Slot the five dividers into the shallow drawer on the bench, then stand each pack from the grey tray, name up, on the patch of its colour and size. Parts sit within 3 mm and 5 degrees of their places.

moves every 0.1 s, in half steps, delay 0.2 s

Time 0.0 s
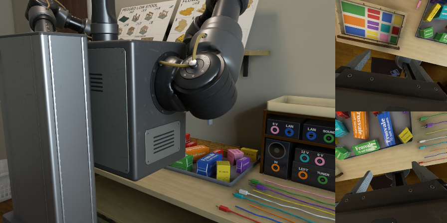C510 R525555502500600500580500440110e545448452 L428545566500600500580500440110e381453530

hold
R500496500 L500496500
R500486500e500486500 L500486500e500486500
R500470500e500470500 L500470500e500470500
R502454499e500456500 L500454500e500456500
R501446497e500450496 L501444497e501450497
R501444497e500448496 L501444497e500450496
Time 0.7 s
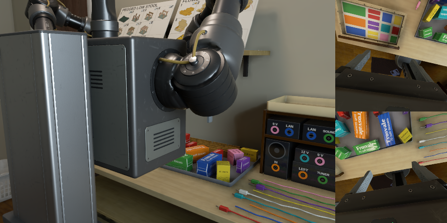C510 R525552502500600500580500440110e545445451 L428543567500600500580500440110e381450530

R499450498e499452498 L500450500e501452497
R500456500e500456500 L500456500e500456500
R501458502e501456502 L500458500e500456500
R500454500e500454500 L500456500e500456500
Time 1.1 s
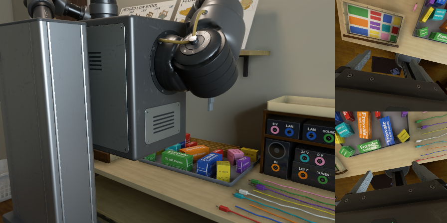C510 R525541501500600500580500440110e545433451 L428531566500600500580500440110e381438530

R500454500e500454500 L500454500e500456500
R499456498e500456500 L499454498e500456500
R500458500e501458502 L499458498e500456500
R500458500e501458502 L500458500e501456502
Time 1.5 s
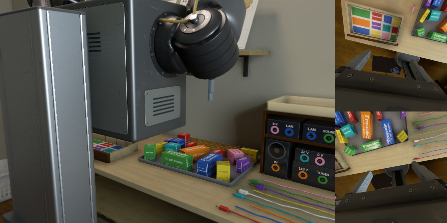C510 R525533502500600500580500440110e545426451 L428523567500600500580500440110e381431530

R500460500e501458502 L500460500e500458504
R500470500e501462506 L502468499e501464506
R499486498 Le500480504
L500496500
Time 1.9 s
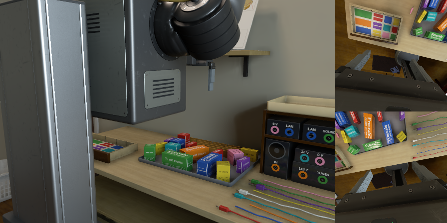C510 R525524502500600500580500440110e545417451 L428514566500600500580500440110e381423530

R502500499
hold
hold
hold
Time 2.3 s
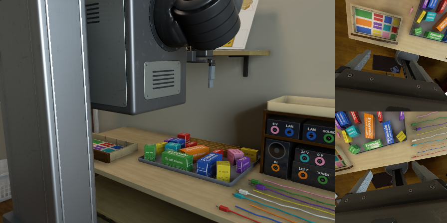C510 R525523502500600500580500440110e545415452 L428513566500600500580500440110e381420530

hold
L501500502
L503500505503502497500
L502502510504504494500
L504504514507506490500e473522504
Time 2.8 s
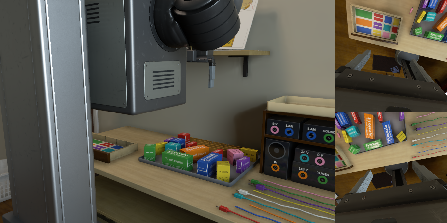C510 R525523502500600500580500440110e545415452 L428513567500600500580500440110e381420530

L505506520508506490500e468530506
L505506526511506486500e461536507
L504508533514508483500e456542505
L506508537516510482500e449550504
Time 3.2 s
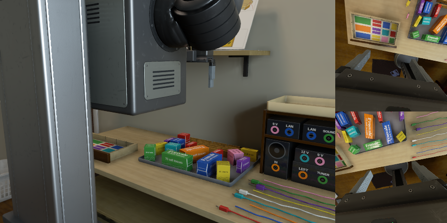C510 R525523502500600500580500440110e545415452 L429514570507600505577498437110e377424531

L505508540519508480500e448558502
L503506545521508479500e444566502
L498504549525506478500e440576499
L494504554528506478500e441582496
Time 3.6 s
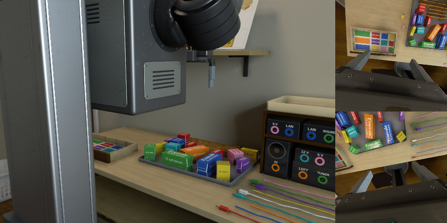C510 R525523502500600500580500440110e545415452 L429516577520597516573496432110e368433532

L490506555530502479500e441592492
L483506559531500481500e445602490
L475506560531496481500e447610485
L466508560532492483500e451618481
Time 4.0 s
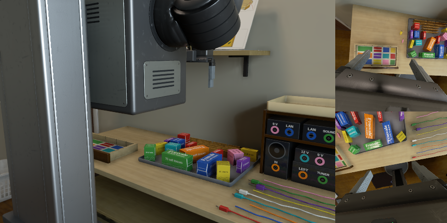C510 R525523502500600500580500440110e546415452 L428517588534588532570499429110e356449531

L456512558533488485500
L444518555533484489500
L435524550532482492500
L425532543528478494500
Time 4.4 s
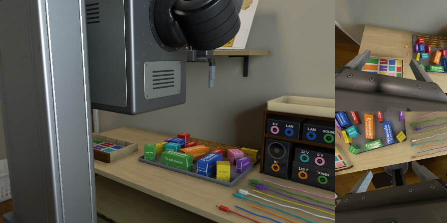C510 R525523502500600500580500440110e546415452 L420519600540575552575506434110e346472527

L417546536523472498500e491640451
L411558526518468501500e505640449
L405572513513466505500e515640442
L401584500508466507500e523636436
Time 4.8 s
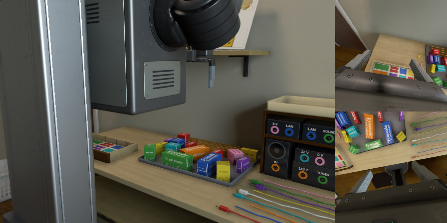C510 R525523502500600500580500440110e546415452 L405526608533563570584514448110e342498519

L398598485502464510500e534632431
L391606473496456511500e545624431
L371612465491442509500e554616431
L353612458485426507500e557600436
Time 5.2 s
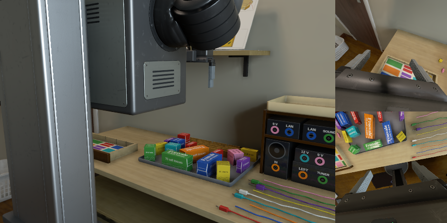C510 R525523502500600500580500440110e546415452 L385543607512561578593520470110e346525507

R500500500 L345604446482416504500e558582449
L356588436480410500500e557564465
L384568435481410493500e561554485
L426546444485416483500e566544505
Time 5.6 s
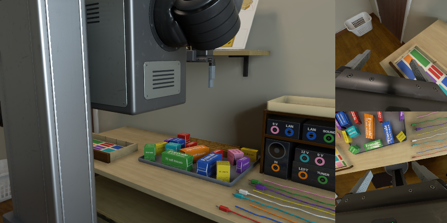C510 R525523502500600500580500440110e545415452 L357565598473569567596523515110e357545494

L468528460492428473500e566534520
L500516476497438466500e564524528
L519510484501448464500e561518531
L533510489501456464500e559514532
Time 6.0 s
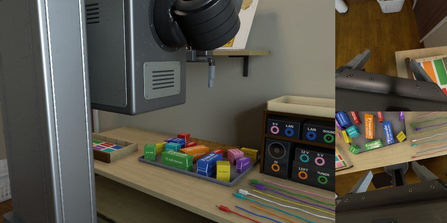C510 R525523502500600500580500440110e545415452 L344575588455580540578514561110e371555494

L541510492501464464500e555510529
L546510494498468463500e553508528
L548510495499474465500e547504525
L548510495498478468500e541504523
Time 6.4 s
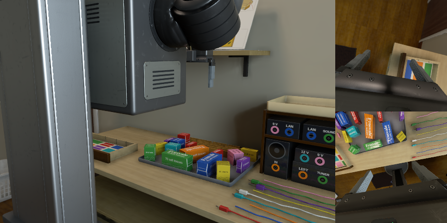C510 R525523502500600500580500440110e545415452 L352577585469591528557494582110e386559501

L547508496498482472500
L539506498498486477500
L532504498498490481500
L523502498500492487500
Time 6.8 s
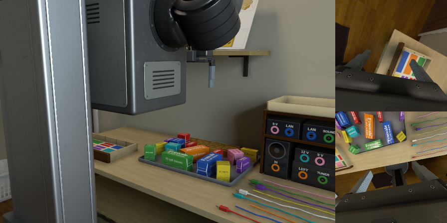C510 R525523502500600500580500440110e545415452 L360579585483596524544486589110e392559505

L514500498500496491500
L506500499
hold
hold
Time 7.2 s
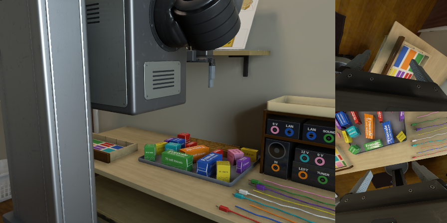C510 R525523502500600500580500440110e545415452 L364579584491597523539482590110e397559507

hold
B500500499
B500500492
B500500482
B500500470
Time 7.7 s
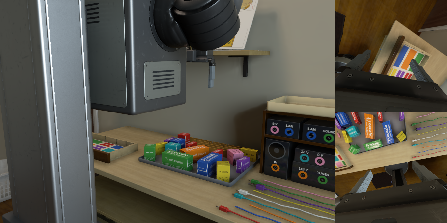C510 R525523502500600500580500439110e545415452 L365580585491597523539482590110e397559507

R504500498 L504498500 B500500461
R505500497 L506498499 B500500451
L504498500 B500500442
B500500434
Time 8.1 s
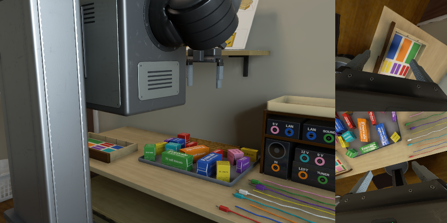C510 R535523493500600500572500431110e550415441 L385580594493597524549482585110e409559513

R501500497 L502498499 B501500428
B501500423
B500500421
L502500499 B500500417
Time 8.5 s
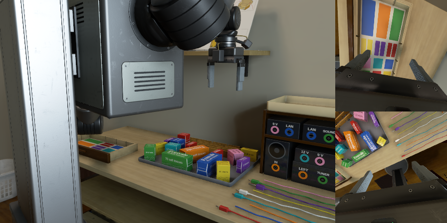C510 R549523478500600500559500419110e553415427 L419580604498597525563482575110e424559519

B500500417
B500500417
B500500419
B501500422
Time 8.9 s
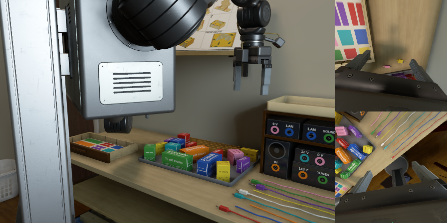C510 R563523455500600500538500408110e555415404 L466580608503597525579482558110e451559524

B501500429
B500500435
B500500441
L496498502500500500500 B500500450
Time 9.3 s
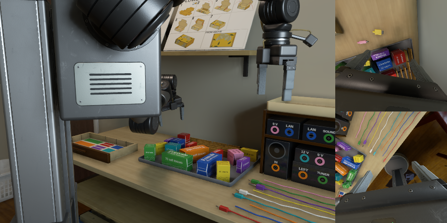C510 R570523431499600500517500402110e551415383 L509580601509597523590482540110e477559523

B500500459
L496500502 B500500470
R499500503 B500500480
B500500490
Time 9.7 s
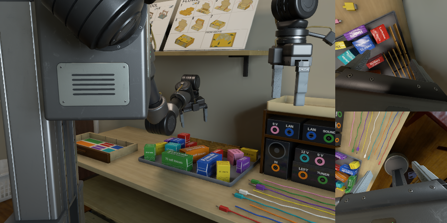C510 R572523415500600500504500400110e546415369 L534579592512597522595483527110e493559519

R498498505 L496500502 B496500488
R499498503 B488500474
L499498498 B480501457
R494498492 B477501450
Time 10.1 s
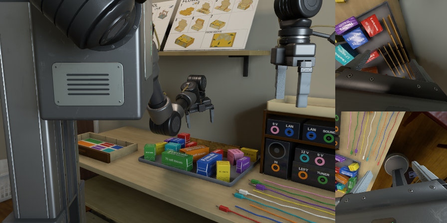C510 R571523411499600500499500400110e544415365 L541580589512597521596483523110e498559517

L499494494 B479501456
L499498498 B487500474
hold
R509504509 L503508507
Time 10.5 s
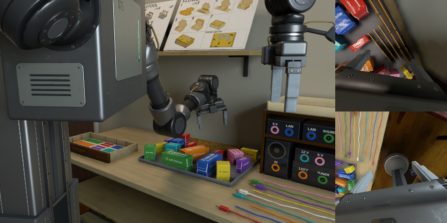C510 R560522395500600501486501401110e527415354 L555579576516597520598482510110e503559511

R508502507 L503506505
hold
hold
hold
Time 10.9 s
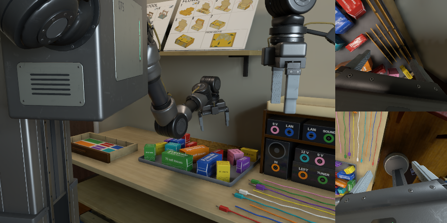C510 R562523397499600500486500401110e527415354 L555580577515597519598483510110e503559511

hold
hold
L507494510500490500460
L510484517500476500460
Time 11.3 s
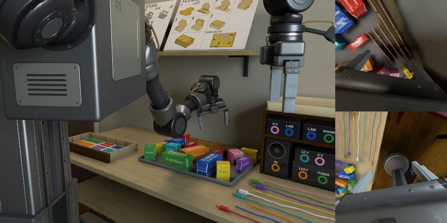C510 R561522396500600500486500401110e527415354 L555579577515597520598482510110e503559511

L518484529496460502460
L525494535491448504500
L530502541485442507460
L532508540479440507460
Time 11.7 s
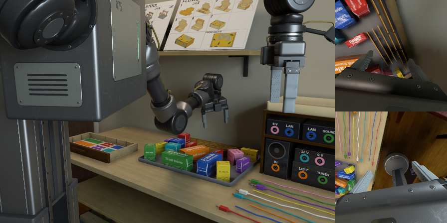C510 R561522396500600500486500401110e527415354 L557577581511597520594484529089e503557516

L531528539476440505460
L529548535477442502460
L523568527482452499472
L518576520488466499500
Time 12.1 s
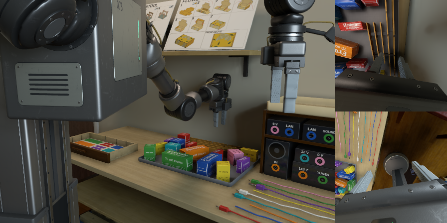C510 R561523396500600500486500401110e527415354 L563581589500600508575495566034e512545527

L511566510493482499500
L504548505
L501522502
L499508498
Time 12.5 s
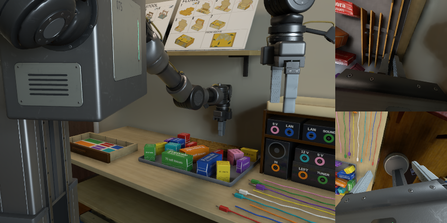C510 R561523396500600500486500401110e527415354 L566595593499600499559501581013e521536531

hold
hold
hold
L491524504502498499500
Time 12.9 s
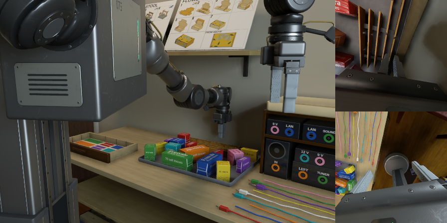C510 R561522396500600500486500401110e527415354 L566597593499600499559501580013e522535531

L484546508502496499500
L485554505
L495544503
L500534500
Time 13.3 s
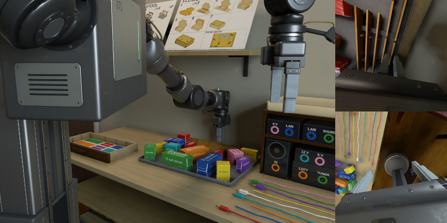C510 R561523396500600500486500401110e527415354 L564603594500600500558500581013e521536531

L502524499
L500512500
hold
hold
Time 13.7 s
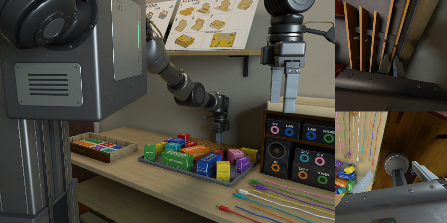C510 R561523396500600500486500401110e527415354 L564609594500600500558500581013e522533532

L499500498500500500486
hold
hold
L500498500
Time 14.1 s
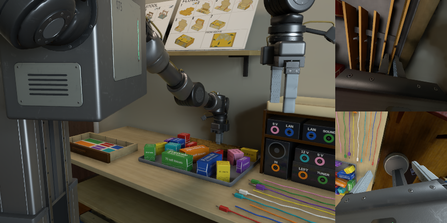C510 R561523396500600500486500401110e527415354 L564609594500600500558500582013e522534532

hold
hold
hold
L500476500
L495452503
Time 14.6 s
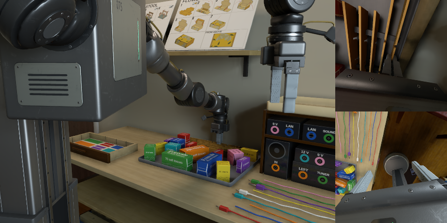C510 R561523396500600500486500401110e527415354 L564609594500600500558500581003e522534532

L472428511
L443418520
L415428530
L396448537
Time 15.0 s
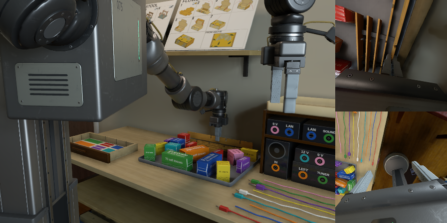C510 R561523396499600500486500401110e527415354 L561599595500600501558500581003e520537531

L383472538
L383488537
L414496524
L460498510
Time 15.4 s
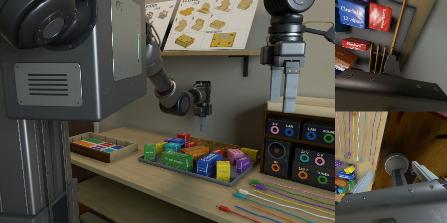C510 R561523396500600500486500401110e527415354 L538590603500600500558500581000e504544534

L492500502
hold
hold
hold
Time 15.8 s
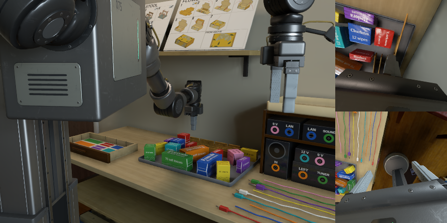C510 R561523396500600500486500401110e527415354 L532590604500600500558500581000e501544534

L511492495500500500525
L526486490
L552488485
L568500480
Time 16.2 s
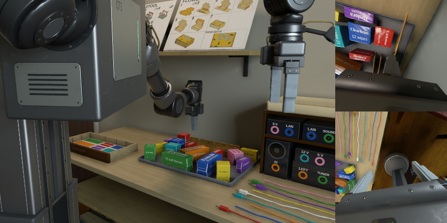C510 R561522396500600500486500401110e527415354 L534589604500600500558500582000e501544534

L570512479500502500500
L556522483
L534524489
L515522495499500498500
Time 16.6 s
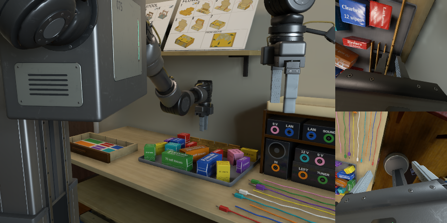C510 R561523396500600500486500401110e527415354 L546590600499600500559500581025e508542533

L504512498
hold
hold
hold
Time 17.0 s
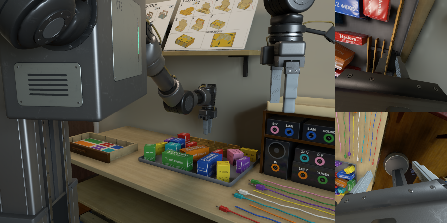C510 R561523396500600500486500401110e527415354 L549593599500600500559500581025e511541532

hold
L499516498
L499532498
L502538499
L502530499
L500522500
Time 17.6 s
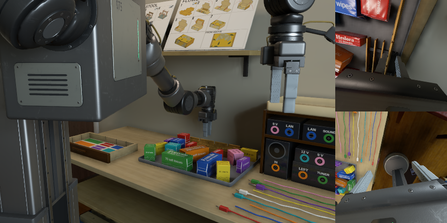C510 R561523396500600500486500401110e527415354 L549597599500600500559500581025e511541532

L499518498
L500514500
L500514500
hold
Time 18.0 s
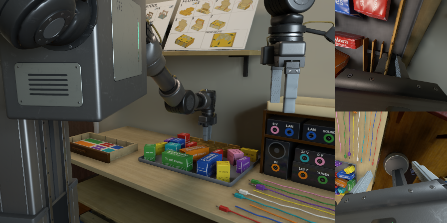C510 R561523396500600500486500401110e527415354 L550602599500600500559500581025e512541532

hold
hold
L499500498500500500475
hold
hold
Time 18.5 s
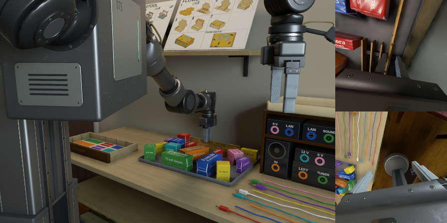C510 R561523396500600500486500401110e527415354 L550603599500600500559500581025e513541532

hold
hold
hold
hold
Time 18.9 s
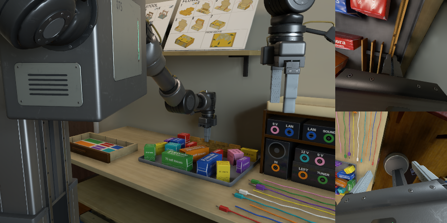C510 R561523396500600500486500401110e527415354 L550604599500600500559500581003e513541532

hold
hold
hold
L500478500
L495454503
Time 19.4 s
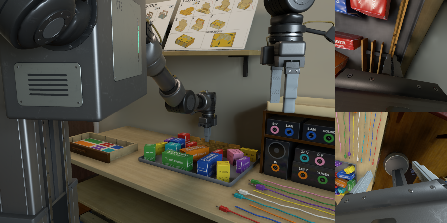C510 R561523396500600500486500401110e527415354 L550604599500600500559500581003e513541532

L472432511
L445426519
L415440526
L395462531
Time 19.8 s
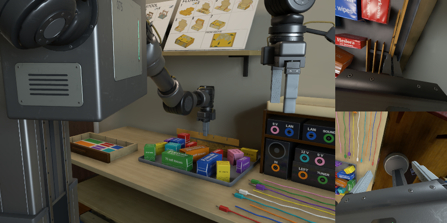C510 R561523396499600500486500401110e527415354 L545592601500600500559500581003e508542533

L384484531
L382494530
L380500527501500502500
L379500520
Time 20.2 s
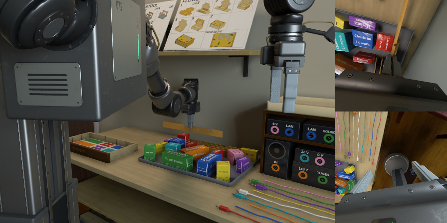C510 R561522396500600500486500401110e527415354 L526587606501600500559500581003e499544535

L380500516
L376500513
L376500509501500502500
L376500504
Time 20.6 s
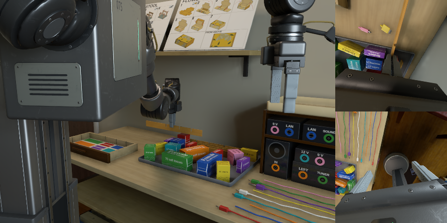C510 R561523396500600500486500401110e527415354 L502587610500600500559500581003e487547536

L377500500502500504500
L378500494
L378500488
L379500485
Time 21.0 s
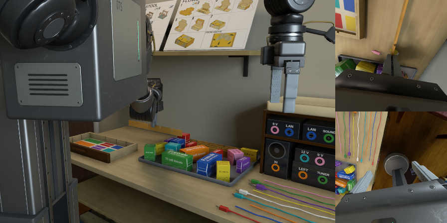C510 R561523396500600500486500401110e527415354 L478587610499600501559500581003e475549535

L379500481501498502500
L380500478
L380500474
L382500469499500503500
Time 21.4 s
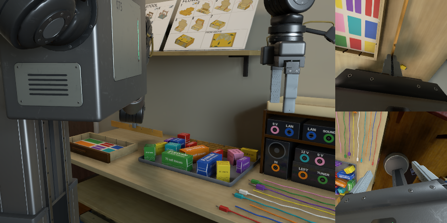C510 R561523396500600500486500401110e527415354 L451587607499600502558499581003e461551531

L382500464
L385500461501500502500
L385496456503500503500
L393498455504500505500
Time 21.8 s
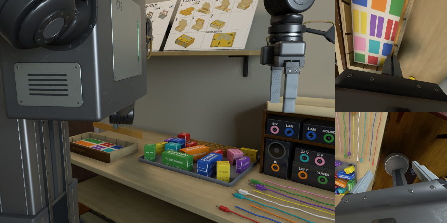C510 R561523396500600500486500401110e527415354 L430588601498600501558500581003e454551529

L407518457501500502500
L424538465497500499500
L452546478
L478536490
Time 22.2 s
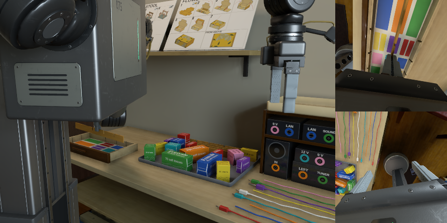C510 R561523396500600500486500401110e527415354 L410589592498600503558499581003e445552523

L495520498498500501500
hold
L500498500
hold
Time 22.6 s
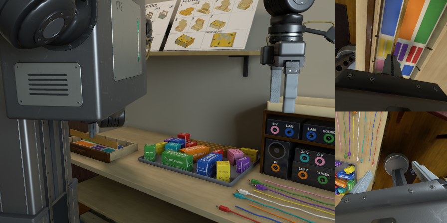C510 R561523396500600500486500401110e527415354 L405596590498600501558500581003e444553522

hold
hold
hold
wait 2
L501502502
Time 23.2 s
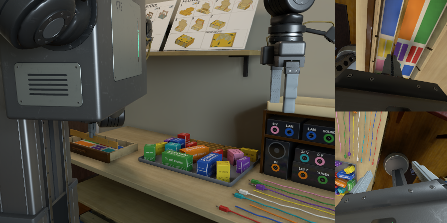C510 R561523396500600500486500401110e527415354 L405596590498600501558500581003e444552522

L500504504
L502508508
L501508506499500498500
L500510504
L500510500
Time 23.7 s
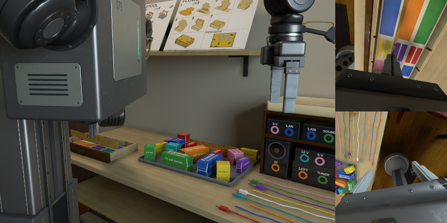C510 R561523396500600500486500401110e527415354 L406597591498600501558500581003e444552523

L501508497
L503506497
L502508499499500498500
L502510499
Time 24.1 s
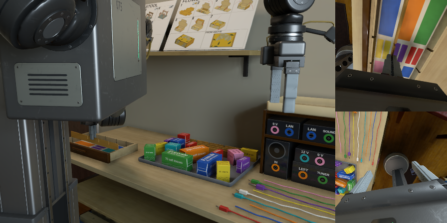C510 R561523396500600500486500401110e527415354 L406599591499600501558500581003e444552524

L500510500498500496500
L498510501
L498512501
L500512500
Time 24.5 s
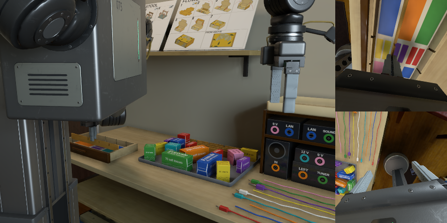C510 R561523396500600500486500401110e527415354 L406601591501600500558500581003e444552524

L500510500
L500510500
L500512500
L500512500
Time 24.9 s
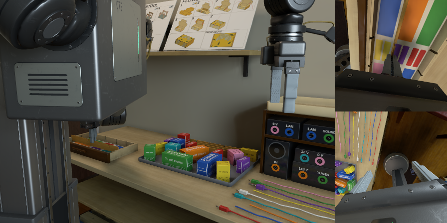C510 R561523396500600500486500401110e527415354 L406603591501600500558500581003e445551525

L500512500
L500512500
L500510500
L500506500500500500511
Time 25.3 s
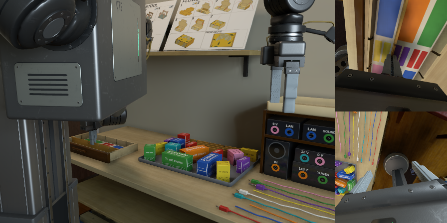C510 R561523396500600500486500401110e527415354 L406605591501600500558500581003e445551525

hold
hold
L500504500
hold
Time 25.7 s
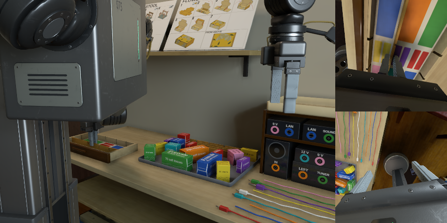C510 R561523396500600500486500401110e527415354 L406607591501600500558500581014e445551525

hold
L499498498
hold
hold
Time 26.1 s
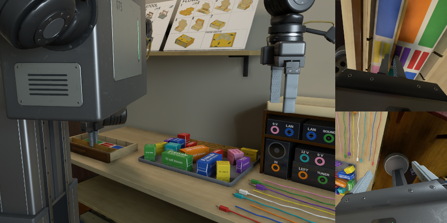C510 R561523396500600500486500401110e527415354 L406607591501600500558500581014e445551525

L500496500
L500478500
L503456503500502500500
L524440518500512500500
L547438535501526502500
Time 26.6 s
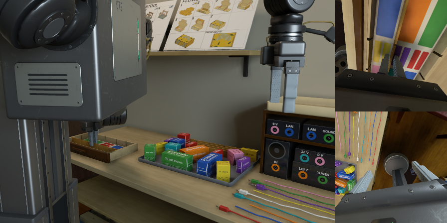C510 R561523396500600500486500401110e527415354 L406605591501600500558500581014e445551525

L572450555504540505500
L587470564507550506500
L600486568506556504500
L602496563503558501500
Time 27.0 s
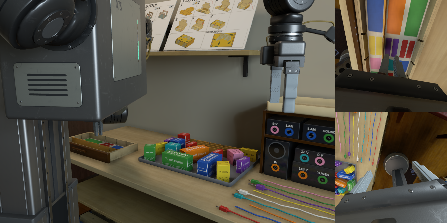C510 R561522396500600500486500401110e527415354 L413594597499600501570500571014e447550527

L602500559499560498500
L604500553497560497500
L604500549493560499500
L603500543493560499500
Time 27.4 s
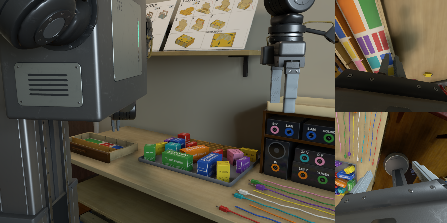C510 R561523396500600500486500401110e527415354 L433593610499600504592500539014e456547534

L604498535495560498500
L604498529499560498500
L603498523500560500500
L603500518500560500500
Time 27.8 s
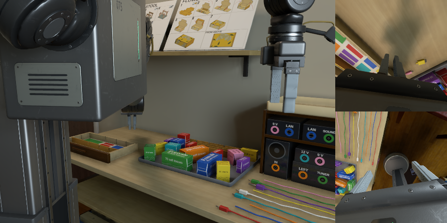C510 R561523396500600500486500401110e527415354 L454593619500600499600500498014e464541543

L603498512502560499500e539482517
L603498508501560497500
L603500499501560497500
L603500494499558498500
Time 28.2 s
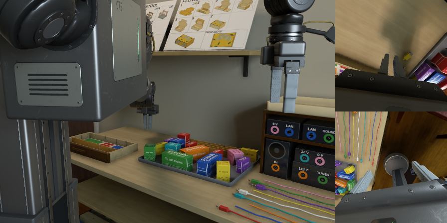C510 R561523396500600500486500401110e527415354 L474593624499600499591501458014e472537547

L602500486499558498500
L603498484499560498500
L604500476501560497500
L603500470502560499500
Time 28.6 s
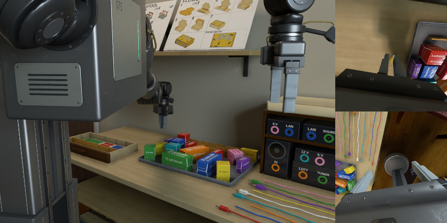C510 R561523396500600500486500401110e527415354 L497593623499600500562500422014e483534548

L600500463500560500500
L600500458499560498500
L603500450499560498500
L603500446499560498500
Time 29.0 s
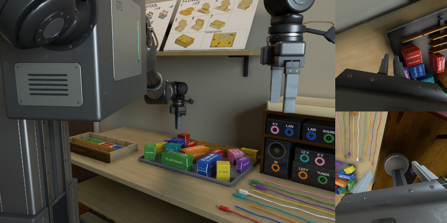C510 R561523396500600500486500401110e527415354 L515593618499600501530501405014e490534547

L600500440499560498500
L600500434499558498500
L597500429500558500500
L593500429500554500500
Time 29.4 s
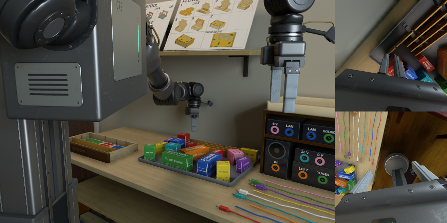C510 R561523396500600500486500401110e527415354 L536593608500600500489500401014e500535544

L584504433497548499500
L568508442497540499500
L546516461499528498500
L523520478500516500500
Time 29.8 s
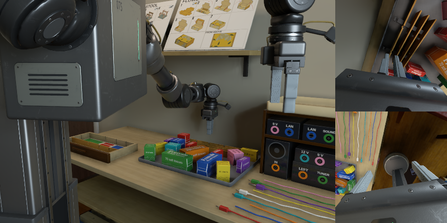C510 R561523396500600500486500401110e527415354 L554593594500600500453500412014e510536538

L508516490
hold
hold
hold
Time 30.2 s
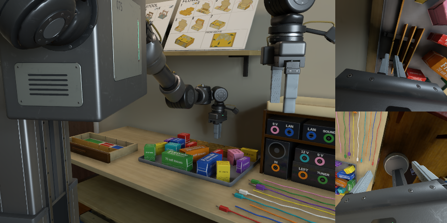C510 R561523396500600500486500401110e527415354 L561596589499600500441500419014e513537536

hold
L501516502
L503534505499498498500
L502548504
L501550502
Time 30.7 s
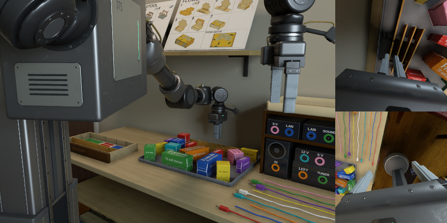C510 R561523396500600500486500401110e527415354 L561597589500600500442500419014e512536536

L500546500
L500532500
L500514500
hold
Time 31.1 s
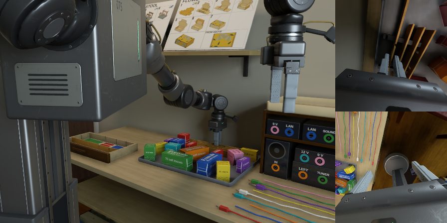C510 R561523396500600500486500401110e527415354 L561607589500600499442500418014e511535538

hold
L500500500500500500486
hold
hold
L500498500
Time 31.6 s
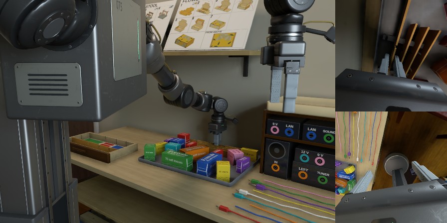C510 R561523396500600500486500401110e527415354 L561609589500600500442500418014e511535538

hold
hold
hold
hold
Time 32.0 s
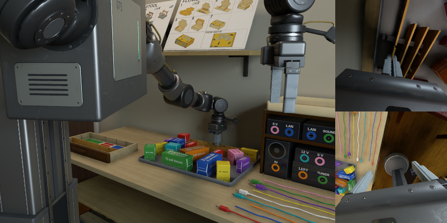C510 R561523396500600500486500401110e527415354 L561609589500600499442500418003e511535538

L500498500
hold
L500498500
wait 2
L500478500
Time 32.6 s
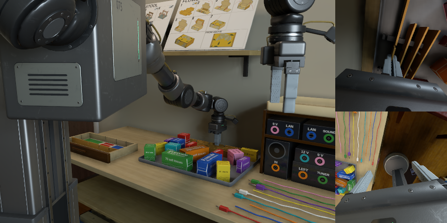C510 R561523396500600500486500401110e527415354 L561609589500600499442500418003e511535538

L497456503
L480436518502494499500
L458434537500490500500
L427448562500484500500
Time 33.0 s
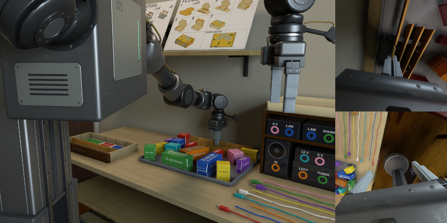C510 R561523396500600500486500401110e527415354 L561603590500600500442500418003e511535538

L406466579498482501500
L389486584501482502500
L386494581501484502500
L380500575501486502500
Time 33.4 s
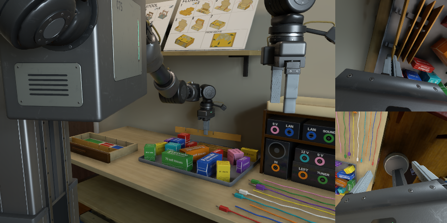C510 R561523396500600500486500401110e527415354 L543594604501600500453500412003e502531546

L376498570500488500500
L371498560500486500500
L369498554502480499500e429482524
L366500544501468502500e428494511
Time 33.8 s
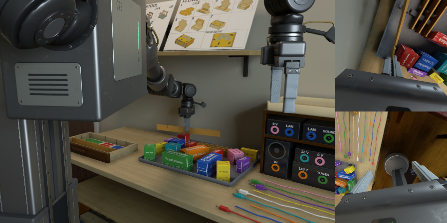C510 R561523396500600500486500401110e527415354 L522594617501600499460500408003e492526552

L366500533501456502500
L373500521501444502500
L387500513501436502500
L402502503500432500500
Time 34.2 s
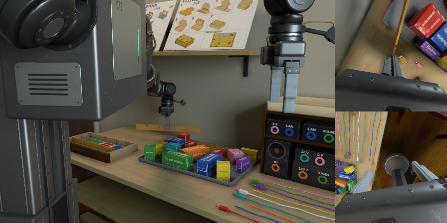C510 R561523396500600500486500401110e527415354 L496594625501600500483500402003e478523556

L414502500500432500500
L423502496500432500500
L429500493500432500500
L432500492500434500500
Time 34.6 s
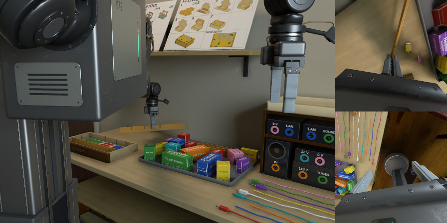C510 R561523396500600500486500401110e527415354 L475594626502600500533500406003e467529552

L434500491500434500500
L437500487501434502500
L439500486501434502500
L440500486500434500500
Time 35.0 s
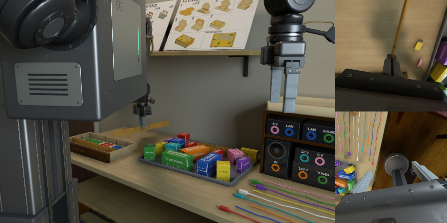C510 R561523396500600500486500401110e527415354 L463594624502600501568500427003e464533549

L440500484500434500500
L439500482500434500500
L438500480500434500500
L437498478500434500500
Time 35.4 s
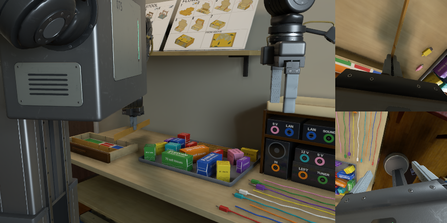C510 R561523396500600500486500401110e527415354 L452594621501600502593500464003e461538545

L438500476501434502500
L437500474501434502500
L436500470500434500500
L435500468500434500500
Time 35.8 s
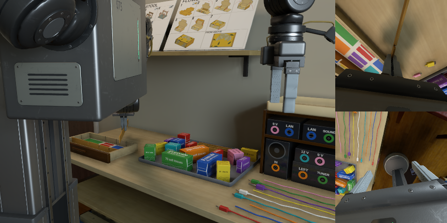C510 R561523396500600500486500401110e527415354 L439594617500600503600500509003e457542540

L434500467500434500500
L433500465498436501500
L435500464498438501500
L445504466501448502500
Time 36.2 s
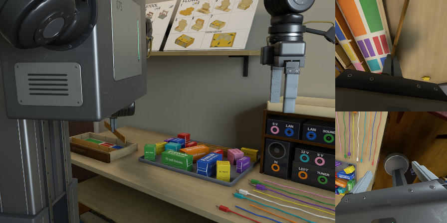C510 R561523396500600500486500401110e527415354 L425594609499600502582499557003e451545535

L456508472501458502500
L468512479500472500500
L482514489500482500500
L491512495
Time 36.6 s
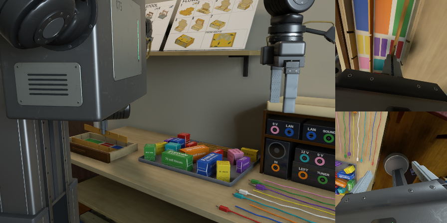C510 R561523396500600500486500401110e527415354 L416595604498600502563500578003e448547532

hold
hold
hold
hold
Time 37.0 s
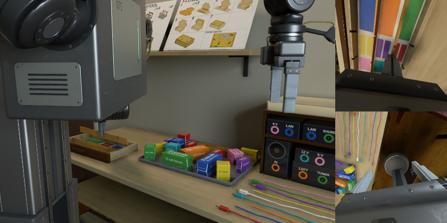C510 R561523396500600500486500401110e527415354 L414597603498600502558500581003e447547531

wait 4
L499502498
L498506501
L498510501
L498512501
L499512498
L501508497
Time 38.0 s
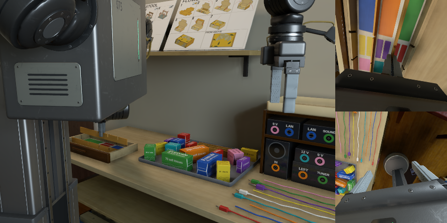C510 R561523396500600500486500401110e527415354 L414598603498600502558500581003e447547531

L503506497
L502506499497500499500
L502510499497500497500
L500512500498500496500
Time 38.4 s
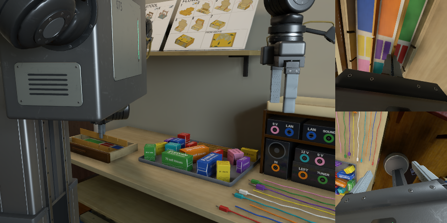C510 R561523396500600500486500401110e527415354 L414600603498600502558500581003e447547531

L500512500
L500512500499500498500
L500510500
L500512500
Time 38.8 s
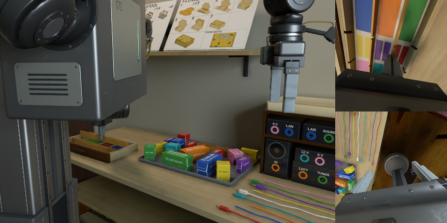C510 R561523396500600500486500401110e527415354 L414603603500600501558500581003e447546532

L500512500
L499512498
L499512498
L499512498
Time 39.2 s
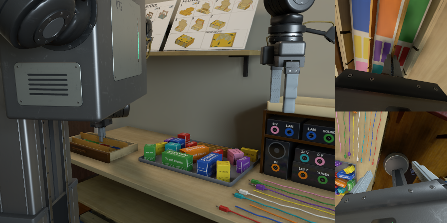C510 R561523396500600500486500401110e527415354 L414605603500600500558500581003e447546533

L500510500
L500508500
L500506500500500500511
hold
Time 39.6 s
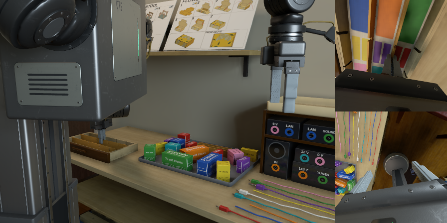C510 R561523396500600500486500401110e527415354 L414607603500600500558500581003e447545533

hold
L500500500
hold
hold
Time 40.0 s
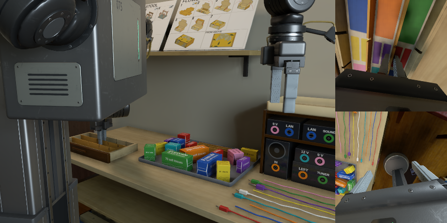C510 R561523396500600500486500401110e527415354 L414608603500600500558500581014e447545533

L500478500
L504452498
L524428495
L549420493500500500503
L580430492
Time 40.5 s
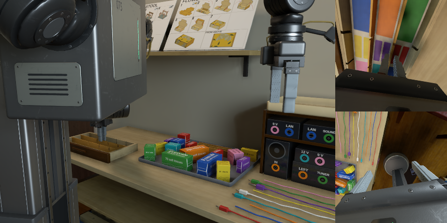C510 R561522396500600500486500401110e527415354 L415602603500600500558500581014e447546533

L602448488
L617474486
L621490486
L621498486
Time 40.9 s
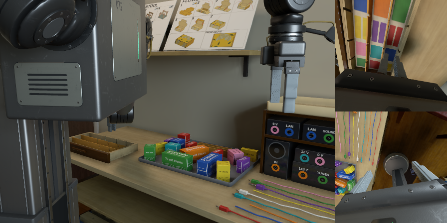C510 R561523396500600500486500401110e527415354 L434589601500600501558500581017e455552528

L621500486e555522481
L623498485502500499500
L624500487504500500500
L623500485506500499500
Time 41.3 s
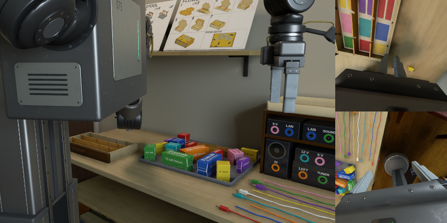C510 R561522396500600500486500401110e527415354 L454589599500600500558500581017e462556525

L621500486
L619498487504498498500
L621498486504500498500
L621500486501500497500
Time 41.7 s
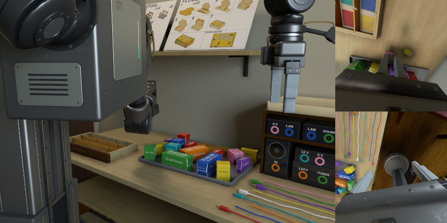C510 R561523396500600500486500401110e527415354 L478589596499600504558497581017e471559521

L621502486497500497500
L619500487495500498500
L618500488495500498500
L619500487495500498500
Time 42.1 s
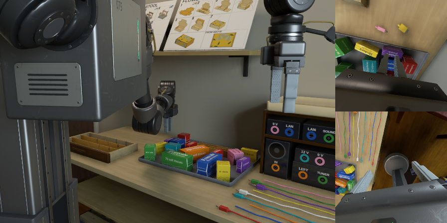C510 R561523396500600500486500401110e527415354 L502589594500600504558497581017e480559521

L621500486496500500500
L621498486
L619498487
L619500487499500498500
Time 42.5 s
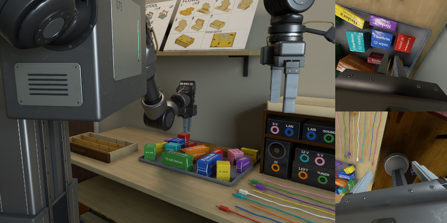C510 R561523396500600500486500401110e527415354 L526589591500600500558500581017e492555524

L615504487
L602514488
L584528490
L552532494
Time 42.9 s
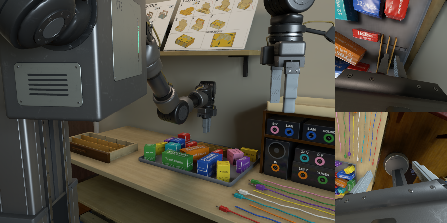C510 R561523396500600500486500401110e527415354 L549590589499600500558501581017e505549526

L525530497
L506518499
hold
hold
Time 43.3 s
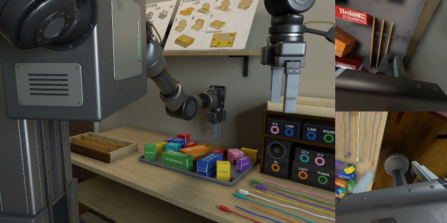C510 R561523396500600500486500401110e527415354 L559596588500600500558500581017e514545526

hold
hold
L495506489
L490514478
L489530476
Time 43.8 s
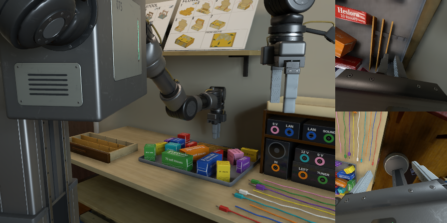C510 R561523396500600500486500401110e527415354 L559596588500600500558500581017e514545526

L492538484
L496536491
L499522498
L500516500
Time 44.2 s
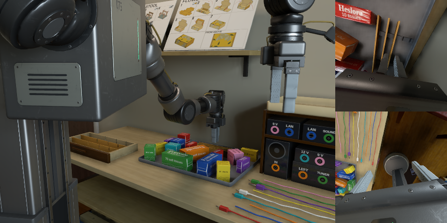C510 R561523396500600500486500401110e527415354 L557602584500600500558500581017e512549522

L500514500
L499514498
L500514500
L500518500
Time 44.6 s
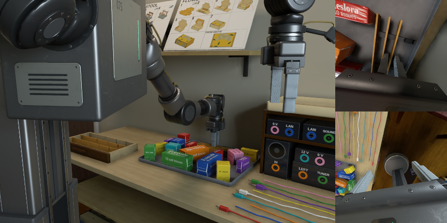C510 R561523396500600500486500401110e527415354 L557605584500600500558500581017e512549521

L500518500
L500512500
hold
hold
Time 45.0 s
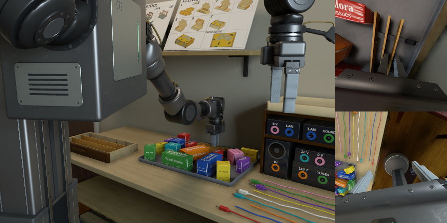C510 R561523396500600500486500401110e527415354 L557609584500600500558500581017e513549521

L499498498500500500483
hold
hold
hold
hold
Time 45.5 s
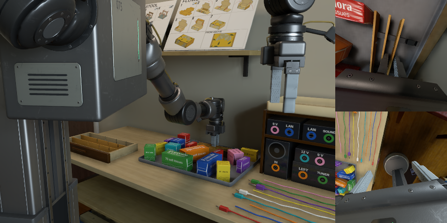C510 R561523396500600500486500401110e527415354 L557609584500600500558500581017e513549521

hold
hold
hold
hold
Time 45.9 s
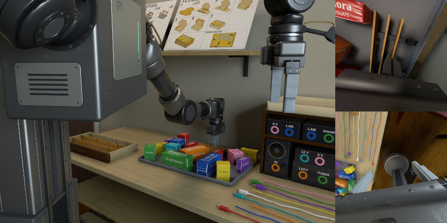C510 R561523396500600500486500401110e527415354 L557609584500600500558500581003e513549521

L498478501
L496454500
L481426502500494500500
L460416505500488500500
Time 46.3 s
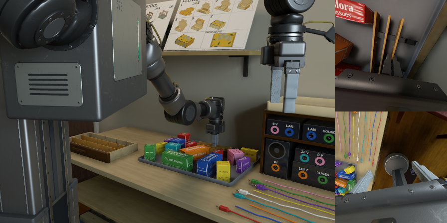C510 R561523396500600500486500401110e527415354 L557607584500600500558500581003e513549521

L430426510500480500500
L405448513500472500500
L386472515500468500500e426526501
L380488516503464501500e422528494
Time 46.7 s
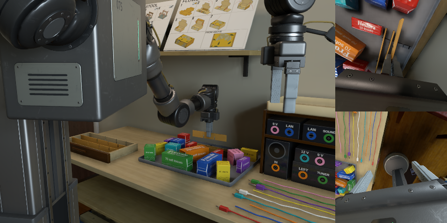C510 R561523396499600500486500401110e527415354 L548592585501600501550499587003e506551523

L377498515507464501500
L377498515512464501500
L377498515512464501500
L379498514510464502500
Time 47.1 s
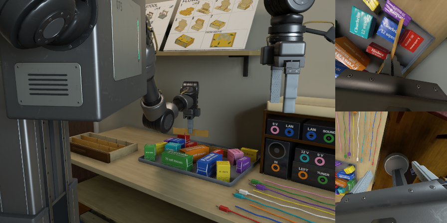C510 R561523396499600500486500401110e527415354 L524589588501600504528496596003e491557522

L379500514507464501500
L380500516505466502500
L380500516503466503500
L381500515503466503500
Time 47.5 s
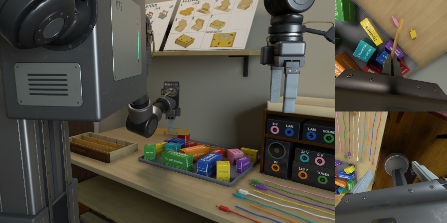C510 R561523396500600500486500401110e527415354 L500589591499599510504490599003e475560519

L381502515502464504500
L378500517499464503500
L380500518496464502500
L380500516494466501500
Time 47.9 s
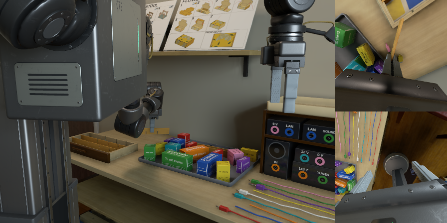C510 R561523396500600500486500401110e527415354 L476589594495599511480489597003e464560518

L380500516494466501500
L380498516491466500500
L380500516489464496500
L382500517489464494500
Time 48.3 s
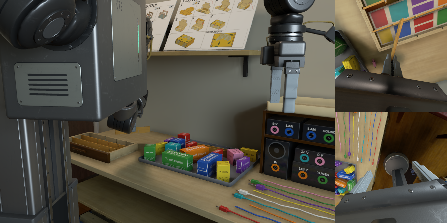C510 R561523396500600500486500401110e527415354 L452590597493600505458493590003e456557521

L382500517492466497500
L382500517496466500500
L380502516498466501500
L383506514501466502500
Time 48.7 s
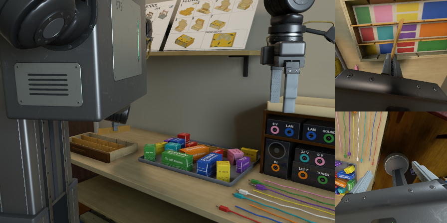C510 R561523396500600500486500401110e527415354 L429590600496600497437500578003e449549529

L398518514501470502500
L421532510501478502500
L452538507501486502500
L478534504
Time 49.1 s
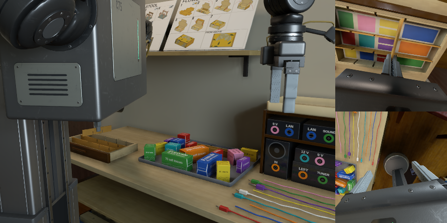C510 R561522396500600500486500401110e527415354 L405593603498600495420501561003e443537539

L495520503
hold
hold
hold
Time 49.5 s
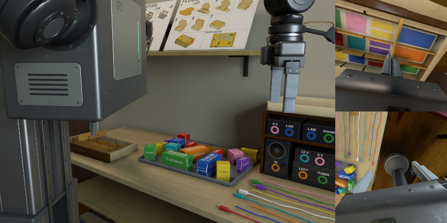C510 R561523396500600500486500401110e527415354 L402598603497600496419500558003e442535541

hold
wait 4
L497502499
L495504498499500498500
L495508498501500497500
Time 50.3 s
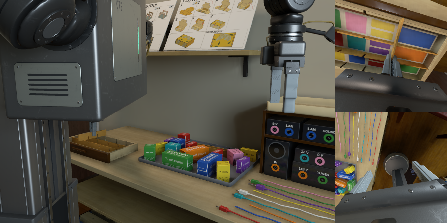C510 R561523396500600500486500401110e527415354 L402598603497600496419500559003e442535541

L497510499
L502510499
L503508501
L503506501502498499500
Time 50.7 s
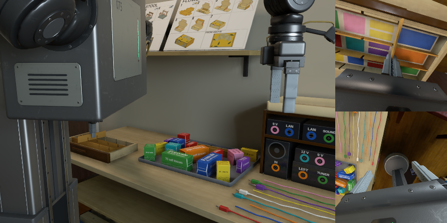C510 R561523396500600500486500401110e527415354 L402600603498600496419501559003e442535541

L500508500505498496500
L500508500505500496500
L499510498505500496500
L499510498504500498500
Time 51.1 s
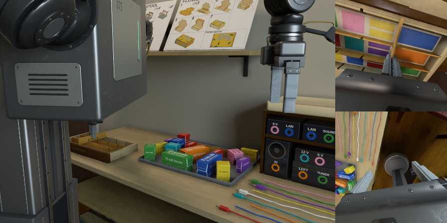C510 R561523396500600500486500401110e527415354 L402601603500600498419501558003e443535541

L497512499
L499512498
L500512500
L500512500
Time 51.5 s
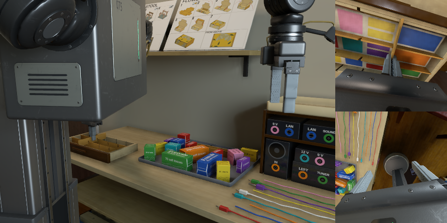C510 R561523396500600500486500401110e527415354 L402603603501600500419501558003e443536541

L500512500
L500512500
L500512500502500499500
L500510500
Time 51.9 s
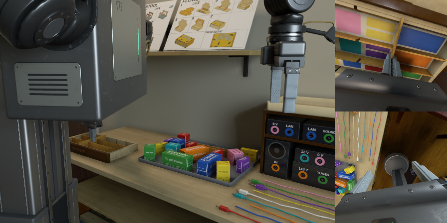C510 R561523396500600500486500401110e527415354 L402606603501600500419501558003e443535541

L499508498
L500506500500500500511
hold
hold
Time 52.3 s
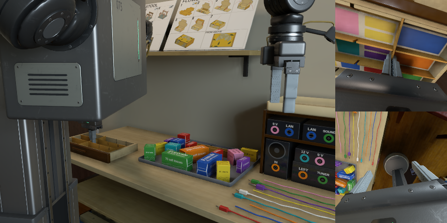C510 R561523396500600500486500401110e527415354 L402608603501600501419501558003e443535541

hold
hold
hold
hold
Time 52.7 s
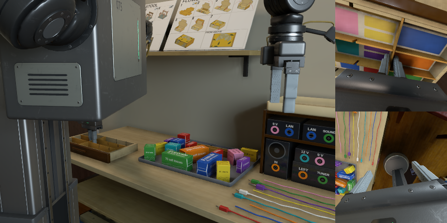C510 R561523396500600500486500401110e527415354 L402608603501600500419501558014e443535541

hold
L497478499
L502456499500502500500
L522434496500508500500
L549430493500514500503
L580444487500522500500
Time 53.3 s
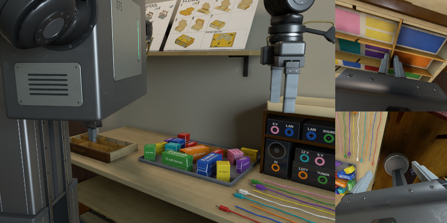C510 R561522396500600500486500401110e527415354 L402604603501600501419501558014e443536541

L602464486498530501500
L615486482497534499500
L618496483499534498500e536546459
L620502482499534498500e541542461
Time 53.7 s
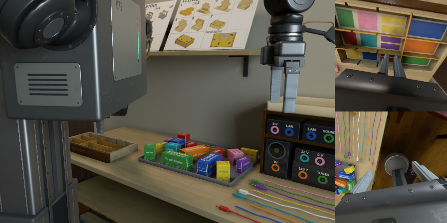C510 R561523396500600500486500401110e527415354 L415593601500600501428500569014e447545534

L618502483499534498500e540534468
L618500483499534498500e539528475
L618500483500534500500e540524477
L618500483503534501500e539524475
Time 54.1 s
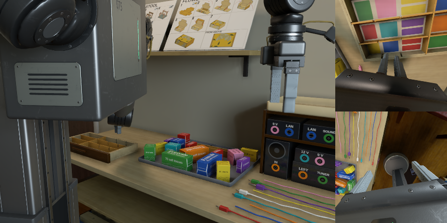C510 R561523396500600500486500401110e527415354 L442593598501600500448500585017e456554525

L616500484506534504500e539522475
L616500484506534504500
L618498483507536501500
L616500484504534500500
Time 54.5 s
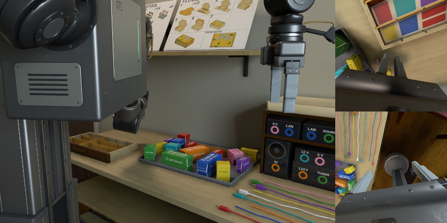C510 R561523396500600500486500401110e527415354 L462593595499600502467498594017e461558521

L618502483502534499500
L617500486497534499500
L617500486496536500500
L614500485496534500500
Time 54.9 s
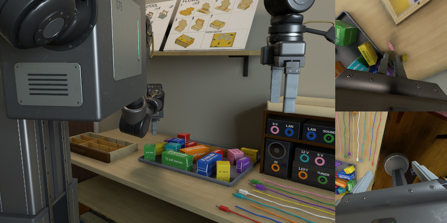C510 R561523396500600500486500401110e527415354 L485592592499600506489494599017e469560519

L616500484495534498500
L616500484495534498500
L616500484496534500500
L616500484496534500500
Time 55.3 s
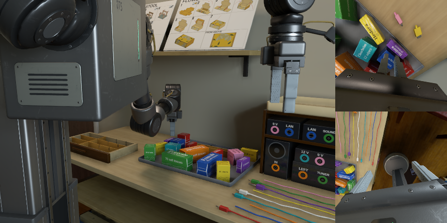C510 R561523396500600500486500401110e527415354 L508593589499600503514497599017e481559520

L616500484497534499500
L616498484499534498500
L611500484502532499500
L600504487502530499500
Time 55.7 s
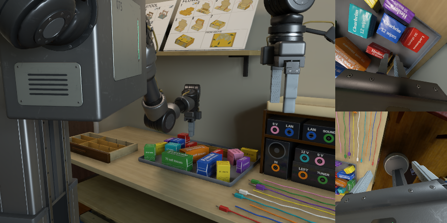C510 R561523396500600500486500401110e527415354 L531593587499600500537500593017e494556522

L583508488499524498500
L556514492499516498500
L531518495499508498500
L510514498
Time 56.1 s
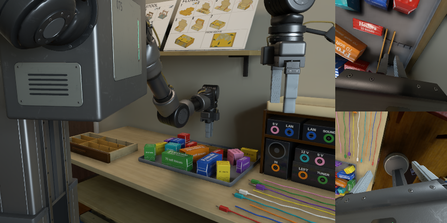C510 R561523396500600500486500401110e527415354 L552594584499600500555500584017e507551523

hold
hold
hold
hold
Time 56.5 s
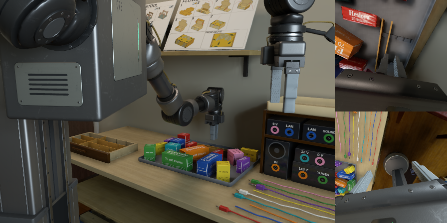C510 R561523396500600500486500401110e527415354 L556596583500600500558500582017e510550522

L495506489
L488514479
L486530475500502500500
L491536484
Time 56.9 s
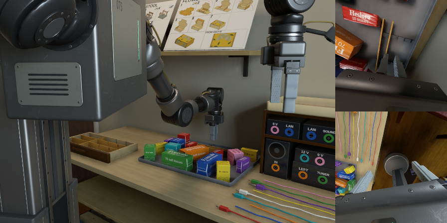C510 R561523396500600500486500401110e527415354 L555597582500600500558500582017e509550522

L496534491
L498522496
L500516500
L499514498
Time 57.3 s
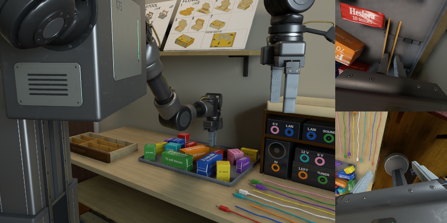C510 R561523396500600500486500401110e527415354 L553603579500600500558500581017e507554518

L500514500
L500514500
L500516500
L499518498
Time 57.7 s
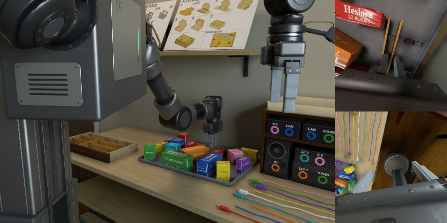C510 R561523396500600500486500401110e527415354 L553606579500600500558500581017e508554517

L500512500
hold
hold
L499500498500500500483
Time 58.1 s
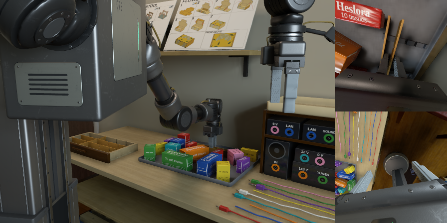C510 R561523396500600500486500401110e527415354 L553609579500600500558500581017e508554517

hold
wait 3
L500498500
hold
hold
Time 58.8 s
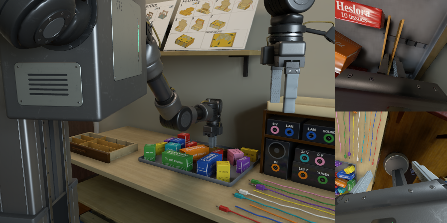C510 R561523396500600500486500401110e527415354 L553609579500600500558500581003e508554517

hold
hold
L500478500
L498454501
L489430505500496500500
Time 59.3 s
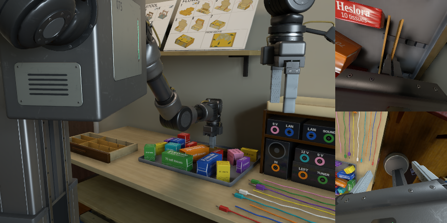C510 R561523396500600500486500401110e527415354 L553609579500600500558500581003e508554517

L476420511500490500500
L448426526500482500500
L422444541500474500500
L401470548498466501500
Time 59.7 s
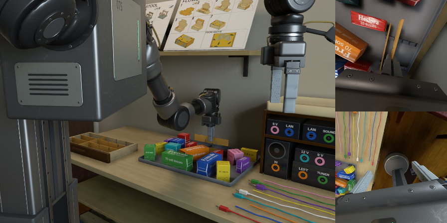C510 R561523396500600500486500401110e527415354 L549594582500600500553499585003e504553521

L392486548499462503500
L389498545501462502500
L389500540502462504500
L387500537502460504500e445506510
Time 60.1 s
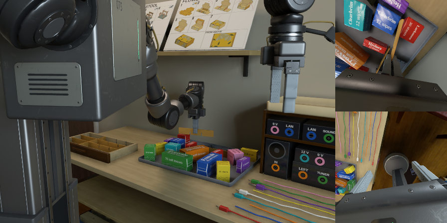C510 R561523396500600500486500401110e527415354 L528590591500600500531500595003e493554526

L387498532502460504500
L383500528503460503500
L381498524503462503500
L382500517503462503500
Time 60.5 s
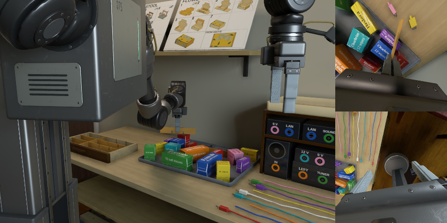C510 R561523396500600500486500401110e527415354 L509590597499600501508500600003e485555527

L381500513503460503500
L383500508504460505500
L381498504504460505500
L384498501504462505500
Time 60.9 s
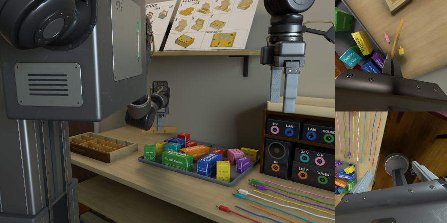C510 R561523396500600500486500401110e527415354 L485590600497600502481497598003e473555527

L381500495502460504500
L381500491502460504500
L381500486502460504500
L384500483501462502500
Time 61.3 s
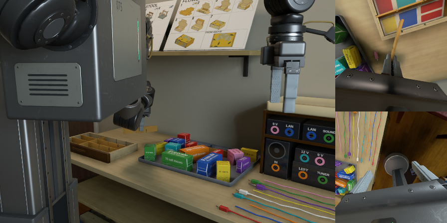C510 R561523396500600500486500401110e527415354 L462589600494600503455494589003e461555526

L383498481501462502500
L385502476497464499500
L388508472495464498500
L405522476493470494500
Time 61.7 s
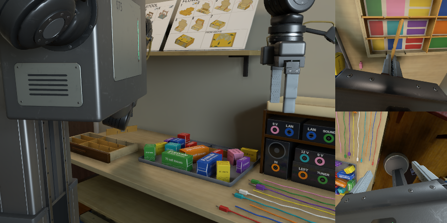C510 R561523396500600500486500401110e527415354 L439589596492600502433493574003e450554524

L426534479493476494500
L457538487496486495500
L480532494497494499500
L495518498
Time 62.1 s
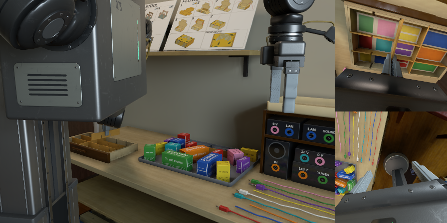C510 R561522396500600500486500401110e527415354 L420595591497600496419500559003e445552523

L499506498
hold
hold
L500500500
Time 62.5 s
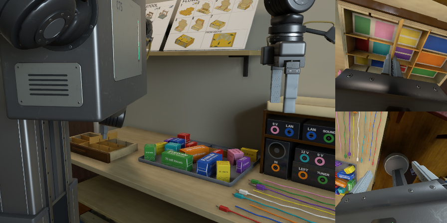C510 R561523396500600500486500401110e527415354 L419598591497600496419500559003e445552524

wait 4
L499502498
L497504499501498497500
L495510498
L497510499
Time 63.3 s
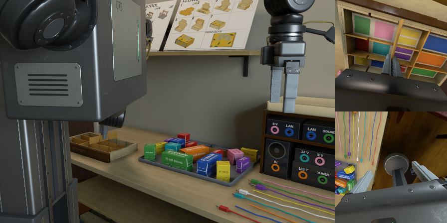C510 R561523396500600500486500401110e527415354 L419598591497600496419500559003e446552524

L500510500
L503508503
L503508501502500499500
L502508499505500497500
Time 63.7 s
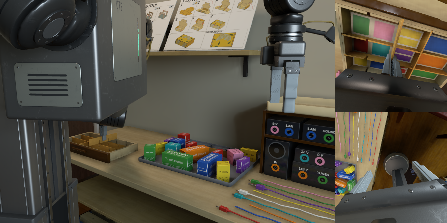C510 R561523396500600500486500401110e527415354 L419600591498600496419501558003e446553524

L500510500506500495500
L500512500
L497512499504500498500
L499512498
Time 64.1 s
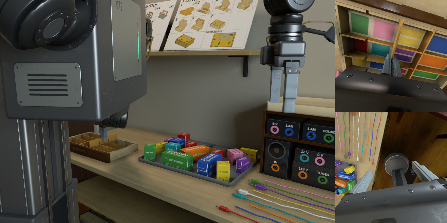C510 R561523396500600500486500401110e527415354 L419601591500600499419501558003e448554523

L499512498
L500512500
L500512500
L500512500
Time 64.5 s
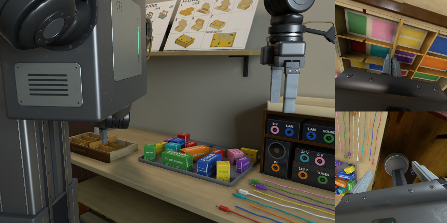C510 R561523396500600500486500401110e527415354 L419604590501600500419500558003e450554523

L500512500
L500512500
L500510500
L500508500
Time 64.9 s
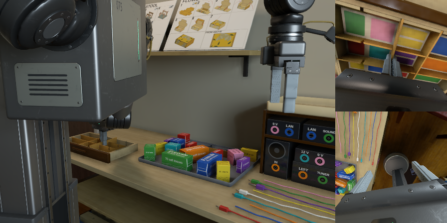C510 R561523396500600500486500401110e527415354 L419606591501600500419500558003e451554523

L500506500499500498511
hold
hold
hold
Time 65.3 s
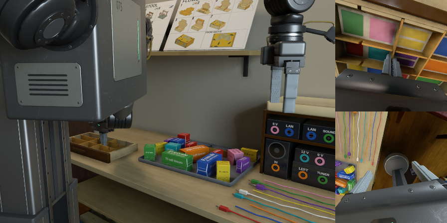C510 R561523396500600500486500401110e527415354 L419609591501600500419501558013e452554524

hold
hold
L499478498
L504454498501502502500
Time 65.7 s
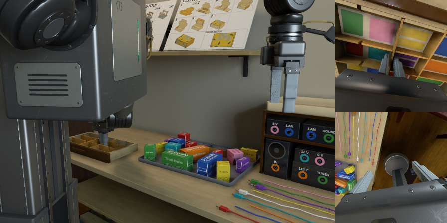C510 R561523396500600500486500401110e527415354 L419608591501600500419501558014e452554524

L519434498501508502500
L542430496501514502503
L575444492503524503500
L602466488507534506500
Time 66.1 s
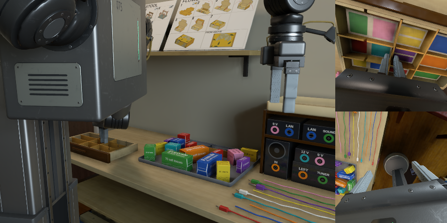C510 R561523396500600500486500401110e527415354 L420601591500600500420500560014e449554522

L617486486510540507500e528532456
L622494488510542507500e534530460
L622498488507540506500e537524470
L620500489505540502500e535518480
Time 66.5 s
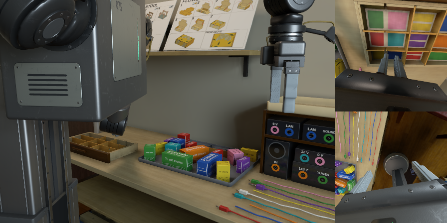C510 R561522396500600500486500401110e527415354 L438593589497600505434494575017e449558515

L618500488503540501500e537514485
L620500489503542501500e540512490
L620500489503540501500
L622500488500540500500
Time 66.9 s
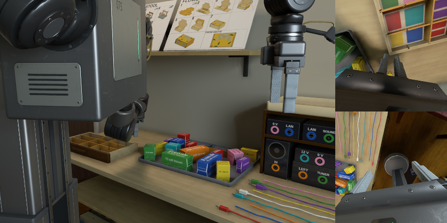C510 R561522396500600500486500401110e527415354 L462593587496599510457489590017e456562511

L620500489499540498500
L620500489497542499500
L618500489496540500500
L618500488496540500500
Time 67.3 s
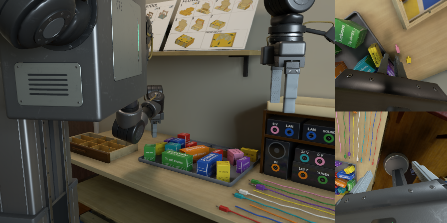C510 R561523396500600500486500401110e527415354 L485593584498599511483489598017e464564511

L618500488493540499500
L619502487491542500500
L618500489490540502500
L619502487490540502500
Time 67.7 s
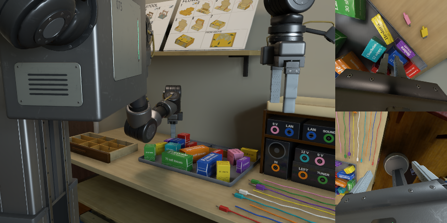C510 R561523396500600500486500401110e527415354 L509593582500600508511492599017e476563514

L620500489492540502500
L616500488494538501500
L603502490497534499500
L588504490499530498500
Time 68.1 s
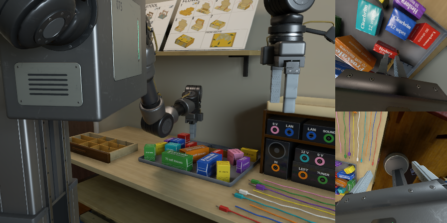C510 R561523396500600500486500401110e527415354 L533593580500600501538499592017e492559518

L558512493499520498500
L531516497500512500500
L510514498
L504506498
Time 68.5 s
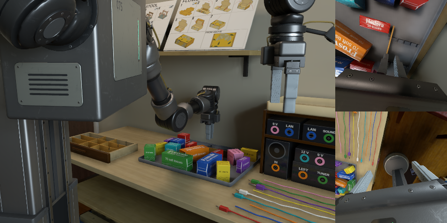C510 R561523396500600500486500401110e527415354 L551594579499600500556501583017e504554519

hold
hold
R500498500 L498500501
R500490500e500490500 L498502501e499494494
R500478500e500478500 Le501484493
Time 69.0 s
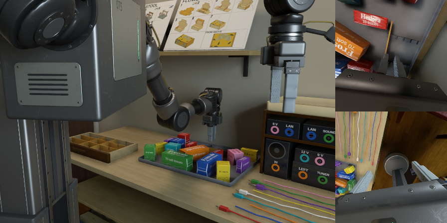C510 R561523396500600500486500401110e527415354 L552596578499600500558500581017e506554519

R499468498e500468500 Le502472490
R499468498e502466499 L499500498e501470493
R499468498e502468499 Le501470493
R500474500e502474499 Le502474495
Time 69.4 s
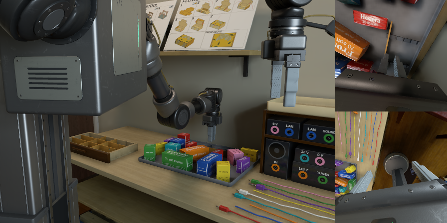C510 R561519396500600500486500401110e527411354 L552597579499600500558500581017e506551518

R500482500e500482500 L500498500
hold
hold
L500498500501500497500
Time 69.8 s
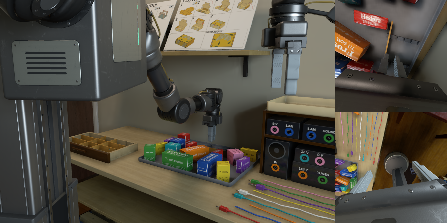C510 R561513396500600500486500401110e527406354 L552596579499600500558501581017e506546517

hold
hold
L497498499
hold
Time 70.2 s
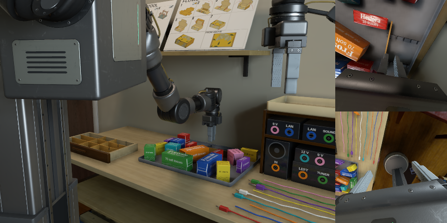C510 R561513396500600500486500401110e527406354 L552596579501600500558500581017e506546516

hold
hold
L495506489
L488514479
L486528475
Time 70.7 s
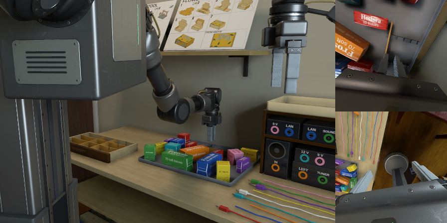C510 R561513396500600500486500401110e527406354 L552596578501600500558499581017e506546516

L490538483
L496544491
L498542496
L502534499
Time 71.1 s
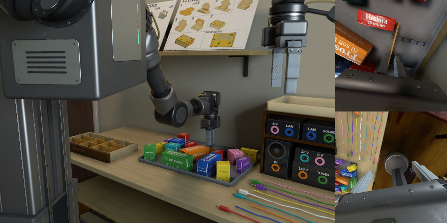C510 R561513396500600500486500401110e527406354 L550601575501600500558499581017e504549512

L502526499
L500514500
hold
hold
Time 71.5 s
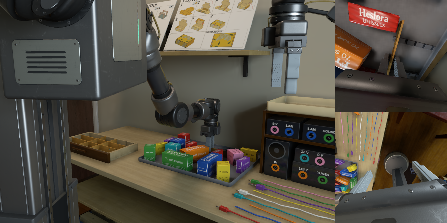C510 R561513396500600500486500401110e527406354 L550608574500600500558500581017e504549511

L500498500500500500483
hold
hold
hold
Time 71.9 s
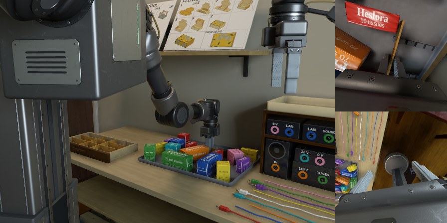C510 R561513396500600500486500401110e527406354 L550609574500600500558500581014e504549511

hold
hold
L500476500
L500450500
L497424499500498500500
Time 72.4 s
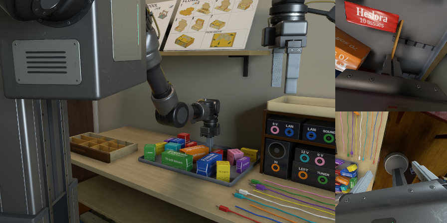C510 R561513396500600500486500401110e527406354 L550609574501600500558500581003e504549511

L488416499500496500500
L459426501500484500500
L427448505498472501500
L401474506498462501500
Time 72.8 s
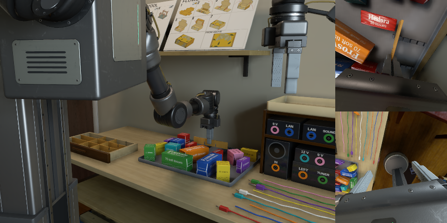C510 R561513396500600500486500401110e527406354 L549596574501600501557499582003e502550513

L393492507499460503500
L388500505501458502500
L391500506501458502500
L390502505503456503500
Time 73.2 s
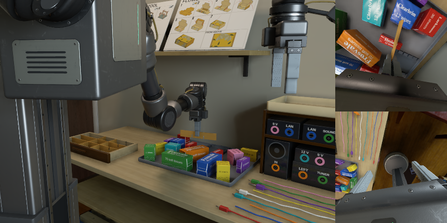C510 R561513396500600500486500401110e527406354 L532589575501600500537500593003e491553513

L391500506505456502500
L388500505507458501500
L389500507507458501500
L390500505505458502500
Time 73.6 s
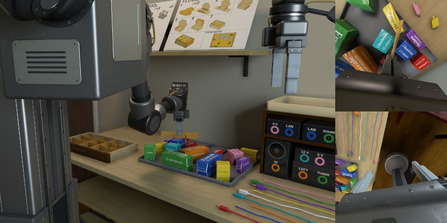C510 R561513396500600500486500401110e527406354 L510590576499600502508498600003e477555510

L392498506503458503500
L391500506502458504500
L391500506502458504500
L391500506502458504500
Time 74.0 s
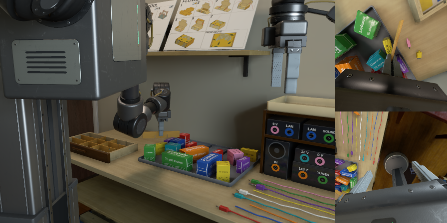C510 R561513396500600500486500401110e527406354 L488589577498600506479494598003e464556506

L390500505501456502500
L391498506501456502500
L392500506501458502500
L392502506498458501500
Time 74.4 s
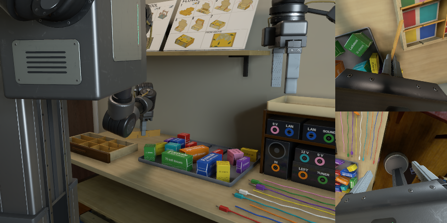C510 R561513396500600500486500401110e527406354 L467589578494600506452493587003e455555505

L392508506496458500500
L404522507492464497500
L422536507491470495500
L452540505493480494500
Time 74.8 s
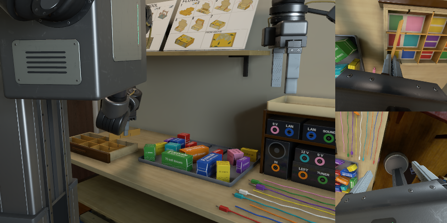C510 R561513396500600500486500401110e527406354 L445590579494600502429494570003e449553506

L477534502494490496500
L494520501
hold
hold
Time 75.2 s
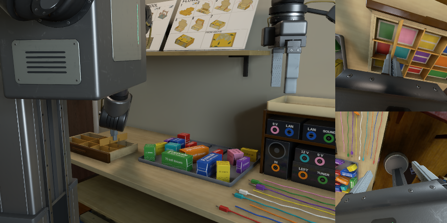C510 R561513396500600500486500401110e527406354 L434597580497600496419500558003e450552511

hold
hold
hold
hold
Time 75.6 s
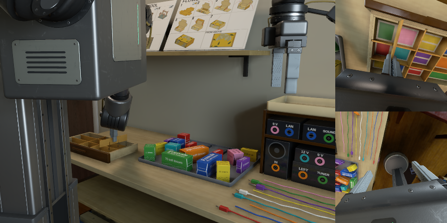C510 R561513396500600500486500401110e527406354 L434598580497600496419500558003e451552511

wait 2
L499502498502500499500
L498504496
L498506496
L499508498
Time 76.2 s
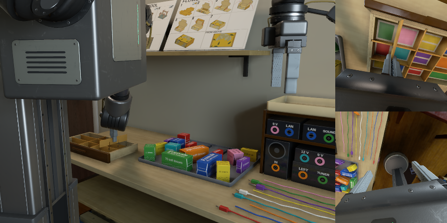C510 R561513396500600500486500401110e527406354 L434598580498600496419500558003e451552511

L500510500
L501508502
L502508504502500499500
L501508502505500496500
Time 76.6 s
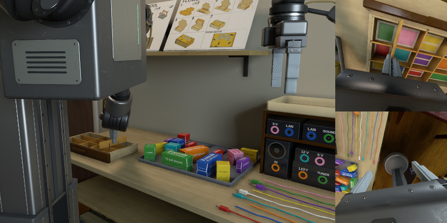C510 R561513396500600500486500401110e527406354 L433600580498600496419500558003e452553510

L502510499506500495500
L499510498507500497500
L499512498
L499512498502500499500
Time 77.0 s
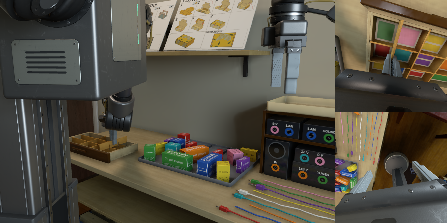C510 R561513396500600500486500401110e527406354 L434602580500600500419500558003e455554510

L499512498
L500512500
L500512500
L500512500
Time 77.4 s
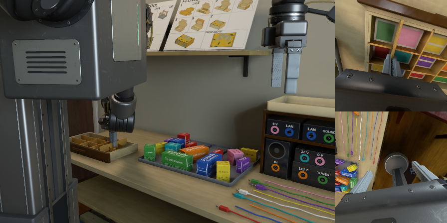C510 R561513396500600500486500401110e527406354 L434604580501600501419500558003e457554510

L500512500
L500512500
L500510500
L500508500
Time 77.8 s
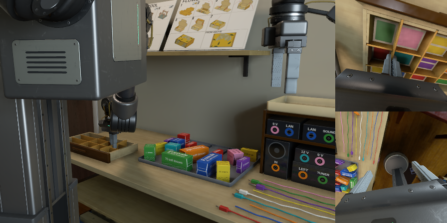C510 R561513396500600500486500401110e527406354 L434607580501600501419500558003e459554510

L500506500500500500511
hold
hold
hold
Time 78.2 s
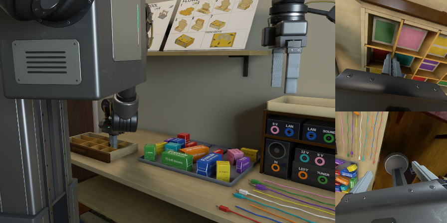C510 R561513396500600500486500401110e527406354 L434608580501600501419500558008e459554510

hold
hold
L500476500
L504452498500502500540
L526430495500516500540
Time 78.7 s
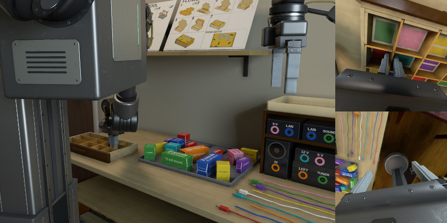C510 R561513396500600500486500401110e527406354 L434608580501600501419500558014e460554510

L554430488500532500540
L585444483500548500540
L602468482501556502540
L610486480503562501527
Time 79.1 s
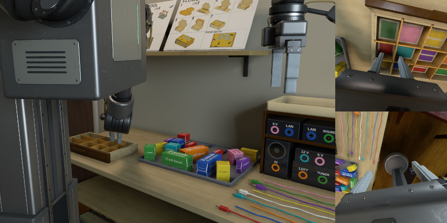C510 R561513396500600500486500401110e527406354 L438597579500600501425500566048e454554507

L612494481503564501500
L610498480502562499500e540514477
L610500480500562500500e543512483
L610500480500562500500
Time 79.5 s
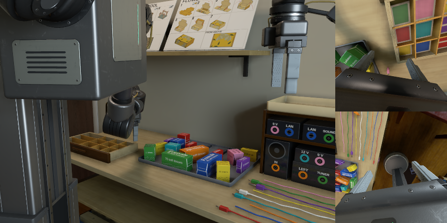C510 R561513396500600500486500401110e527406354 L459592576500600503457497590089e456557502

L611500482500562500500
L611500482500562500500
L610500480500560500500
L608500481498560501500
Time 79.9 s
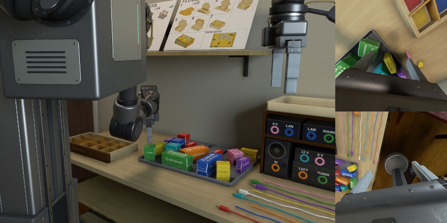C510 R561513396500600500486500401110e527406354 L481592572500600503498497600089e464559499

L608500481497562499500
L608502481496562500500
L608502481496560500500
L608500481498560501500
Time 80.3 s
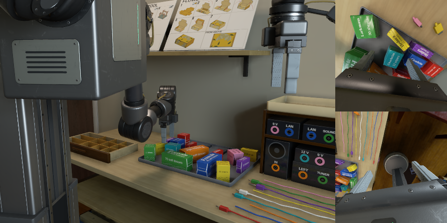C510 R561513396500600500486500401110e527406354 L503593568500600502540498592089e473559500

L610500480500562500500
L608498481500562500500
L608498481499562498500
L608498481499562498500
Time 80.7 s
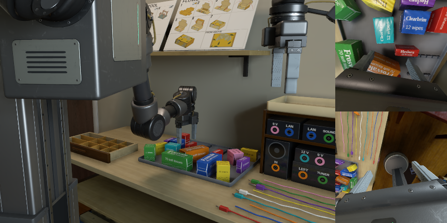C510 R561513396500600500486500401110e527406354 L524593565500600500574500567089e484558502

L609500483499562498500
L609500483502560499500
L608498481502560499500
L610498480502562499500
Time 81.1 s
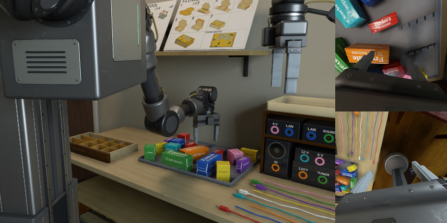C510 R561513396500600500486500401110e527406354 L548593561500600500597500525089e500554505

L608498481499562498500
L608498481499562498500
L605500480499560498500
L598498483500554500500
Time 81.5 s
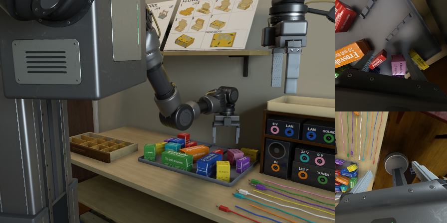C510 R561513396500600500486500401110e527406354 L567593558500600501599500488089e510549506

L584500486500546500500
L558504491499532498500
L534510493499520498500
L514508498
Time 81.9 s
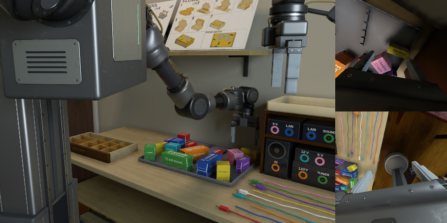C510 R561513396500600500486500401110e527406354 L587593555499600500588501452089e524540510

L505502497
hold
hold
hold
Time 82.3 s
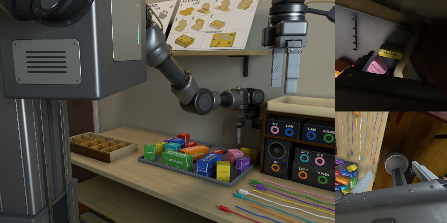C510 R561513396500600500486500401110e527406354 L592594554500600500583500444089e527537511

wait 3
L497502499
hold
L500500500
hold
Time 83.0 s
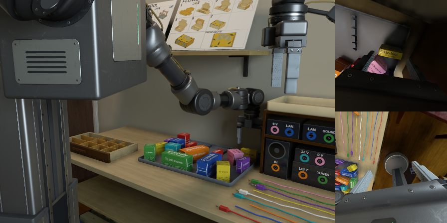C510 R561513396500600500486500401110e527406354 L591594554500600500583500445089e527537511

hold
L498512501500502500500
L496524502
L496536502
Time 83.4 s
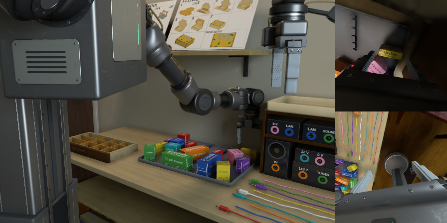C510 R561513396500600500486500401110e527406354 L592594554500600500583500445089e527537511

L498538501
L500532500
L500520500
L500510500
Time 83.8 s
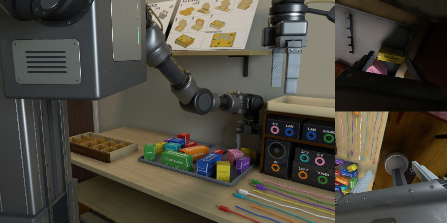C510 R561513396500600500486500401110e527406354 L591601554500600500583500444089e527537511

hold
hold
L500498500502500499476
hold
hold
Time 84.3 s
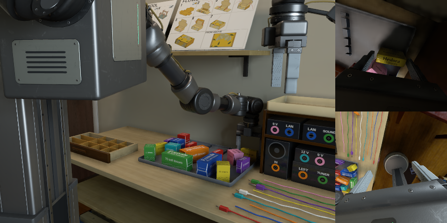C510 R561513396500600500486500401110e527406354 L591603554500600500583500444089e527536512

hold
hold
hold
hold
hold
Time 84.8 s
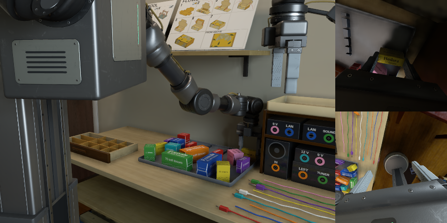C510 R561513396500600500486500401110e527406354 L591603554500600501583500444065e527537512

L498478501
L495454503
L477430513500490500500
L456420525498478501500
L431430541498466501500
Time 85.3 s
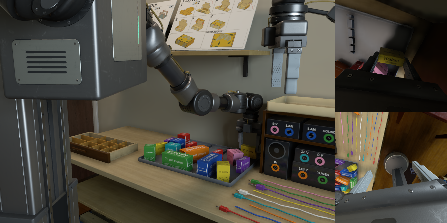C510 R561513396500600500486500401110e527406354 L590598555500600501583500444065e526537511

L413446551500456500500
L400468555500450500500
L395482555500448500500
L391494555499446503500
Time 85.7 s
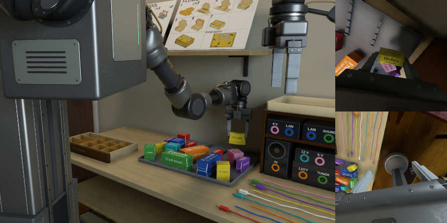C510 R561513396500600500486500401110e527406354 L577585563501600501594499466065e520542511

L390498553499446503500
L388500549501446502500
L390500544500448500500e446518507
L390500542500446500500e448516506
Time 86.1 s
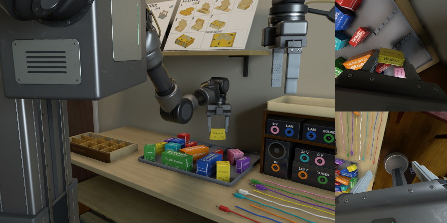C510 R561513396500600500486500401110e527406354 L555583573500600500600500502065e509546514

L390500540500446500500
L389500536501446502500
L388500534501448502500
L386498530503448501500
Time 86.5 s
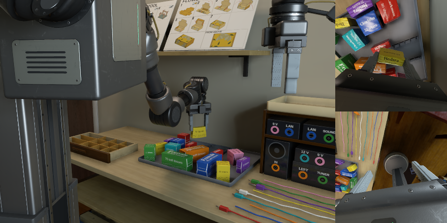C510 R561513396500600500486500401110e527406354 L533584581501600500593499538065e498550515

L389498527504448500500
L387498522504446500500
L388498519504446498500
L389498516504446500500
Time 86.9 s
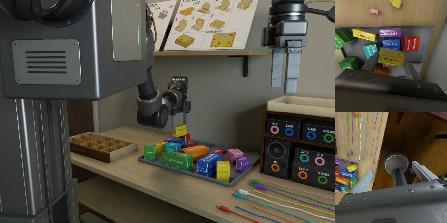C510 R561513396500600500486500401110e527406354 L511583587501600502573498568065e486552516

L388500514504446500500
L387498513504448500500
L385500509502448499500
L385500504501448502500
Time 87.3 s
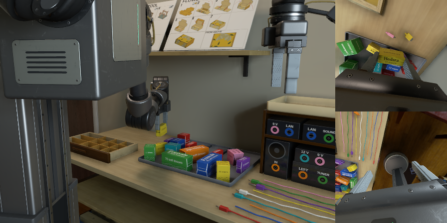C510 R561513396500600500486500401110e527406354 L486583590500600506539495592065e472553515

L386500502501448502500
L386498502500448500500
L385500500499446498500
L382500497499446498500
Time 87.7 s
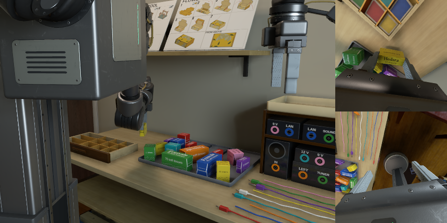C510 R561513396500600500486500401110e527406354 L466583591498600506508494599065e464553515

L382500493497446499500
L380500489497448499500
L382502488495448498500
L381502485494448496500
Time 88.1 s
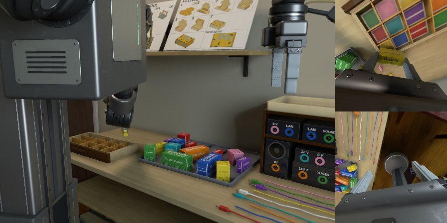C510 R561513396500600500486500401110e527406354 L440583589499600504467496594065e452550516

L382502482496448495500
L384506479497448499500
L388510477498450501500
L405524480499458503500
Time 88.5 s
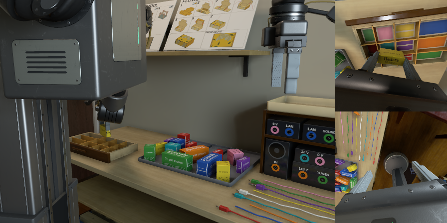C510 R561513396500600500486500401110e527406354 L419584586501600500439500579065e446547518

L426536483501468502500
L455540488501480502500
L480532494501490502500
L495520498
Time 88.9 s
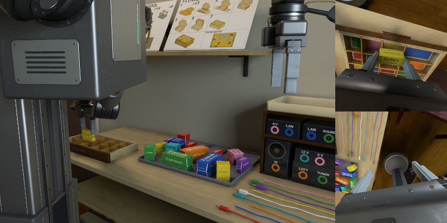C510 R561513396500600500486500401110e527406354 L401589582501600500420501560065e440544520

hold
L500500500
hold
hold
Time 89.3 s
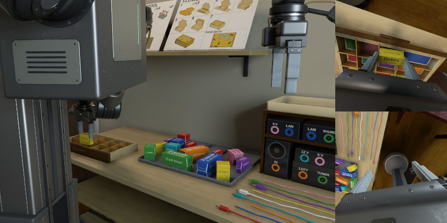C510 R561513396500600500486500401110e527406354 L400593582500600500418500558065e441544520

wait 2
L500506500497508499500
L501510502497514499500
L501514502
L500516500500504500500
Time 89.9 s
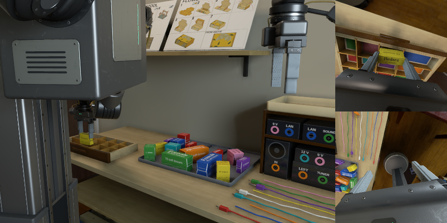C510 R561513396500600500486500401110e527406354 L400593582500600500419500559065e441543520

L500524500
L500528500
L500530500
L500526500
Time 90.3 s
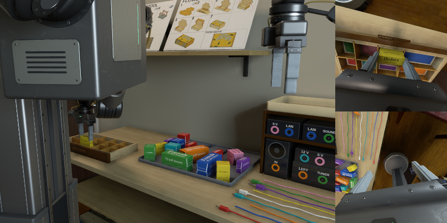C510 R561513396500600500486500401110e527406354 L400596582500600499423501563065e442543521

L500518500
L500510500500500500515
hold
hold
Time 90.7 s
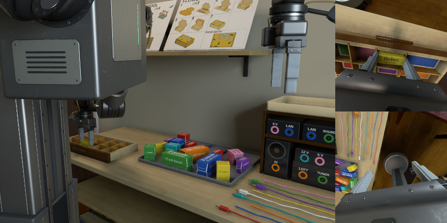C510 R561513396500600500486500401110e527406354 L400602582500600499422501563065e444543523

hold
L499500498
hold
hold
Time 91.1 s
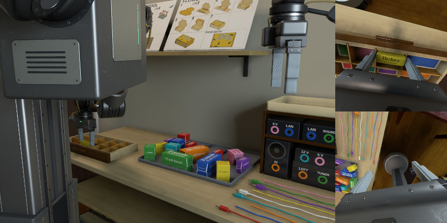C510 R561513396500600500486500401110e527406354 L400602582500600499422501563080e444543523

hold
hold
L502478499
L507458501500500500483
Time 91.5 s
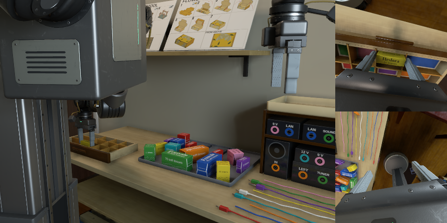C510 R561513396500600500486500401110e527406354 L400602582500600499422501563080e444543523

L527440505
L554438508500498500500
L585452512
L604474516500496500500e524518485
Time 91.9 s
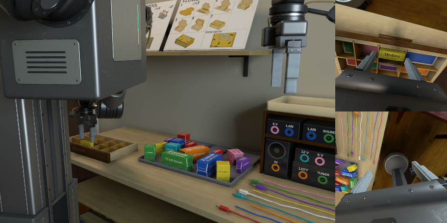C510 R561513396500600500486500401110e527406354 L403594583500600499422501563064e442544520

L615492520
L617498521499496498500
L617500519499496498500
L615500520
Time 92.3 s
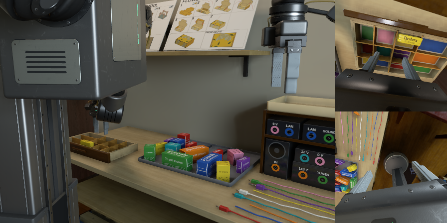C510 R561513396500600500486500401110e527406354 L421589586499600499421500561063e446547518

L617500519502496499500
L617500519502496499500
L616500517
L612498519499496498500
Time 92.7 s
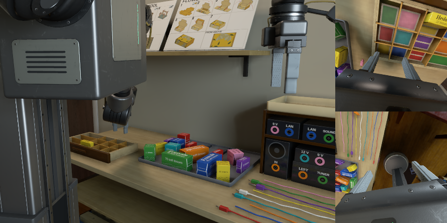C510 R561513396500600500486500401110e527406354 L443589590500600499420500560063e453548519

L614498518499496498500
L615498520502496499500
L614500518502496499500
L615500520
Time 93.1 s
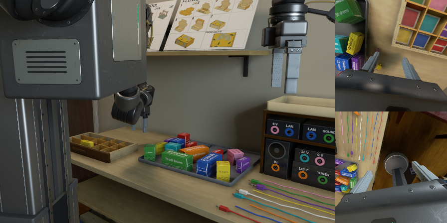C510 R561513396500600500486500401110e527406354 L466589594500600499418500557063e462548523

L614500518500496500500
L614498518
L614498518502496499500
L612498519
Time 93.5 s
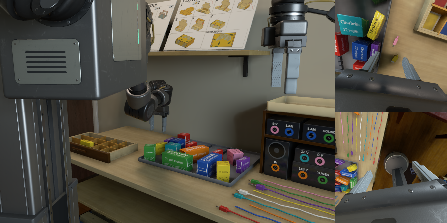C510 R561513396500600500486500401110e527406354 L489589598500600500417500555063e474545528

L600498516499496498500
L583498512
L557504509
L536508506
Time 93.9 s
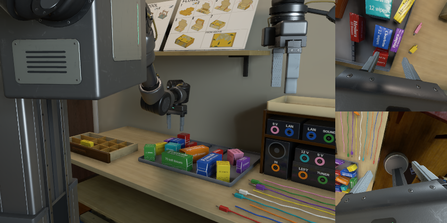C510 R561513396500600500486500401110e527406354 L513589602500600500415500553063e493538534

L516508501502500499500
hold
hold
hold
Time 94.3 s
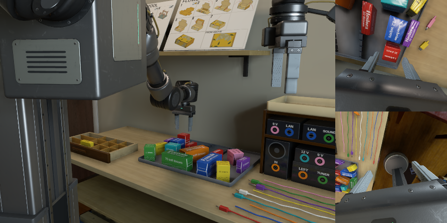C510 R561513396500600500486500401110e527406354 L520590603500600500415500553063e498537534

hold
R500498500 L498502501
R500490500e500492500 Le500494496
R500480500e500480500 Le506484493
R499472498e500470500 Le510472493
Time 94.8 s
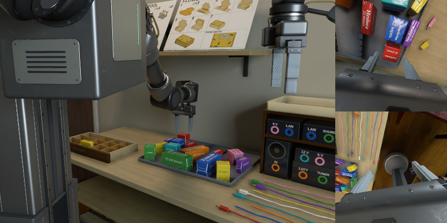C510 R561513396500600500486500401110e527406354 L520590603500600500415500553063e498537534

R499466498e500466500 Le515466493
R499462498e500462500 Le515460495
R500462500e500462500 Le514460496
R500466500e500464500 Le512462497
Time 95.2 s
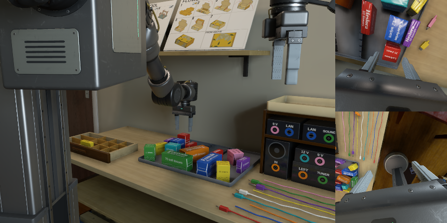C510 R561508396500600500486500401110e527401354 L520590603500600500415500553063e500532532

R500472500e500472500 L499498498e508468498
R500480500e500480500 Le506476499
R499488498
hold
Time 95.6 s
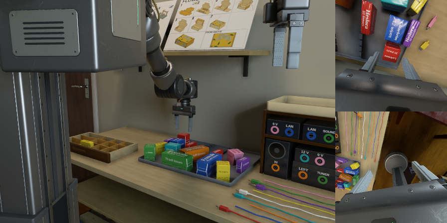C510 R561501396500600500486500401110e527394354 L519590603500600500415500553063e502525532

hold
R500500500
hold
hold
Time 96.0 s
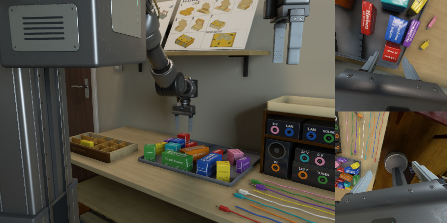C510 R561500396500600500486500401110e527392354 L520590603500600500415500553063e503523532

L500500500
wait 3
L501512502498504501500
L502526504498510501500
L502538504
L501542502
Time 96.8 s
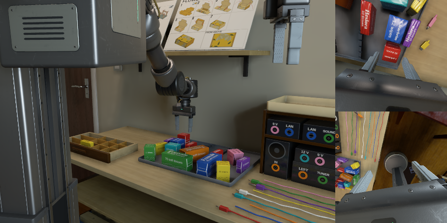C510 R561500396500600500486500401110e527392354 L520592603500600499416500554063e503523532

L500536500
L500524500
L500510500502502499500
hold
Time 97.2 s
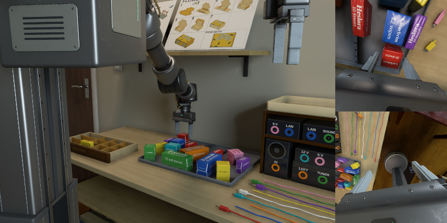C510 R561500396500600500486500401110e527392354 L520599604500600499417500556063e504520534

hold
L500498500500500500478
hold
hold
hold
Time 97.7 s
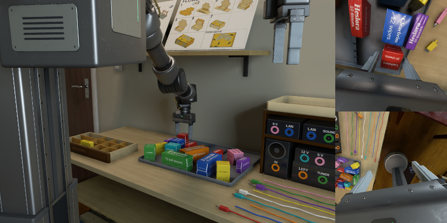C510 R561500396500600500486500401110e527392354 L520600604500600500418500557063e505520534

hold
hold
hold
hold
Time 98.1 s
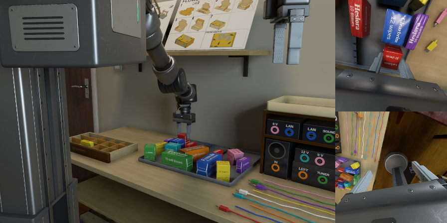C510 R561500396500600500486500401110e527392354 L520600604500600500418500557042e505520535

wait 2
L500480500
L497456499
L496430500
L491418495
L467422486
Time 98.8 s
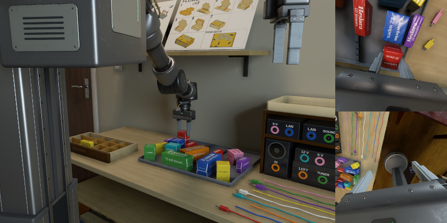C510 R561500396500600500486500401110e527392354 L520595604500600500418500557042e504521534

L436440477e420540484
L409466469e404546474
L393486464e402542468
L388498462
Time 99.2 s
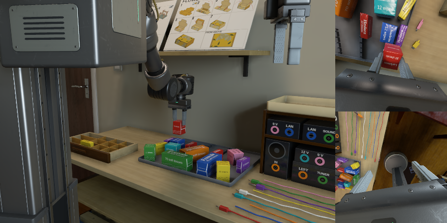C510 R561500396499600500486500401110e527392354 L512581601500600500418500557042e495527531

L388502462
L388502462
L389500461
L389500461
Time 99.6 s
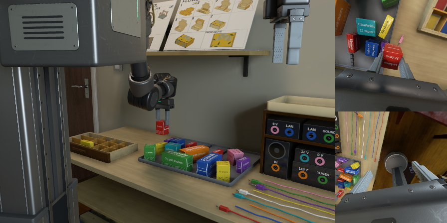C510 R561500396500600500486500401110e527392354 L490580593500600500418500557042e477534524

L388500462498502501500
L388500463
L390500463
L392506462
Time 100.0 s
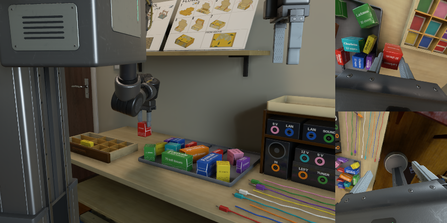C510 R561500396500600500486500401110e527392354 L468580586500600500418500558042e462538516

L396512465
L411524470
L432536476
L462540485
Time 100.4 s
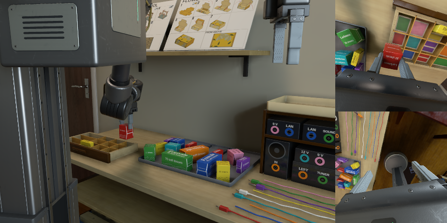C510 R561500396500600500486500401110e527392354 L447582578500600500418500558042e453540508

L481534493
hold
L500506500
hold
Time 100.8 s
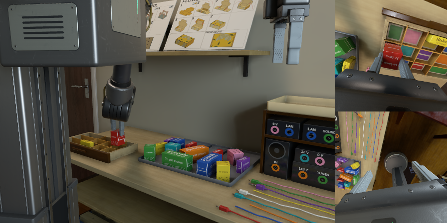C510 R561500396500600500486500401110e527392354 L440589575500600499418501558042e454542505

hold
hold
L500500500
hold
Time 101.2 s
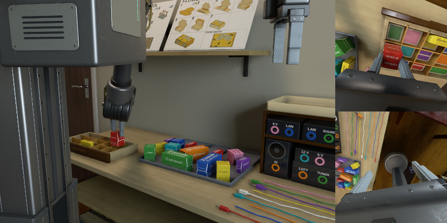C510 R561500396500600500486500401110e527392354 L440589576500600499418500558042e455542505

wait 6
L501506502
L501512502
L501518502
L500518500
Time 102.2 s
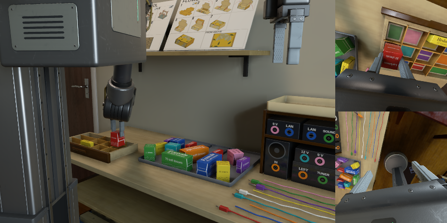C510 R561500396500600500486500401110e527392354 L440590576500600499418500558042e455542505

L500522500
L500528500
L500530500
L500530500
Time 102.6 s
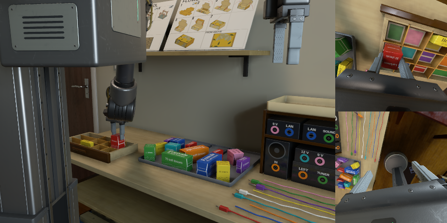C510 R561500396500600500486500401110e527392354 L440595576500600499418500558042e459542506

L497520499
L500512500501500502514
hold
hold
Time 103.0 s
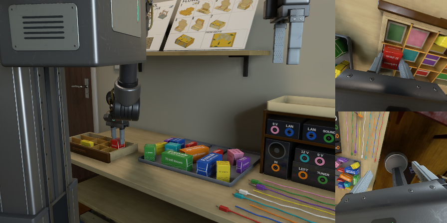C510 R561500396500600500486500401110e527392354 L440599576500600499418500558042e462542507

hold
hold
hold
hold
hold
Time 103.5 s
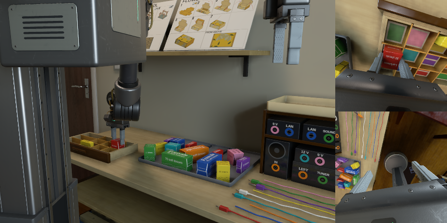C510 R561500396500600500486500401110e527392354 L440599576499600500418500558042e463542507

hold
hold
L499478498
L503454501500502500500
L524438504500516500500
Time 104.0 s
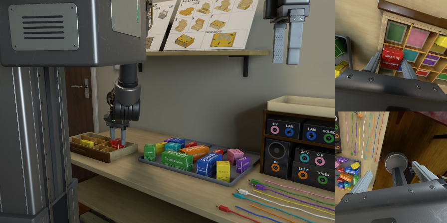C510 R561500396500600500486500401110e527392354 L440599576499600500418500558056e463542507

L550440508499532498518
L576456511499546498500
L593476515499556498500
L598494516500560500500
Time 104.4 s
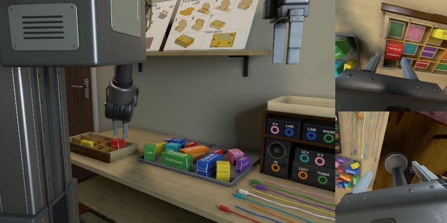C510 R561500396500600500486500401110e527392354 L444589577499600500424500566056e456542505

L598500516499562498500
L598500516499562498500
L597498515499560498500
L595498515502560499500
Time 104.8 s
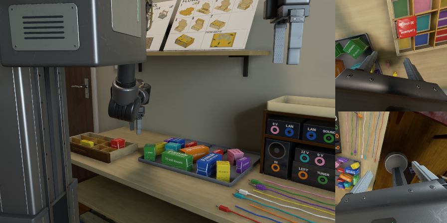C510 R561500396500600500486500401110e527392354 L465586581499600499461500592074e464542508

L595500515501560497500
L595500515501560497500
L595500515499560498500
L597500515500560500500
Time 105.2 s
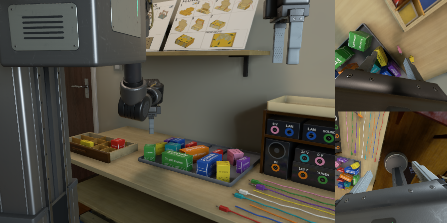C510 R561500396500600500486500401110e527392354 L484586584500600500502500600074e473542511

L595502515500558500500
L585514513500554500500
L569526512501544497500
L545532508501528497500
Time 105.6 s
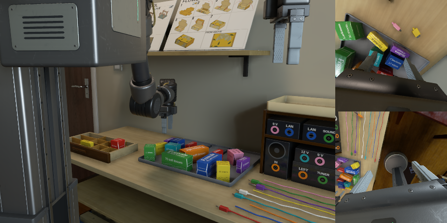C510 R561500396500600500486500401110e527392354 L501587587499600499537501593074e481540514

L524530504502514499500
L509518500500506500500
hold
hold
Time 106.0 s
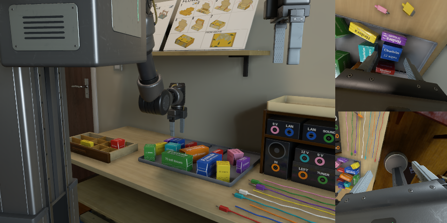C510 R561500396500600500486500401110e527392354 L512592589500600500557500582074e488538516

hold
hold
L497514499500498500500
L495528498
L497540497
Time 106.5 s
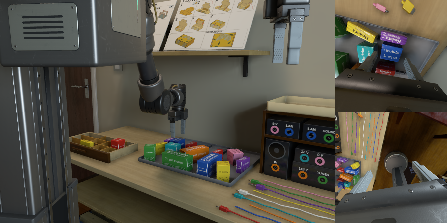C510 R561500396500600500486500401110e527392354 L512593589500600500558500582074e488538516

L499542498
L500536500
L500524500
hold
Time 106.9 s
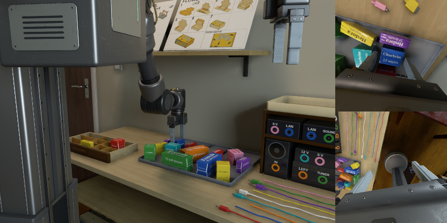C510 R561500396500600500486500401110e527392354 L511601588500600499557501582074e490538515

L500504500
hold
L500500500500500500479
hold
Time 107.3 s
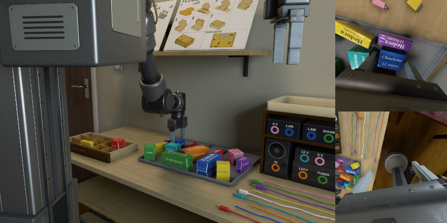C510 R561500396500600500486500401110e527392354 L511603588500600499557500582074e491538515

hold
hold
hold
hold
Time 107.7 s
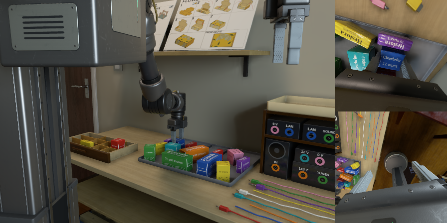C510 R561500396500600500486500401110e527392354 L511603588500600499557501582054e491538515

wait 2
L499478498
L497452499
L496422502500498500500
L490406502500494500500
L464410503500478500500
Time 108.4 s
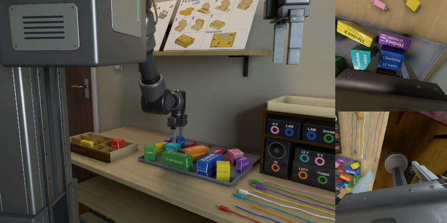C510 R561500396500600500486500401110e527392354 L511599588500600500557500582054e490538515

L433426507500462500500
L408454511500448500500
L400478513500442500500e454502506
L398494512498440501500
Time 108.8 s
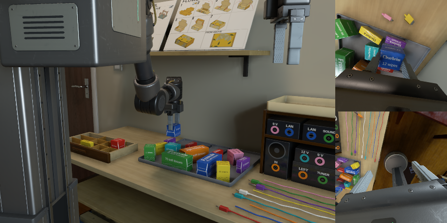C510 R561500396499600500486500401110e527392354 L505583589500600500546500589054e482538517

L399498511498440501500
L398498512501440502500
L396500513501440502500
L396500513500440500500
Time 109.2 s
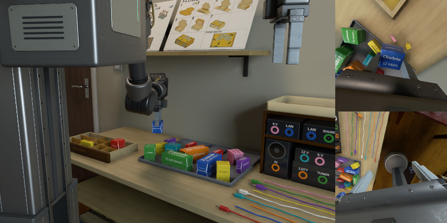C510 R561500396500600500486500401110e527392354 L485580592500600499507501600054e473538518

L398498512500440500500
L398500512501440502500
L398502512499440503500
L398512512500440500500
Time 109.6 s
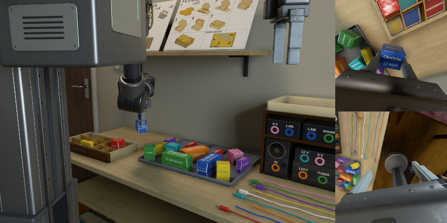C510 R561500396500600500486500401110e527392354 L464580594501600500466500594054e465537520

L402524512500444500500
L416542508501452502500
L434550509499462503500
L460548503501476502500
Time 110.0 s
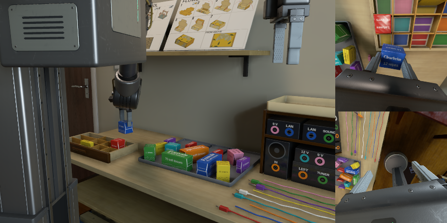C510 R561500396500600500486500401110e527392354 L444582596501600500431501573054e460533524

L484536503501490502500
L497520499501498502500
hold
hold
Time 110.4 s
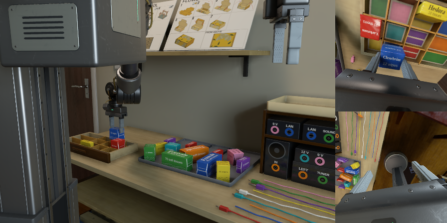C510 R561500396500600500486500401110e527392354 L435591597501600500419501558054e461530529

hold
hold
hold
hold
hold
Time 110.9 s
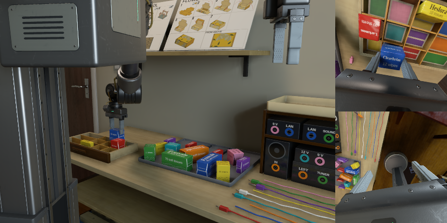C510 R561500396500600500486500401110e527392354 L435592597500600500419500558054e462530529

hold
L500504500500504500500
L501510502499506498500
L501516502499506498500
L498518501
L499522498
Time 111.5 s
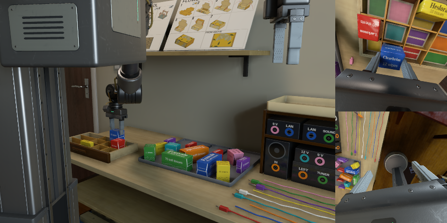C510 R561500396500600500486500401110e527392354 L435593597500600499420501560054e462530529

L500526500
L500530500
L500530500
L500520500
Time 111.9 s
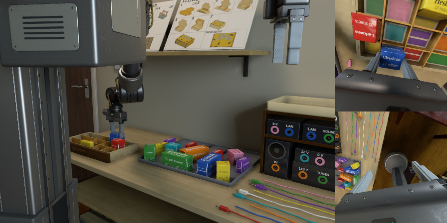C510 R561500396500600500486500401110e527392354 L435599597501600499421501561054e464529531

L500510500500500500515
L500502500
L499500498
hold
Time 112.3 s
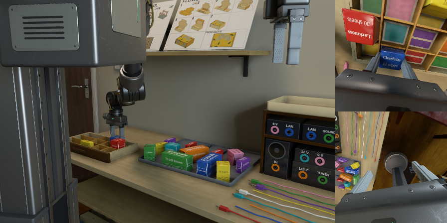C510 R561500396500600500486500401110e527392354 L435602597501600499421501561054e464528532

hold
hold
L500478500
L500456500
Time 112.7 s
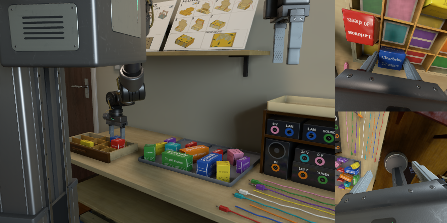C510 R561500396500600500486500401110e527392354 L435602597501600499421501561069e464528532

L503436501
L514434498500500500470
L547448496
L581468494500498500500
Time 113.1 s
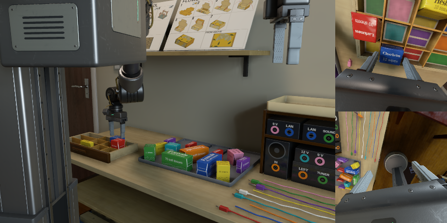C510 R561500396500600500486500401110e527392354 L435595597501600499421501561069e463530530

L608486494
L616496495
L620500493500498500500e539514484
L620500493e541510488
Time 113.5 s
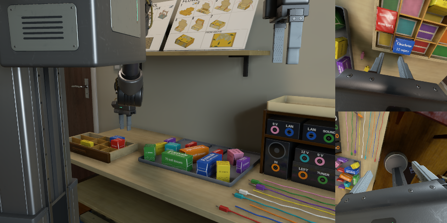C510 R561500396500600500486500401110e527392354 L449587597500600500420500560039e465533526

L617500492e543506493
L618500494499498498500e550500499
L618500494
L614502494
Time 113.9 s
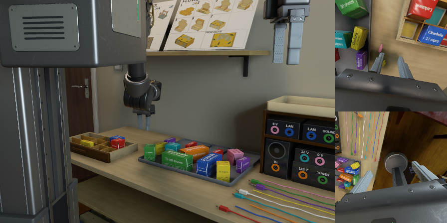C510 R561500396500600500486500401110e527392354 L472588596500600500420500560039e473535524

R500500500 L600514493500498500500
L579526494
L549532497
L524528500
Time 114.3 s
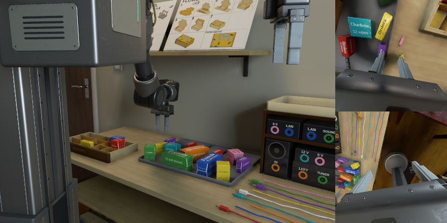C510 R561500396500600500486500401110e527392354 L495589595500600500419500559039e484534525

L508518498
L502506499
hold
hold
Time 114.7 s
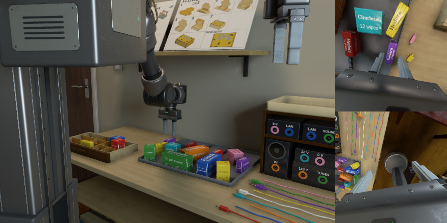C510 R561500396500600500486500401110e527392354 L502594594500600499419500558039e492533524

hold
L500512500
L502526499500498500500
L502536499
L500538500
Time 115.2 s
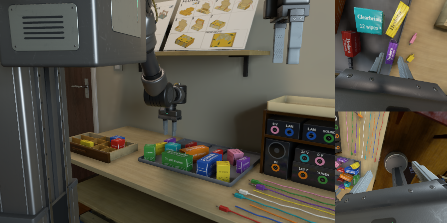C510 R561500396500600500486500401110e527392354 L502595594500600500419500558039e492532524

L500532500
L500522500
L500510500
hold
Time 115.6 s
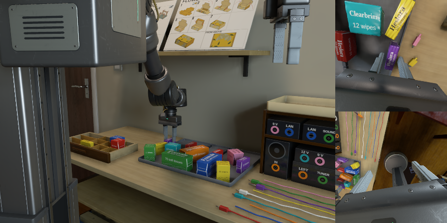C510 R561500396500600500486500401110e527392354 L502602594500600499418500558039e496531524

hold
L500498500500500500480
hold
hold
L499500498
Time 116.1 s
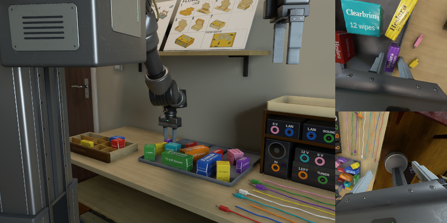C510 R561500396500600500486500401110e527392354 L502603594500600499418500558039e496531524

L499500498502500499497
hold
hold
hold
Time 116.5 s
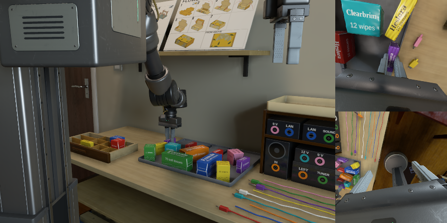C510 R561500396500600500486500401110e527392354 L502603594500600500418500558017e496531524

hold
L500478500
L498456501
L489428501500504500500
L476418500498510501500
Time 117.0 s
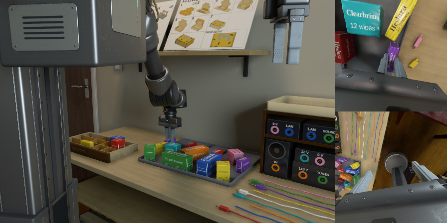C510 R561500396500600500486500401110e527392354 L502602594500600500418500558017e496532523

L447420500498526501500
L419440500497540499500
L398464499499548498500
L392484499499550498500
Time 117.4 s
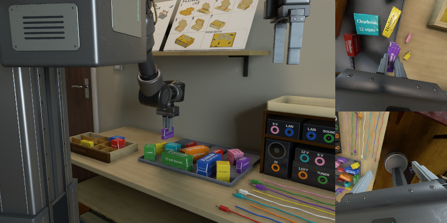C510 R561500396499600500486500401110e527392354 L497588595500600500423500564017e485533525

L392496499500552500500
L392498499500552500500
L393500501501552502500
L391500502501552502500
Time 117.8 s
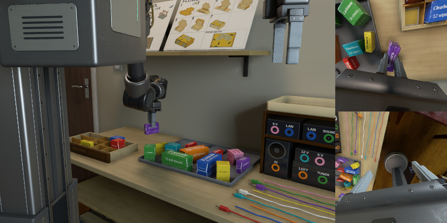C510 R561500396500600500486500401110e527392354 L477583594501600500449501586017e471535522

L393500501500552500500
L393498501500552500500
L392500499500552500500
L394500498501552502500
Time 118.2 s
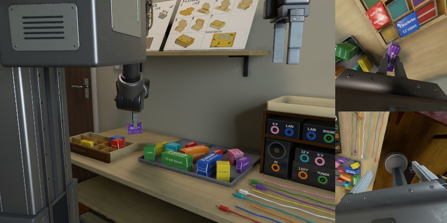C510 R561500396500600500486500401110e527392354 L456583594501600500482500598017e464536521

L394500500501552502500
L393500501501554502500
L393504501500552500500
L396512499500550500500
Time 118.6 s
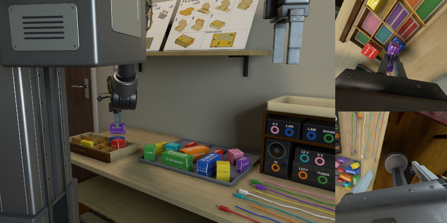C510 R561500396500600500486500401110e527392354 L434583594500600500518500598017e457534522

L412528501500542500500
L432540501501534502500
L458540500501520502500
L481530498501510502500
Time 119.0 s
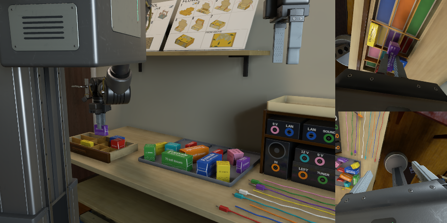C510 R561500396500600500486500401110e527392354 L414586594501600500550500587017e449530526

L496516500
hold
L500500500
hold
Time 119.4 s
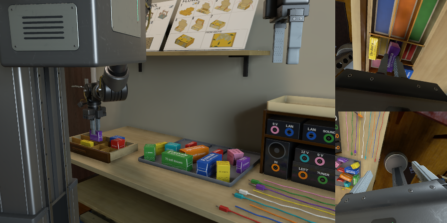C510 R561500396500600500486500401110e527392354 L409592594500600500559500581017e446527527

hold
L500506500
L500514500500498500500
L500518500
L499518498
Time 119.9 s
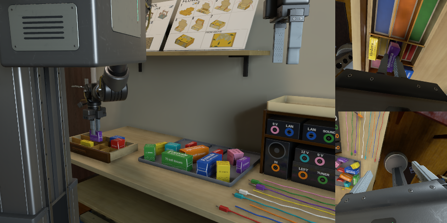C510 R561500396500600500486500401110e527392354 L409593594500600500558500581017e446527527

L499522498
L500526500
L500528500
L500528500
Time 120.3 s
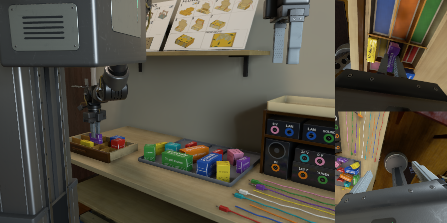C510 R561500396500600500486500401110e527392354 L408597594500600500558500582017e446527528

L500520500
L500510500500500500514
hold
hold
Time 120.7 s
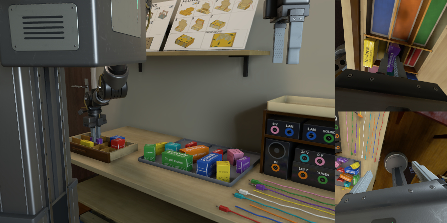C510 R561500396500600500486500401110e527392354 L409602594500600500558500582017e446525530

hold
L500500500
hold
hold
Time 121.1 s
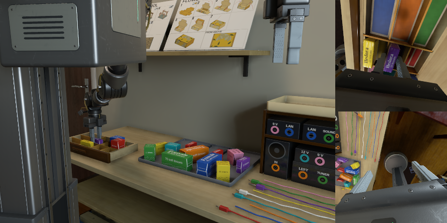C510 R561500396500600500486500401110e527392354 L409603594500600499558500582031e446525530

hold
L500500500500500500488
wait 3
L499500498500500500497
hold
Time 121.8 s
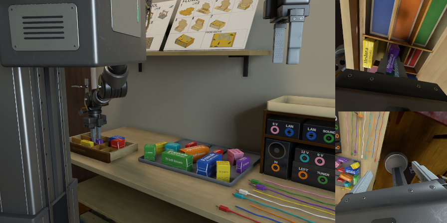C510 R561500396500600500486500401110e527392354 L409603594500600499558500582019e445525530

L499498498
L500494500
L498492501
hold
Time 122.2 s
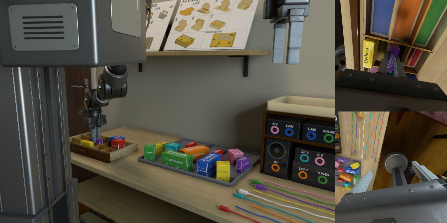C510 R561500396500600500486500401110e527392354 L408602594500600499558500582017e445525530

L496500502
L498504501
L498506501500500500514
hold
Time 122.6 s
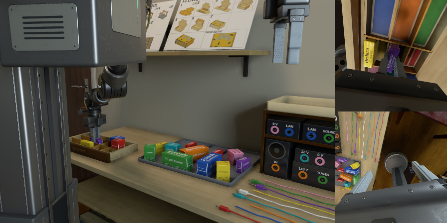C510 R561500396500600500486500401110e527392354 L408602594500600499558500582017e445525530

hold
hold
hold
hold
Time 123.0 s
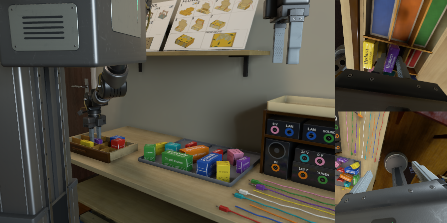C510 R561500396500600500486500401110e527392354 L408603594500600499558500582031e445524530

L500478500
L505456497500500500540
L525432493500502500540
L551426487500506500540
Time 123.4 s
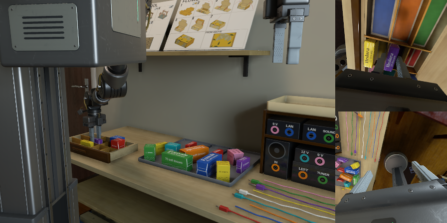C510 R561500396500600500486500401110e527392354 L408600594500600499558500582031e445525530

L581436480500508500540
L601458475500508500527
L614480474499510498500
L618492474499510498500
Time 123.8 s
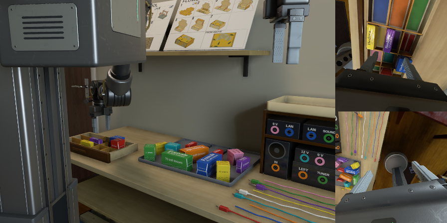C510 R561500396500600500486500401110e527392354 L422586591499600500561500579082e453534520

L615500473499510498500
L617500472499510498500
L615500471499510498500e546524461
L615500473500510500500e545520464
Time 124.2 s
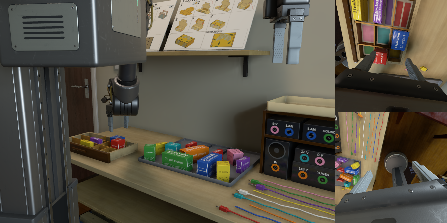C510 R561500396500600500486500401110e527392354 L442586587500600500566500575082e460539513

L617500472500510500500
L615500473499512498500
L617502472499512498500
L611504473499510498500
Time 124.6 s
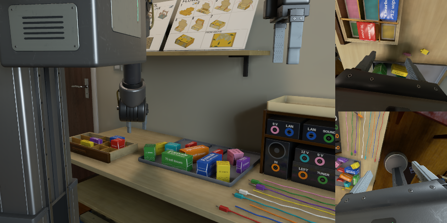C510 R561500396500600500486500401110e527392354 L465585582499600500571500570082e468543506

L597516477499508498500
L578528482499506498500
L547534487500504500500
L523530494
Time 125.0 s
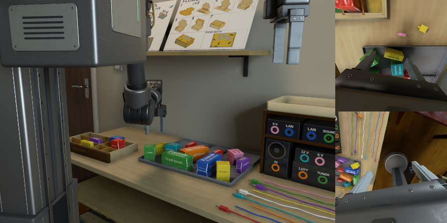C510 R561500396500600500486500401110e527392354 L486587577500600499576500565082e474545502

L505518497
hold
L498500501
hold
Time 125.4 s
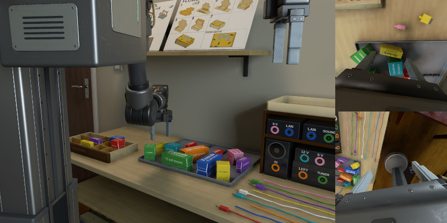C510 R561500396500600500486500401110e527392354 L491593576500600500577501564082e477545500

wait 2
L500514500500504500500
L500528500500506500500
L501542497
L502544499
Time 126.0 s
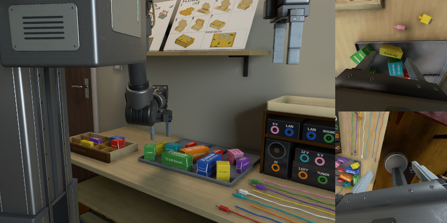C510 R561500396500600500486500401110e527392354 L491593576500600500577500564082e477545500

L500538500
L500526500
L500512500
hold
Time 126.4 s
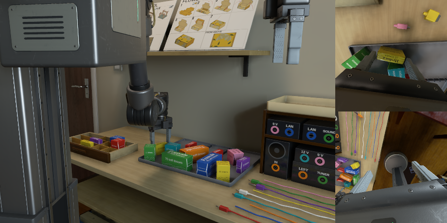C510 R561500396500600500486500401110e527392354 L491602576500600499578501562082e478546500

L500500500
L500500500500500500484
hold
hold
hold
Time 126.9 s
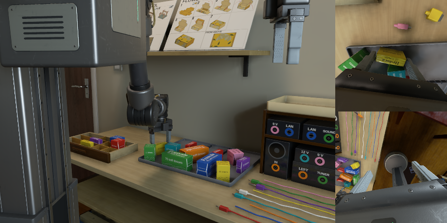C510 R561500396500600500486500401110e527392354 L491603576500600499578501562082e478546500

L500498500500500500497
hold
hold
hold
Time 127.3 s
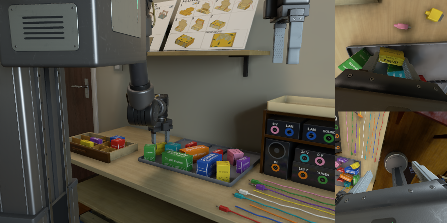C510 R561500396500600500486500401110e527392354 L491603576500600499578501562063e478546500

L497480499
L496454500500498500500
L479426503500488500503
L457414507500474500500
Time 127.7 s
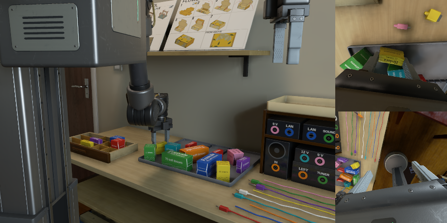C510 R561500396500600500486500401110e527392354 L491601576500600499578501562063e478546500

L428418511500458500500
L409434513500446500497
L397454515500438500500
L395470516500436500500
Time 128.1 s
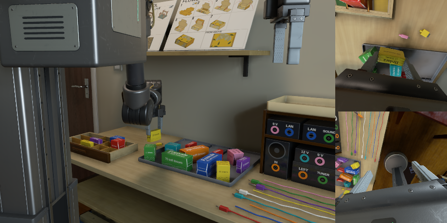C510 R561500396500600500486500401110e527392354 L481585577500600500564500577066e473545501

L392484515500434500490
L395492516500434500500
L392498515498434501509
L393500516498434501500
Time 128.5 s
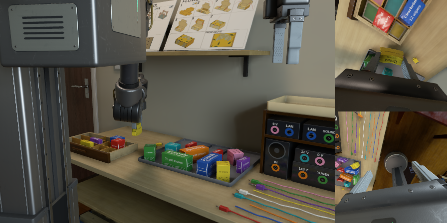C510 R561500396500600500486500401110e527392354 L460580580501600500524500597056e464543505

L393500516501434502500
L395500516501436502500
L392500515501436502500
L395498516501436502500
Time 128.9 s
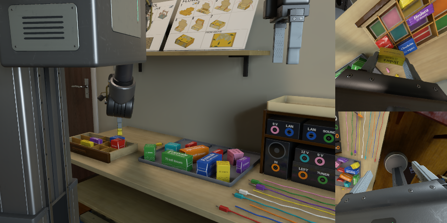C510 R561500396500600500486500401110e527392354 L439580583501600500479500598066e456540510

L392502515499434503500
L397504515498436501500
L407518514500444500500
L424530511501454502500
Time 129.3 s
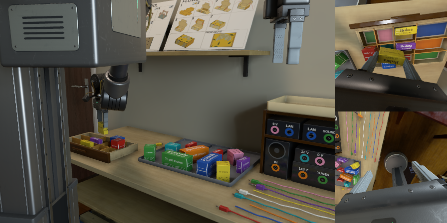C510 R561500396500600500486500401110e527392354 L418580586500600499439501579066e449535517

L454536506501472502500
L478530504501486502500
L494518501
hold
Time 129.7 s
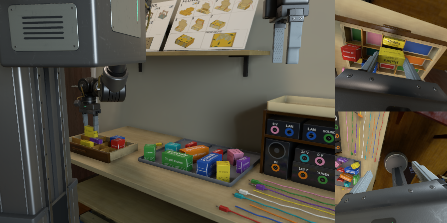C510 R561500396500600500486500401110e527392354 L404586588501600500419501559066e445528526

hold
hold
hold
L503506501500504500500
L503512501500508500500
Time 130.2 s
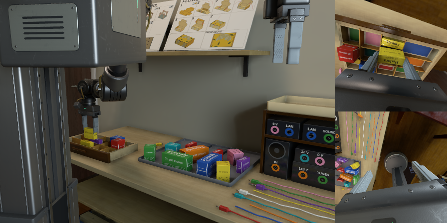C510 R561500396500600500486500401110e527392354 L404587588500600500419500558066e446528527

L503516501
L500516500
L500516500
L499518498
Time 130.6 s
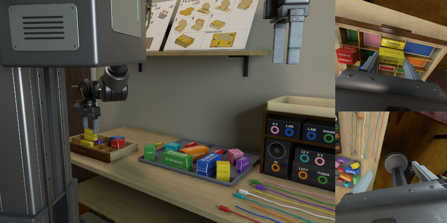C510 R561500396500600500486500401110e527392354 L404589588500600500421501561066e447528527

L500516500
L499516498
L500516500
L500518500
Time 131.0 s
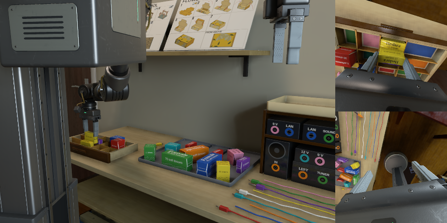C510 R561500396500600500486500401110e527392354 L404593588501600500421501561066e448527528

L500522500
L500528500
L500530500
L500528500
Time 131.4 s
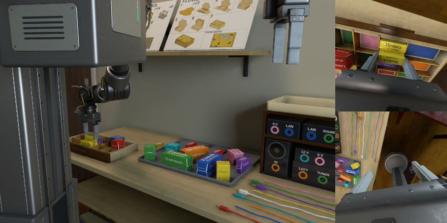C510 R561500396500600500486500401110e527392354 L404597588500600500421501561066e448526529

L499518498
L499510498500500500514
hold
hold
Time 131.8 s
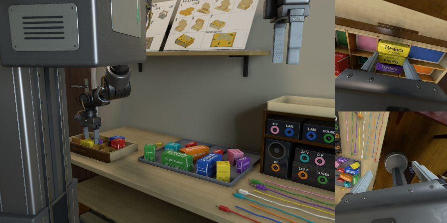C510 R561500396500600500486500401110e527392354 L404602588500600500421501561066e448526530

hold
L500500500
hold
hold
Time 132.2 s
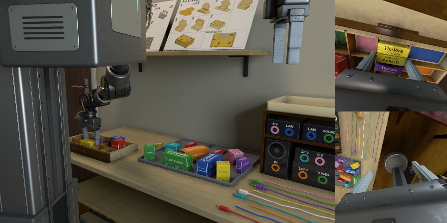C510 R561500396500600500486500401110e527392354 L404602588500600500421501561080e448525531

hold
L500476500
L504452498500502500484e501518478
L527432492500512500500
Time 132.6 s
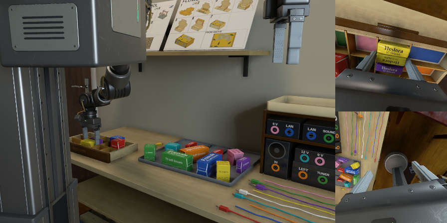C510 R561500396500600500486500401110e527392354 L404602588500600500421501561080e448525531

L556428483500522500500
L588440477500532500500
L606464473500538500500
L616486469499542498500
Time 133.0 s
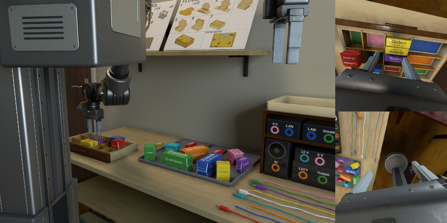C510 R561500396500600500486500401110e527392354 L411589586500600500427500568064e449531524

L614496470499544498500
L614502470499544498500
L612502470499544498500
L614500470499542498500
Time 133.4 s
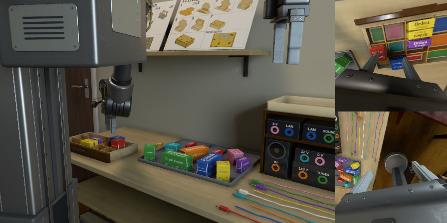C510 R561500396500600500486500401110e527392354 L433586581499600500449500586064e454539511

L614500470499542498500
L612500470499542498500
L612502470499544498500
L612500470499544498500
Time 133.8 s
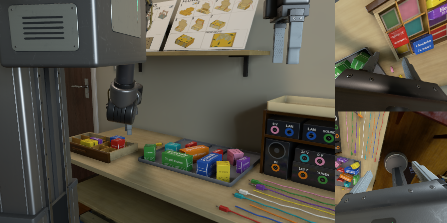C510 R561500396500600500486500401110e527392354 L458586575500600500479500598064e460544501

L610500471500542500500
L610500471500542500500
L610500471499542498500
L610500471499542498500
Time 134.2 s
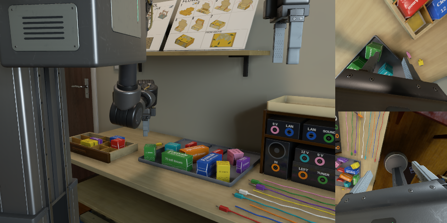C510 R561500396500600500486500401110e527392354 L480586569499600500509500600064e465546496

L612498470499542498500
L612500470500542500500
L608500472499542498500
L608500472499542498500
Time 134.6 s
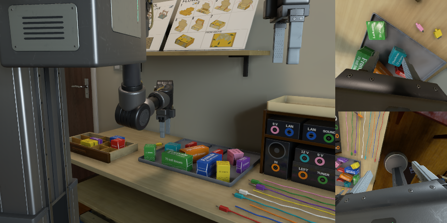C510 R561500396500600500486500401110e527392354 L499586564500600500534500594064e470547496

L608498472499542498500
L612498470500542500500
L612500470500542500500
L610500471499542498500
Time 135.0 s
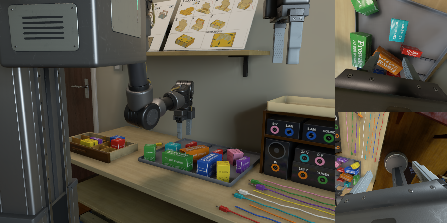C510 R561500396500600500486500401110e527392354 L521586559500600500560501580064e478546497

L611498473499542498500
L608498472499542498500
L610498471501542497500
L610500471501542497500
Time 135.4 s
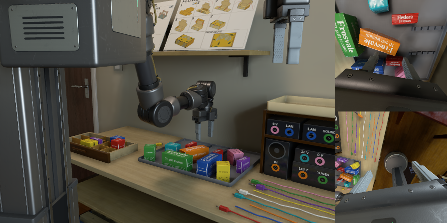C510 R561500396500600500486500401110e527392354 L543586554499600499580501560064e489545499

L607504470500540500500
L596514473500536500500
L580526478499532498500
L551534485499520498500
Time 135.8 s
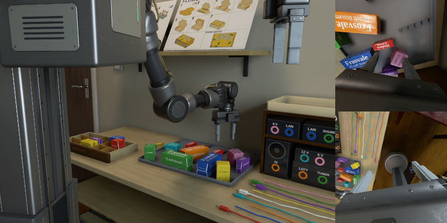C510 R561500396500600500486500401110e527392354 L567587548499600500595501532064e506540500

L525530493499510498500
L505518497
L500506500
hold
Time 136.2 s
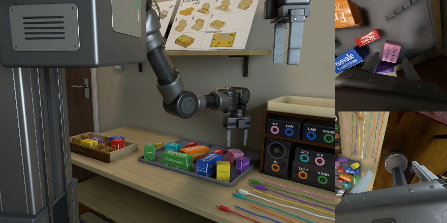C510 R561500396500600500486500401110e527392354 L574593546500600499597500523064e511537500

hold
hold
L499514498502496499500
L497528497503494501500
L497540497501494502500
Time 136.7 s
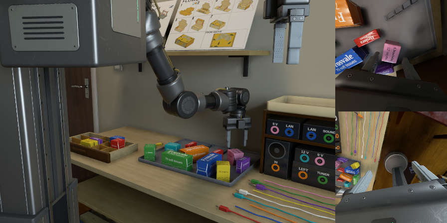C510 R561500396500600500486500401110e527392354 L574593546500600499597500523064e512537500

L497542499
L500536500
L500526500
L502512499
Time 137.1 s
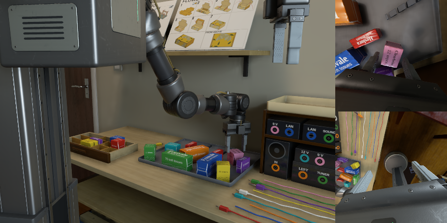C510 R561500396500600500486500401110e527392354 L574600546499600500596501526064e512537499

hold
hold
L500498500500500500478
hold
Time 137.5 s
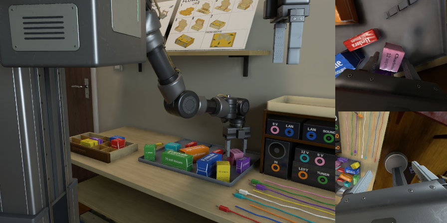C510 R561500396500600500486500401110e527392354 L574603545499600500596501526064e513537499

hold
hold
hold
L498500501500500500497
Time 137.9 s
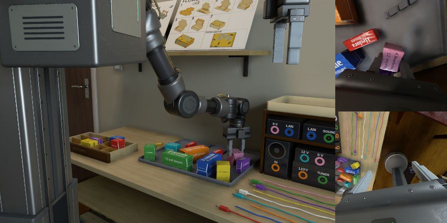C510 R561500396500600500486500401110e527392354 L574603546499600500596501526042e513537499

hold
hold
L499500498
hold
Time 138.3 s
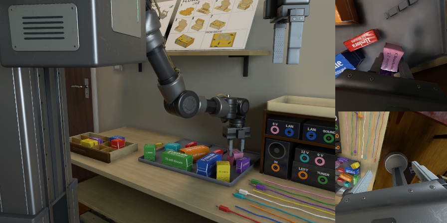C510 R561500396500600500486500401110e527392354 L574603546499600500596501526040e513537499

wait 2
L500478500
L498454501
L488424503
L468414506500496500500
L437420511500492500500
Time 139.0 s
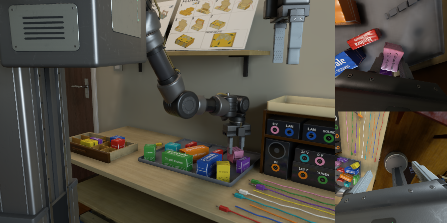C510 R561500396500600500486500401110e527392354 L574599546500600500597500526040e512538499

L408442516500488500500e438524494
L388468521500486500500
L380486522500484500500
L380498522498484501500
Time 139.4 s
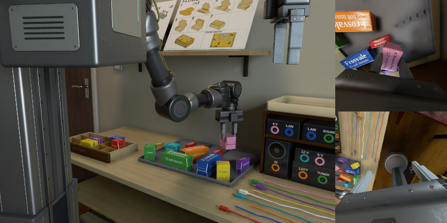C510 R561500396499600500486500401110e527392354 L563584547500600500595500530040e503541499

L380500522498484501500
L380500522501486502500
L378500523501486502500
L381500524501486502500
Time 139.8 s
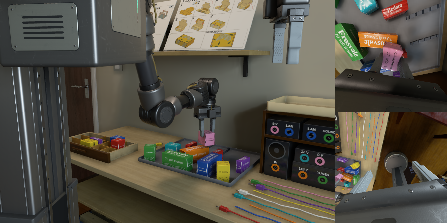C510 R561500396500600500486500401110e527392354 L540583552501600500592500540040e489545495

L380500522500484500500
L380500522500484500500
L382500521499484503500
L380500522499484503500
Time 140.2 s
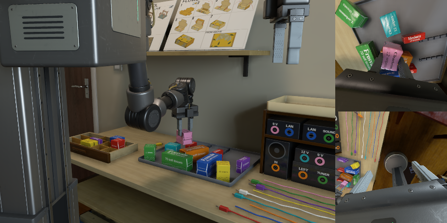C510 R561500396500600500486500401110e527392354 L516583556501600500587499549040e478548491

L382500521501486502500
L380500522500486500500
L383498523500486500500
L383498523501484502500
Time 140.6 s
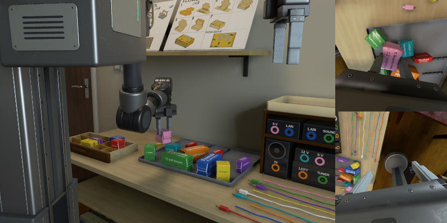C510 R561500396500600500486500401110e527392354 L492583560500600500581500558040e471548489

L385498522501484502500
L382498521505484502500e477498508
L384498521509486505500e480498505
L383496519510486507500
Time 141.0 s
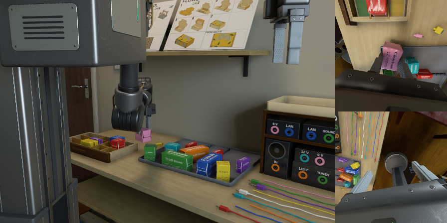C510 R561500396500600500486500401110e527392354 L466582565501600500574500567040e465547490

L383496519510486507500
L381496520507484506500
L385498522505484506500
L390502524502486504500
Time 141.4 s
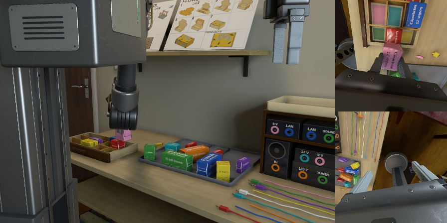C510 R561500396500600500486500401110e527392354 L446582568498600505568498573040e462547492

L399510520497488499500
L426528516494490496500
L459544510490494493500
L483548506491498495500
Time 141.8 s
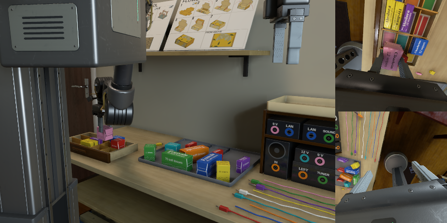C510 R561500396500600500486500401110e527392354 L424583572496600506560498580040e456544499

L495536503494500496500
L500520500
hold
L500500500500500500500
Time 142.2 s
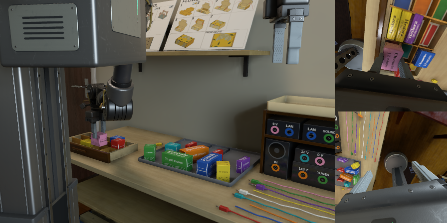C510 R561500396500600500486500401110e527392354 L418591573499600501558500581040e454542505

L500500500
hold
hold
hold
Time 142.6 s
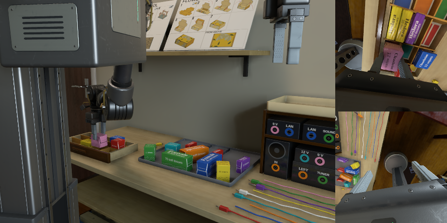C510 R561500396500600500486500401110e527392354 L418592573500600500558500581040e455542506

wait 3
L499506498500502500500
L499512498498502501500
L499516498
L500516500
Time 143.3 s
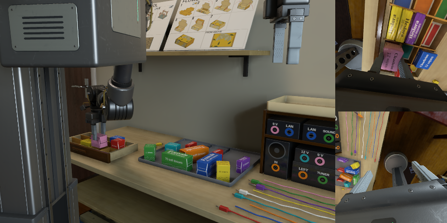C510 R561500396500600500486500401110e527392354 L418593573500600500559500581040e455542505

L500522500
L500526500
L500528500
L500526500
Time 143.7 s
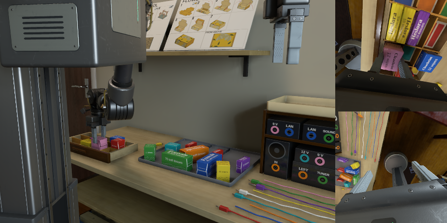C510 R561500396500600500486500401110e527392354 L418598573500600499559501581040e455542506

L500520500
L500510500500500500516
hold
hold
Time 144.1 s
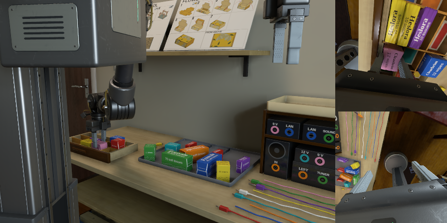C510 R561500396500600500486500401110e527392354 L418602573500600499559501581040e456542507

hold
hold
hold
L500480500
L504458500500502500500
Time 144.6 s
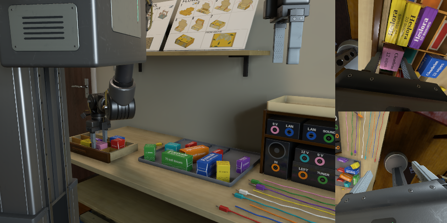C510 R561500396500600500486500401110e527392354 L418602573500600499559501581056e456542507

L521444502500512500500
L545448501500524500533
L577468504500540500500
L602486506503552501500
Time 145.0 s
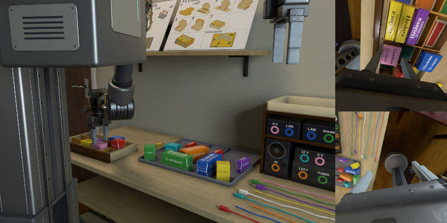C510 R561500396500600500486500401110e527392354 L419595574499600499561501579056e455542505

L617496505506560504500
L617498501509562505500
L616500499511562504500
L613500496510562502500
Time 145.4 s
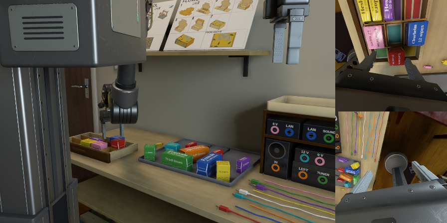C510 R561500396500600500486500401110e527392354 L437591575498600502583501556086e462545500

L613500492510562502500
L612498490510560502500
L612498486507560501500
L610498485505560502500
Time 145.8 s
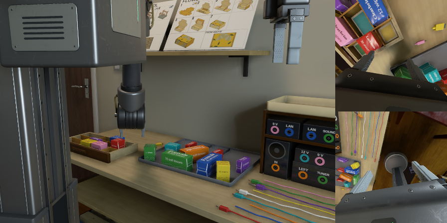C510 R561500396500600500486500401110e527392354 L460591574497600509599501516089e469547493

L606498482504560500500
L607498479504560500500
L607498475503560501500
L606498471503562501500
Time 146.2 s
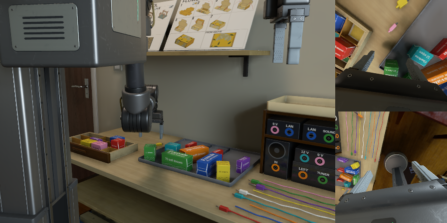C510 R561500396500600500486500401110e527392354 L485590571502599515595503470089e477549486

L604498467501562502500
L603498466499560503500
L601500462499560503500
L601500462498560501500
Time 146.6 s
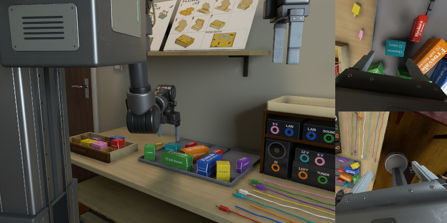C510 R561500396500600500486500401110e527392354 L503590566506599515578505437089e481549484

L602500458497560503500
L602498453497560503500
L600500449496560506500
L597502447496560506500
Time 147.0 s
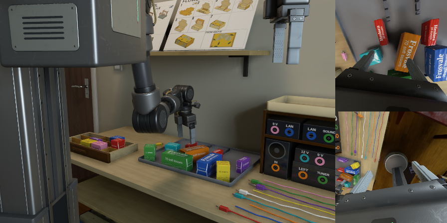C510 R561500396500600500486500401110e527392354 L526590558508599510541506409089e488548484

L597502447496560506500
L595502443496560506500
L595500439497560508500
L595502434496562511500
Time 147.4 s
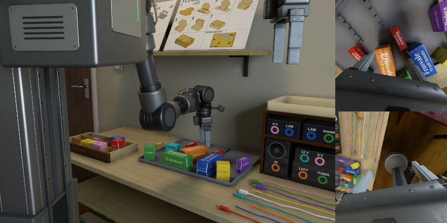C510 R561500396500600500486500401110e527392354 L543590549507600505505505400089e493547486

L594502432497562508500
L590502432497560508500
L579504437499552503500
L570504446500544500500
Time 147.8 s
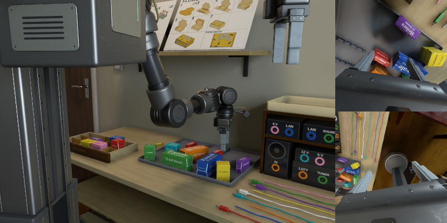C510 R561500396500600500486500401110e527392354 L565591534501600501458501409089e505543489

L545512459499530498500
L525516478500518500500
L509514491
hold
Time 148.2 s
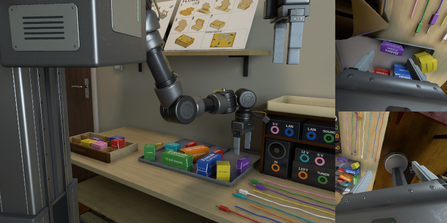C510 R561500396500600500486500401110e527392354 L576592525500600500436500423089e510541490

hold
hold
hold
L498512501
L497526503500498500500
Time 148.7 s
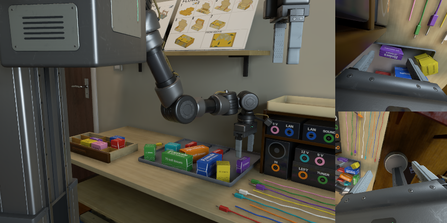C510 R561500396500600500486500401110e527392354 L578594524500600500434500425089e510541490

L497538503
L498538501
L498532501
L498522501
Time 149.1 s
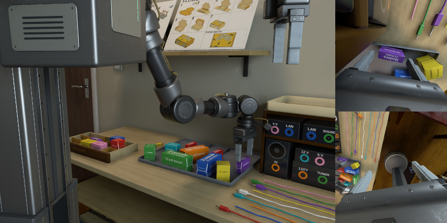C510 R561500396500600500486500401110e527392354 L577600525500600500435500424089e509541493

L500512500
hold
hold
L500498500500500500476
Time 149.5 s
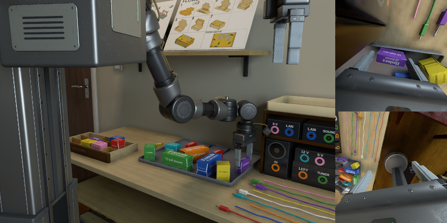C510 R561500396500600500486500401110e527392354 L577603525500600500435500424089e508540494

hold
hold
hold
hold
hold
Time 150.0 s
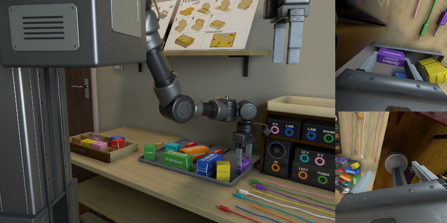C510 R561500396500600500486500401110e527392354 L577603525500600500435500424066e508540494

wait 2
L500478500
L496452502499498498500
L482422508499494498500
L457410517501488497500
L428414529501480493500e491512438
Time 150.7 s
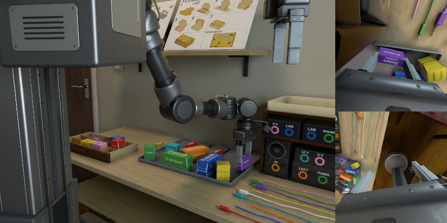C510 R561500396500600500486500401110e527392354 L577599525500600500435500424065e509541493

L406430539502476490500
L393452545502472490500
L390470548504470494500
L388486549502466499500
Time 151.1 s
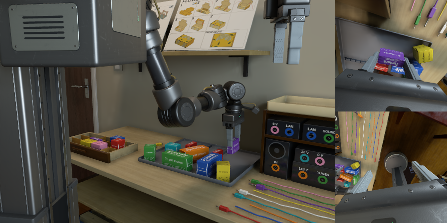C510 R561500396499600500486500401110e527392354 L565583530505600501444504417065e507543481

L389496551500466504500
L392500552498468505500
L390502553499468507500
L388502554498468505500
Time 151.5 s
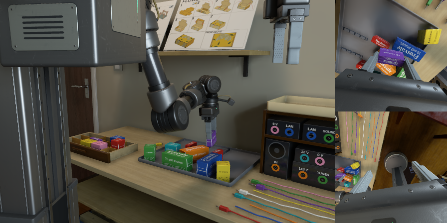C510 R561500396500600500486500401110e527392354 L544579539507600503464506407065e502545476

L389500551499468503500
L389498551501468502500e481504520
L391500550501468502500
L390500553501468502500
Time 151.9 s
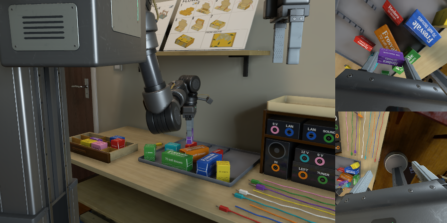C510 R561500396500600500486500401110e527392354 L522579549504600503484503401065e497546479

L389500551499468503500
L390500553499468503500
L389500551497468503500
L390500553496468502500
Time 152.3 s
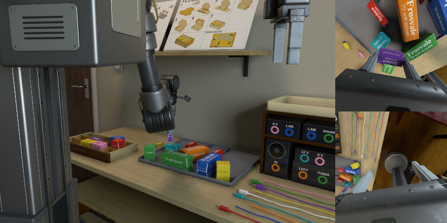C510 R561500396500600500486500401110e527392354 L500579559502600504506503400065e493547485

L392500552495468503500
L390500553496466502500
L391500550498468501500
L391500550501468502500
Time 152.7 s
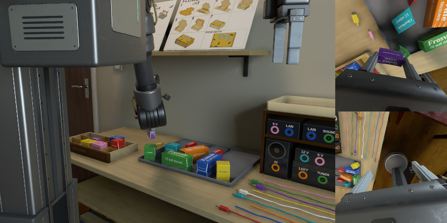C510 R561500396500600500486500401110e527392354 L478580569501600501528501404065e485546496

L389500551501468502500
L389498551501468502500
L389498551500468500500
L391498550500468500500
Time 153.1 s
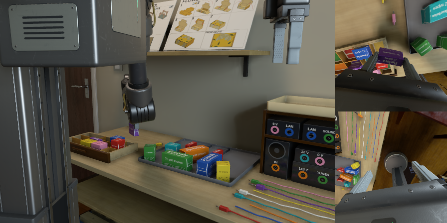C510 R561500396500600500486500401110e527392354 L453580581500600500551500414065e470542509

L389500551501468502500
L390500548501468502500
L390504548501470502500
L407516541501474502500
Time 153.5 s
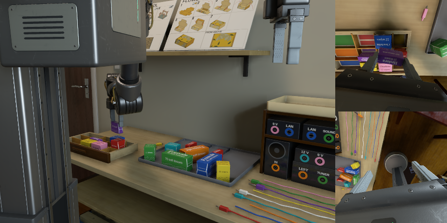C510 R561500396500600500486500401110e527392354 L434580589501600500567499426065e461537518

L426530534501478502500
L455536521501486502500
L476530511
L492520502501498502500
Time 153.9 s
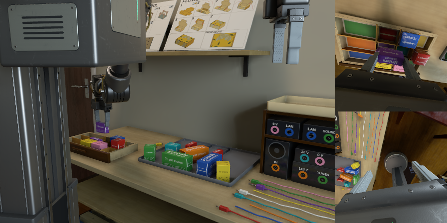C510 R561500396500600500486500401110e527392354 L415583598501600500580499439065e448528527

hold
hold
hold
hold
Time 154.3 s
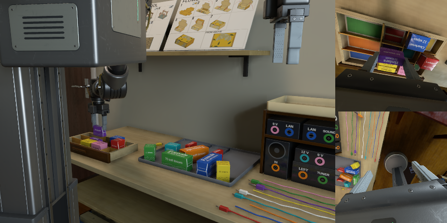C510 R561500396500600500486500401110e527392354 L412587599500600500581500442065e445525529

L502506499500504500500
L503512501500506500500
L500516500500506500500
L498514501
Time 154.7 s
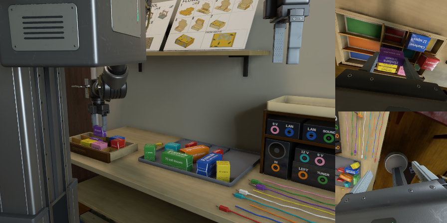C510 R561500396500600500486500401110e527392354 L412588599500600500580500441065e445526529

L500516500
L500518500
L500518500
L500518500
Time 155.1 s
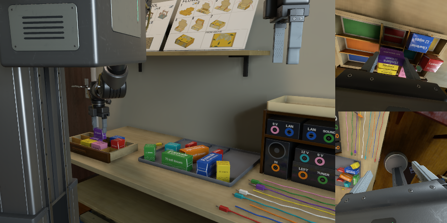C510 R561500396500600500486500401110e527392354 L412591599500600500579500439065e445525529

L500516500
L500516500
L500522500
L500528500
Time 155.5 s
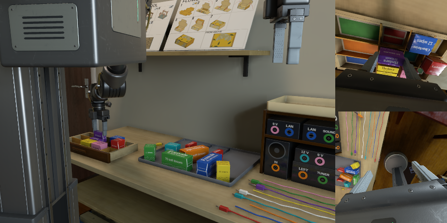C510 R561500396500600500486500401110e527392354 L412595599500600500579500439065e444524530

L499530498
L499526498
L500520500
L500510500500500500515
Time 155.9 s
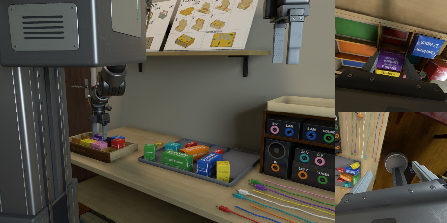C510 R561500396500600500486500401110e527392354 L412600599500600500579500439065e444523532

hold
hold
hold
hold
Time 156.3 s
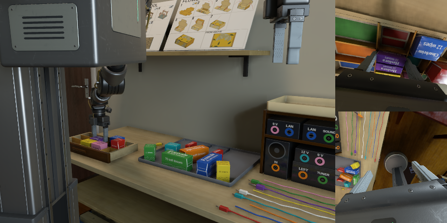C510 R561500396500600500486500401110e527392354 L412602599500600500579500439081e443522533

hold
hold
L500478500
L505454497500502500483
L529432491500512500500
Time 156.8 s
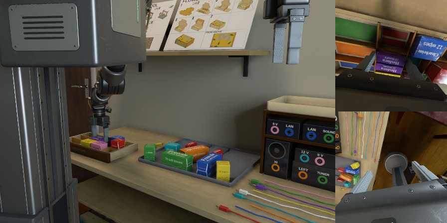C510 R561500396500600500486500401110e527392354 L412602599500600500579500439080e443522533

L559428479500524500500
L582442473500536500500
L593464468500542500500
L599484465499544498500
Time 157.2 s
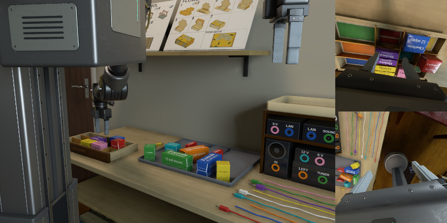C510 R561500396500600500486500401110e527392354 L418591598499600500574501433063e448528527

L599496467497544499500
L599502467497544499500
L599502467499544498500
L599500467499542498500
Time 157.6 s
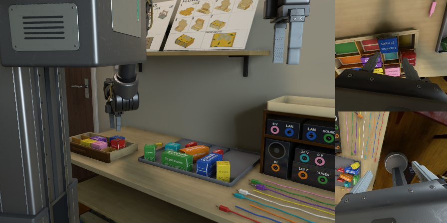C510 R561500396500600500486500401110e527392354 L436586592499600500552501415063e460537518

L599500467500542500500
L598500468500542500500
L597500466499542498500
L598500468499542498500
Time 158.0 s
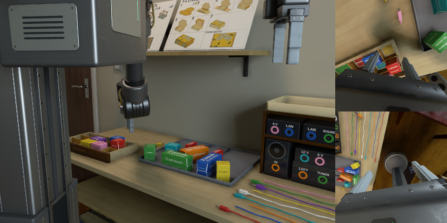C510 R561500396500600500486500401110e527392354 L456586586499600500525500403063e471541511

L598500468499544498500
L598500468499544498500
L598500468499542498500
L598502468500542500500
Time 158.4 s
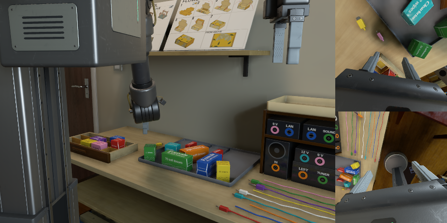C510 R561500396500600500486500401110e527392354 L475586579500600500496500400063e481544505

L593504468500542500500
L586516471500538500500
L572528475499532498500
L547534483499520498500
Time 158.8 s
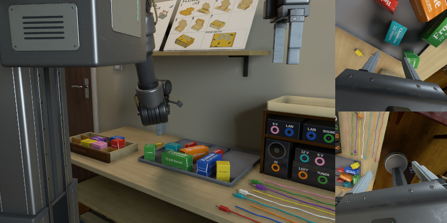C510 R561500396500600500486500401110e527392354 L495586573500600500467500406063e488545499

L523530494499510498500
L507520497500504500500
hold
L500500500
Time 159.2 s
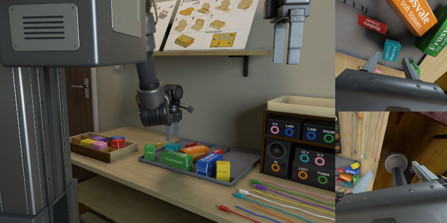C510 R561500396500600500486500401110e527392354 L505592570500600500452500412063e489545497

hold
hold
hold
L498512501
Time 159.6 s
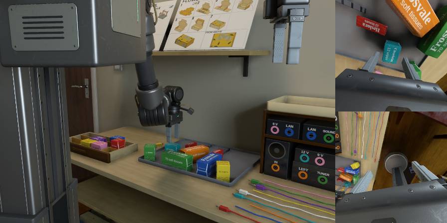C510 R561500396500600500486500401110e527392354 L506593570500600500452500412063e488545497

L499526503500498500500
L498538501
L500542500
L499536498
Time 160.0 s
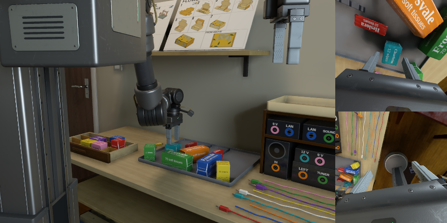C510 R561500396500600500486500401110e527392354 L506598570500600500452500412063e485545498

L500524500
hold
L500504500
hold
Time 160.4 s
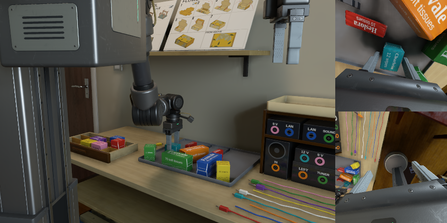C510 R561500396500600500486500401110e527392354 L506603570500600500452500412063e482546499

L500500500500500500478
hold
hold
hold
hold
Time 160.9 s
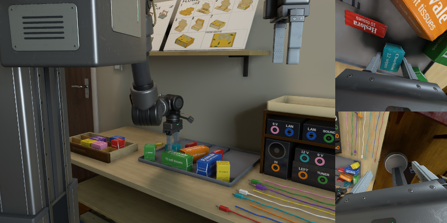C510 R561500396500600500486500401110e527392354 L506603570500600500453500412047e482545499

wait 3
L500480500
L496456500
L482428504
L461416507500502500500
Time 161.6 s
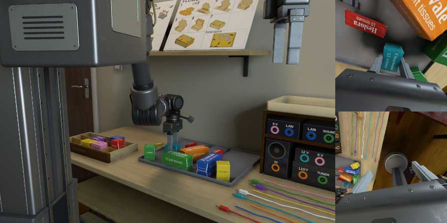C510 R561500396500600500486500401110e527392354 L506602570500600500452500412042e483545499

L437418511500504500500e545490512
L415432515500504500500
L398450518502504499500
L392466519504504498500
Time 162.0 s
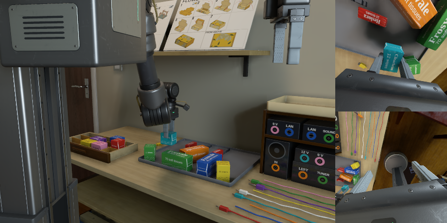C510 R561500396500600500486500401110e527392354 L499587571500600500451500413042e491544498

L387480522503506501500
L385490522501506502500
L387496523497506503500
L387500523496504502500
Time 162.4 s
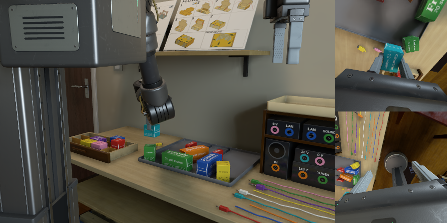C510 R561500396500600500486500401110e527392354 L478580575501600502449503414042e491543503

L387500523496504502500e430492535
L387500523498504501500e424492526
L387498523501506502500
L389500523501506502500
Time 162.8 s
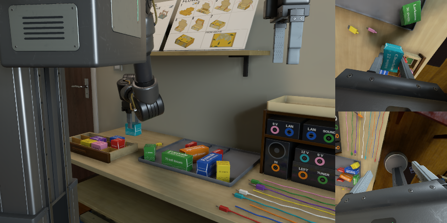C510 R561500396500600500486500401110e527392354 L456580580501600500446500416042e480541511

L396510519e425486519
L411524517501504502500e429486509
L439542511
L471554504
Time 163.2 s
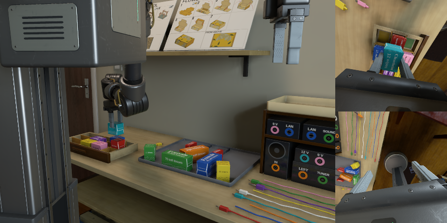C510 R561500396500600500486500401110e527392354 L435580584501600499443500418042e465538516

L493552499
L499536498
L502518499
hold
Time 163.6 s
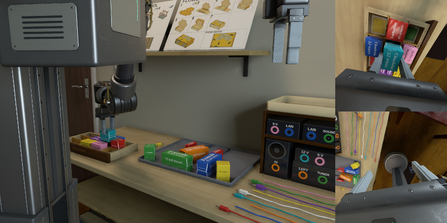C510 R561500396500600500486500401110e527392354 L426590585500600500442500419042e456537516

hold
hold
hold
hold
hold
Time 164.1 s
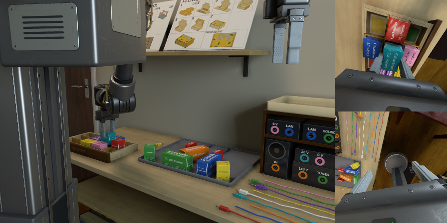C510 R561500396500600500486500401110e527392354 L426592585500600500442500419042e455537515

L500498500
L501498502
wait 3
L500506500
L500512500
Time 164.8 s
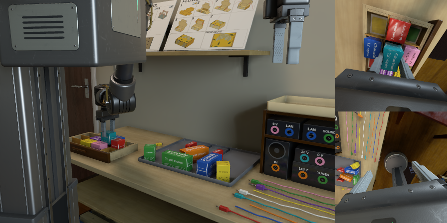C510 R561500396500600500486500401110e527392354 L427592585500600500442500419042e455537515

L499516498
L500516500
L500520500
L500526500
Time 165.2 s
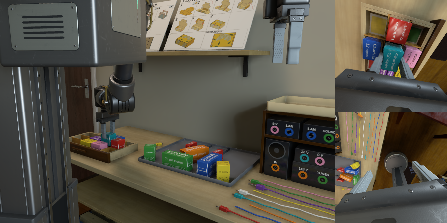C510 R561500396500600500486500401110e527392354 L427595585500600500442500419042e454537515

L499528498
L499528498
L500520500
L500510500500500500506
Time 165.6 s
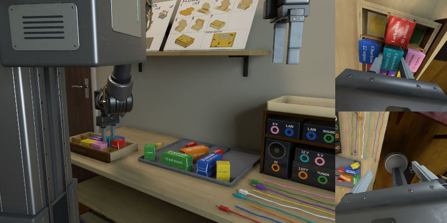C510 R561500396500600500486500401110e527392354 L427600585500600500442500419042e453537514

L500502500
hold
hold
hold
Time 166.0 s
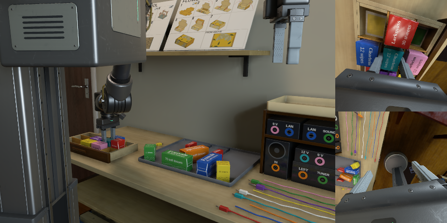C510 R561500396500600500486500401110e527392354 L427602585500600500442500419048e452537514

hold
hold
L500478500
L504454500500498500516
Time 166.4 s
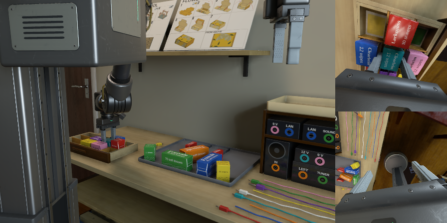C510 R561500396500600500486500401110e527392354 L427602586500600500442500419048e452537514

L530438504500492500500
L562442505500482500500
L594456507500472500500
L613476507500464500500
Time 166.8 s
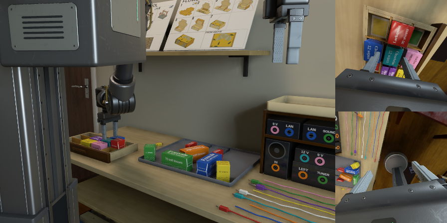C510 R561500396500600500486500401110e527392354 L430593586500600500445500417064e455538515

L623490503499460498500
L623498498499458498500
L622500492500458500500
L622500488500458500500
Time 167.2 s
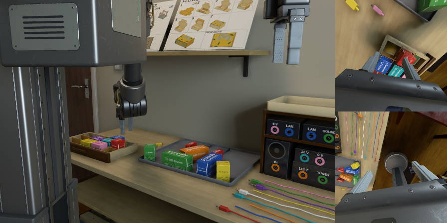C510 R561500396500600500486500401110e527392354 L455589587500600500470500405064e469541512

L618500483500458500500
L614500476499458498500
L608500472499458498500
L606500467501458497500
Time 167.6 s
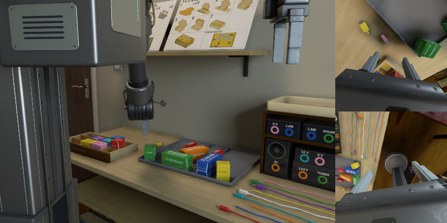C510 R561500396500600500486500401110e527392354 L476589585499600500495500400064e475542509

L602498459505458497500
L600496454509456496500
L595494447512456492500
L591496445513458490500
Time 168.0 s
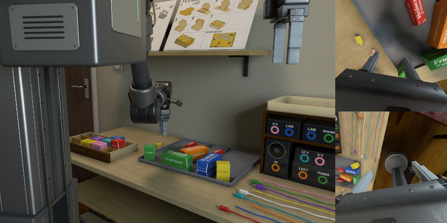C510 R561500396500600500486500401110e527392354 L497588578500600502524502403064e480544503

L586496438512458488500
L582498434510458489500
L578498426509458487500
L577500423509458485500
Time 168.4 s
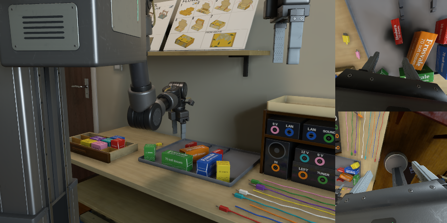C510 R561500396500600500486500401110e527392354 L515587567504599512552508415064e481547493

L572500416503460483500
L568502414498460486500
L565504406489458490500
L562502401484458494500
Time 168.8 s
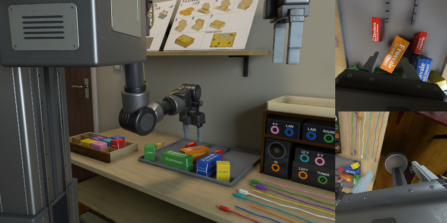C510 R561500396500600500486500401110e527392354 L530587551509598518574505433064e475549485

L558500396481458498500
L553500392481460502500
L550500389482460504500
L546500389485460505500
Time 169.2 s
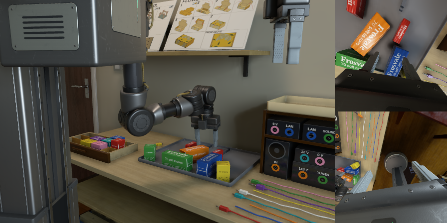C510 R561500396500600500486500401110e527392354 L542588531508599511590497457064e473549485

L538502396486464509500
L528504412489470510500
L519508436492480506500
L510510460495488503500
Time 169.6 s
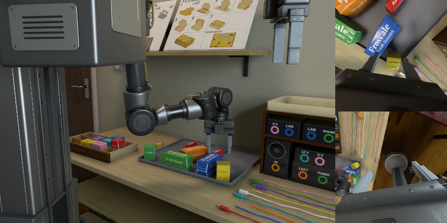C510 R561500396500600500486500401110e527392354 L551588508501600502599499484064e478548487

L505508482
hold
L500500500500500500500
hold
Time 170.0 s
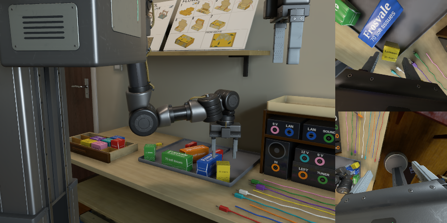C510 R561500396500600500486500401110e527392354 L553590503500600500599500490064e480548486

hold
L500500500
hold
hold
L500500500500500500494
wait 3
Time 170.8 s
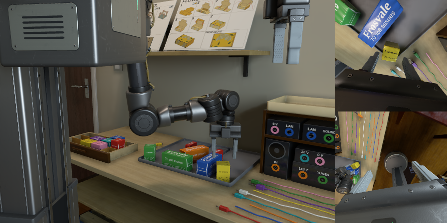C510 R561500396500600500486500401110e527392354 L553590503500600500599500490064e480548486

L499506498
L497520497500502500500
L497534497500504500500
L497542497
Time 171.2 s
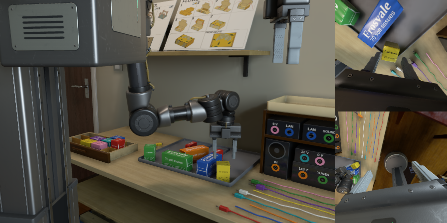C510 R561500396500600500486500401110e527392354 L553591503500600500599500490058e480548486

L499538498
L500530500
L501518502
hold
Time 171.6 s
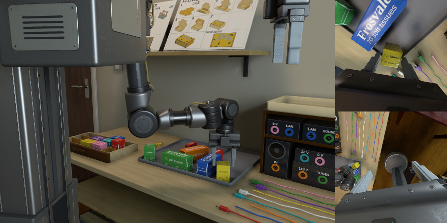C510 R561500396500600500486500401110e527392354 L552599502500600500599500488058e479549481

hold
hold
L499500498500500500483
hold
hold
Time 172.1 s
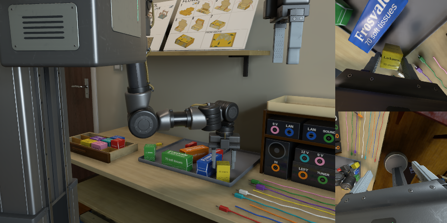C510 R561500396500600500486500401110e527392354 L552600502500600500599500488058e479549481

hold
hold
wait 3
L500476500
L500452500
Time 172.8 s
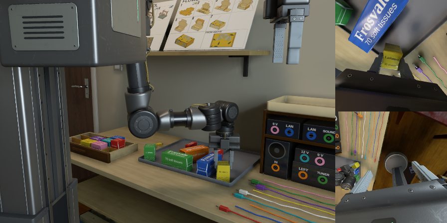C510 R561500396500600500486500401110e527392354 L552600502500600500599500488042e479549480

L499424503502500499500
L494414507501496497500
L480418529504482494500
L463438554505466491500
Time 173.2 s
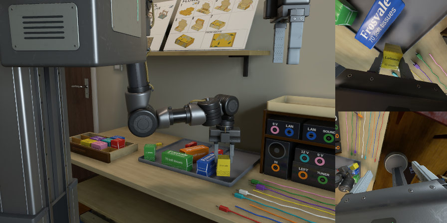C510 R561500396500600500486500401110e527392354 L552592502500600500599500488042e479549485

L451466580505450491500
L443486592502442495500
L439498597501438497500e465494529
L438500595500438500500
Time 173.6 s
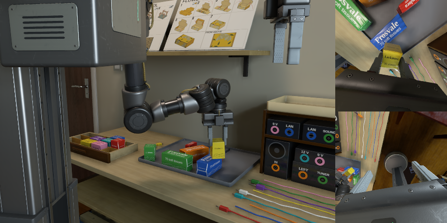C510 R561500396500600500486500401110e527392354 L546579512505600504600495508042e473547493

L435500589502438499500
L433498588502438499500
L428500584502438499500
L427500580501440497500
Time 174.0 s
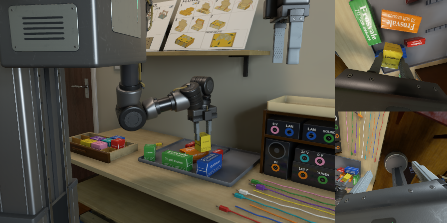C510 R561500396500600500486500401110e527392354 L534579530505600506587493548042e467546497

L425500576502440499500
L423500577502438499500
L422500574502438499500
L418500571502438499500
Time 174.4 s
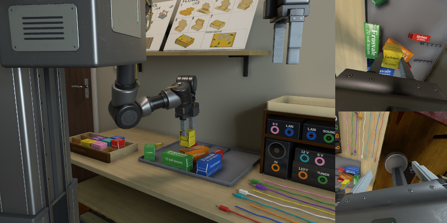C510 R561500396500600500486500401110e527392354 L520579546503600508560492580042e461545500

L416500565502440499500
L413500564502440499500
L411500561502438499500
L410500559500438500500
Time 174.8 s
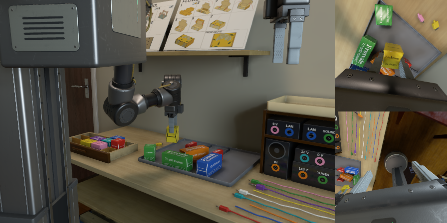C510 R561500396500600500486500401110e527392354 L501579562500600509516491598042e456543503

L407500556500440500500
L403500553500440500500
L402500550500440500500
L399500549500438500500
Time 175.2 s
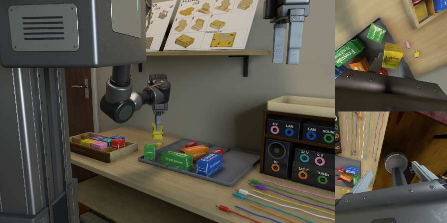C510 R561500396500600500486500401110e527392354 L486579572498600509479491597042e454541507

L394504547497438497500
L393512545493440494500
L406528539492450493500
L421542530492458493500
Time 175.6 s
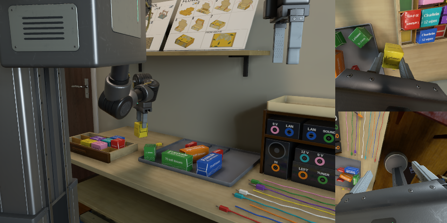C510 R561500396500600500486500401110e527392354 L465579581496600506441493580042e452538512

L452544516496474495500
L478536506497488499500
L494520501
L499506498501500502500
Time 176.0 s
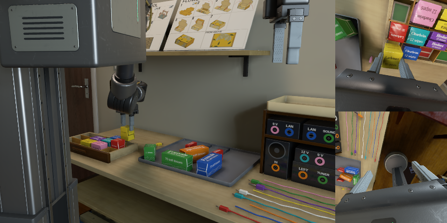C510 R561500396500600500486500401110e527392354 L449586587501600500419501559042e458536519

hold
hold
L501500502
hold
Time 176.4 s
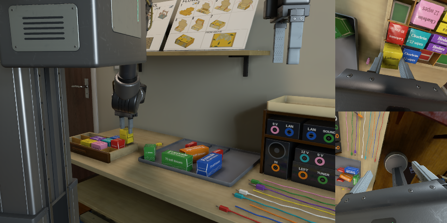C510 R561500396500600500486500401110e527392354 L449589587500600500419500558042e461537519

hold
hold
hold
hold
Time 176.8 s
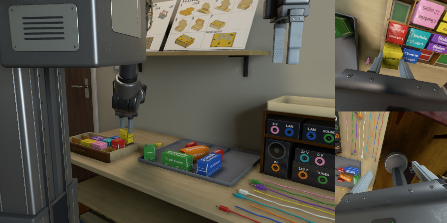C510 R561500396500600500486500401110e527392354 L449589588500600500419500558042e461537519

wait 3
L497504499500502500500
L497510499500504500500
L497514499500504500500
L499514498
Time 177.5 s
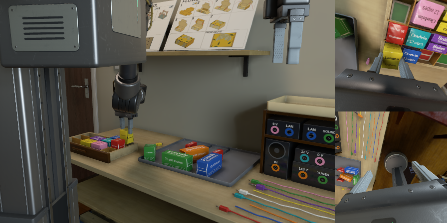C510 R561500396500600500486500401110e527392354 L448590588500600500419500559042e461537519

L500514500
L500514500
L500522500
L499528498
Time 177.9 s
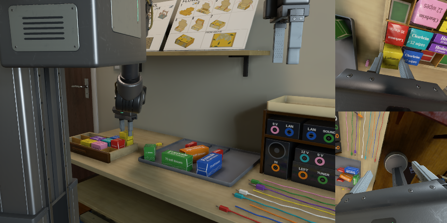C510 R561500396500600500486500401110e527392354 L448593588500600500420500560042e464537519

L500528500
L500522500501500502500
L500514500
L500508500501500502510
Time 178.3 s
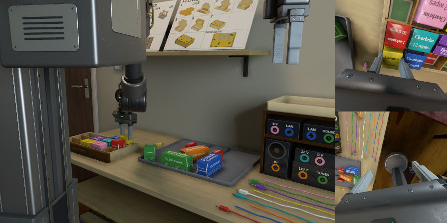C510 R561500396500600500486500401110e527392354 L448598587500600500420500560042e469537520

L500502500500500500500
hold
hold
hold
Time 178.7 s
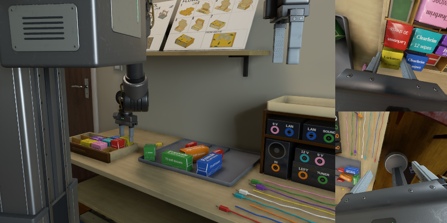C510 R561500396500600500486500401110e527392354 L448599587500600500420500560052e470537520

hold
L497476499
L499454498500500500512
L503438497500498500500
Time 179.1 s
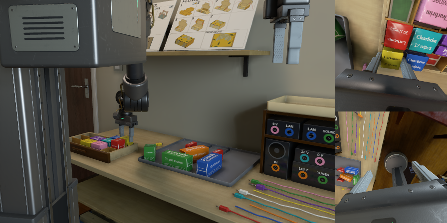C510 R561500396500600500486500401110e527392354 L448598587500600500420500560052e469537520

L513442485500494500500
L535460462500484500500e444510460
L559482437499474498500e457522436
L571502425499470498500e476528429
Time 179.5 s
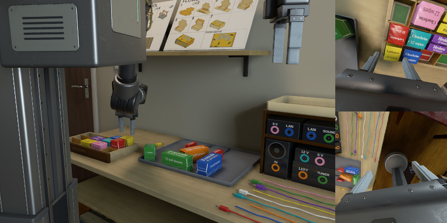C510 R561500396500600500486500401110e527392354 L450588586499600500418499558064e460537518

L565512430499472498500e490526436
L546520452499480498500
L524524476499490498500
L509518491
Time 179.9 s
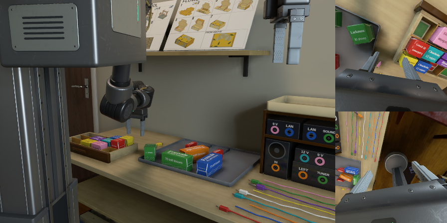C510 R561500396500600500486500401110e527392354 L462588573499600500409499542064e454541506

hold
hold
hold
L498498501
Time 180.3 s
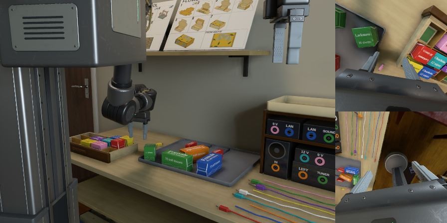C510 R561500396500600500486500401110e527392354 L464591571500600500408500539064e456543503

R499500498 L496500502500498500500 B500500498
R498500496 L494500501 B500500495
R499500494500502500500 L492500502 B500500492
R499500489 L487500501500498500500 B500500489
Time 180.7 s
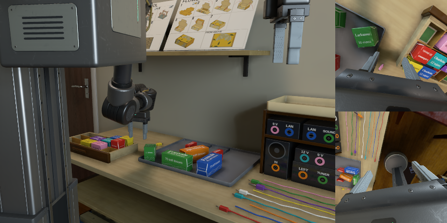C510 R561500396500600500486500401110e527392354 L464591571500600500408500539064e456543503

R498500486500504500500 L483498501 B500500486
R498500486 L478498501502496499500 B500500483
R499500487500504500500 L472498502502494499500 B500500481
R498500490 L466500503500494500500 B500500479
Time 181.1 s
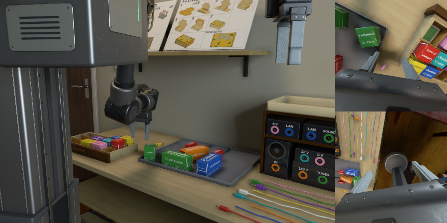C510 R560500390500600500480500402110e525392350 L467591571500600500409500541064e459543503

R496500491500502500500 L459500506500494500500 B500500478
R497498493 L455500508500492500500 B500500477
R497498495500502500500 L452500507500490500500 B500500476
R498500496 L450500506501490502500 B500500476
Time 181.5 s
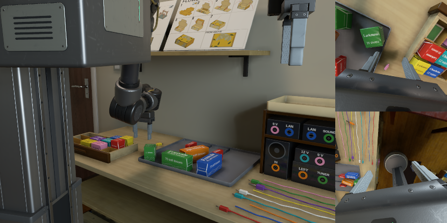C510 R558500381500600500473500404110e521392344 L470591570501600500409500543064e463543502

L448500506501490502500 B500500477
L446500507500490500500 B500500478
R501500502 L448500506500492500500 B499500479
R502500504500498500500 L450500506500492500500 B499500481
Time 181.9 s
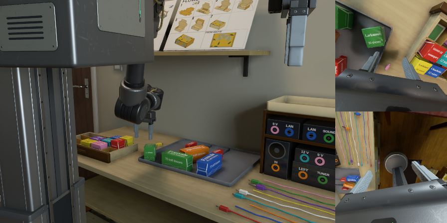C510 R555500373500600500466500406110e516391338 L471591570500600500409500543064e468542501

R501500506 L452500505498492501500 B500500483
R502498508500498500500 L457498507500492500500 B500500486
R504500509500498500500 L463500506501494502500 B500500489
R506500508 L467500504501494502500 B500500492
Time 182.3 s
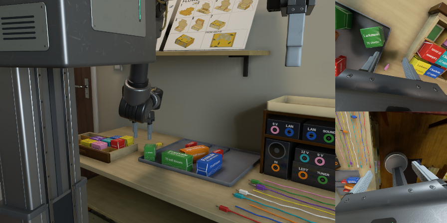C510 R553500368500600500462500408110e512392335 L470591570500600500409501542064e471541501

R504500509500496500500 L473500504500494500500 B500500495
R505500511 L479500503
R503500512500496500500 L481500502500496500500
R502500510 L487500501
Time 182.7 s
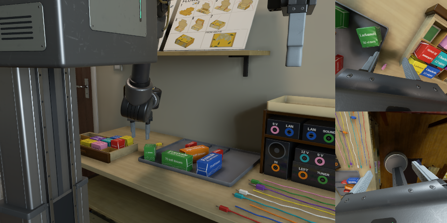C510 R553500368500600500462500408110e511392335 L467591571500600500408500540064e473541502

R503500505 L491500500
L496500500
hold
hold
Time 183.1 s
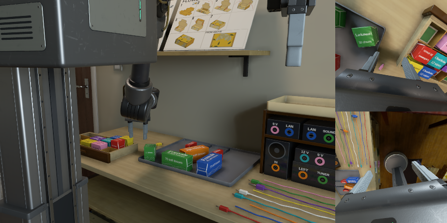C510 R554500370500600500463500407110e511392337 L464591571500600500408500539064e472540502

hold
L511494490500496500500
L525488478500490500500
L544490453500480500500
L557494438500474500500e471514447
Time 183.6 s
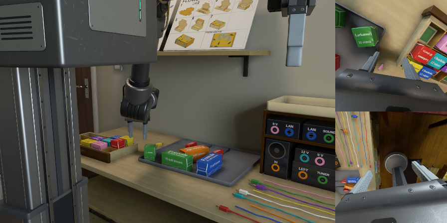C510 R554500370500600500463500407110e511392337 L465591571500600500408500538064e472541502

L560500435500474500500e478514442
L552500445500478500500e487514449
L537502461500484500500e495508465
L524504476497490499500e500506480
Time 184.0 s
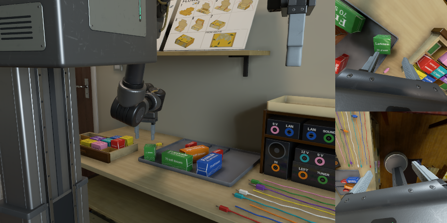C510 R554500370500600500463500407110e511392337 L475590560499600501403499524064e466543493

L510502489e501502493
L503502497499498498500e502502499
hold
L500500500
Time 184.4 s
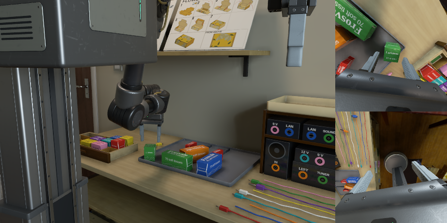C510 R554500370500600500463500407110e511392337 L480590555499600500401499516064e465544488

hold
hold
hold
L498516505500492500500
L495532509500484500500
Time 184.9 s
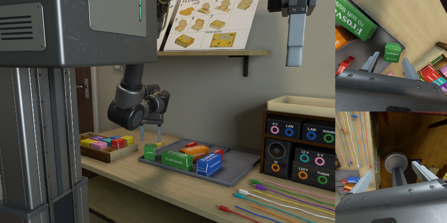C510 R554500370500600500463500407110e511392337 L481590555500600500401500516064e465544488

L498542505
L498538501500494500500
L500530500
L498522501
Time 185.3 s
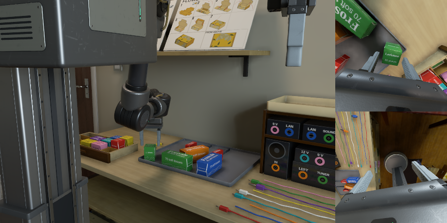C510 R554500370500600500463500407110e511392337 L480596556500600500400500509064e471545488

L500512500
hold
hold
L499500498500500500477
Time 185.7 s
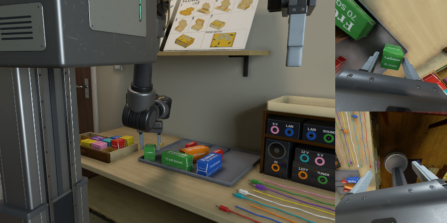C510 R554500370500600500463500407110e511392337 L480600556500600500400500508064e477546487

hold
hold
hold
hold
hold
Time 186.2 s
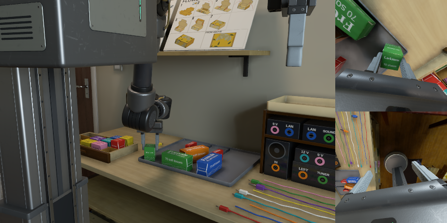C510 R554500370500600500463500407110e511392337 L480600556500600500400500508042e477546487

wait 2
L500478500503500501500
L498456501503502503500
L480428500507506506500
L459416501508514507500
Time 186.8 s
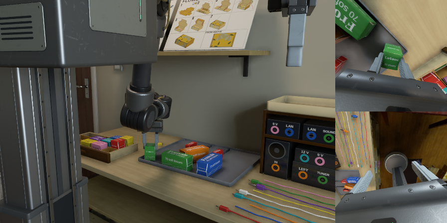C510 R554500370499600500463500407110e511392337 L480598556499600501400499508041e475546487

L431420503510522508500
L414438509509528509500
L400460513504532509500
L394478518500534509500
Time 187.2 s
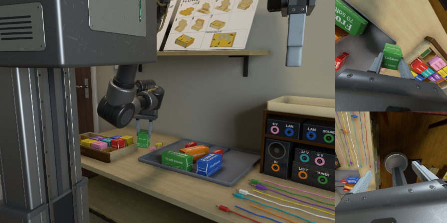C510 R554500370500600500463500407110e511392337 L468581556494599508403492521041e454541487

L388494521494534505500
L385502522489534501500
L391508522488532497500
L403514518489530494500
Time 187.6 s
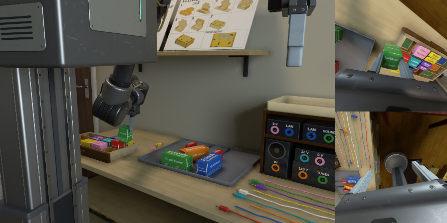C510 R554500370500600500463500407110e511392337 L449579560492599508409490541041e452540487

L432530514491520491500
L464544508493510490500
L488546503
L498536501
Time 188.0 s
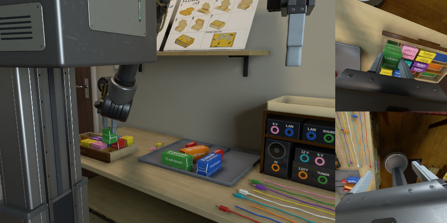C510 R554500370500600500463500407110e511392337 L432584563500600501418499557041e458539497

L502520499
hold
hold
hold
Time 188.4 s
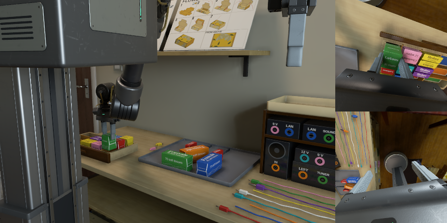C510 R554500370500600500463500407110e511392337 L432589563500600500418500557041e462540499

hold
L500500500
hold
hold
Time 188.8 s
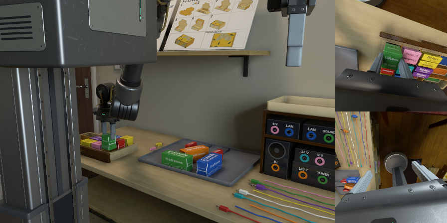C510 R554500370500600500463500407110e511392337 L432589563500600500418500557041e462540498

hold
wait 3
L499506503498502501500
L498512505497504499500
L498516505
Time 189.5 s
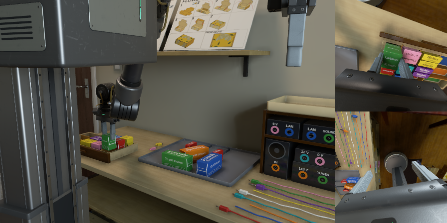C510 R554500370500600500463500407110e511392337 L432589563500600500418500557041e462540498

L500516504
L500522500
L500526500
L500530500
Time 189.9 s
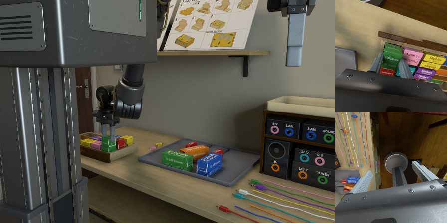C510 R554500370500600500463500407110e511392337 L432593564500600499419501558041e465539501

L500530500
L499522498
L498512501501500502509
hold
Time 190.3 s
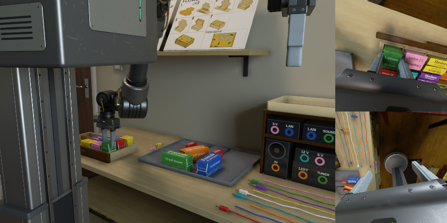C510 R554500370500600500463500407110e511392337 L432598564501600499419501558041e468539503

hold
hold
hold
hold
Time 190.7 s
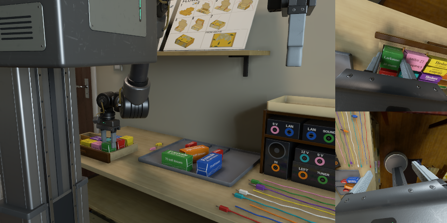C510 R554500370500600500463500407110e511392337 L431599564500600499419500558050e470540503

hold
L500480500
L500460500
L504444498
L516446497500502500513
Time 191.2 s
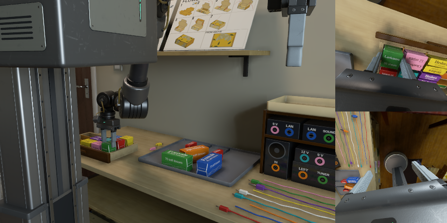C510 R554500370500600500463500407110e511392337 L432597564500600499419500558050e469540503

L547462492499506498500
L578482488499510498500
L603496485499512498500
L612498486500512500500
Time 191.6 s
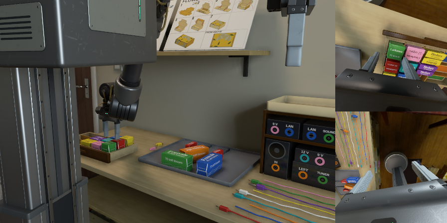C510 R554500370500600500463500407110e511392337 L437588563500600499420500560063e461540498

L616500484500514500500
L611500484499514498500
L613500483501514497500
L612500486501512497500
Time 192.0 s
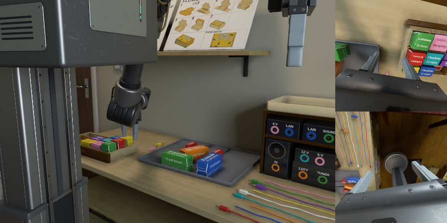C510 R554500370500600500463500407110e511392337 L459588560499600499426500567063e462542491

L614500485500514500500
L614500485500514500500
L614500485500514500500
L614500485501514497500
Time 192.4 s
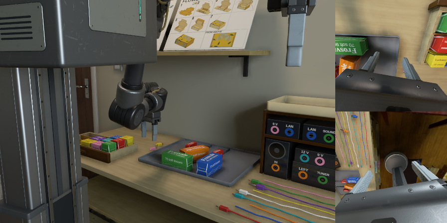C510 R554500370500600500463500407110e511392337 L481588557499600499433500574063e466544489

L614498485501514497500
L611498484499512498500
L612498486499512498500
L610502485499512498500
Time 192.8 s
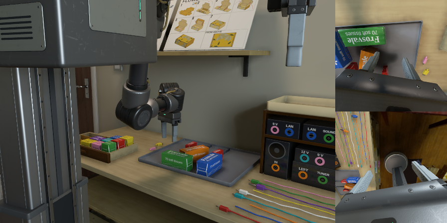C510 R554500370500600500463500407110e511392337 L504588554500600500440500580063e471544491

L597506486500512500500
L578510488500510500500
L549516493
L527518496501504497500
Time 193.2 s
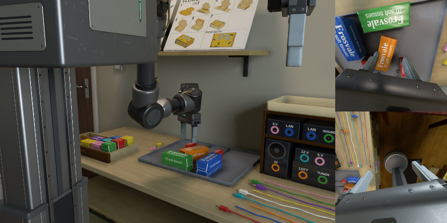C510 R554500370500600500463500407110e511392337 L525589552499600500446500584063e481544496

L509514496
hold
hold
hold
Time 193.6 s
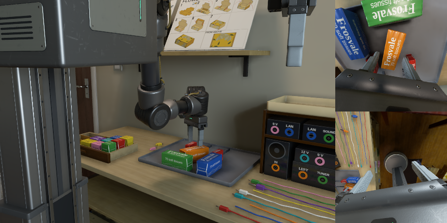C510 R554500370500600500463500407110e511392337 L530592551500600500449500586063e487545494

hold
L502500499
R501500502 L505500497 B499500502
R502500504 L507500497 B498500504
R501500506500498500500 L509498496 B498500507
R502498508 L511500495500502500500 B497500508
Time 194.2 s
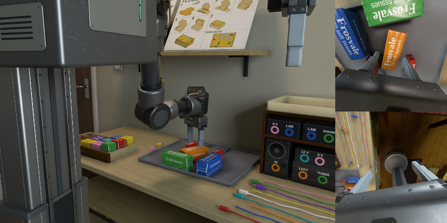C510 R554500370500600500463500407110e511392337 L530592551500600500448500586063e487545494

R502500508500498500500 L516500492 B496500510
R503500505500498500500 L521500488500504500500 B495500511
R500500504 L526498486500504500500 B495500513
R500500504500498500500 L532500483500504500500 B495500514
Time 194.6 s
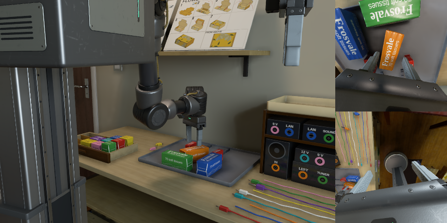C510 R554500375499600500466500406110e512393341 L528592552500600500447500585063e484545496

R501500506 L535500481500504500500 B495500515
R503500505500498500500 L541500479500506500500 B494500517
R503500505 L545500477500506500500 B493500518
R501500506500498500500 L546500476500508500500 B492500520
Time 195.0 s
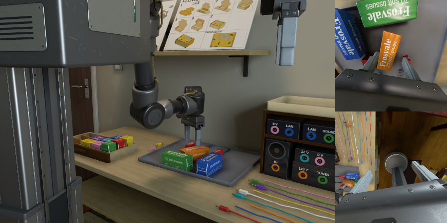C510 R554500380500600500471500404110e513393344 L527592553500600500446500584063e482545498

L549498473499508498500 B492500521
R500498504 L553498471499508498500 B492500522
L558500469500508500500 B491500522
R502500504 L562500467500508500500 B491500523
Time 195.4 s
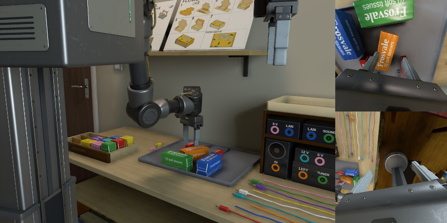C510 R553500388499600500477500403110e514393350 L525592554500600500446500584063e478545501

R502500504500498500500 L564500466500508500500 B491500524
R500500504 L564498466499510498500 B491500525
L566500467500510500500 B490500525
R498500501 L567498465500510500500 B490500525
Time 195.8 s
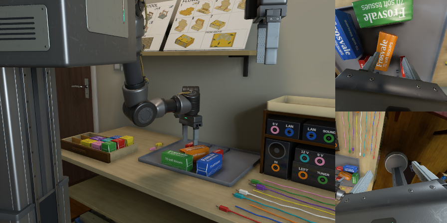C510 R551500397499600500484500401110e514393356 L525592554500600500445500583063e474545504

L569498464500510500500 B490500525
R500500500 L570498461499510498500 B490500526
R500500500 L571500463499510498500 B490500526
L569500464500510500500 B491500526
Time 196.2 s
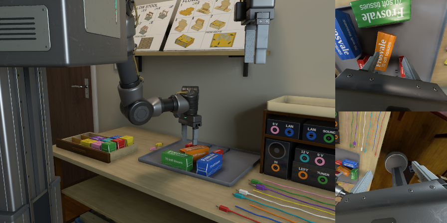C510 R547500408499600500493500400110e514393365 L524592555500600500445500583063e470544508

L571500463500512500500 B491500526
L571500463500512500500 B490500525
L571500463499510498500 B490500524
R498500496 L568498462499510498500 B491500524
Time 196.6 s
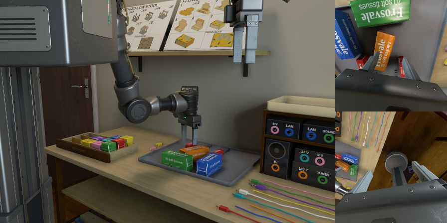C510 R544500416499600500499500400110e514393370 L524592556500600500444500583063e469543509

L565498464500510500500 B492500523
R501500497 L566500465500510500500 B491500522
R503500497 L564500466500510500500 B491500521
L561498465500510500500 B492500521
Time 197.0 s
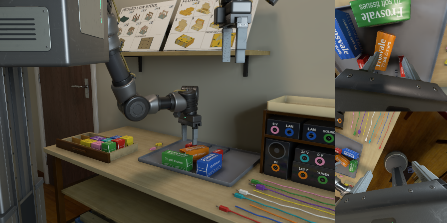C510 R540500423499600500506500400110e513393375 L524592555500600500445500583063e468541510

R497498495500502500500 L556498470500508500500 B493500519
R500500496 L555498470499508498500 B493500518
R502500495 L552500469499508498500 B494500516
R501500493 L548500471502508499500 B494500515
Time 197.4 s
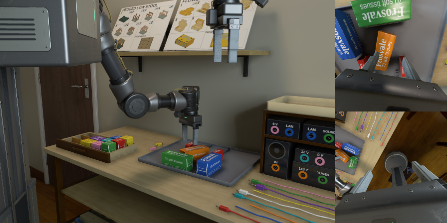C510 R536500429499600500512500401110e512393380 L524592555499600500445500584063e468538510

R501500493500502500500 L546500475500506500500 B495500513
R501500493 L542498476500506500500 B495500512
R499500494500502500500 L536498479500506500500 B496500511
R501500493 L531500481500506500500 B497500509
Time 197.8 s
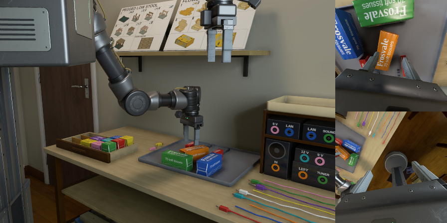C510 R533500433499600500515500401110e511393383 L526592554500600500446500584063e469536509

R501500493500502500500 L527498483 B498500507
R501500493 L524500485500504500500 B498500505
R501500493500502500500 L520500486 B498500503
R500498491 L515500489500504500500
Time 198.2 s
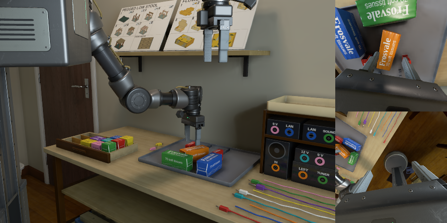C510 R531500435499600500517500401110e511393384 L527592553500600500447500584063e470534509

R500498491500502500500 L507500492
L506500495
R501502497 L505500496
hold
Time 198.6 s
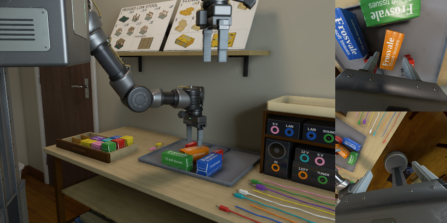C510 R531500434500600500517500401110e511392383 L529592552500600500448500585063e471533508

hold
hold
L498498501
L497498499
L498498501
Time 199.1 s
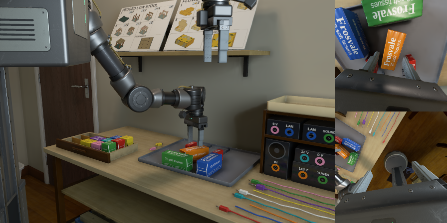C510 R531500434499600500516500401110e511393383 L530592551500600500448500585063e472533508

hold
hold
hold
hold
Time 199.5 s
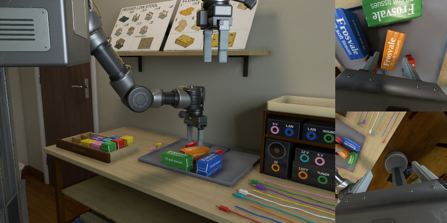C510 R531500433499600500516500401110e511393383 L530591551500600500448500585063e471533508

hold
L499500498
L497500499
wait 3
L497514497
L496528495
L496540495
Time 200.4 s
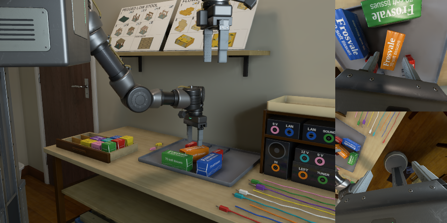C510 R531500434499600500516500401110e511393383 L529592551500600500448500585063e471533507

L500542500502500499500
L500536500
L500524500
hold
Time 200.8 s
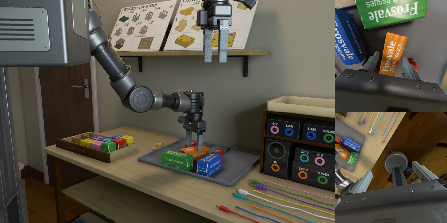C510 R531500433499600500516500401110e511393383 L529598551500600500448500585063e473533505

hold
hold
L500500500500500500476
hold
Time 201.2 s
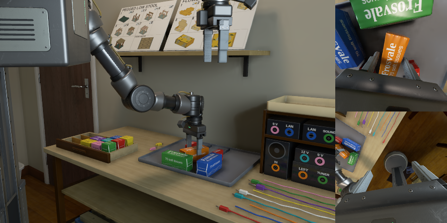C510 R531500434499600500516500401110e511393383 L529601551500600500448500585063e473533504

hold
hold
hold
hold
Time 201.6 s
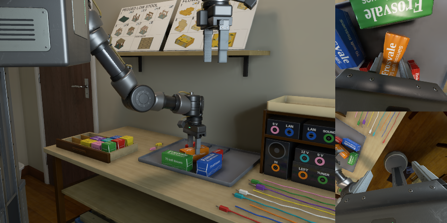C510 R531500434499600500516500401110e511393383 L529602551500600500448500585040e473533504

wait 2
L500478500
L496452502
L478424510500504500500
L456412520500510500500
L430416530498518501500
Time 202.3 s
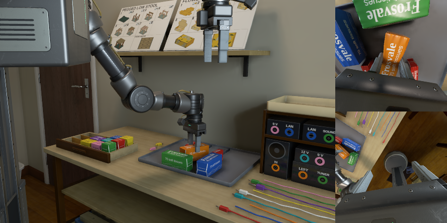C510 R531500434499600500516500401110e511393383 L529597551500600500448500585040e472534505

L410432539498522501500
L396454546500524500500
L390468548504526500500e401518528
L388482548506526499500
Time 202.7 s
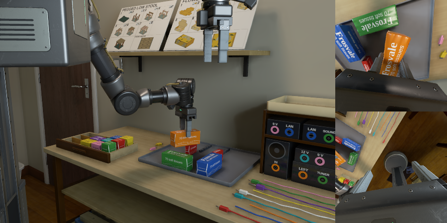C510 R531500434499600500516500401110e511393383 L517582556500600500457500590040e457537517

L388490548509526500500
L388496548507526501500
L389498551505526502500
L389502551502526504500
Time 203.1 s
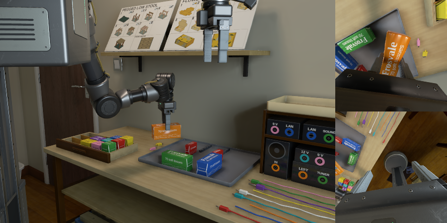C510 R531500434499600500516500401110e511393383 L495577565501600504474496596040e438540520

L389502551500526504500
L391502550498526505500
L391502550495526504500
L390502553495526503500
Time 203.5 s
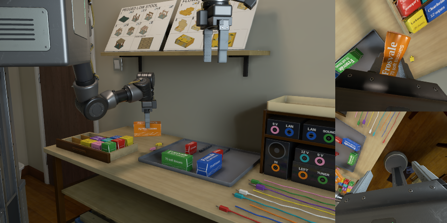C510 R531500434499600500516500401110e511393383 L473577575501600506492494599040e426542518

L388500554495528503500
L390500553496528502500
L390500553496526502500
L391502550496526502500
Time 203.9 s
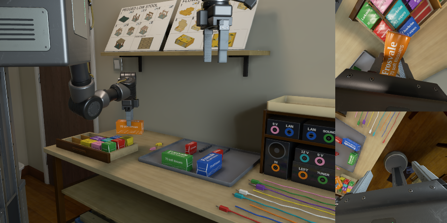C510 R531500434499600500516500401110e511393383 L448578586500600502513498599040e420541519

L389500551498526501500
L390500553500528500500
L392498552501526502500
L392498552501526502500
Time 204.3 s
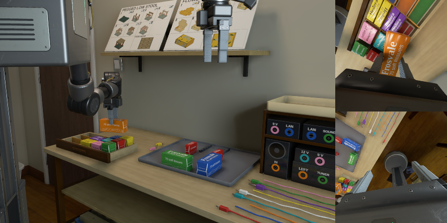C510 R531500434499600500516500401110e511393383 L429578595500600500528500596040e418540523

L389500551501526502500
L391510550501526502500
L395522549501526502500
L413540540501522502500
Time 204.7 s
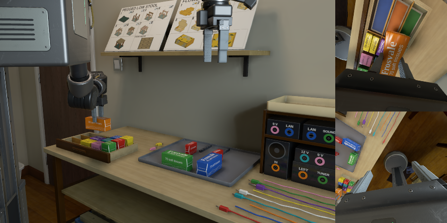C510 R531500434499600500516500401110e511392383 L407578605501600500545500589040e415535530

L437552531501516502500
L466550518501508502500
L486536509
L496520502
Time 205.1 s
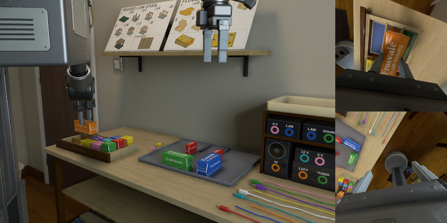C510 R531500434499600500516500401110e511393383 L390585613500600499558500582040e411528539

hold
hold
hold
hold
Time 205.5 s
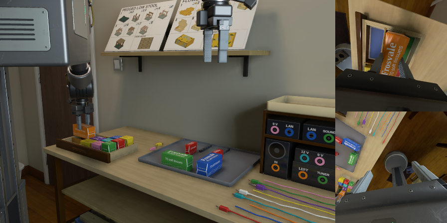C510 R531500434499600500516500401110e511392383 L388591614500600500559500581040e411527541

hold
L500504496502500499500
L501510493
L501516493
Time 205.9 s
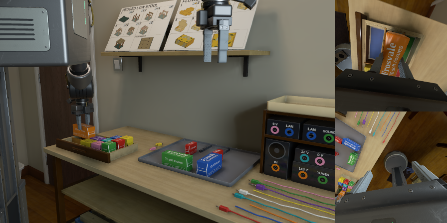C510 R531500434499600500516500401110e511392383 L388591614500600500559500581040e411527541

L501516497
L500522500
L500526500
L500530500500498500500
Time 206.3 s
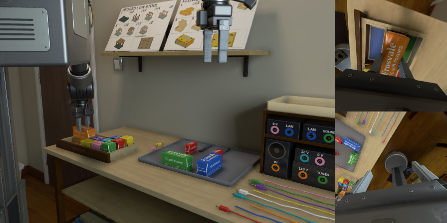C510 R531500433499600500516500401110e511392383 L388593613500600500559500581040e412528540

L500528500
L500520500
L500512500500500500516
hold
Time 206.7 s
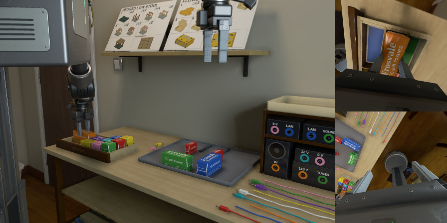C510 R531500434499600500516500401110e511392383 L388599613500600500558500581040e412526542

hold
L499498498
hold
hold
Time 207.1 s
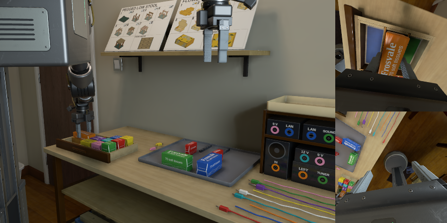C510 R531500434499600500516500401110e511392383 L388601613500600500558500581056e412526542

hold
L500478500
L503454497500502500500
L521432488500506500500
L544428471500514500508
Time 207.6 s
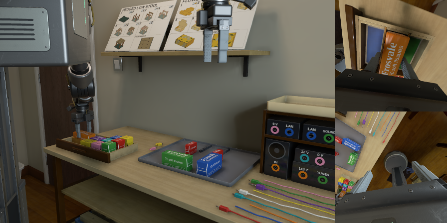C510 R531500434499600500516500401110e511392383 L388598613500600500558500581056e412527541

L572442456500520500500
L591462445499526498500
L603484437499530498500
L603494437499532498500
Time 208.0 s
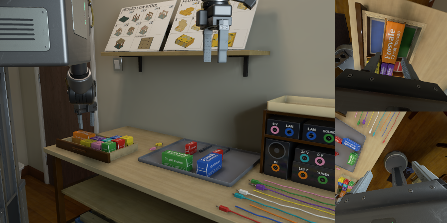C510 R531500434499600500516500401110e511393383 L397586607500600501566499575064e415535530

L603502437498530501500
L605500436498530501500
L605500436499530498500
L605500436499532498500
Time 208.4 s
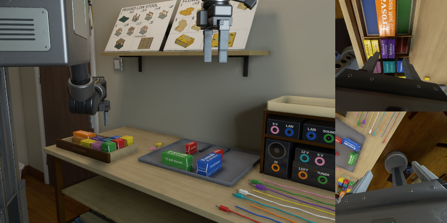C510 R531500434499600500516500401110e511392383 L418584595500600500580500560064e420542518

L605502436499532498500
L603500437500530500500
L601500438499530498500
L603500437499530498500
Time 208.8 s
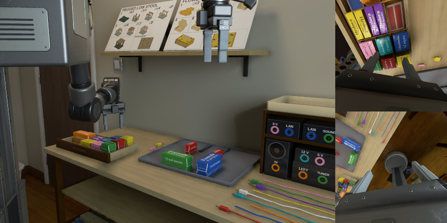C510 R531500433499600500516500401110e511392383 L436584585500600500590500544064e423545510

L603500437499530498500
L603500437500530500500
L601500438498530501500
L601500438500530500500
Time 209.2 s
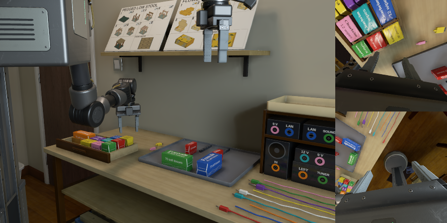C510 R531500434499600500516500401110e511392383 L459584571500600500597500523064e428547502

L604500439499530498500
L601500438499530498500
L601500438499530498500
L601500438500530500500
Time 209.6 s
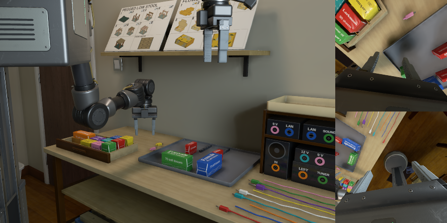C510 R531500434499600500516500401110e511393383 L476585561500600501600500505064e432547500

L601500438500530500500
L602498440500530500500
L601500438499530498500
L602500440499530498500
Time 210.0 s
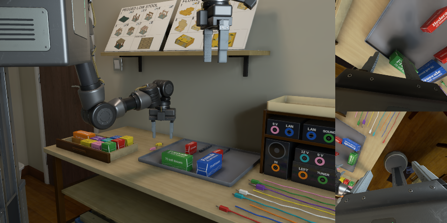C510 R531500433499600500516500401110e511392383 L497585548500600501599501484064e439547499

L603500437499530498500
L603498437500530500500
L601500438500530500500
L598502441499528498500
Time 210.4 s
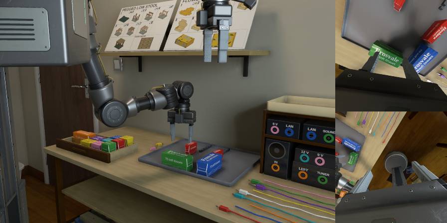C510 R531500434499600500516500401110e511392383 L517585536500600500593500464064e451544498

L584516448499524498500
L568528457499520498500
L541532474500514500500
L520528486
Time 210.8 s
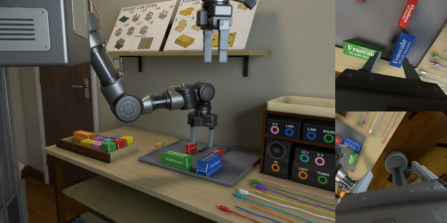C510 R531500433499600500516500401110e511392383 L536586525500600500585500447064e464540497

L505518496499502498500
hold
hold
hold
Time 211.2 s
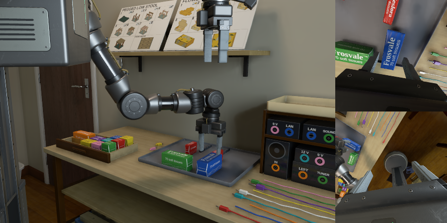C510 R531500433499600500516500401110e511392383 L542591521500600500581500442064e469538496

hold
L502514504
L501528506
L501540506
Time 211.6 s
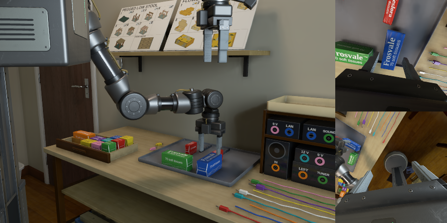C510 R531500433499600500516500401110e511392383 L542592521500600500581500442064e468538496

L501542502
L500534500
L500524500
hold
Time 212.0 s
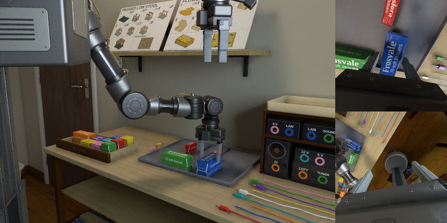C510 R531500434499600500516500401110e511393383 L542599522500600500581500442064e469537496

L500504500
hold
L500500500500498500475
hold
hold
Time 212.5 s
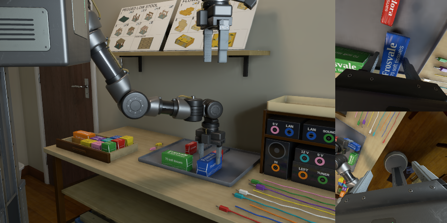C510 R531500433499600500516500401110e511392383 L542602522500600500581500442064e469537496

hold
hold
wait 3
L499476498
L496452500
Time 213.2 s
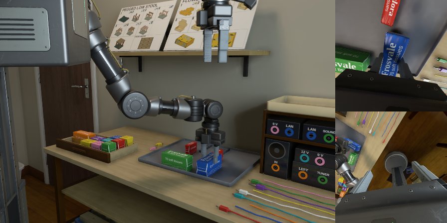C510 R531500433499600500516500401110e511393383 L542602522500600500582500442040e469537496

L478426510500496500500
L455416523500488500500
L428424535500480500500
L408442545501474502500
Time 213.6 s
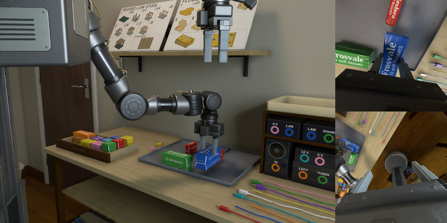C510 R531500433499600500516500401110e511393383 L539589524501600500583500445040e465539496

L394468551499472503500e433526502
L389484556499470503500
L389498556498468501500
L389500556501468502500
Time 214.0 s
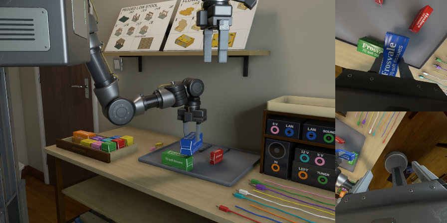C510 R531500434499600500516500401110e511393383 L522581532500600500591500459040e456543497

L390502553501470502500
L386500555501470502500
L389500556500470500500
L391500555500468500500
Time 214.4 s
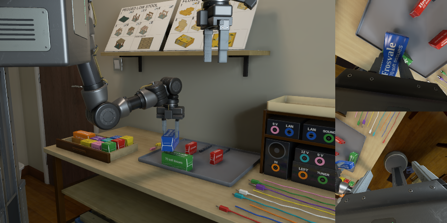C510 R531500433499600500516500401110e511393383 L500581543500600500598500479040e442547497

L390500553502468499500
L390498553503470501500
L390498553504470500500
L390496553504470500500
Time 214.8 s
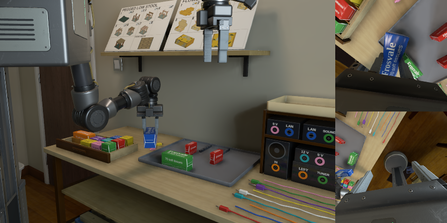C510 R531500434499600500516500401110e511393383 L478581553501600500600499500040e432548496

L389496551506470499500
L389494551509470500500
L391494550511470499500
L391496550509470500500
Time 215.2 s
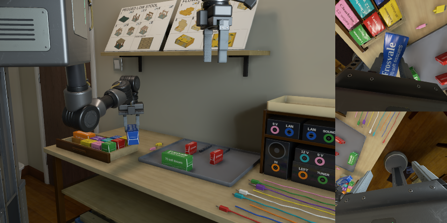C510 R531500434499600500516500401110e511393383 L456580563502600504598498521040e423548495

L392496552507470501500
L391496555508468503500
L393498554505468502500
L391498555503470503500
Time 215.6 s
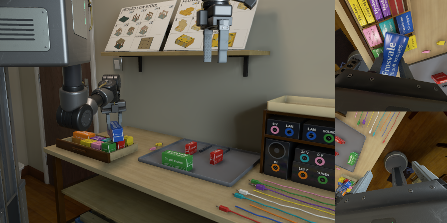C510 R531500433499600500516500401110e511393383 L435579573500600509592496540040e418548496

L393498554501470502500
L393498554499470503500
L394502556496470500500
L390504557493470499500
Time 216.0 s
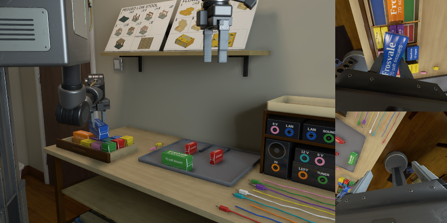C510 R531500434499600500516500401110e511393383 L413579584497599511581496559040e414546503

L390508557491470495500
L392514557489470496500
L410530548489474496500
L433546535492482497500
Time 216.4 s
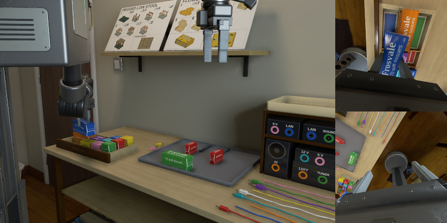C510 R531500434499600500516500401110e511393383 L391581595498600505567498574040e410541517

L465548519497490497500
L488538508
L500520500
hold
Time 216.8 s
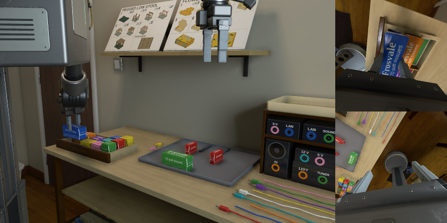C510 R531500434499600500516500401110e511393383 L379590601501600500558500581040e408534530

hold
hold
hold
hold
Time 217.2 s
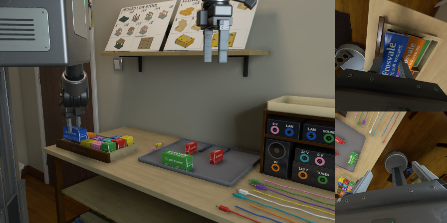C510 R531500433499600500516500401110e511393383 L379591601500600500558500581040e408534530

L502500499
hold
hold
hold
L498504501
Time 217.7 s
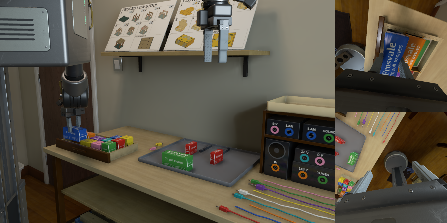C510 R531500434499600500516500401110e511393383 L380591601500600500558500581040e408534530

L496510502499502498500
L498514501
L498516501
L500522500
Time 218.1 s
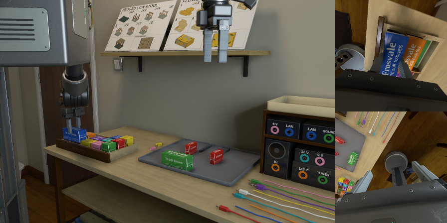C510 R531500434499600500516500401110e511393383 L379592601501600500559500581040e408534530

L500526500
L499530498
L499528498
L500520500
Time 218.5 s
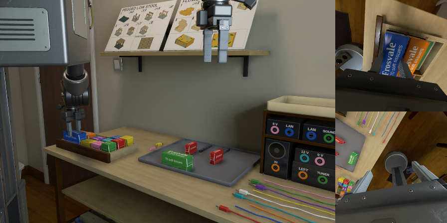C510 R531500434499600500516500401110e511393383 L379597601501600500559500581040e409533531

L500510500500500500508
L500504500
hold
hold
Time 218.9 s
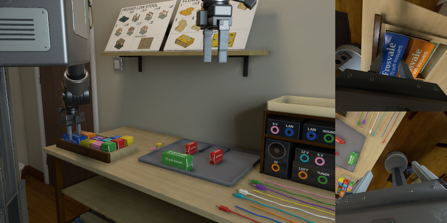C510 R531500434499600500516500401110e511393383 L379601601501600499559500581048e409533532

hold
hold
L502478499
L503456497
L519440489
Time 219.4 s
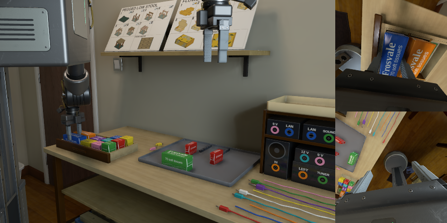C510 R531500434499600500516500401110e511393383 L379601601501600500559500581048e410533532

L539444475500500500516
L570460461
L593482448
L607496442
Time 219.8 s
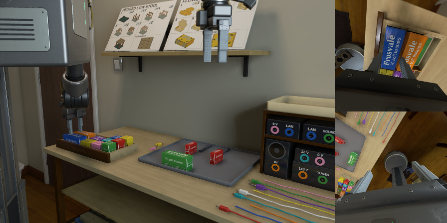C510 R531500434499600500516500401110e511393383 L383591600501600500559500581048e409536528

L607500442
L607502442
L609502441
L607502442
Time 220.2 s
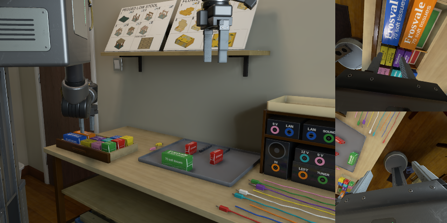C510 R531500434499600500516500401110e511393383 L404588588500600500559500581056e414544512

L607500440
L607500442
L609502441500500500500
L606502442
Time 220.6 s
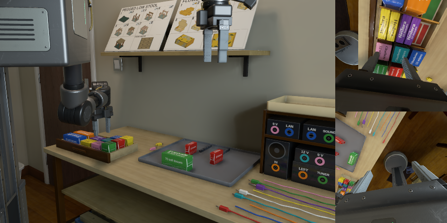C510 R531500433499600500516500401110e511393383 L423588578500600500559500581064e416546504

L606502442e512506474
L606500442
L607500442
L607500442
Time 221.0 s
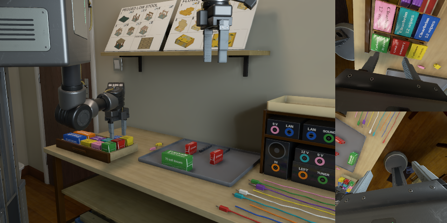C510 R531500434499600500516500401110e511393383 L444589567500600500559500581064e416548498

L607500442
L608500443
L608500443499498498500
L606500444
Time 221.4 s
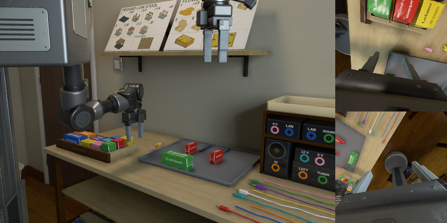C510 R531500433499600500516500401110e511393383 L465589556500600500559500581064e419548497

L606500444
L606498442500500500500
L604500443
L594502450
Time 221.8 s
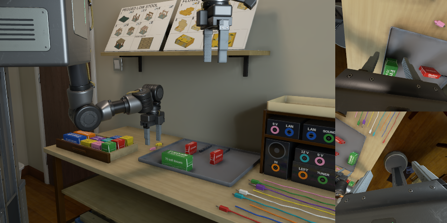C510 R531500434499600500516500401110e511393383 L486589545500600500558500581064e427548499

L580504459
L553510471
L529516482
L510514493
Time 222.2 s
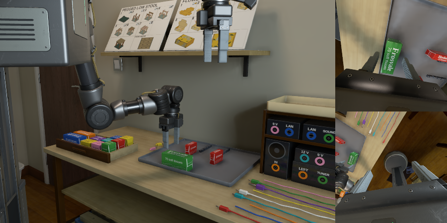C510 R531500433499600500516500401110e511393383 L505589535499600500558500581064e439546501

L503506497
hold
hold
hold
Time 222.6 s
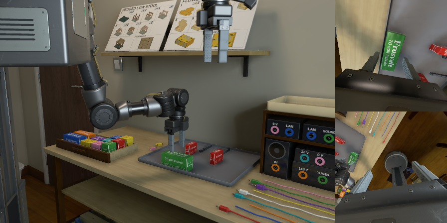C510 R531500434499600500516500401110e511393383 L509592532500600500558500581064e442546499

R500506500e500506500 L500498500e499506503
R500516500e500516500 Le499514507
R500526500e500526500 Le500524513
R500530500e499532498 Le499530516
R500532500e499534498 Le499532516
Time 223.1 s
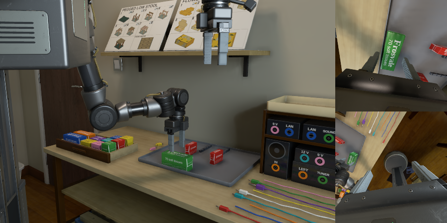C510 R531503433499600500516500401110e511395383 L509591532500600500558500581064e441549500

R499528498e499528498 L500500500e500526515
R499520498e500520500 Le501518511
R500510500e500510500 L500500500
hold
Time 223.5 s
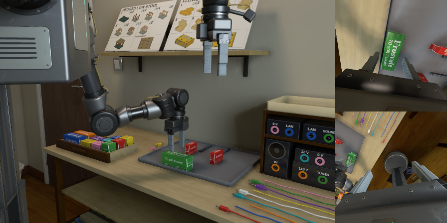C510 R531508433499600500516500401110e511400383 L509592532500600500558500581064e441553503

hold
hold
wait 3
L500514500
L500528500
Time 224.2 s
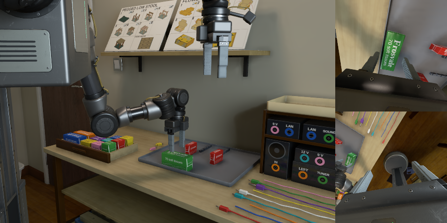C510 R531509434499600500516500401110e511401383 L509592533500600500558500581064e441554503

L499540498
L499542498
L500536500
L500524500
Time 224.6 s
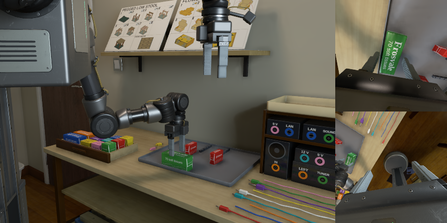C510 R531509434499600500516500401110e511402383 L509597532500600500558500581064e442555501

L500512500
hold
hold
L500500500500500500475
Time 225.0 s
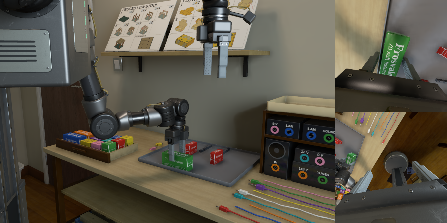C510 R531509434499600500516500401110e511402383 L509602532500600500558500581064e442555499

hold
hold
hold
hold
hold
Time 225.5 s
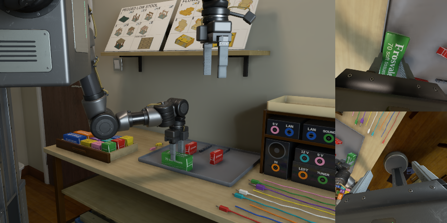C510 R531509434499600500516500401110e511402383 L509602532500600500558500581040e442555499

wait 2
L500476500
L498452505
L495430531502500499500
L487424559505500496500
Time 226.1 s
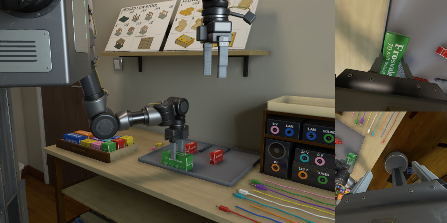C510 R531509434499600500516500401110e511402383 L509599532500600500558500581040e442555499

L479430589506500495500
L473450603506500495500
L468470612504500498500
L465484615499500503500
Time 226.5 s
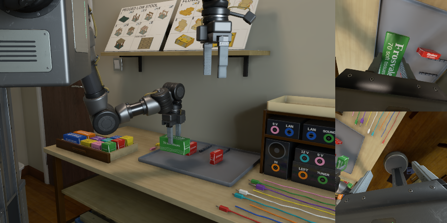C510 R531509434499600500516500401110e511402383 L506585545503600503558496581043e441553508

L460494618494500505500
L456500615492500506500
L448502612
L441500611
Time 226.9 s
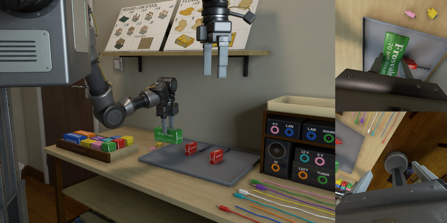C510 R531509434499600500516500401110e511402383 L499583568501600501558498581040e444550516

L433500604
L426498598
R499500498 L419498592
L413498589
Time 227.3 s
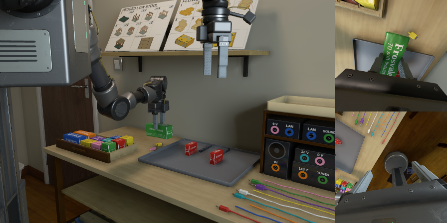C510 R531509434499600500516500401110e511402383 L487583589500600499558500581040e446545526

L406498583
L401498577
L396498566
L393498558
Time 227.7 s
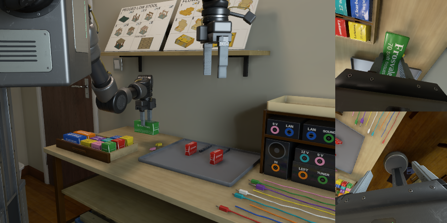C510 R531509434499600500516500401110e511402383 L469583606501600500558500581040e443540534

L389500551
L387498546
L383498537
L380498531
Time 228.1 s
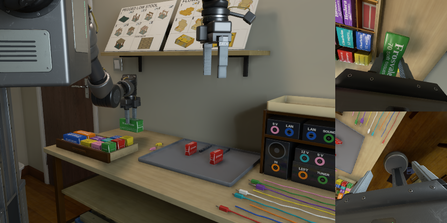C510 R531509434499600500516500401110e511402383 L448583618501600500558500581040e436536541

L377498526
L379500519
L378502512
L380508507
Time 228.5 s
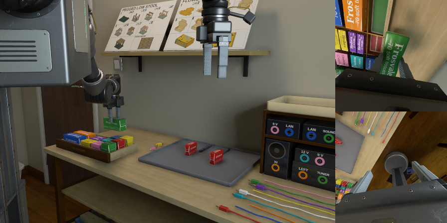C510 R531509434499600500516500401110e511402383 L424583623501600500558500581040e427533546

L393518503
L414530500
L447534500
L473532499
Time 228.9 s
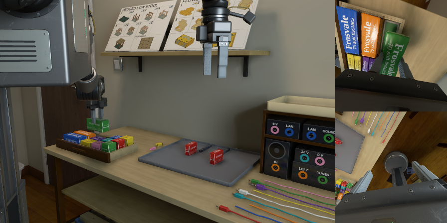C510 R531509434499600500516500401110e511402383 L402586625501600500558500581040e416530548

L491518500
hold
hold
hold
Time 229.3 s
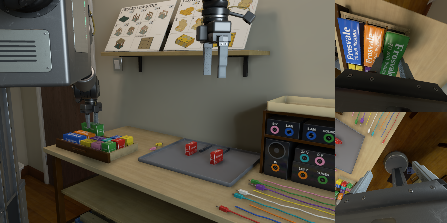C510 R531509434499600500516500401110e511402383 L396591625500600500558500581040e413528550

hold
L500506500
L500512500
L500516500
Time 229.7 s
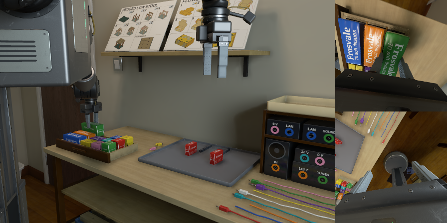C510 R531509434499600500516500401110e511402383 L396591625500600500558500581040e413528549

L500516500
L500522500
L501526497
L501528497
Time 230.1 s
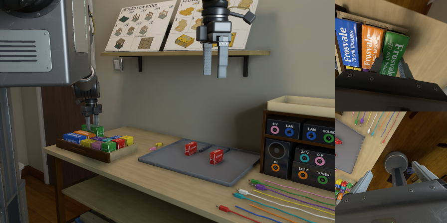C510 R531509434499600500516500401110e511402383 L396595625500600500558500581040e414527550

L499526498
L500518500
L500510500500500500508
hold
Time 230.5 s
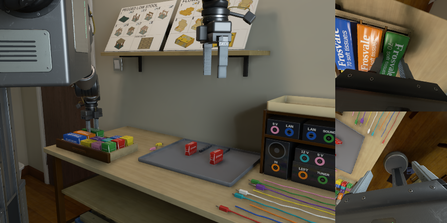C510 R531509434499600500516500401110e511402383 L396600625500600500558500581040e414526551

hold
hold
hold
hold
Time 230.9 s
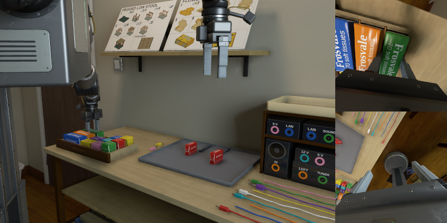C510 R531509434499600500516500401110e511402383 L396601625500600500558500581048e414526552

hold
L500478500
L504454498
L525436486
L551436472498500501540
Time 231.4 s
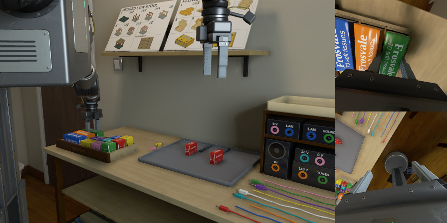C510 R531509434499600500516500401110e511402383 L396600625500600500558500581048e414526551

L582454458498502501540
L602476449500502500540
L613496444499502498540
L613500444
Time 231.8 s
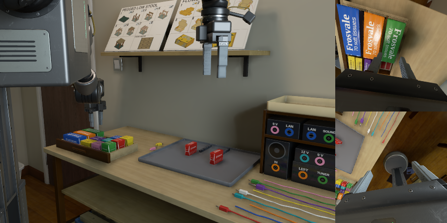C510 R531509433499600500516500401110e511402383 L407587619499600500559500581056e419537541

L611500444
L611502444500502500500
L613502444
L615502443e536524459
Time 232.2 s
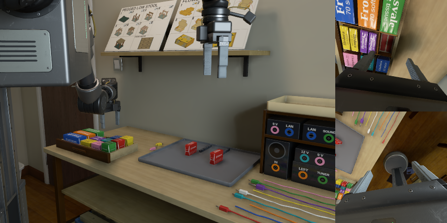C510 R531509434499600500516500401110e511402383 L427587610500600500559500581089e424542534

L611500444499502498500
L611500444
L611500444499502498500
L609500445499502498500
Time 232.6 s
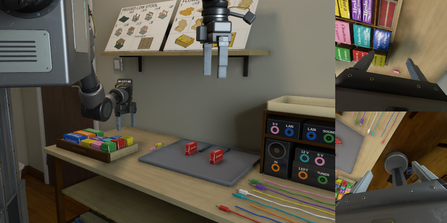C510 R531509433499600500516500401110e511402383 L449587599499600500560500580089e430547526

L611500444
L609500445500502500500
L611498444500502500500
L609500445
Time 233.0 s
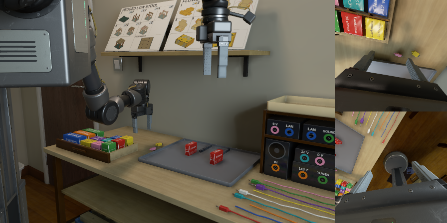C510 R531509434499600500516500401110e511402383 L471587589500600500561500579089e437549522

L611500444499502498500
L611500444
L609498445499502498500
L609498445499504498500
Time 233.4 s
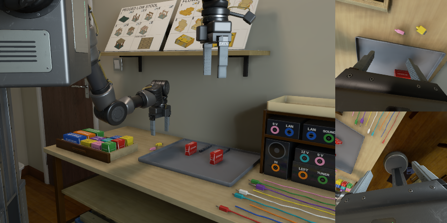C510 R531509434499600500516500401110e511402383 L493587578499600500562500578089e446548519

L609500445
L611500444
L611500444500502500500
L609500445
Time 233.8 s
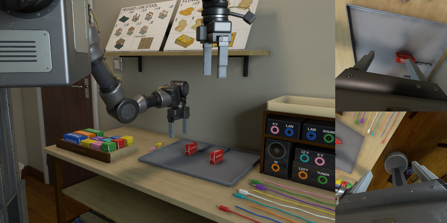C510 R531509434499600500516500401110e511402383 L515587567500600500564500577089e458545517

L611500444
L607502446
L596514451501502497500
L577526462
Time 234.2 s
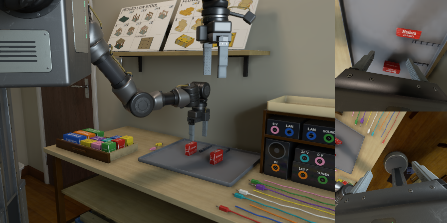C510 R531509434499600500516500401110e511402383 L540588555499600500564501577089e478535513

L546532476
L523530487
hold
L502506499
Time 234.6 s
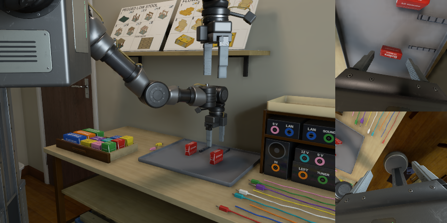C510 R531509433499600500516500401110e511402383 L553592549500600500565500576089e487529510

hold
hold
hold
L498512501500502500500
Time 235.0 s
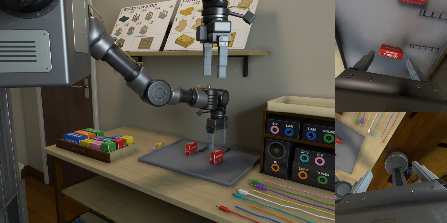C510 R531509434499600500516500401110e511402383 L554594548500600500565500576089e488528509

L498526501
L500536500
L500538500
L499532498
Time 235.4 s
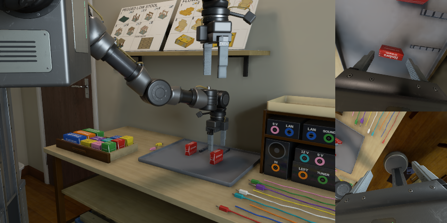C510 R531509433499600500516500401110e511402383 L554597548500600500566500576089e489528509

L499522498
hold
L500502500
hold
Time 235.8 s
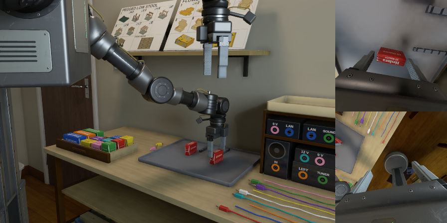C510 R531509434499600500516500401110e511402383 L554603548500600500566500575089e490526510

L500500500498500501477
hold
L500500500500500500500
hold
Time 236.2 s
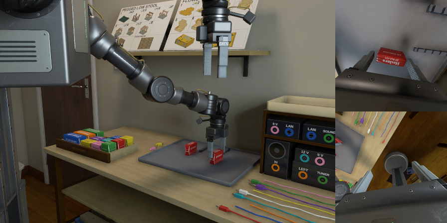C510 R531509433499600500516500401110e511402383 L554603548500600500566500575089e491526510

hold
L500500500500500500497
L500500500
hold
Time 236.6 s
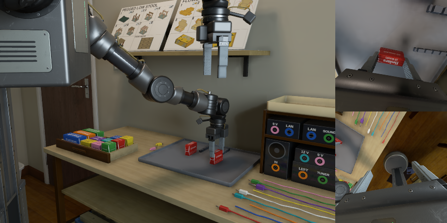C510 R531509433499600500516500401110e511402383 L554603548500600500566500575063e491526510

hold
hold
L498478501
L495452503500500500503
L476426511
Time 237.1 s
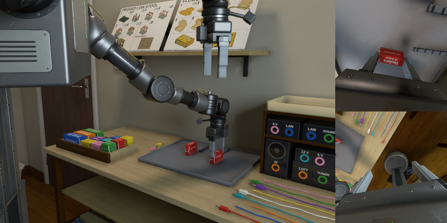C510 R531509433499600500516500401110e511402383 L554603548500600500566500575063e491526510

L452416520500498500500
L423424533500498500497
L404444540
L390468548499502503496
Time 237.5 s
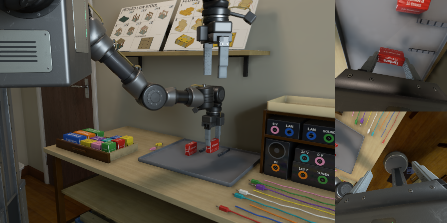C510 R531509433499600500516500401110e511402383 L546587552501600500565499576066e480534512

L387484550499504503500
L387494550501506502503e415538517
L386498548500506500500
L384500549500506500500
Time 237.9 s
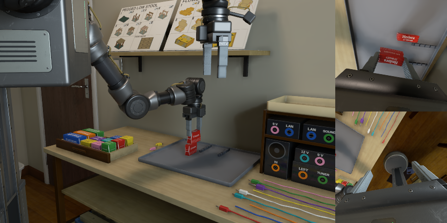C510 R531509434499600500516500401110e511402383 L524583561500600500567500574062e463543517

L386500548
L388500548503496501500
L386500548504488500500
L388498548506478499500
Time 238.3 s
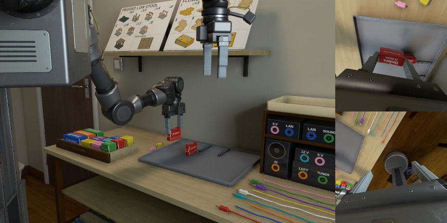C510 R531509433499600500516500401110e511402383 L501583570501600500568499573066e448548518

L387498546508468498500
L389496545508456498500
L392498543506448499500
L401498543504440498500
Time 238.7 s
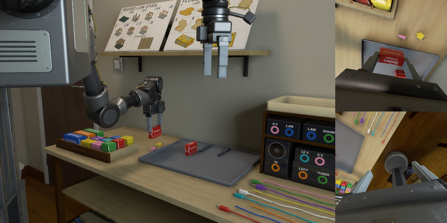C510 R531509434499600500516500401110e511402383 L481582578502600505555495583066e437550518

L408500540502440499500
L416500537502438499500
L417500534502438499500
L420498532502440499500
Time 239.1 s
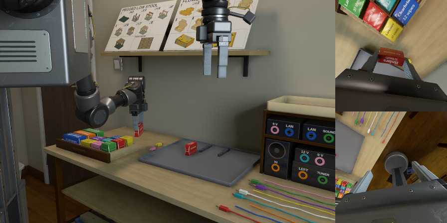C510 R531509434499600500516500401110e511402383 L462582586501600507518493598066e426550520

L421498534502440499500
L421500534499440498500
L421500534499440498500
L419500535497438499500
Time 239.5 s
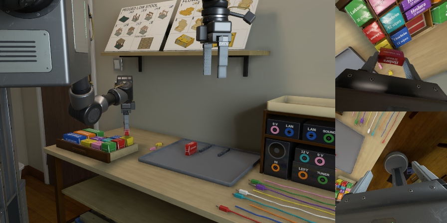C510 R531509433499600500516500401110e511402383 L446582593498600508476492597066e419549523

L416500539497438497500
L415504539494440496500
L416510539491444495500
L433528531492456497500
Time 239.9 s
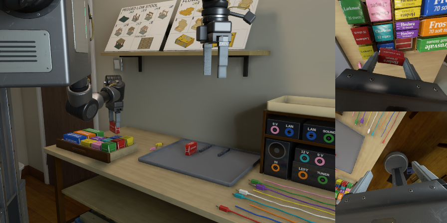C510 R531509434499600500516500401110e511402383 L429582600498600505438495578066e415545528

L455544521495470498500
L479546507
L495536503
L500520500503500501500
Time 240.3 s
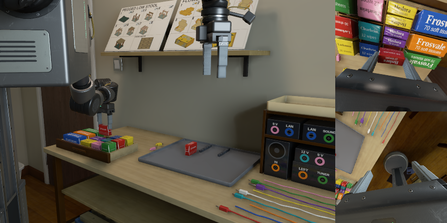C510 R531509434499600500516500401110e511402383 L417589606500600499419501558066e416542534

hold
hold
hold
hold
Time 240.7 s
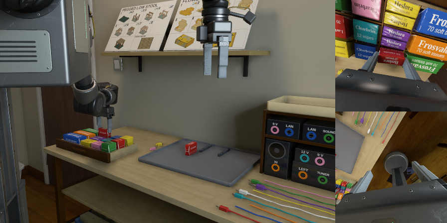C510 R531509433499600500516500401110e511402383 L417592606500600500419500558066e420542534

hold
L501506497500504500500
L501512497500508500500
L499516498
L500518500500504500500
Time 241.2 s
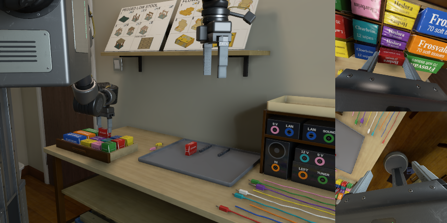C510 R531509434499600500516500401110e511402383 L417593606500600500419500559066e420543533

L500522500
L502528499
L499530498
L499530498
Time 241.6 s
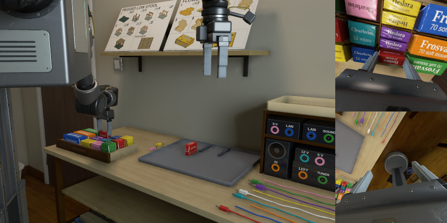C510 R531509434499600500516500401110e511402383 L417596606500600500421500561066e422543533

L500520500
L500512500500500500508
hold
hold
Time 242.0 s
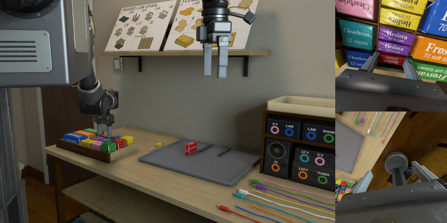C510 R531509434499600500516500401110e511402383 L417602606500600500421500561066e426543533

hold
hold
hold
hold
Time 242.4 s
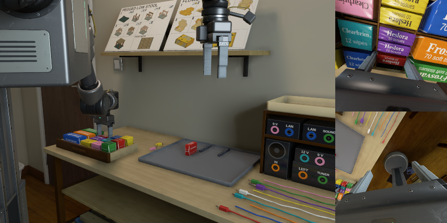C510 R531509433499600500516500401110e511402383 L417603606500600500421500561073e426543533

L500478500
L500454500
L500434500
L505432497500502500515
L531444490500512500500
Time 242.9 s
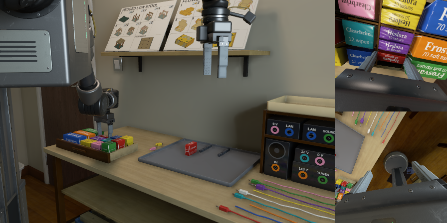C510 R531509434499600500516500401110e511402383 L417599606500600500421500561074e424543533

L560464483499524498500
L588486475497534499500
L599496472498538501500
L607500468500540500500
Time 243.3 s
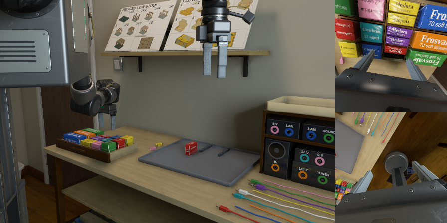C510 R530509434499600500516500401110e511402383 L423588604500600500426500567089e418543533

L606500471500542500500
L606500471499542498500
L606500471499542498500
L606500471499542498500
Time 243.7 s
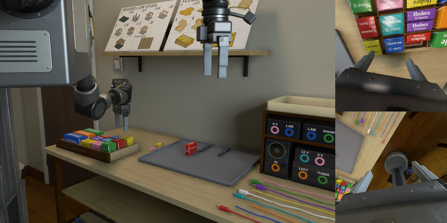C510 R531509433499600500516500401110e511402383 L446587598499600500450500587089e425545529

L606498471500542500500
L605500469500542500500
L605500469499540498500
L605500469499540498500
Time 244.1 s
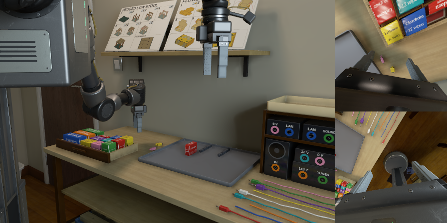C510 R531509434499600500516500401110e511402383 L464587593499600500473500596089e433546528

L606498471501540497500
L606498471502542499500
L607500470500542500500
L607500470500542500500
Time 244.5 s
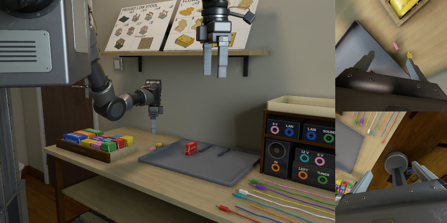C510 R531509434499600500516500401110e511402383 L487587587500600500505500600089e447544526

L606500471499542498500
L603500470499540498500
L601502471499540498500
L589514474501536497500
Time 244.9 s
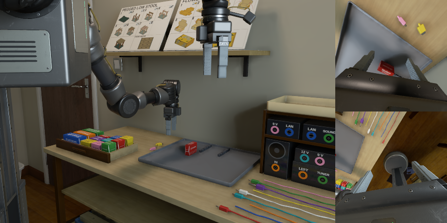C510 R531509434499600500516500401110e511402383 L506587582499600500530500595089e458541525

L574526479501530497500
L548534484500518500500
L526530495500508500500
L506518499
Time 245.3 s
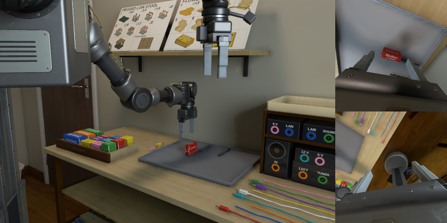C510 R531509433499600500516500401110e511402383 L526591577500600500554500584089e473535522

L500508500
hold
hold
hold
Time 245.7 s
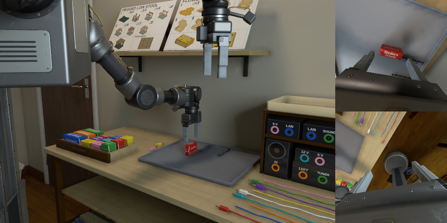C510 R531509434499600500516500401110e511402383 L527594576500600500556500583089e474534522

hold
L500512500500502500500
L499524498
L499534498500502500500
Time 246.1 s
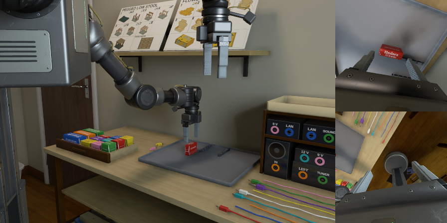C510 R531509433499600500516500401110e511402383 L527594576500600500556500583089e474534522

L499538498
L500532500
L500522500
L500510500
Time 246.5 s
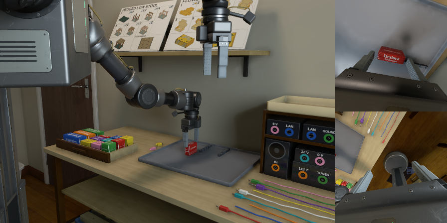C510 R531509433499600500516500401110e511402383 L527601576500600500557500582089e475533522

hold
hold
L500500500500500500477
L500500500
hold
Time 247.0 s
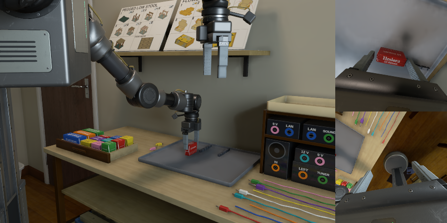C510 R531509434499600500516500401110e511402383 L527603576500600500557500582089e476533522

hold
hold
L499498498500500500497
hold
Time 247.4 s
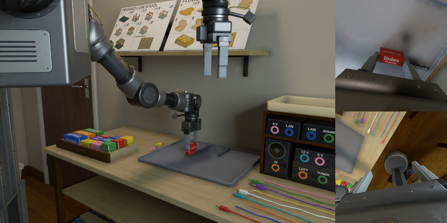C510 R531509434499600500516500401110e511402383 L528603576500600500557500582066e476533522

L500500500
hold
hold
hold
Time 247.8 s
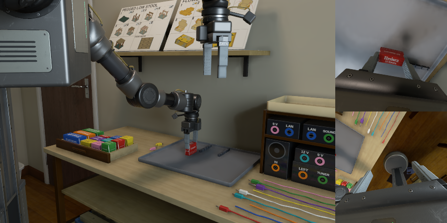C510 R531509433499600500516500401110e511402383 L527603576500600500557500582063e476533522

L500476500500500500503
L496450502500498500500
L476424509500490500500
L451412514500480500497
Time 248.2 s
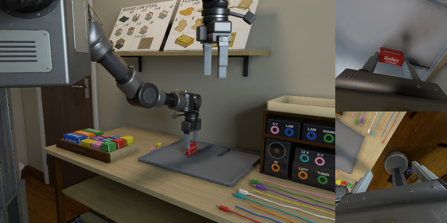C510 R531509434499600500516500401110e511402383 L527602576500600500557500582063e475533522

L425416524500470500500
L404434531500462500500
L389456536498454501500e419524524
L383474538498452501500
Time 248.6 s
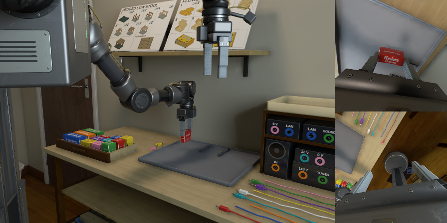C510 R531509433499600500516500401110e511402383 L519586579500600500546500589064e467537524

L380488540500450500500
L383494538503450501500
L383496537507450501500
L381496537511450499500
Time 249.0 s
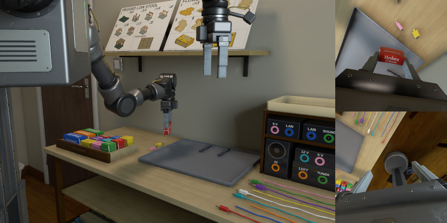C510 R531509434499600500516500401110e511402383 L497580586501600500516500599064e451542528

L380498536511450499500
L383496537509452500500
L383498537507452501500
L383500538504450500500
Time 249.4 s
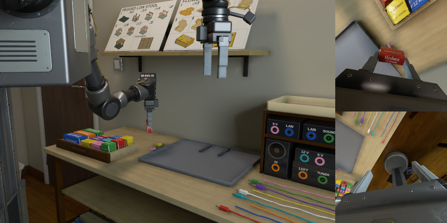C510 R531509434499600500516500401110e511402383 L474579593501600506482494598064e435544530

L383500538503450501500
L382498541500450500500
L382502541496452500500
L384508540489452496500
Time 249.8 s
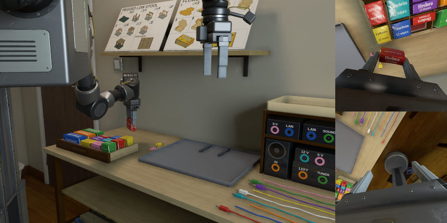C510 R531509434499600500516500401110e511402383 L451579600498600509450491586064e422544531

L396522537489458494500
L419534531489466494500
L449540519492478497500
L476534509497490499500
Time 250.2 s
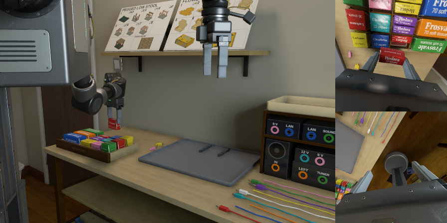C510 R531509434499600500516500401110e511402383 L428581608499600503425497566064e418540536

L494520501501498502500
hold
hold
hold
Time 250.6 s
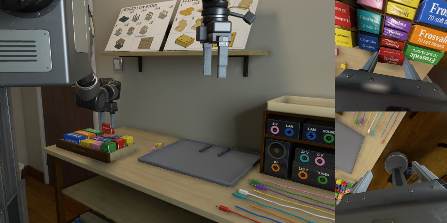C510 R531509434499600500516500401110e511402383 L421587611501600500419501558064e421539539

hold
L501506502500502500500
L501512502500504500500
L501516502
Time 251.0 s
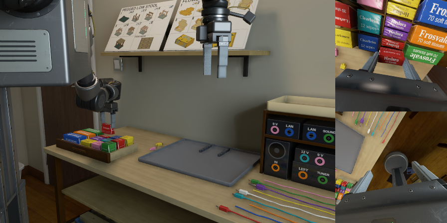C510 R531509434499600500516500401110e511402383 L421587611500600500419500558064e421539539

L500516500
L500516500
L500518500
L500518500
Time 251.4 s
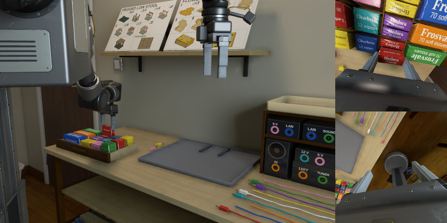C510 R531509434499600500516500401110e511402383 L421591611500600500420500560064e423539539

L499518498
L500516500
L500516500
L500520500
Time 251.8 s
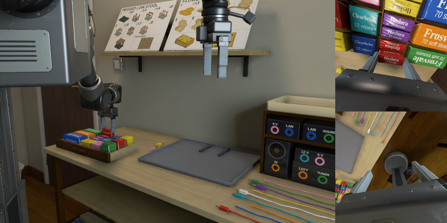C510 R531509434499600500516500401110e511402383 L421594611500600500420500560064e425539538

L499528498
L500530500
L500528500
L500518500
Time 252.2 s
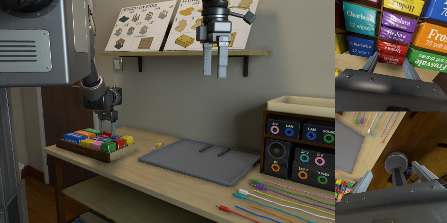C510 R531509434499600500516500401110e511402383 L421599611500600500420500560064e428539538

L500508500500500500509
L500502500
L500500500
hold
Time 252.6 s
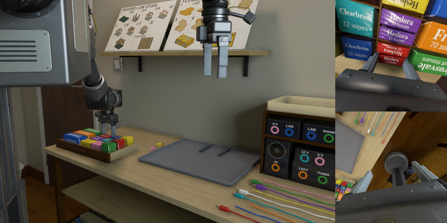C510 R531509434499600500516500401110e511402383 L421602611500600500420500560065e430539539

hold
hold
L499478498
L497452499
L494418501509500505500
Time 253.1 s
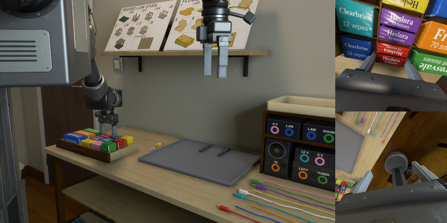C510 R531509434499600500516500401110e511402383 L421602611500600500420500560073e430539539

L488396497516500510537
L467396482517500512500
L437410469514500511500
L411436460510500508500e389504461
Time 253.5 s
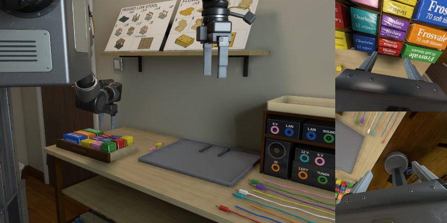C510 R531509434499600500516500401110e511402383 L418583610494599508420490559074e415541536

L396460456509500509500
L390482454506500508500
L388492453503500507500
L389496454501500506500
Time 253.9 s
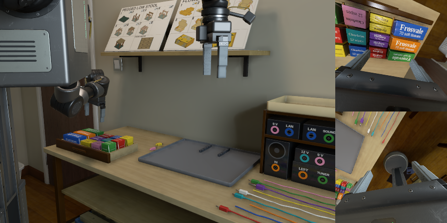C510 R531509434499600500516500401110e511402383 L402574603489598515421482558110e399541529

L388498453498500505500
L389500454495500504500
L391506455495498503500
L405518462491498500500
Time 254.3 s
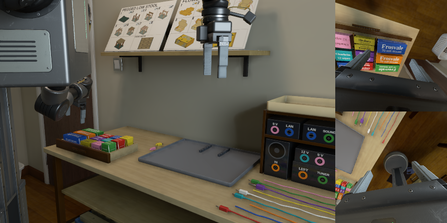C510 R531509433499600500516500401110e511402383 L380573593486598515422480559110e388542519

L426532468489498496500
L455540479488500492500
L477540489489500490500
L492530497488500484500
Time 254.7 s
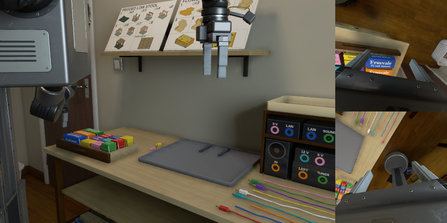C510 R531509433499600500516500401110e511402383 L363578586487599509421484559110e386543514

L497520499486500480500
L501510502491500484500
hold
hold
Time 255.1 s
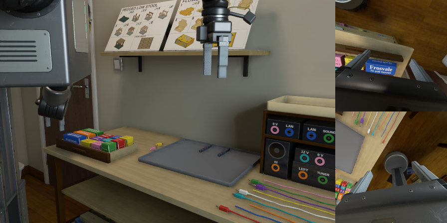C510 R531509434499600500516500401110e511402383 L361583585499600500420499560110e390543519

hold
L501498497
hold
hold
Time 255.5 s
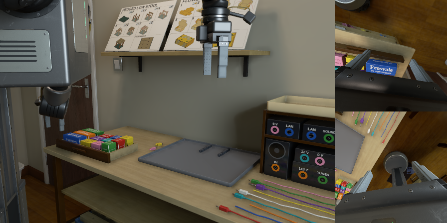C510 R531509433499600500516500401110e511402383 L361584585500600500420500560110e390542521

hold
hold
hold
hold
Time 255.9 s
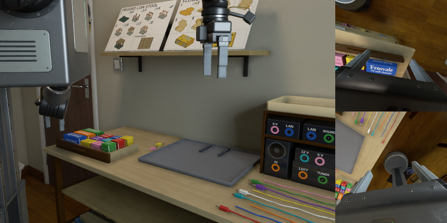C510 R531509434499600500516500401110e511402383 L361584585500600500420500560110e390542520

hold
hold
hold
hold
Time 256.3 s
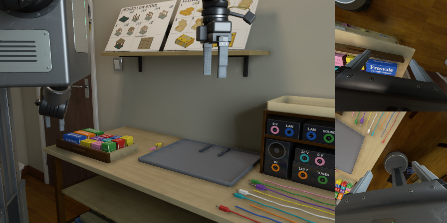C510 R531509434499600500516500401110e511402383 L361583585500600500420500560110e390542520

hold
hold
hold
hold
hold
hold
hold
hold
L500500500
done
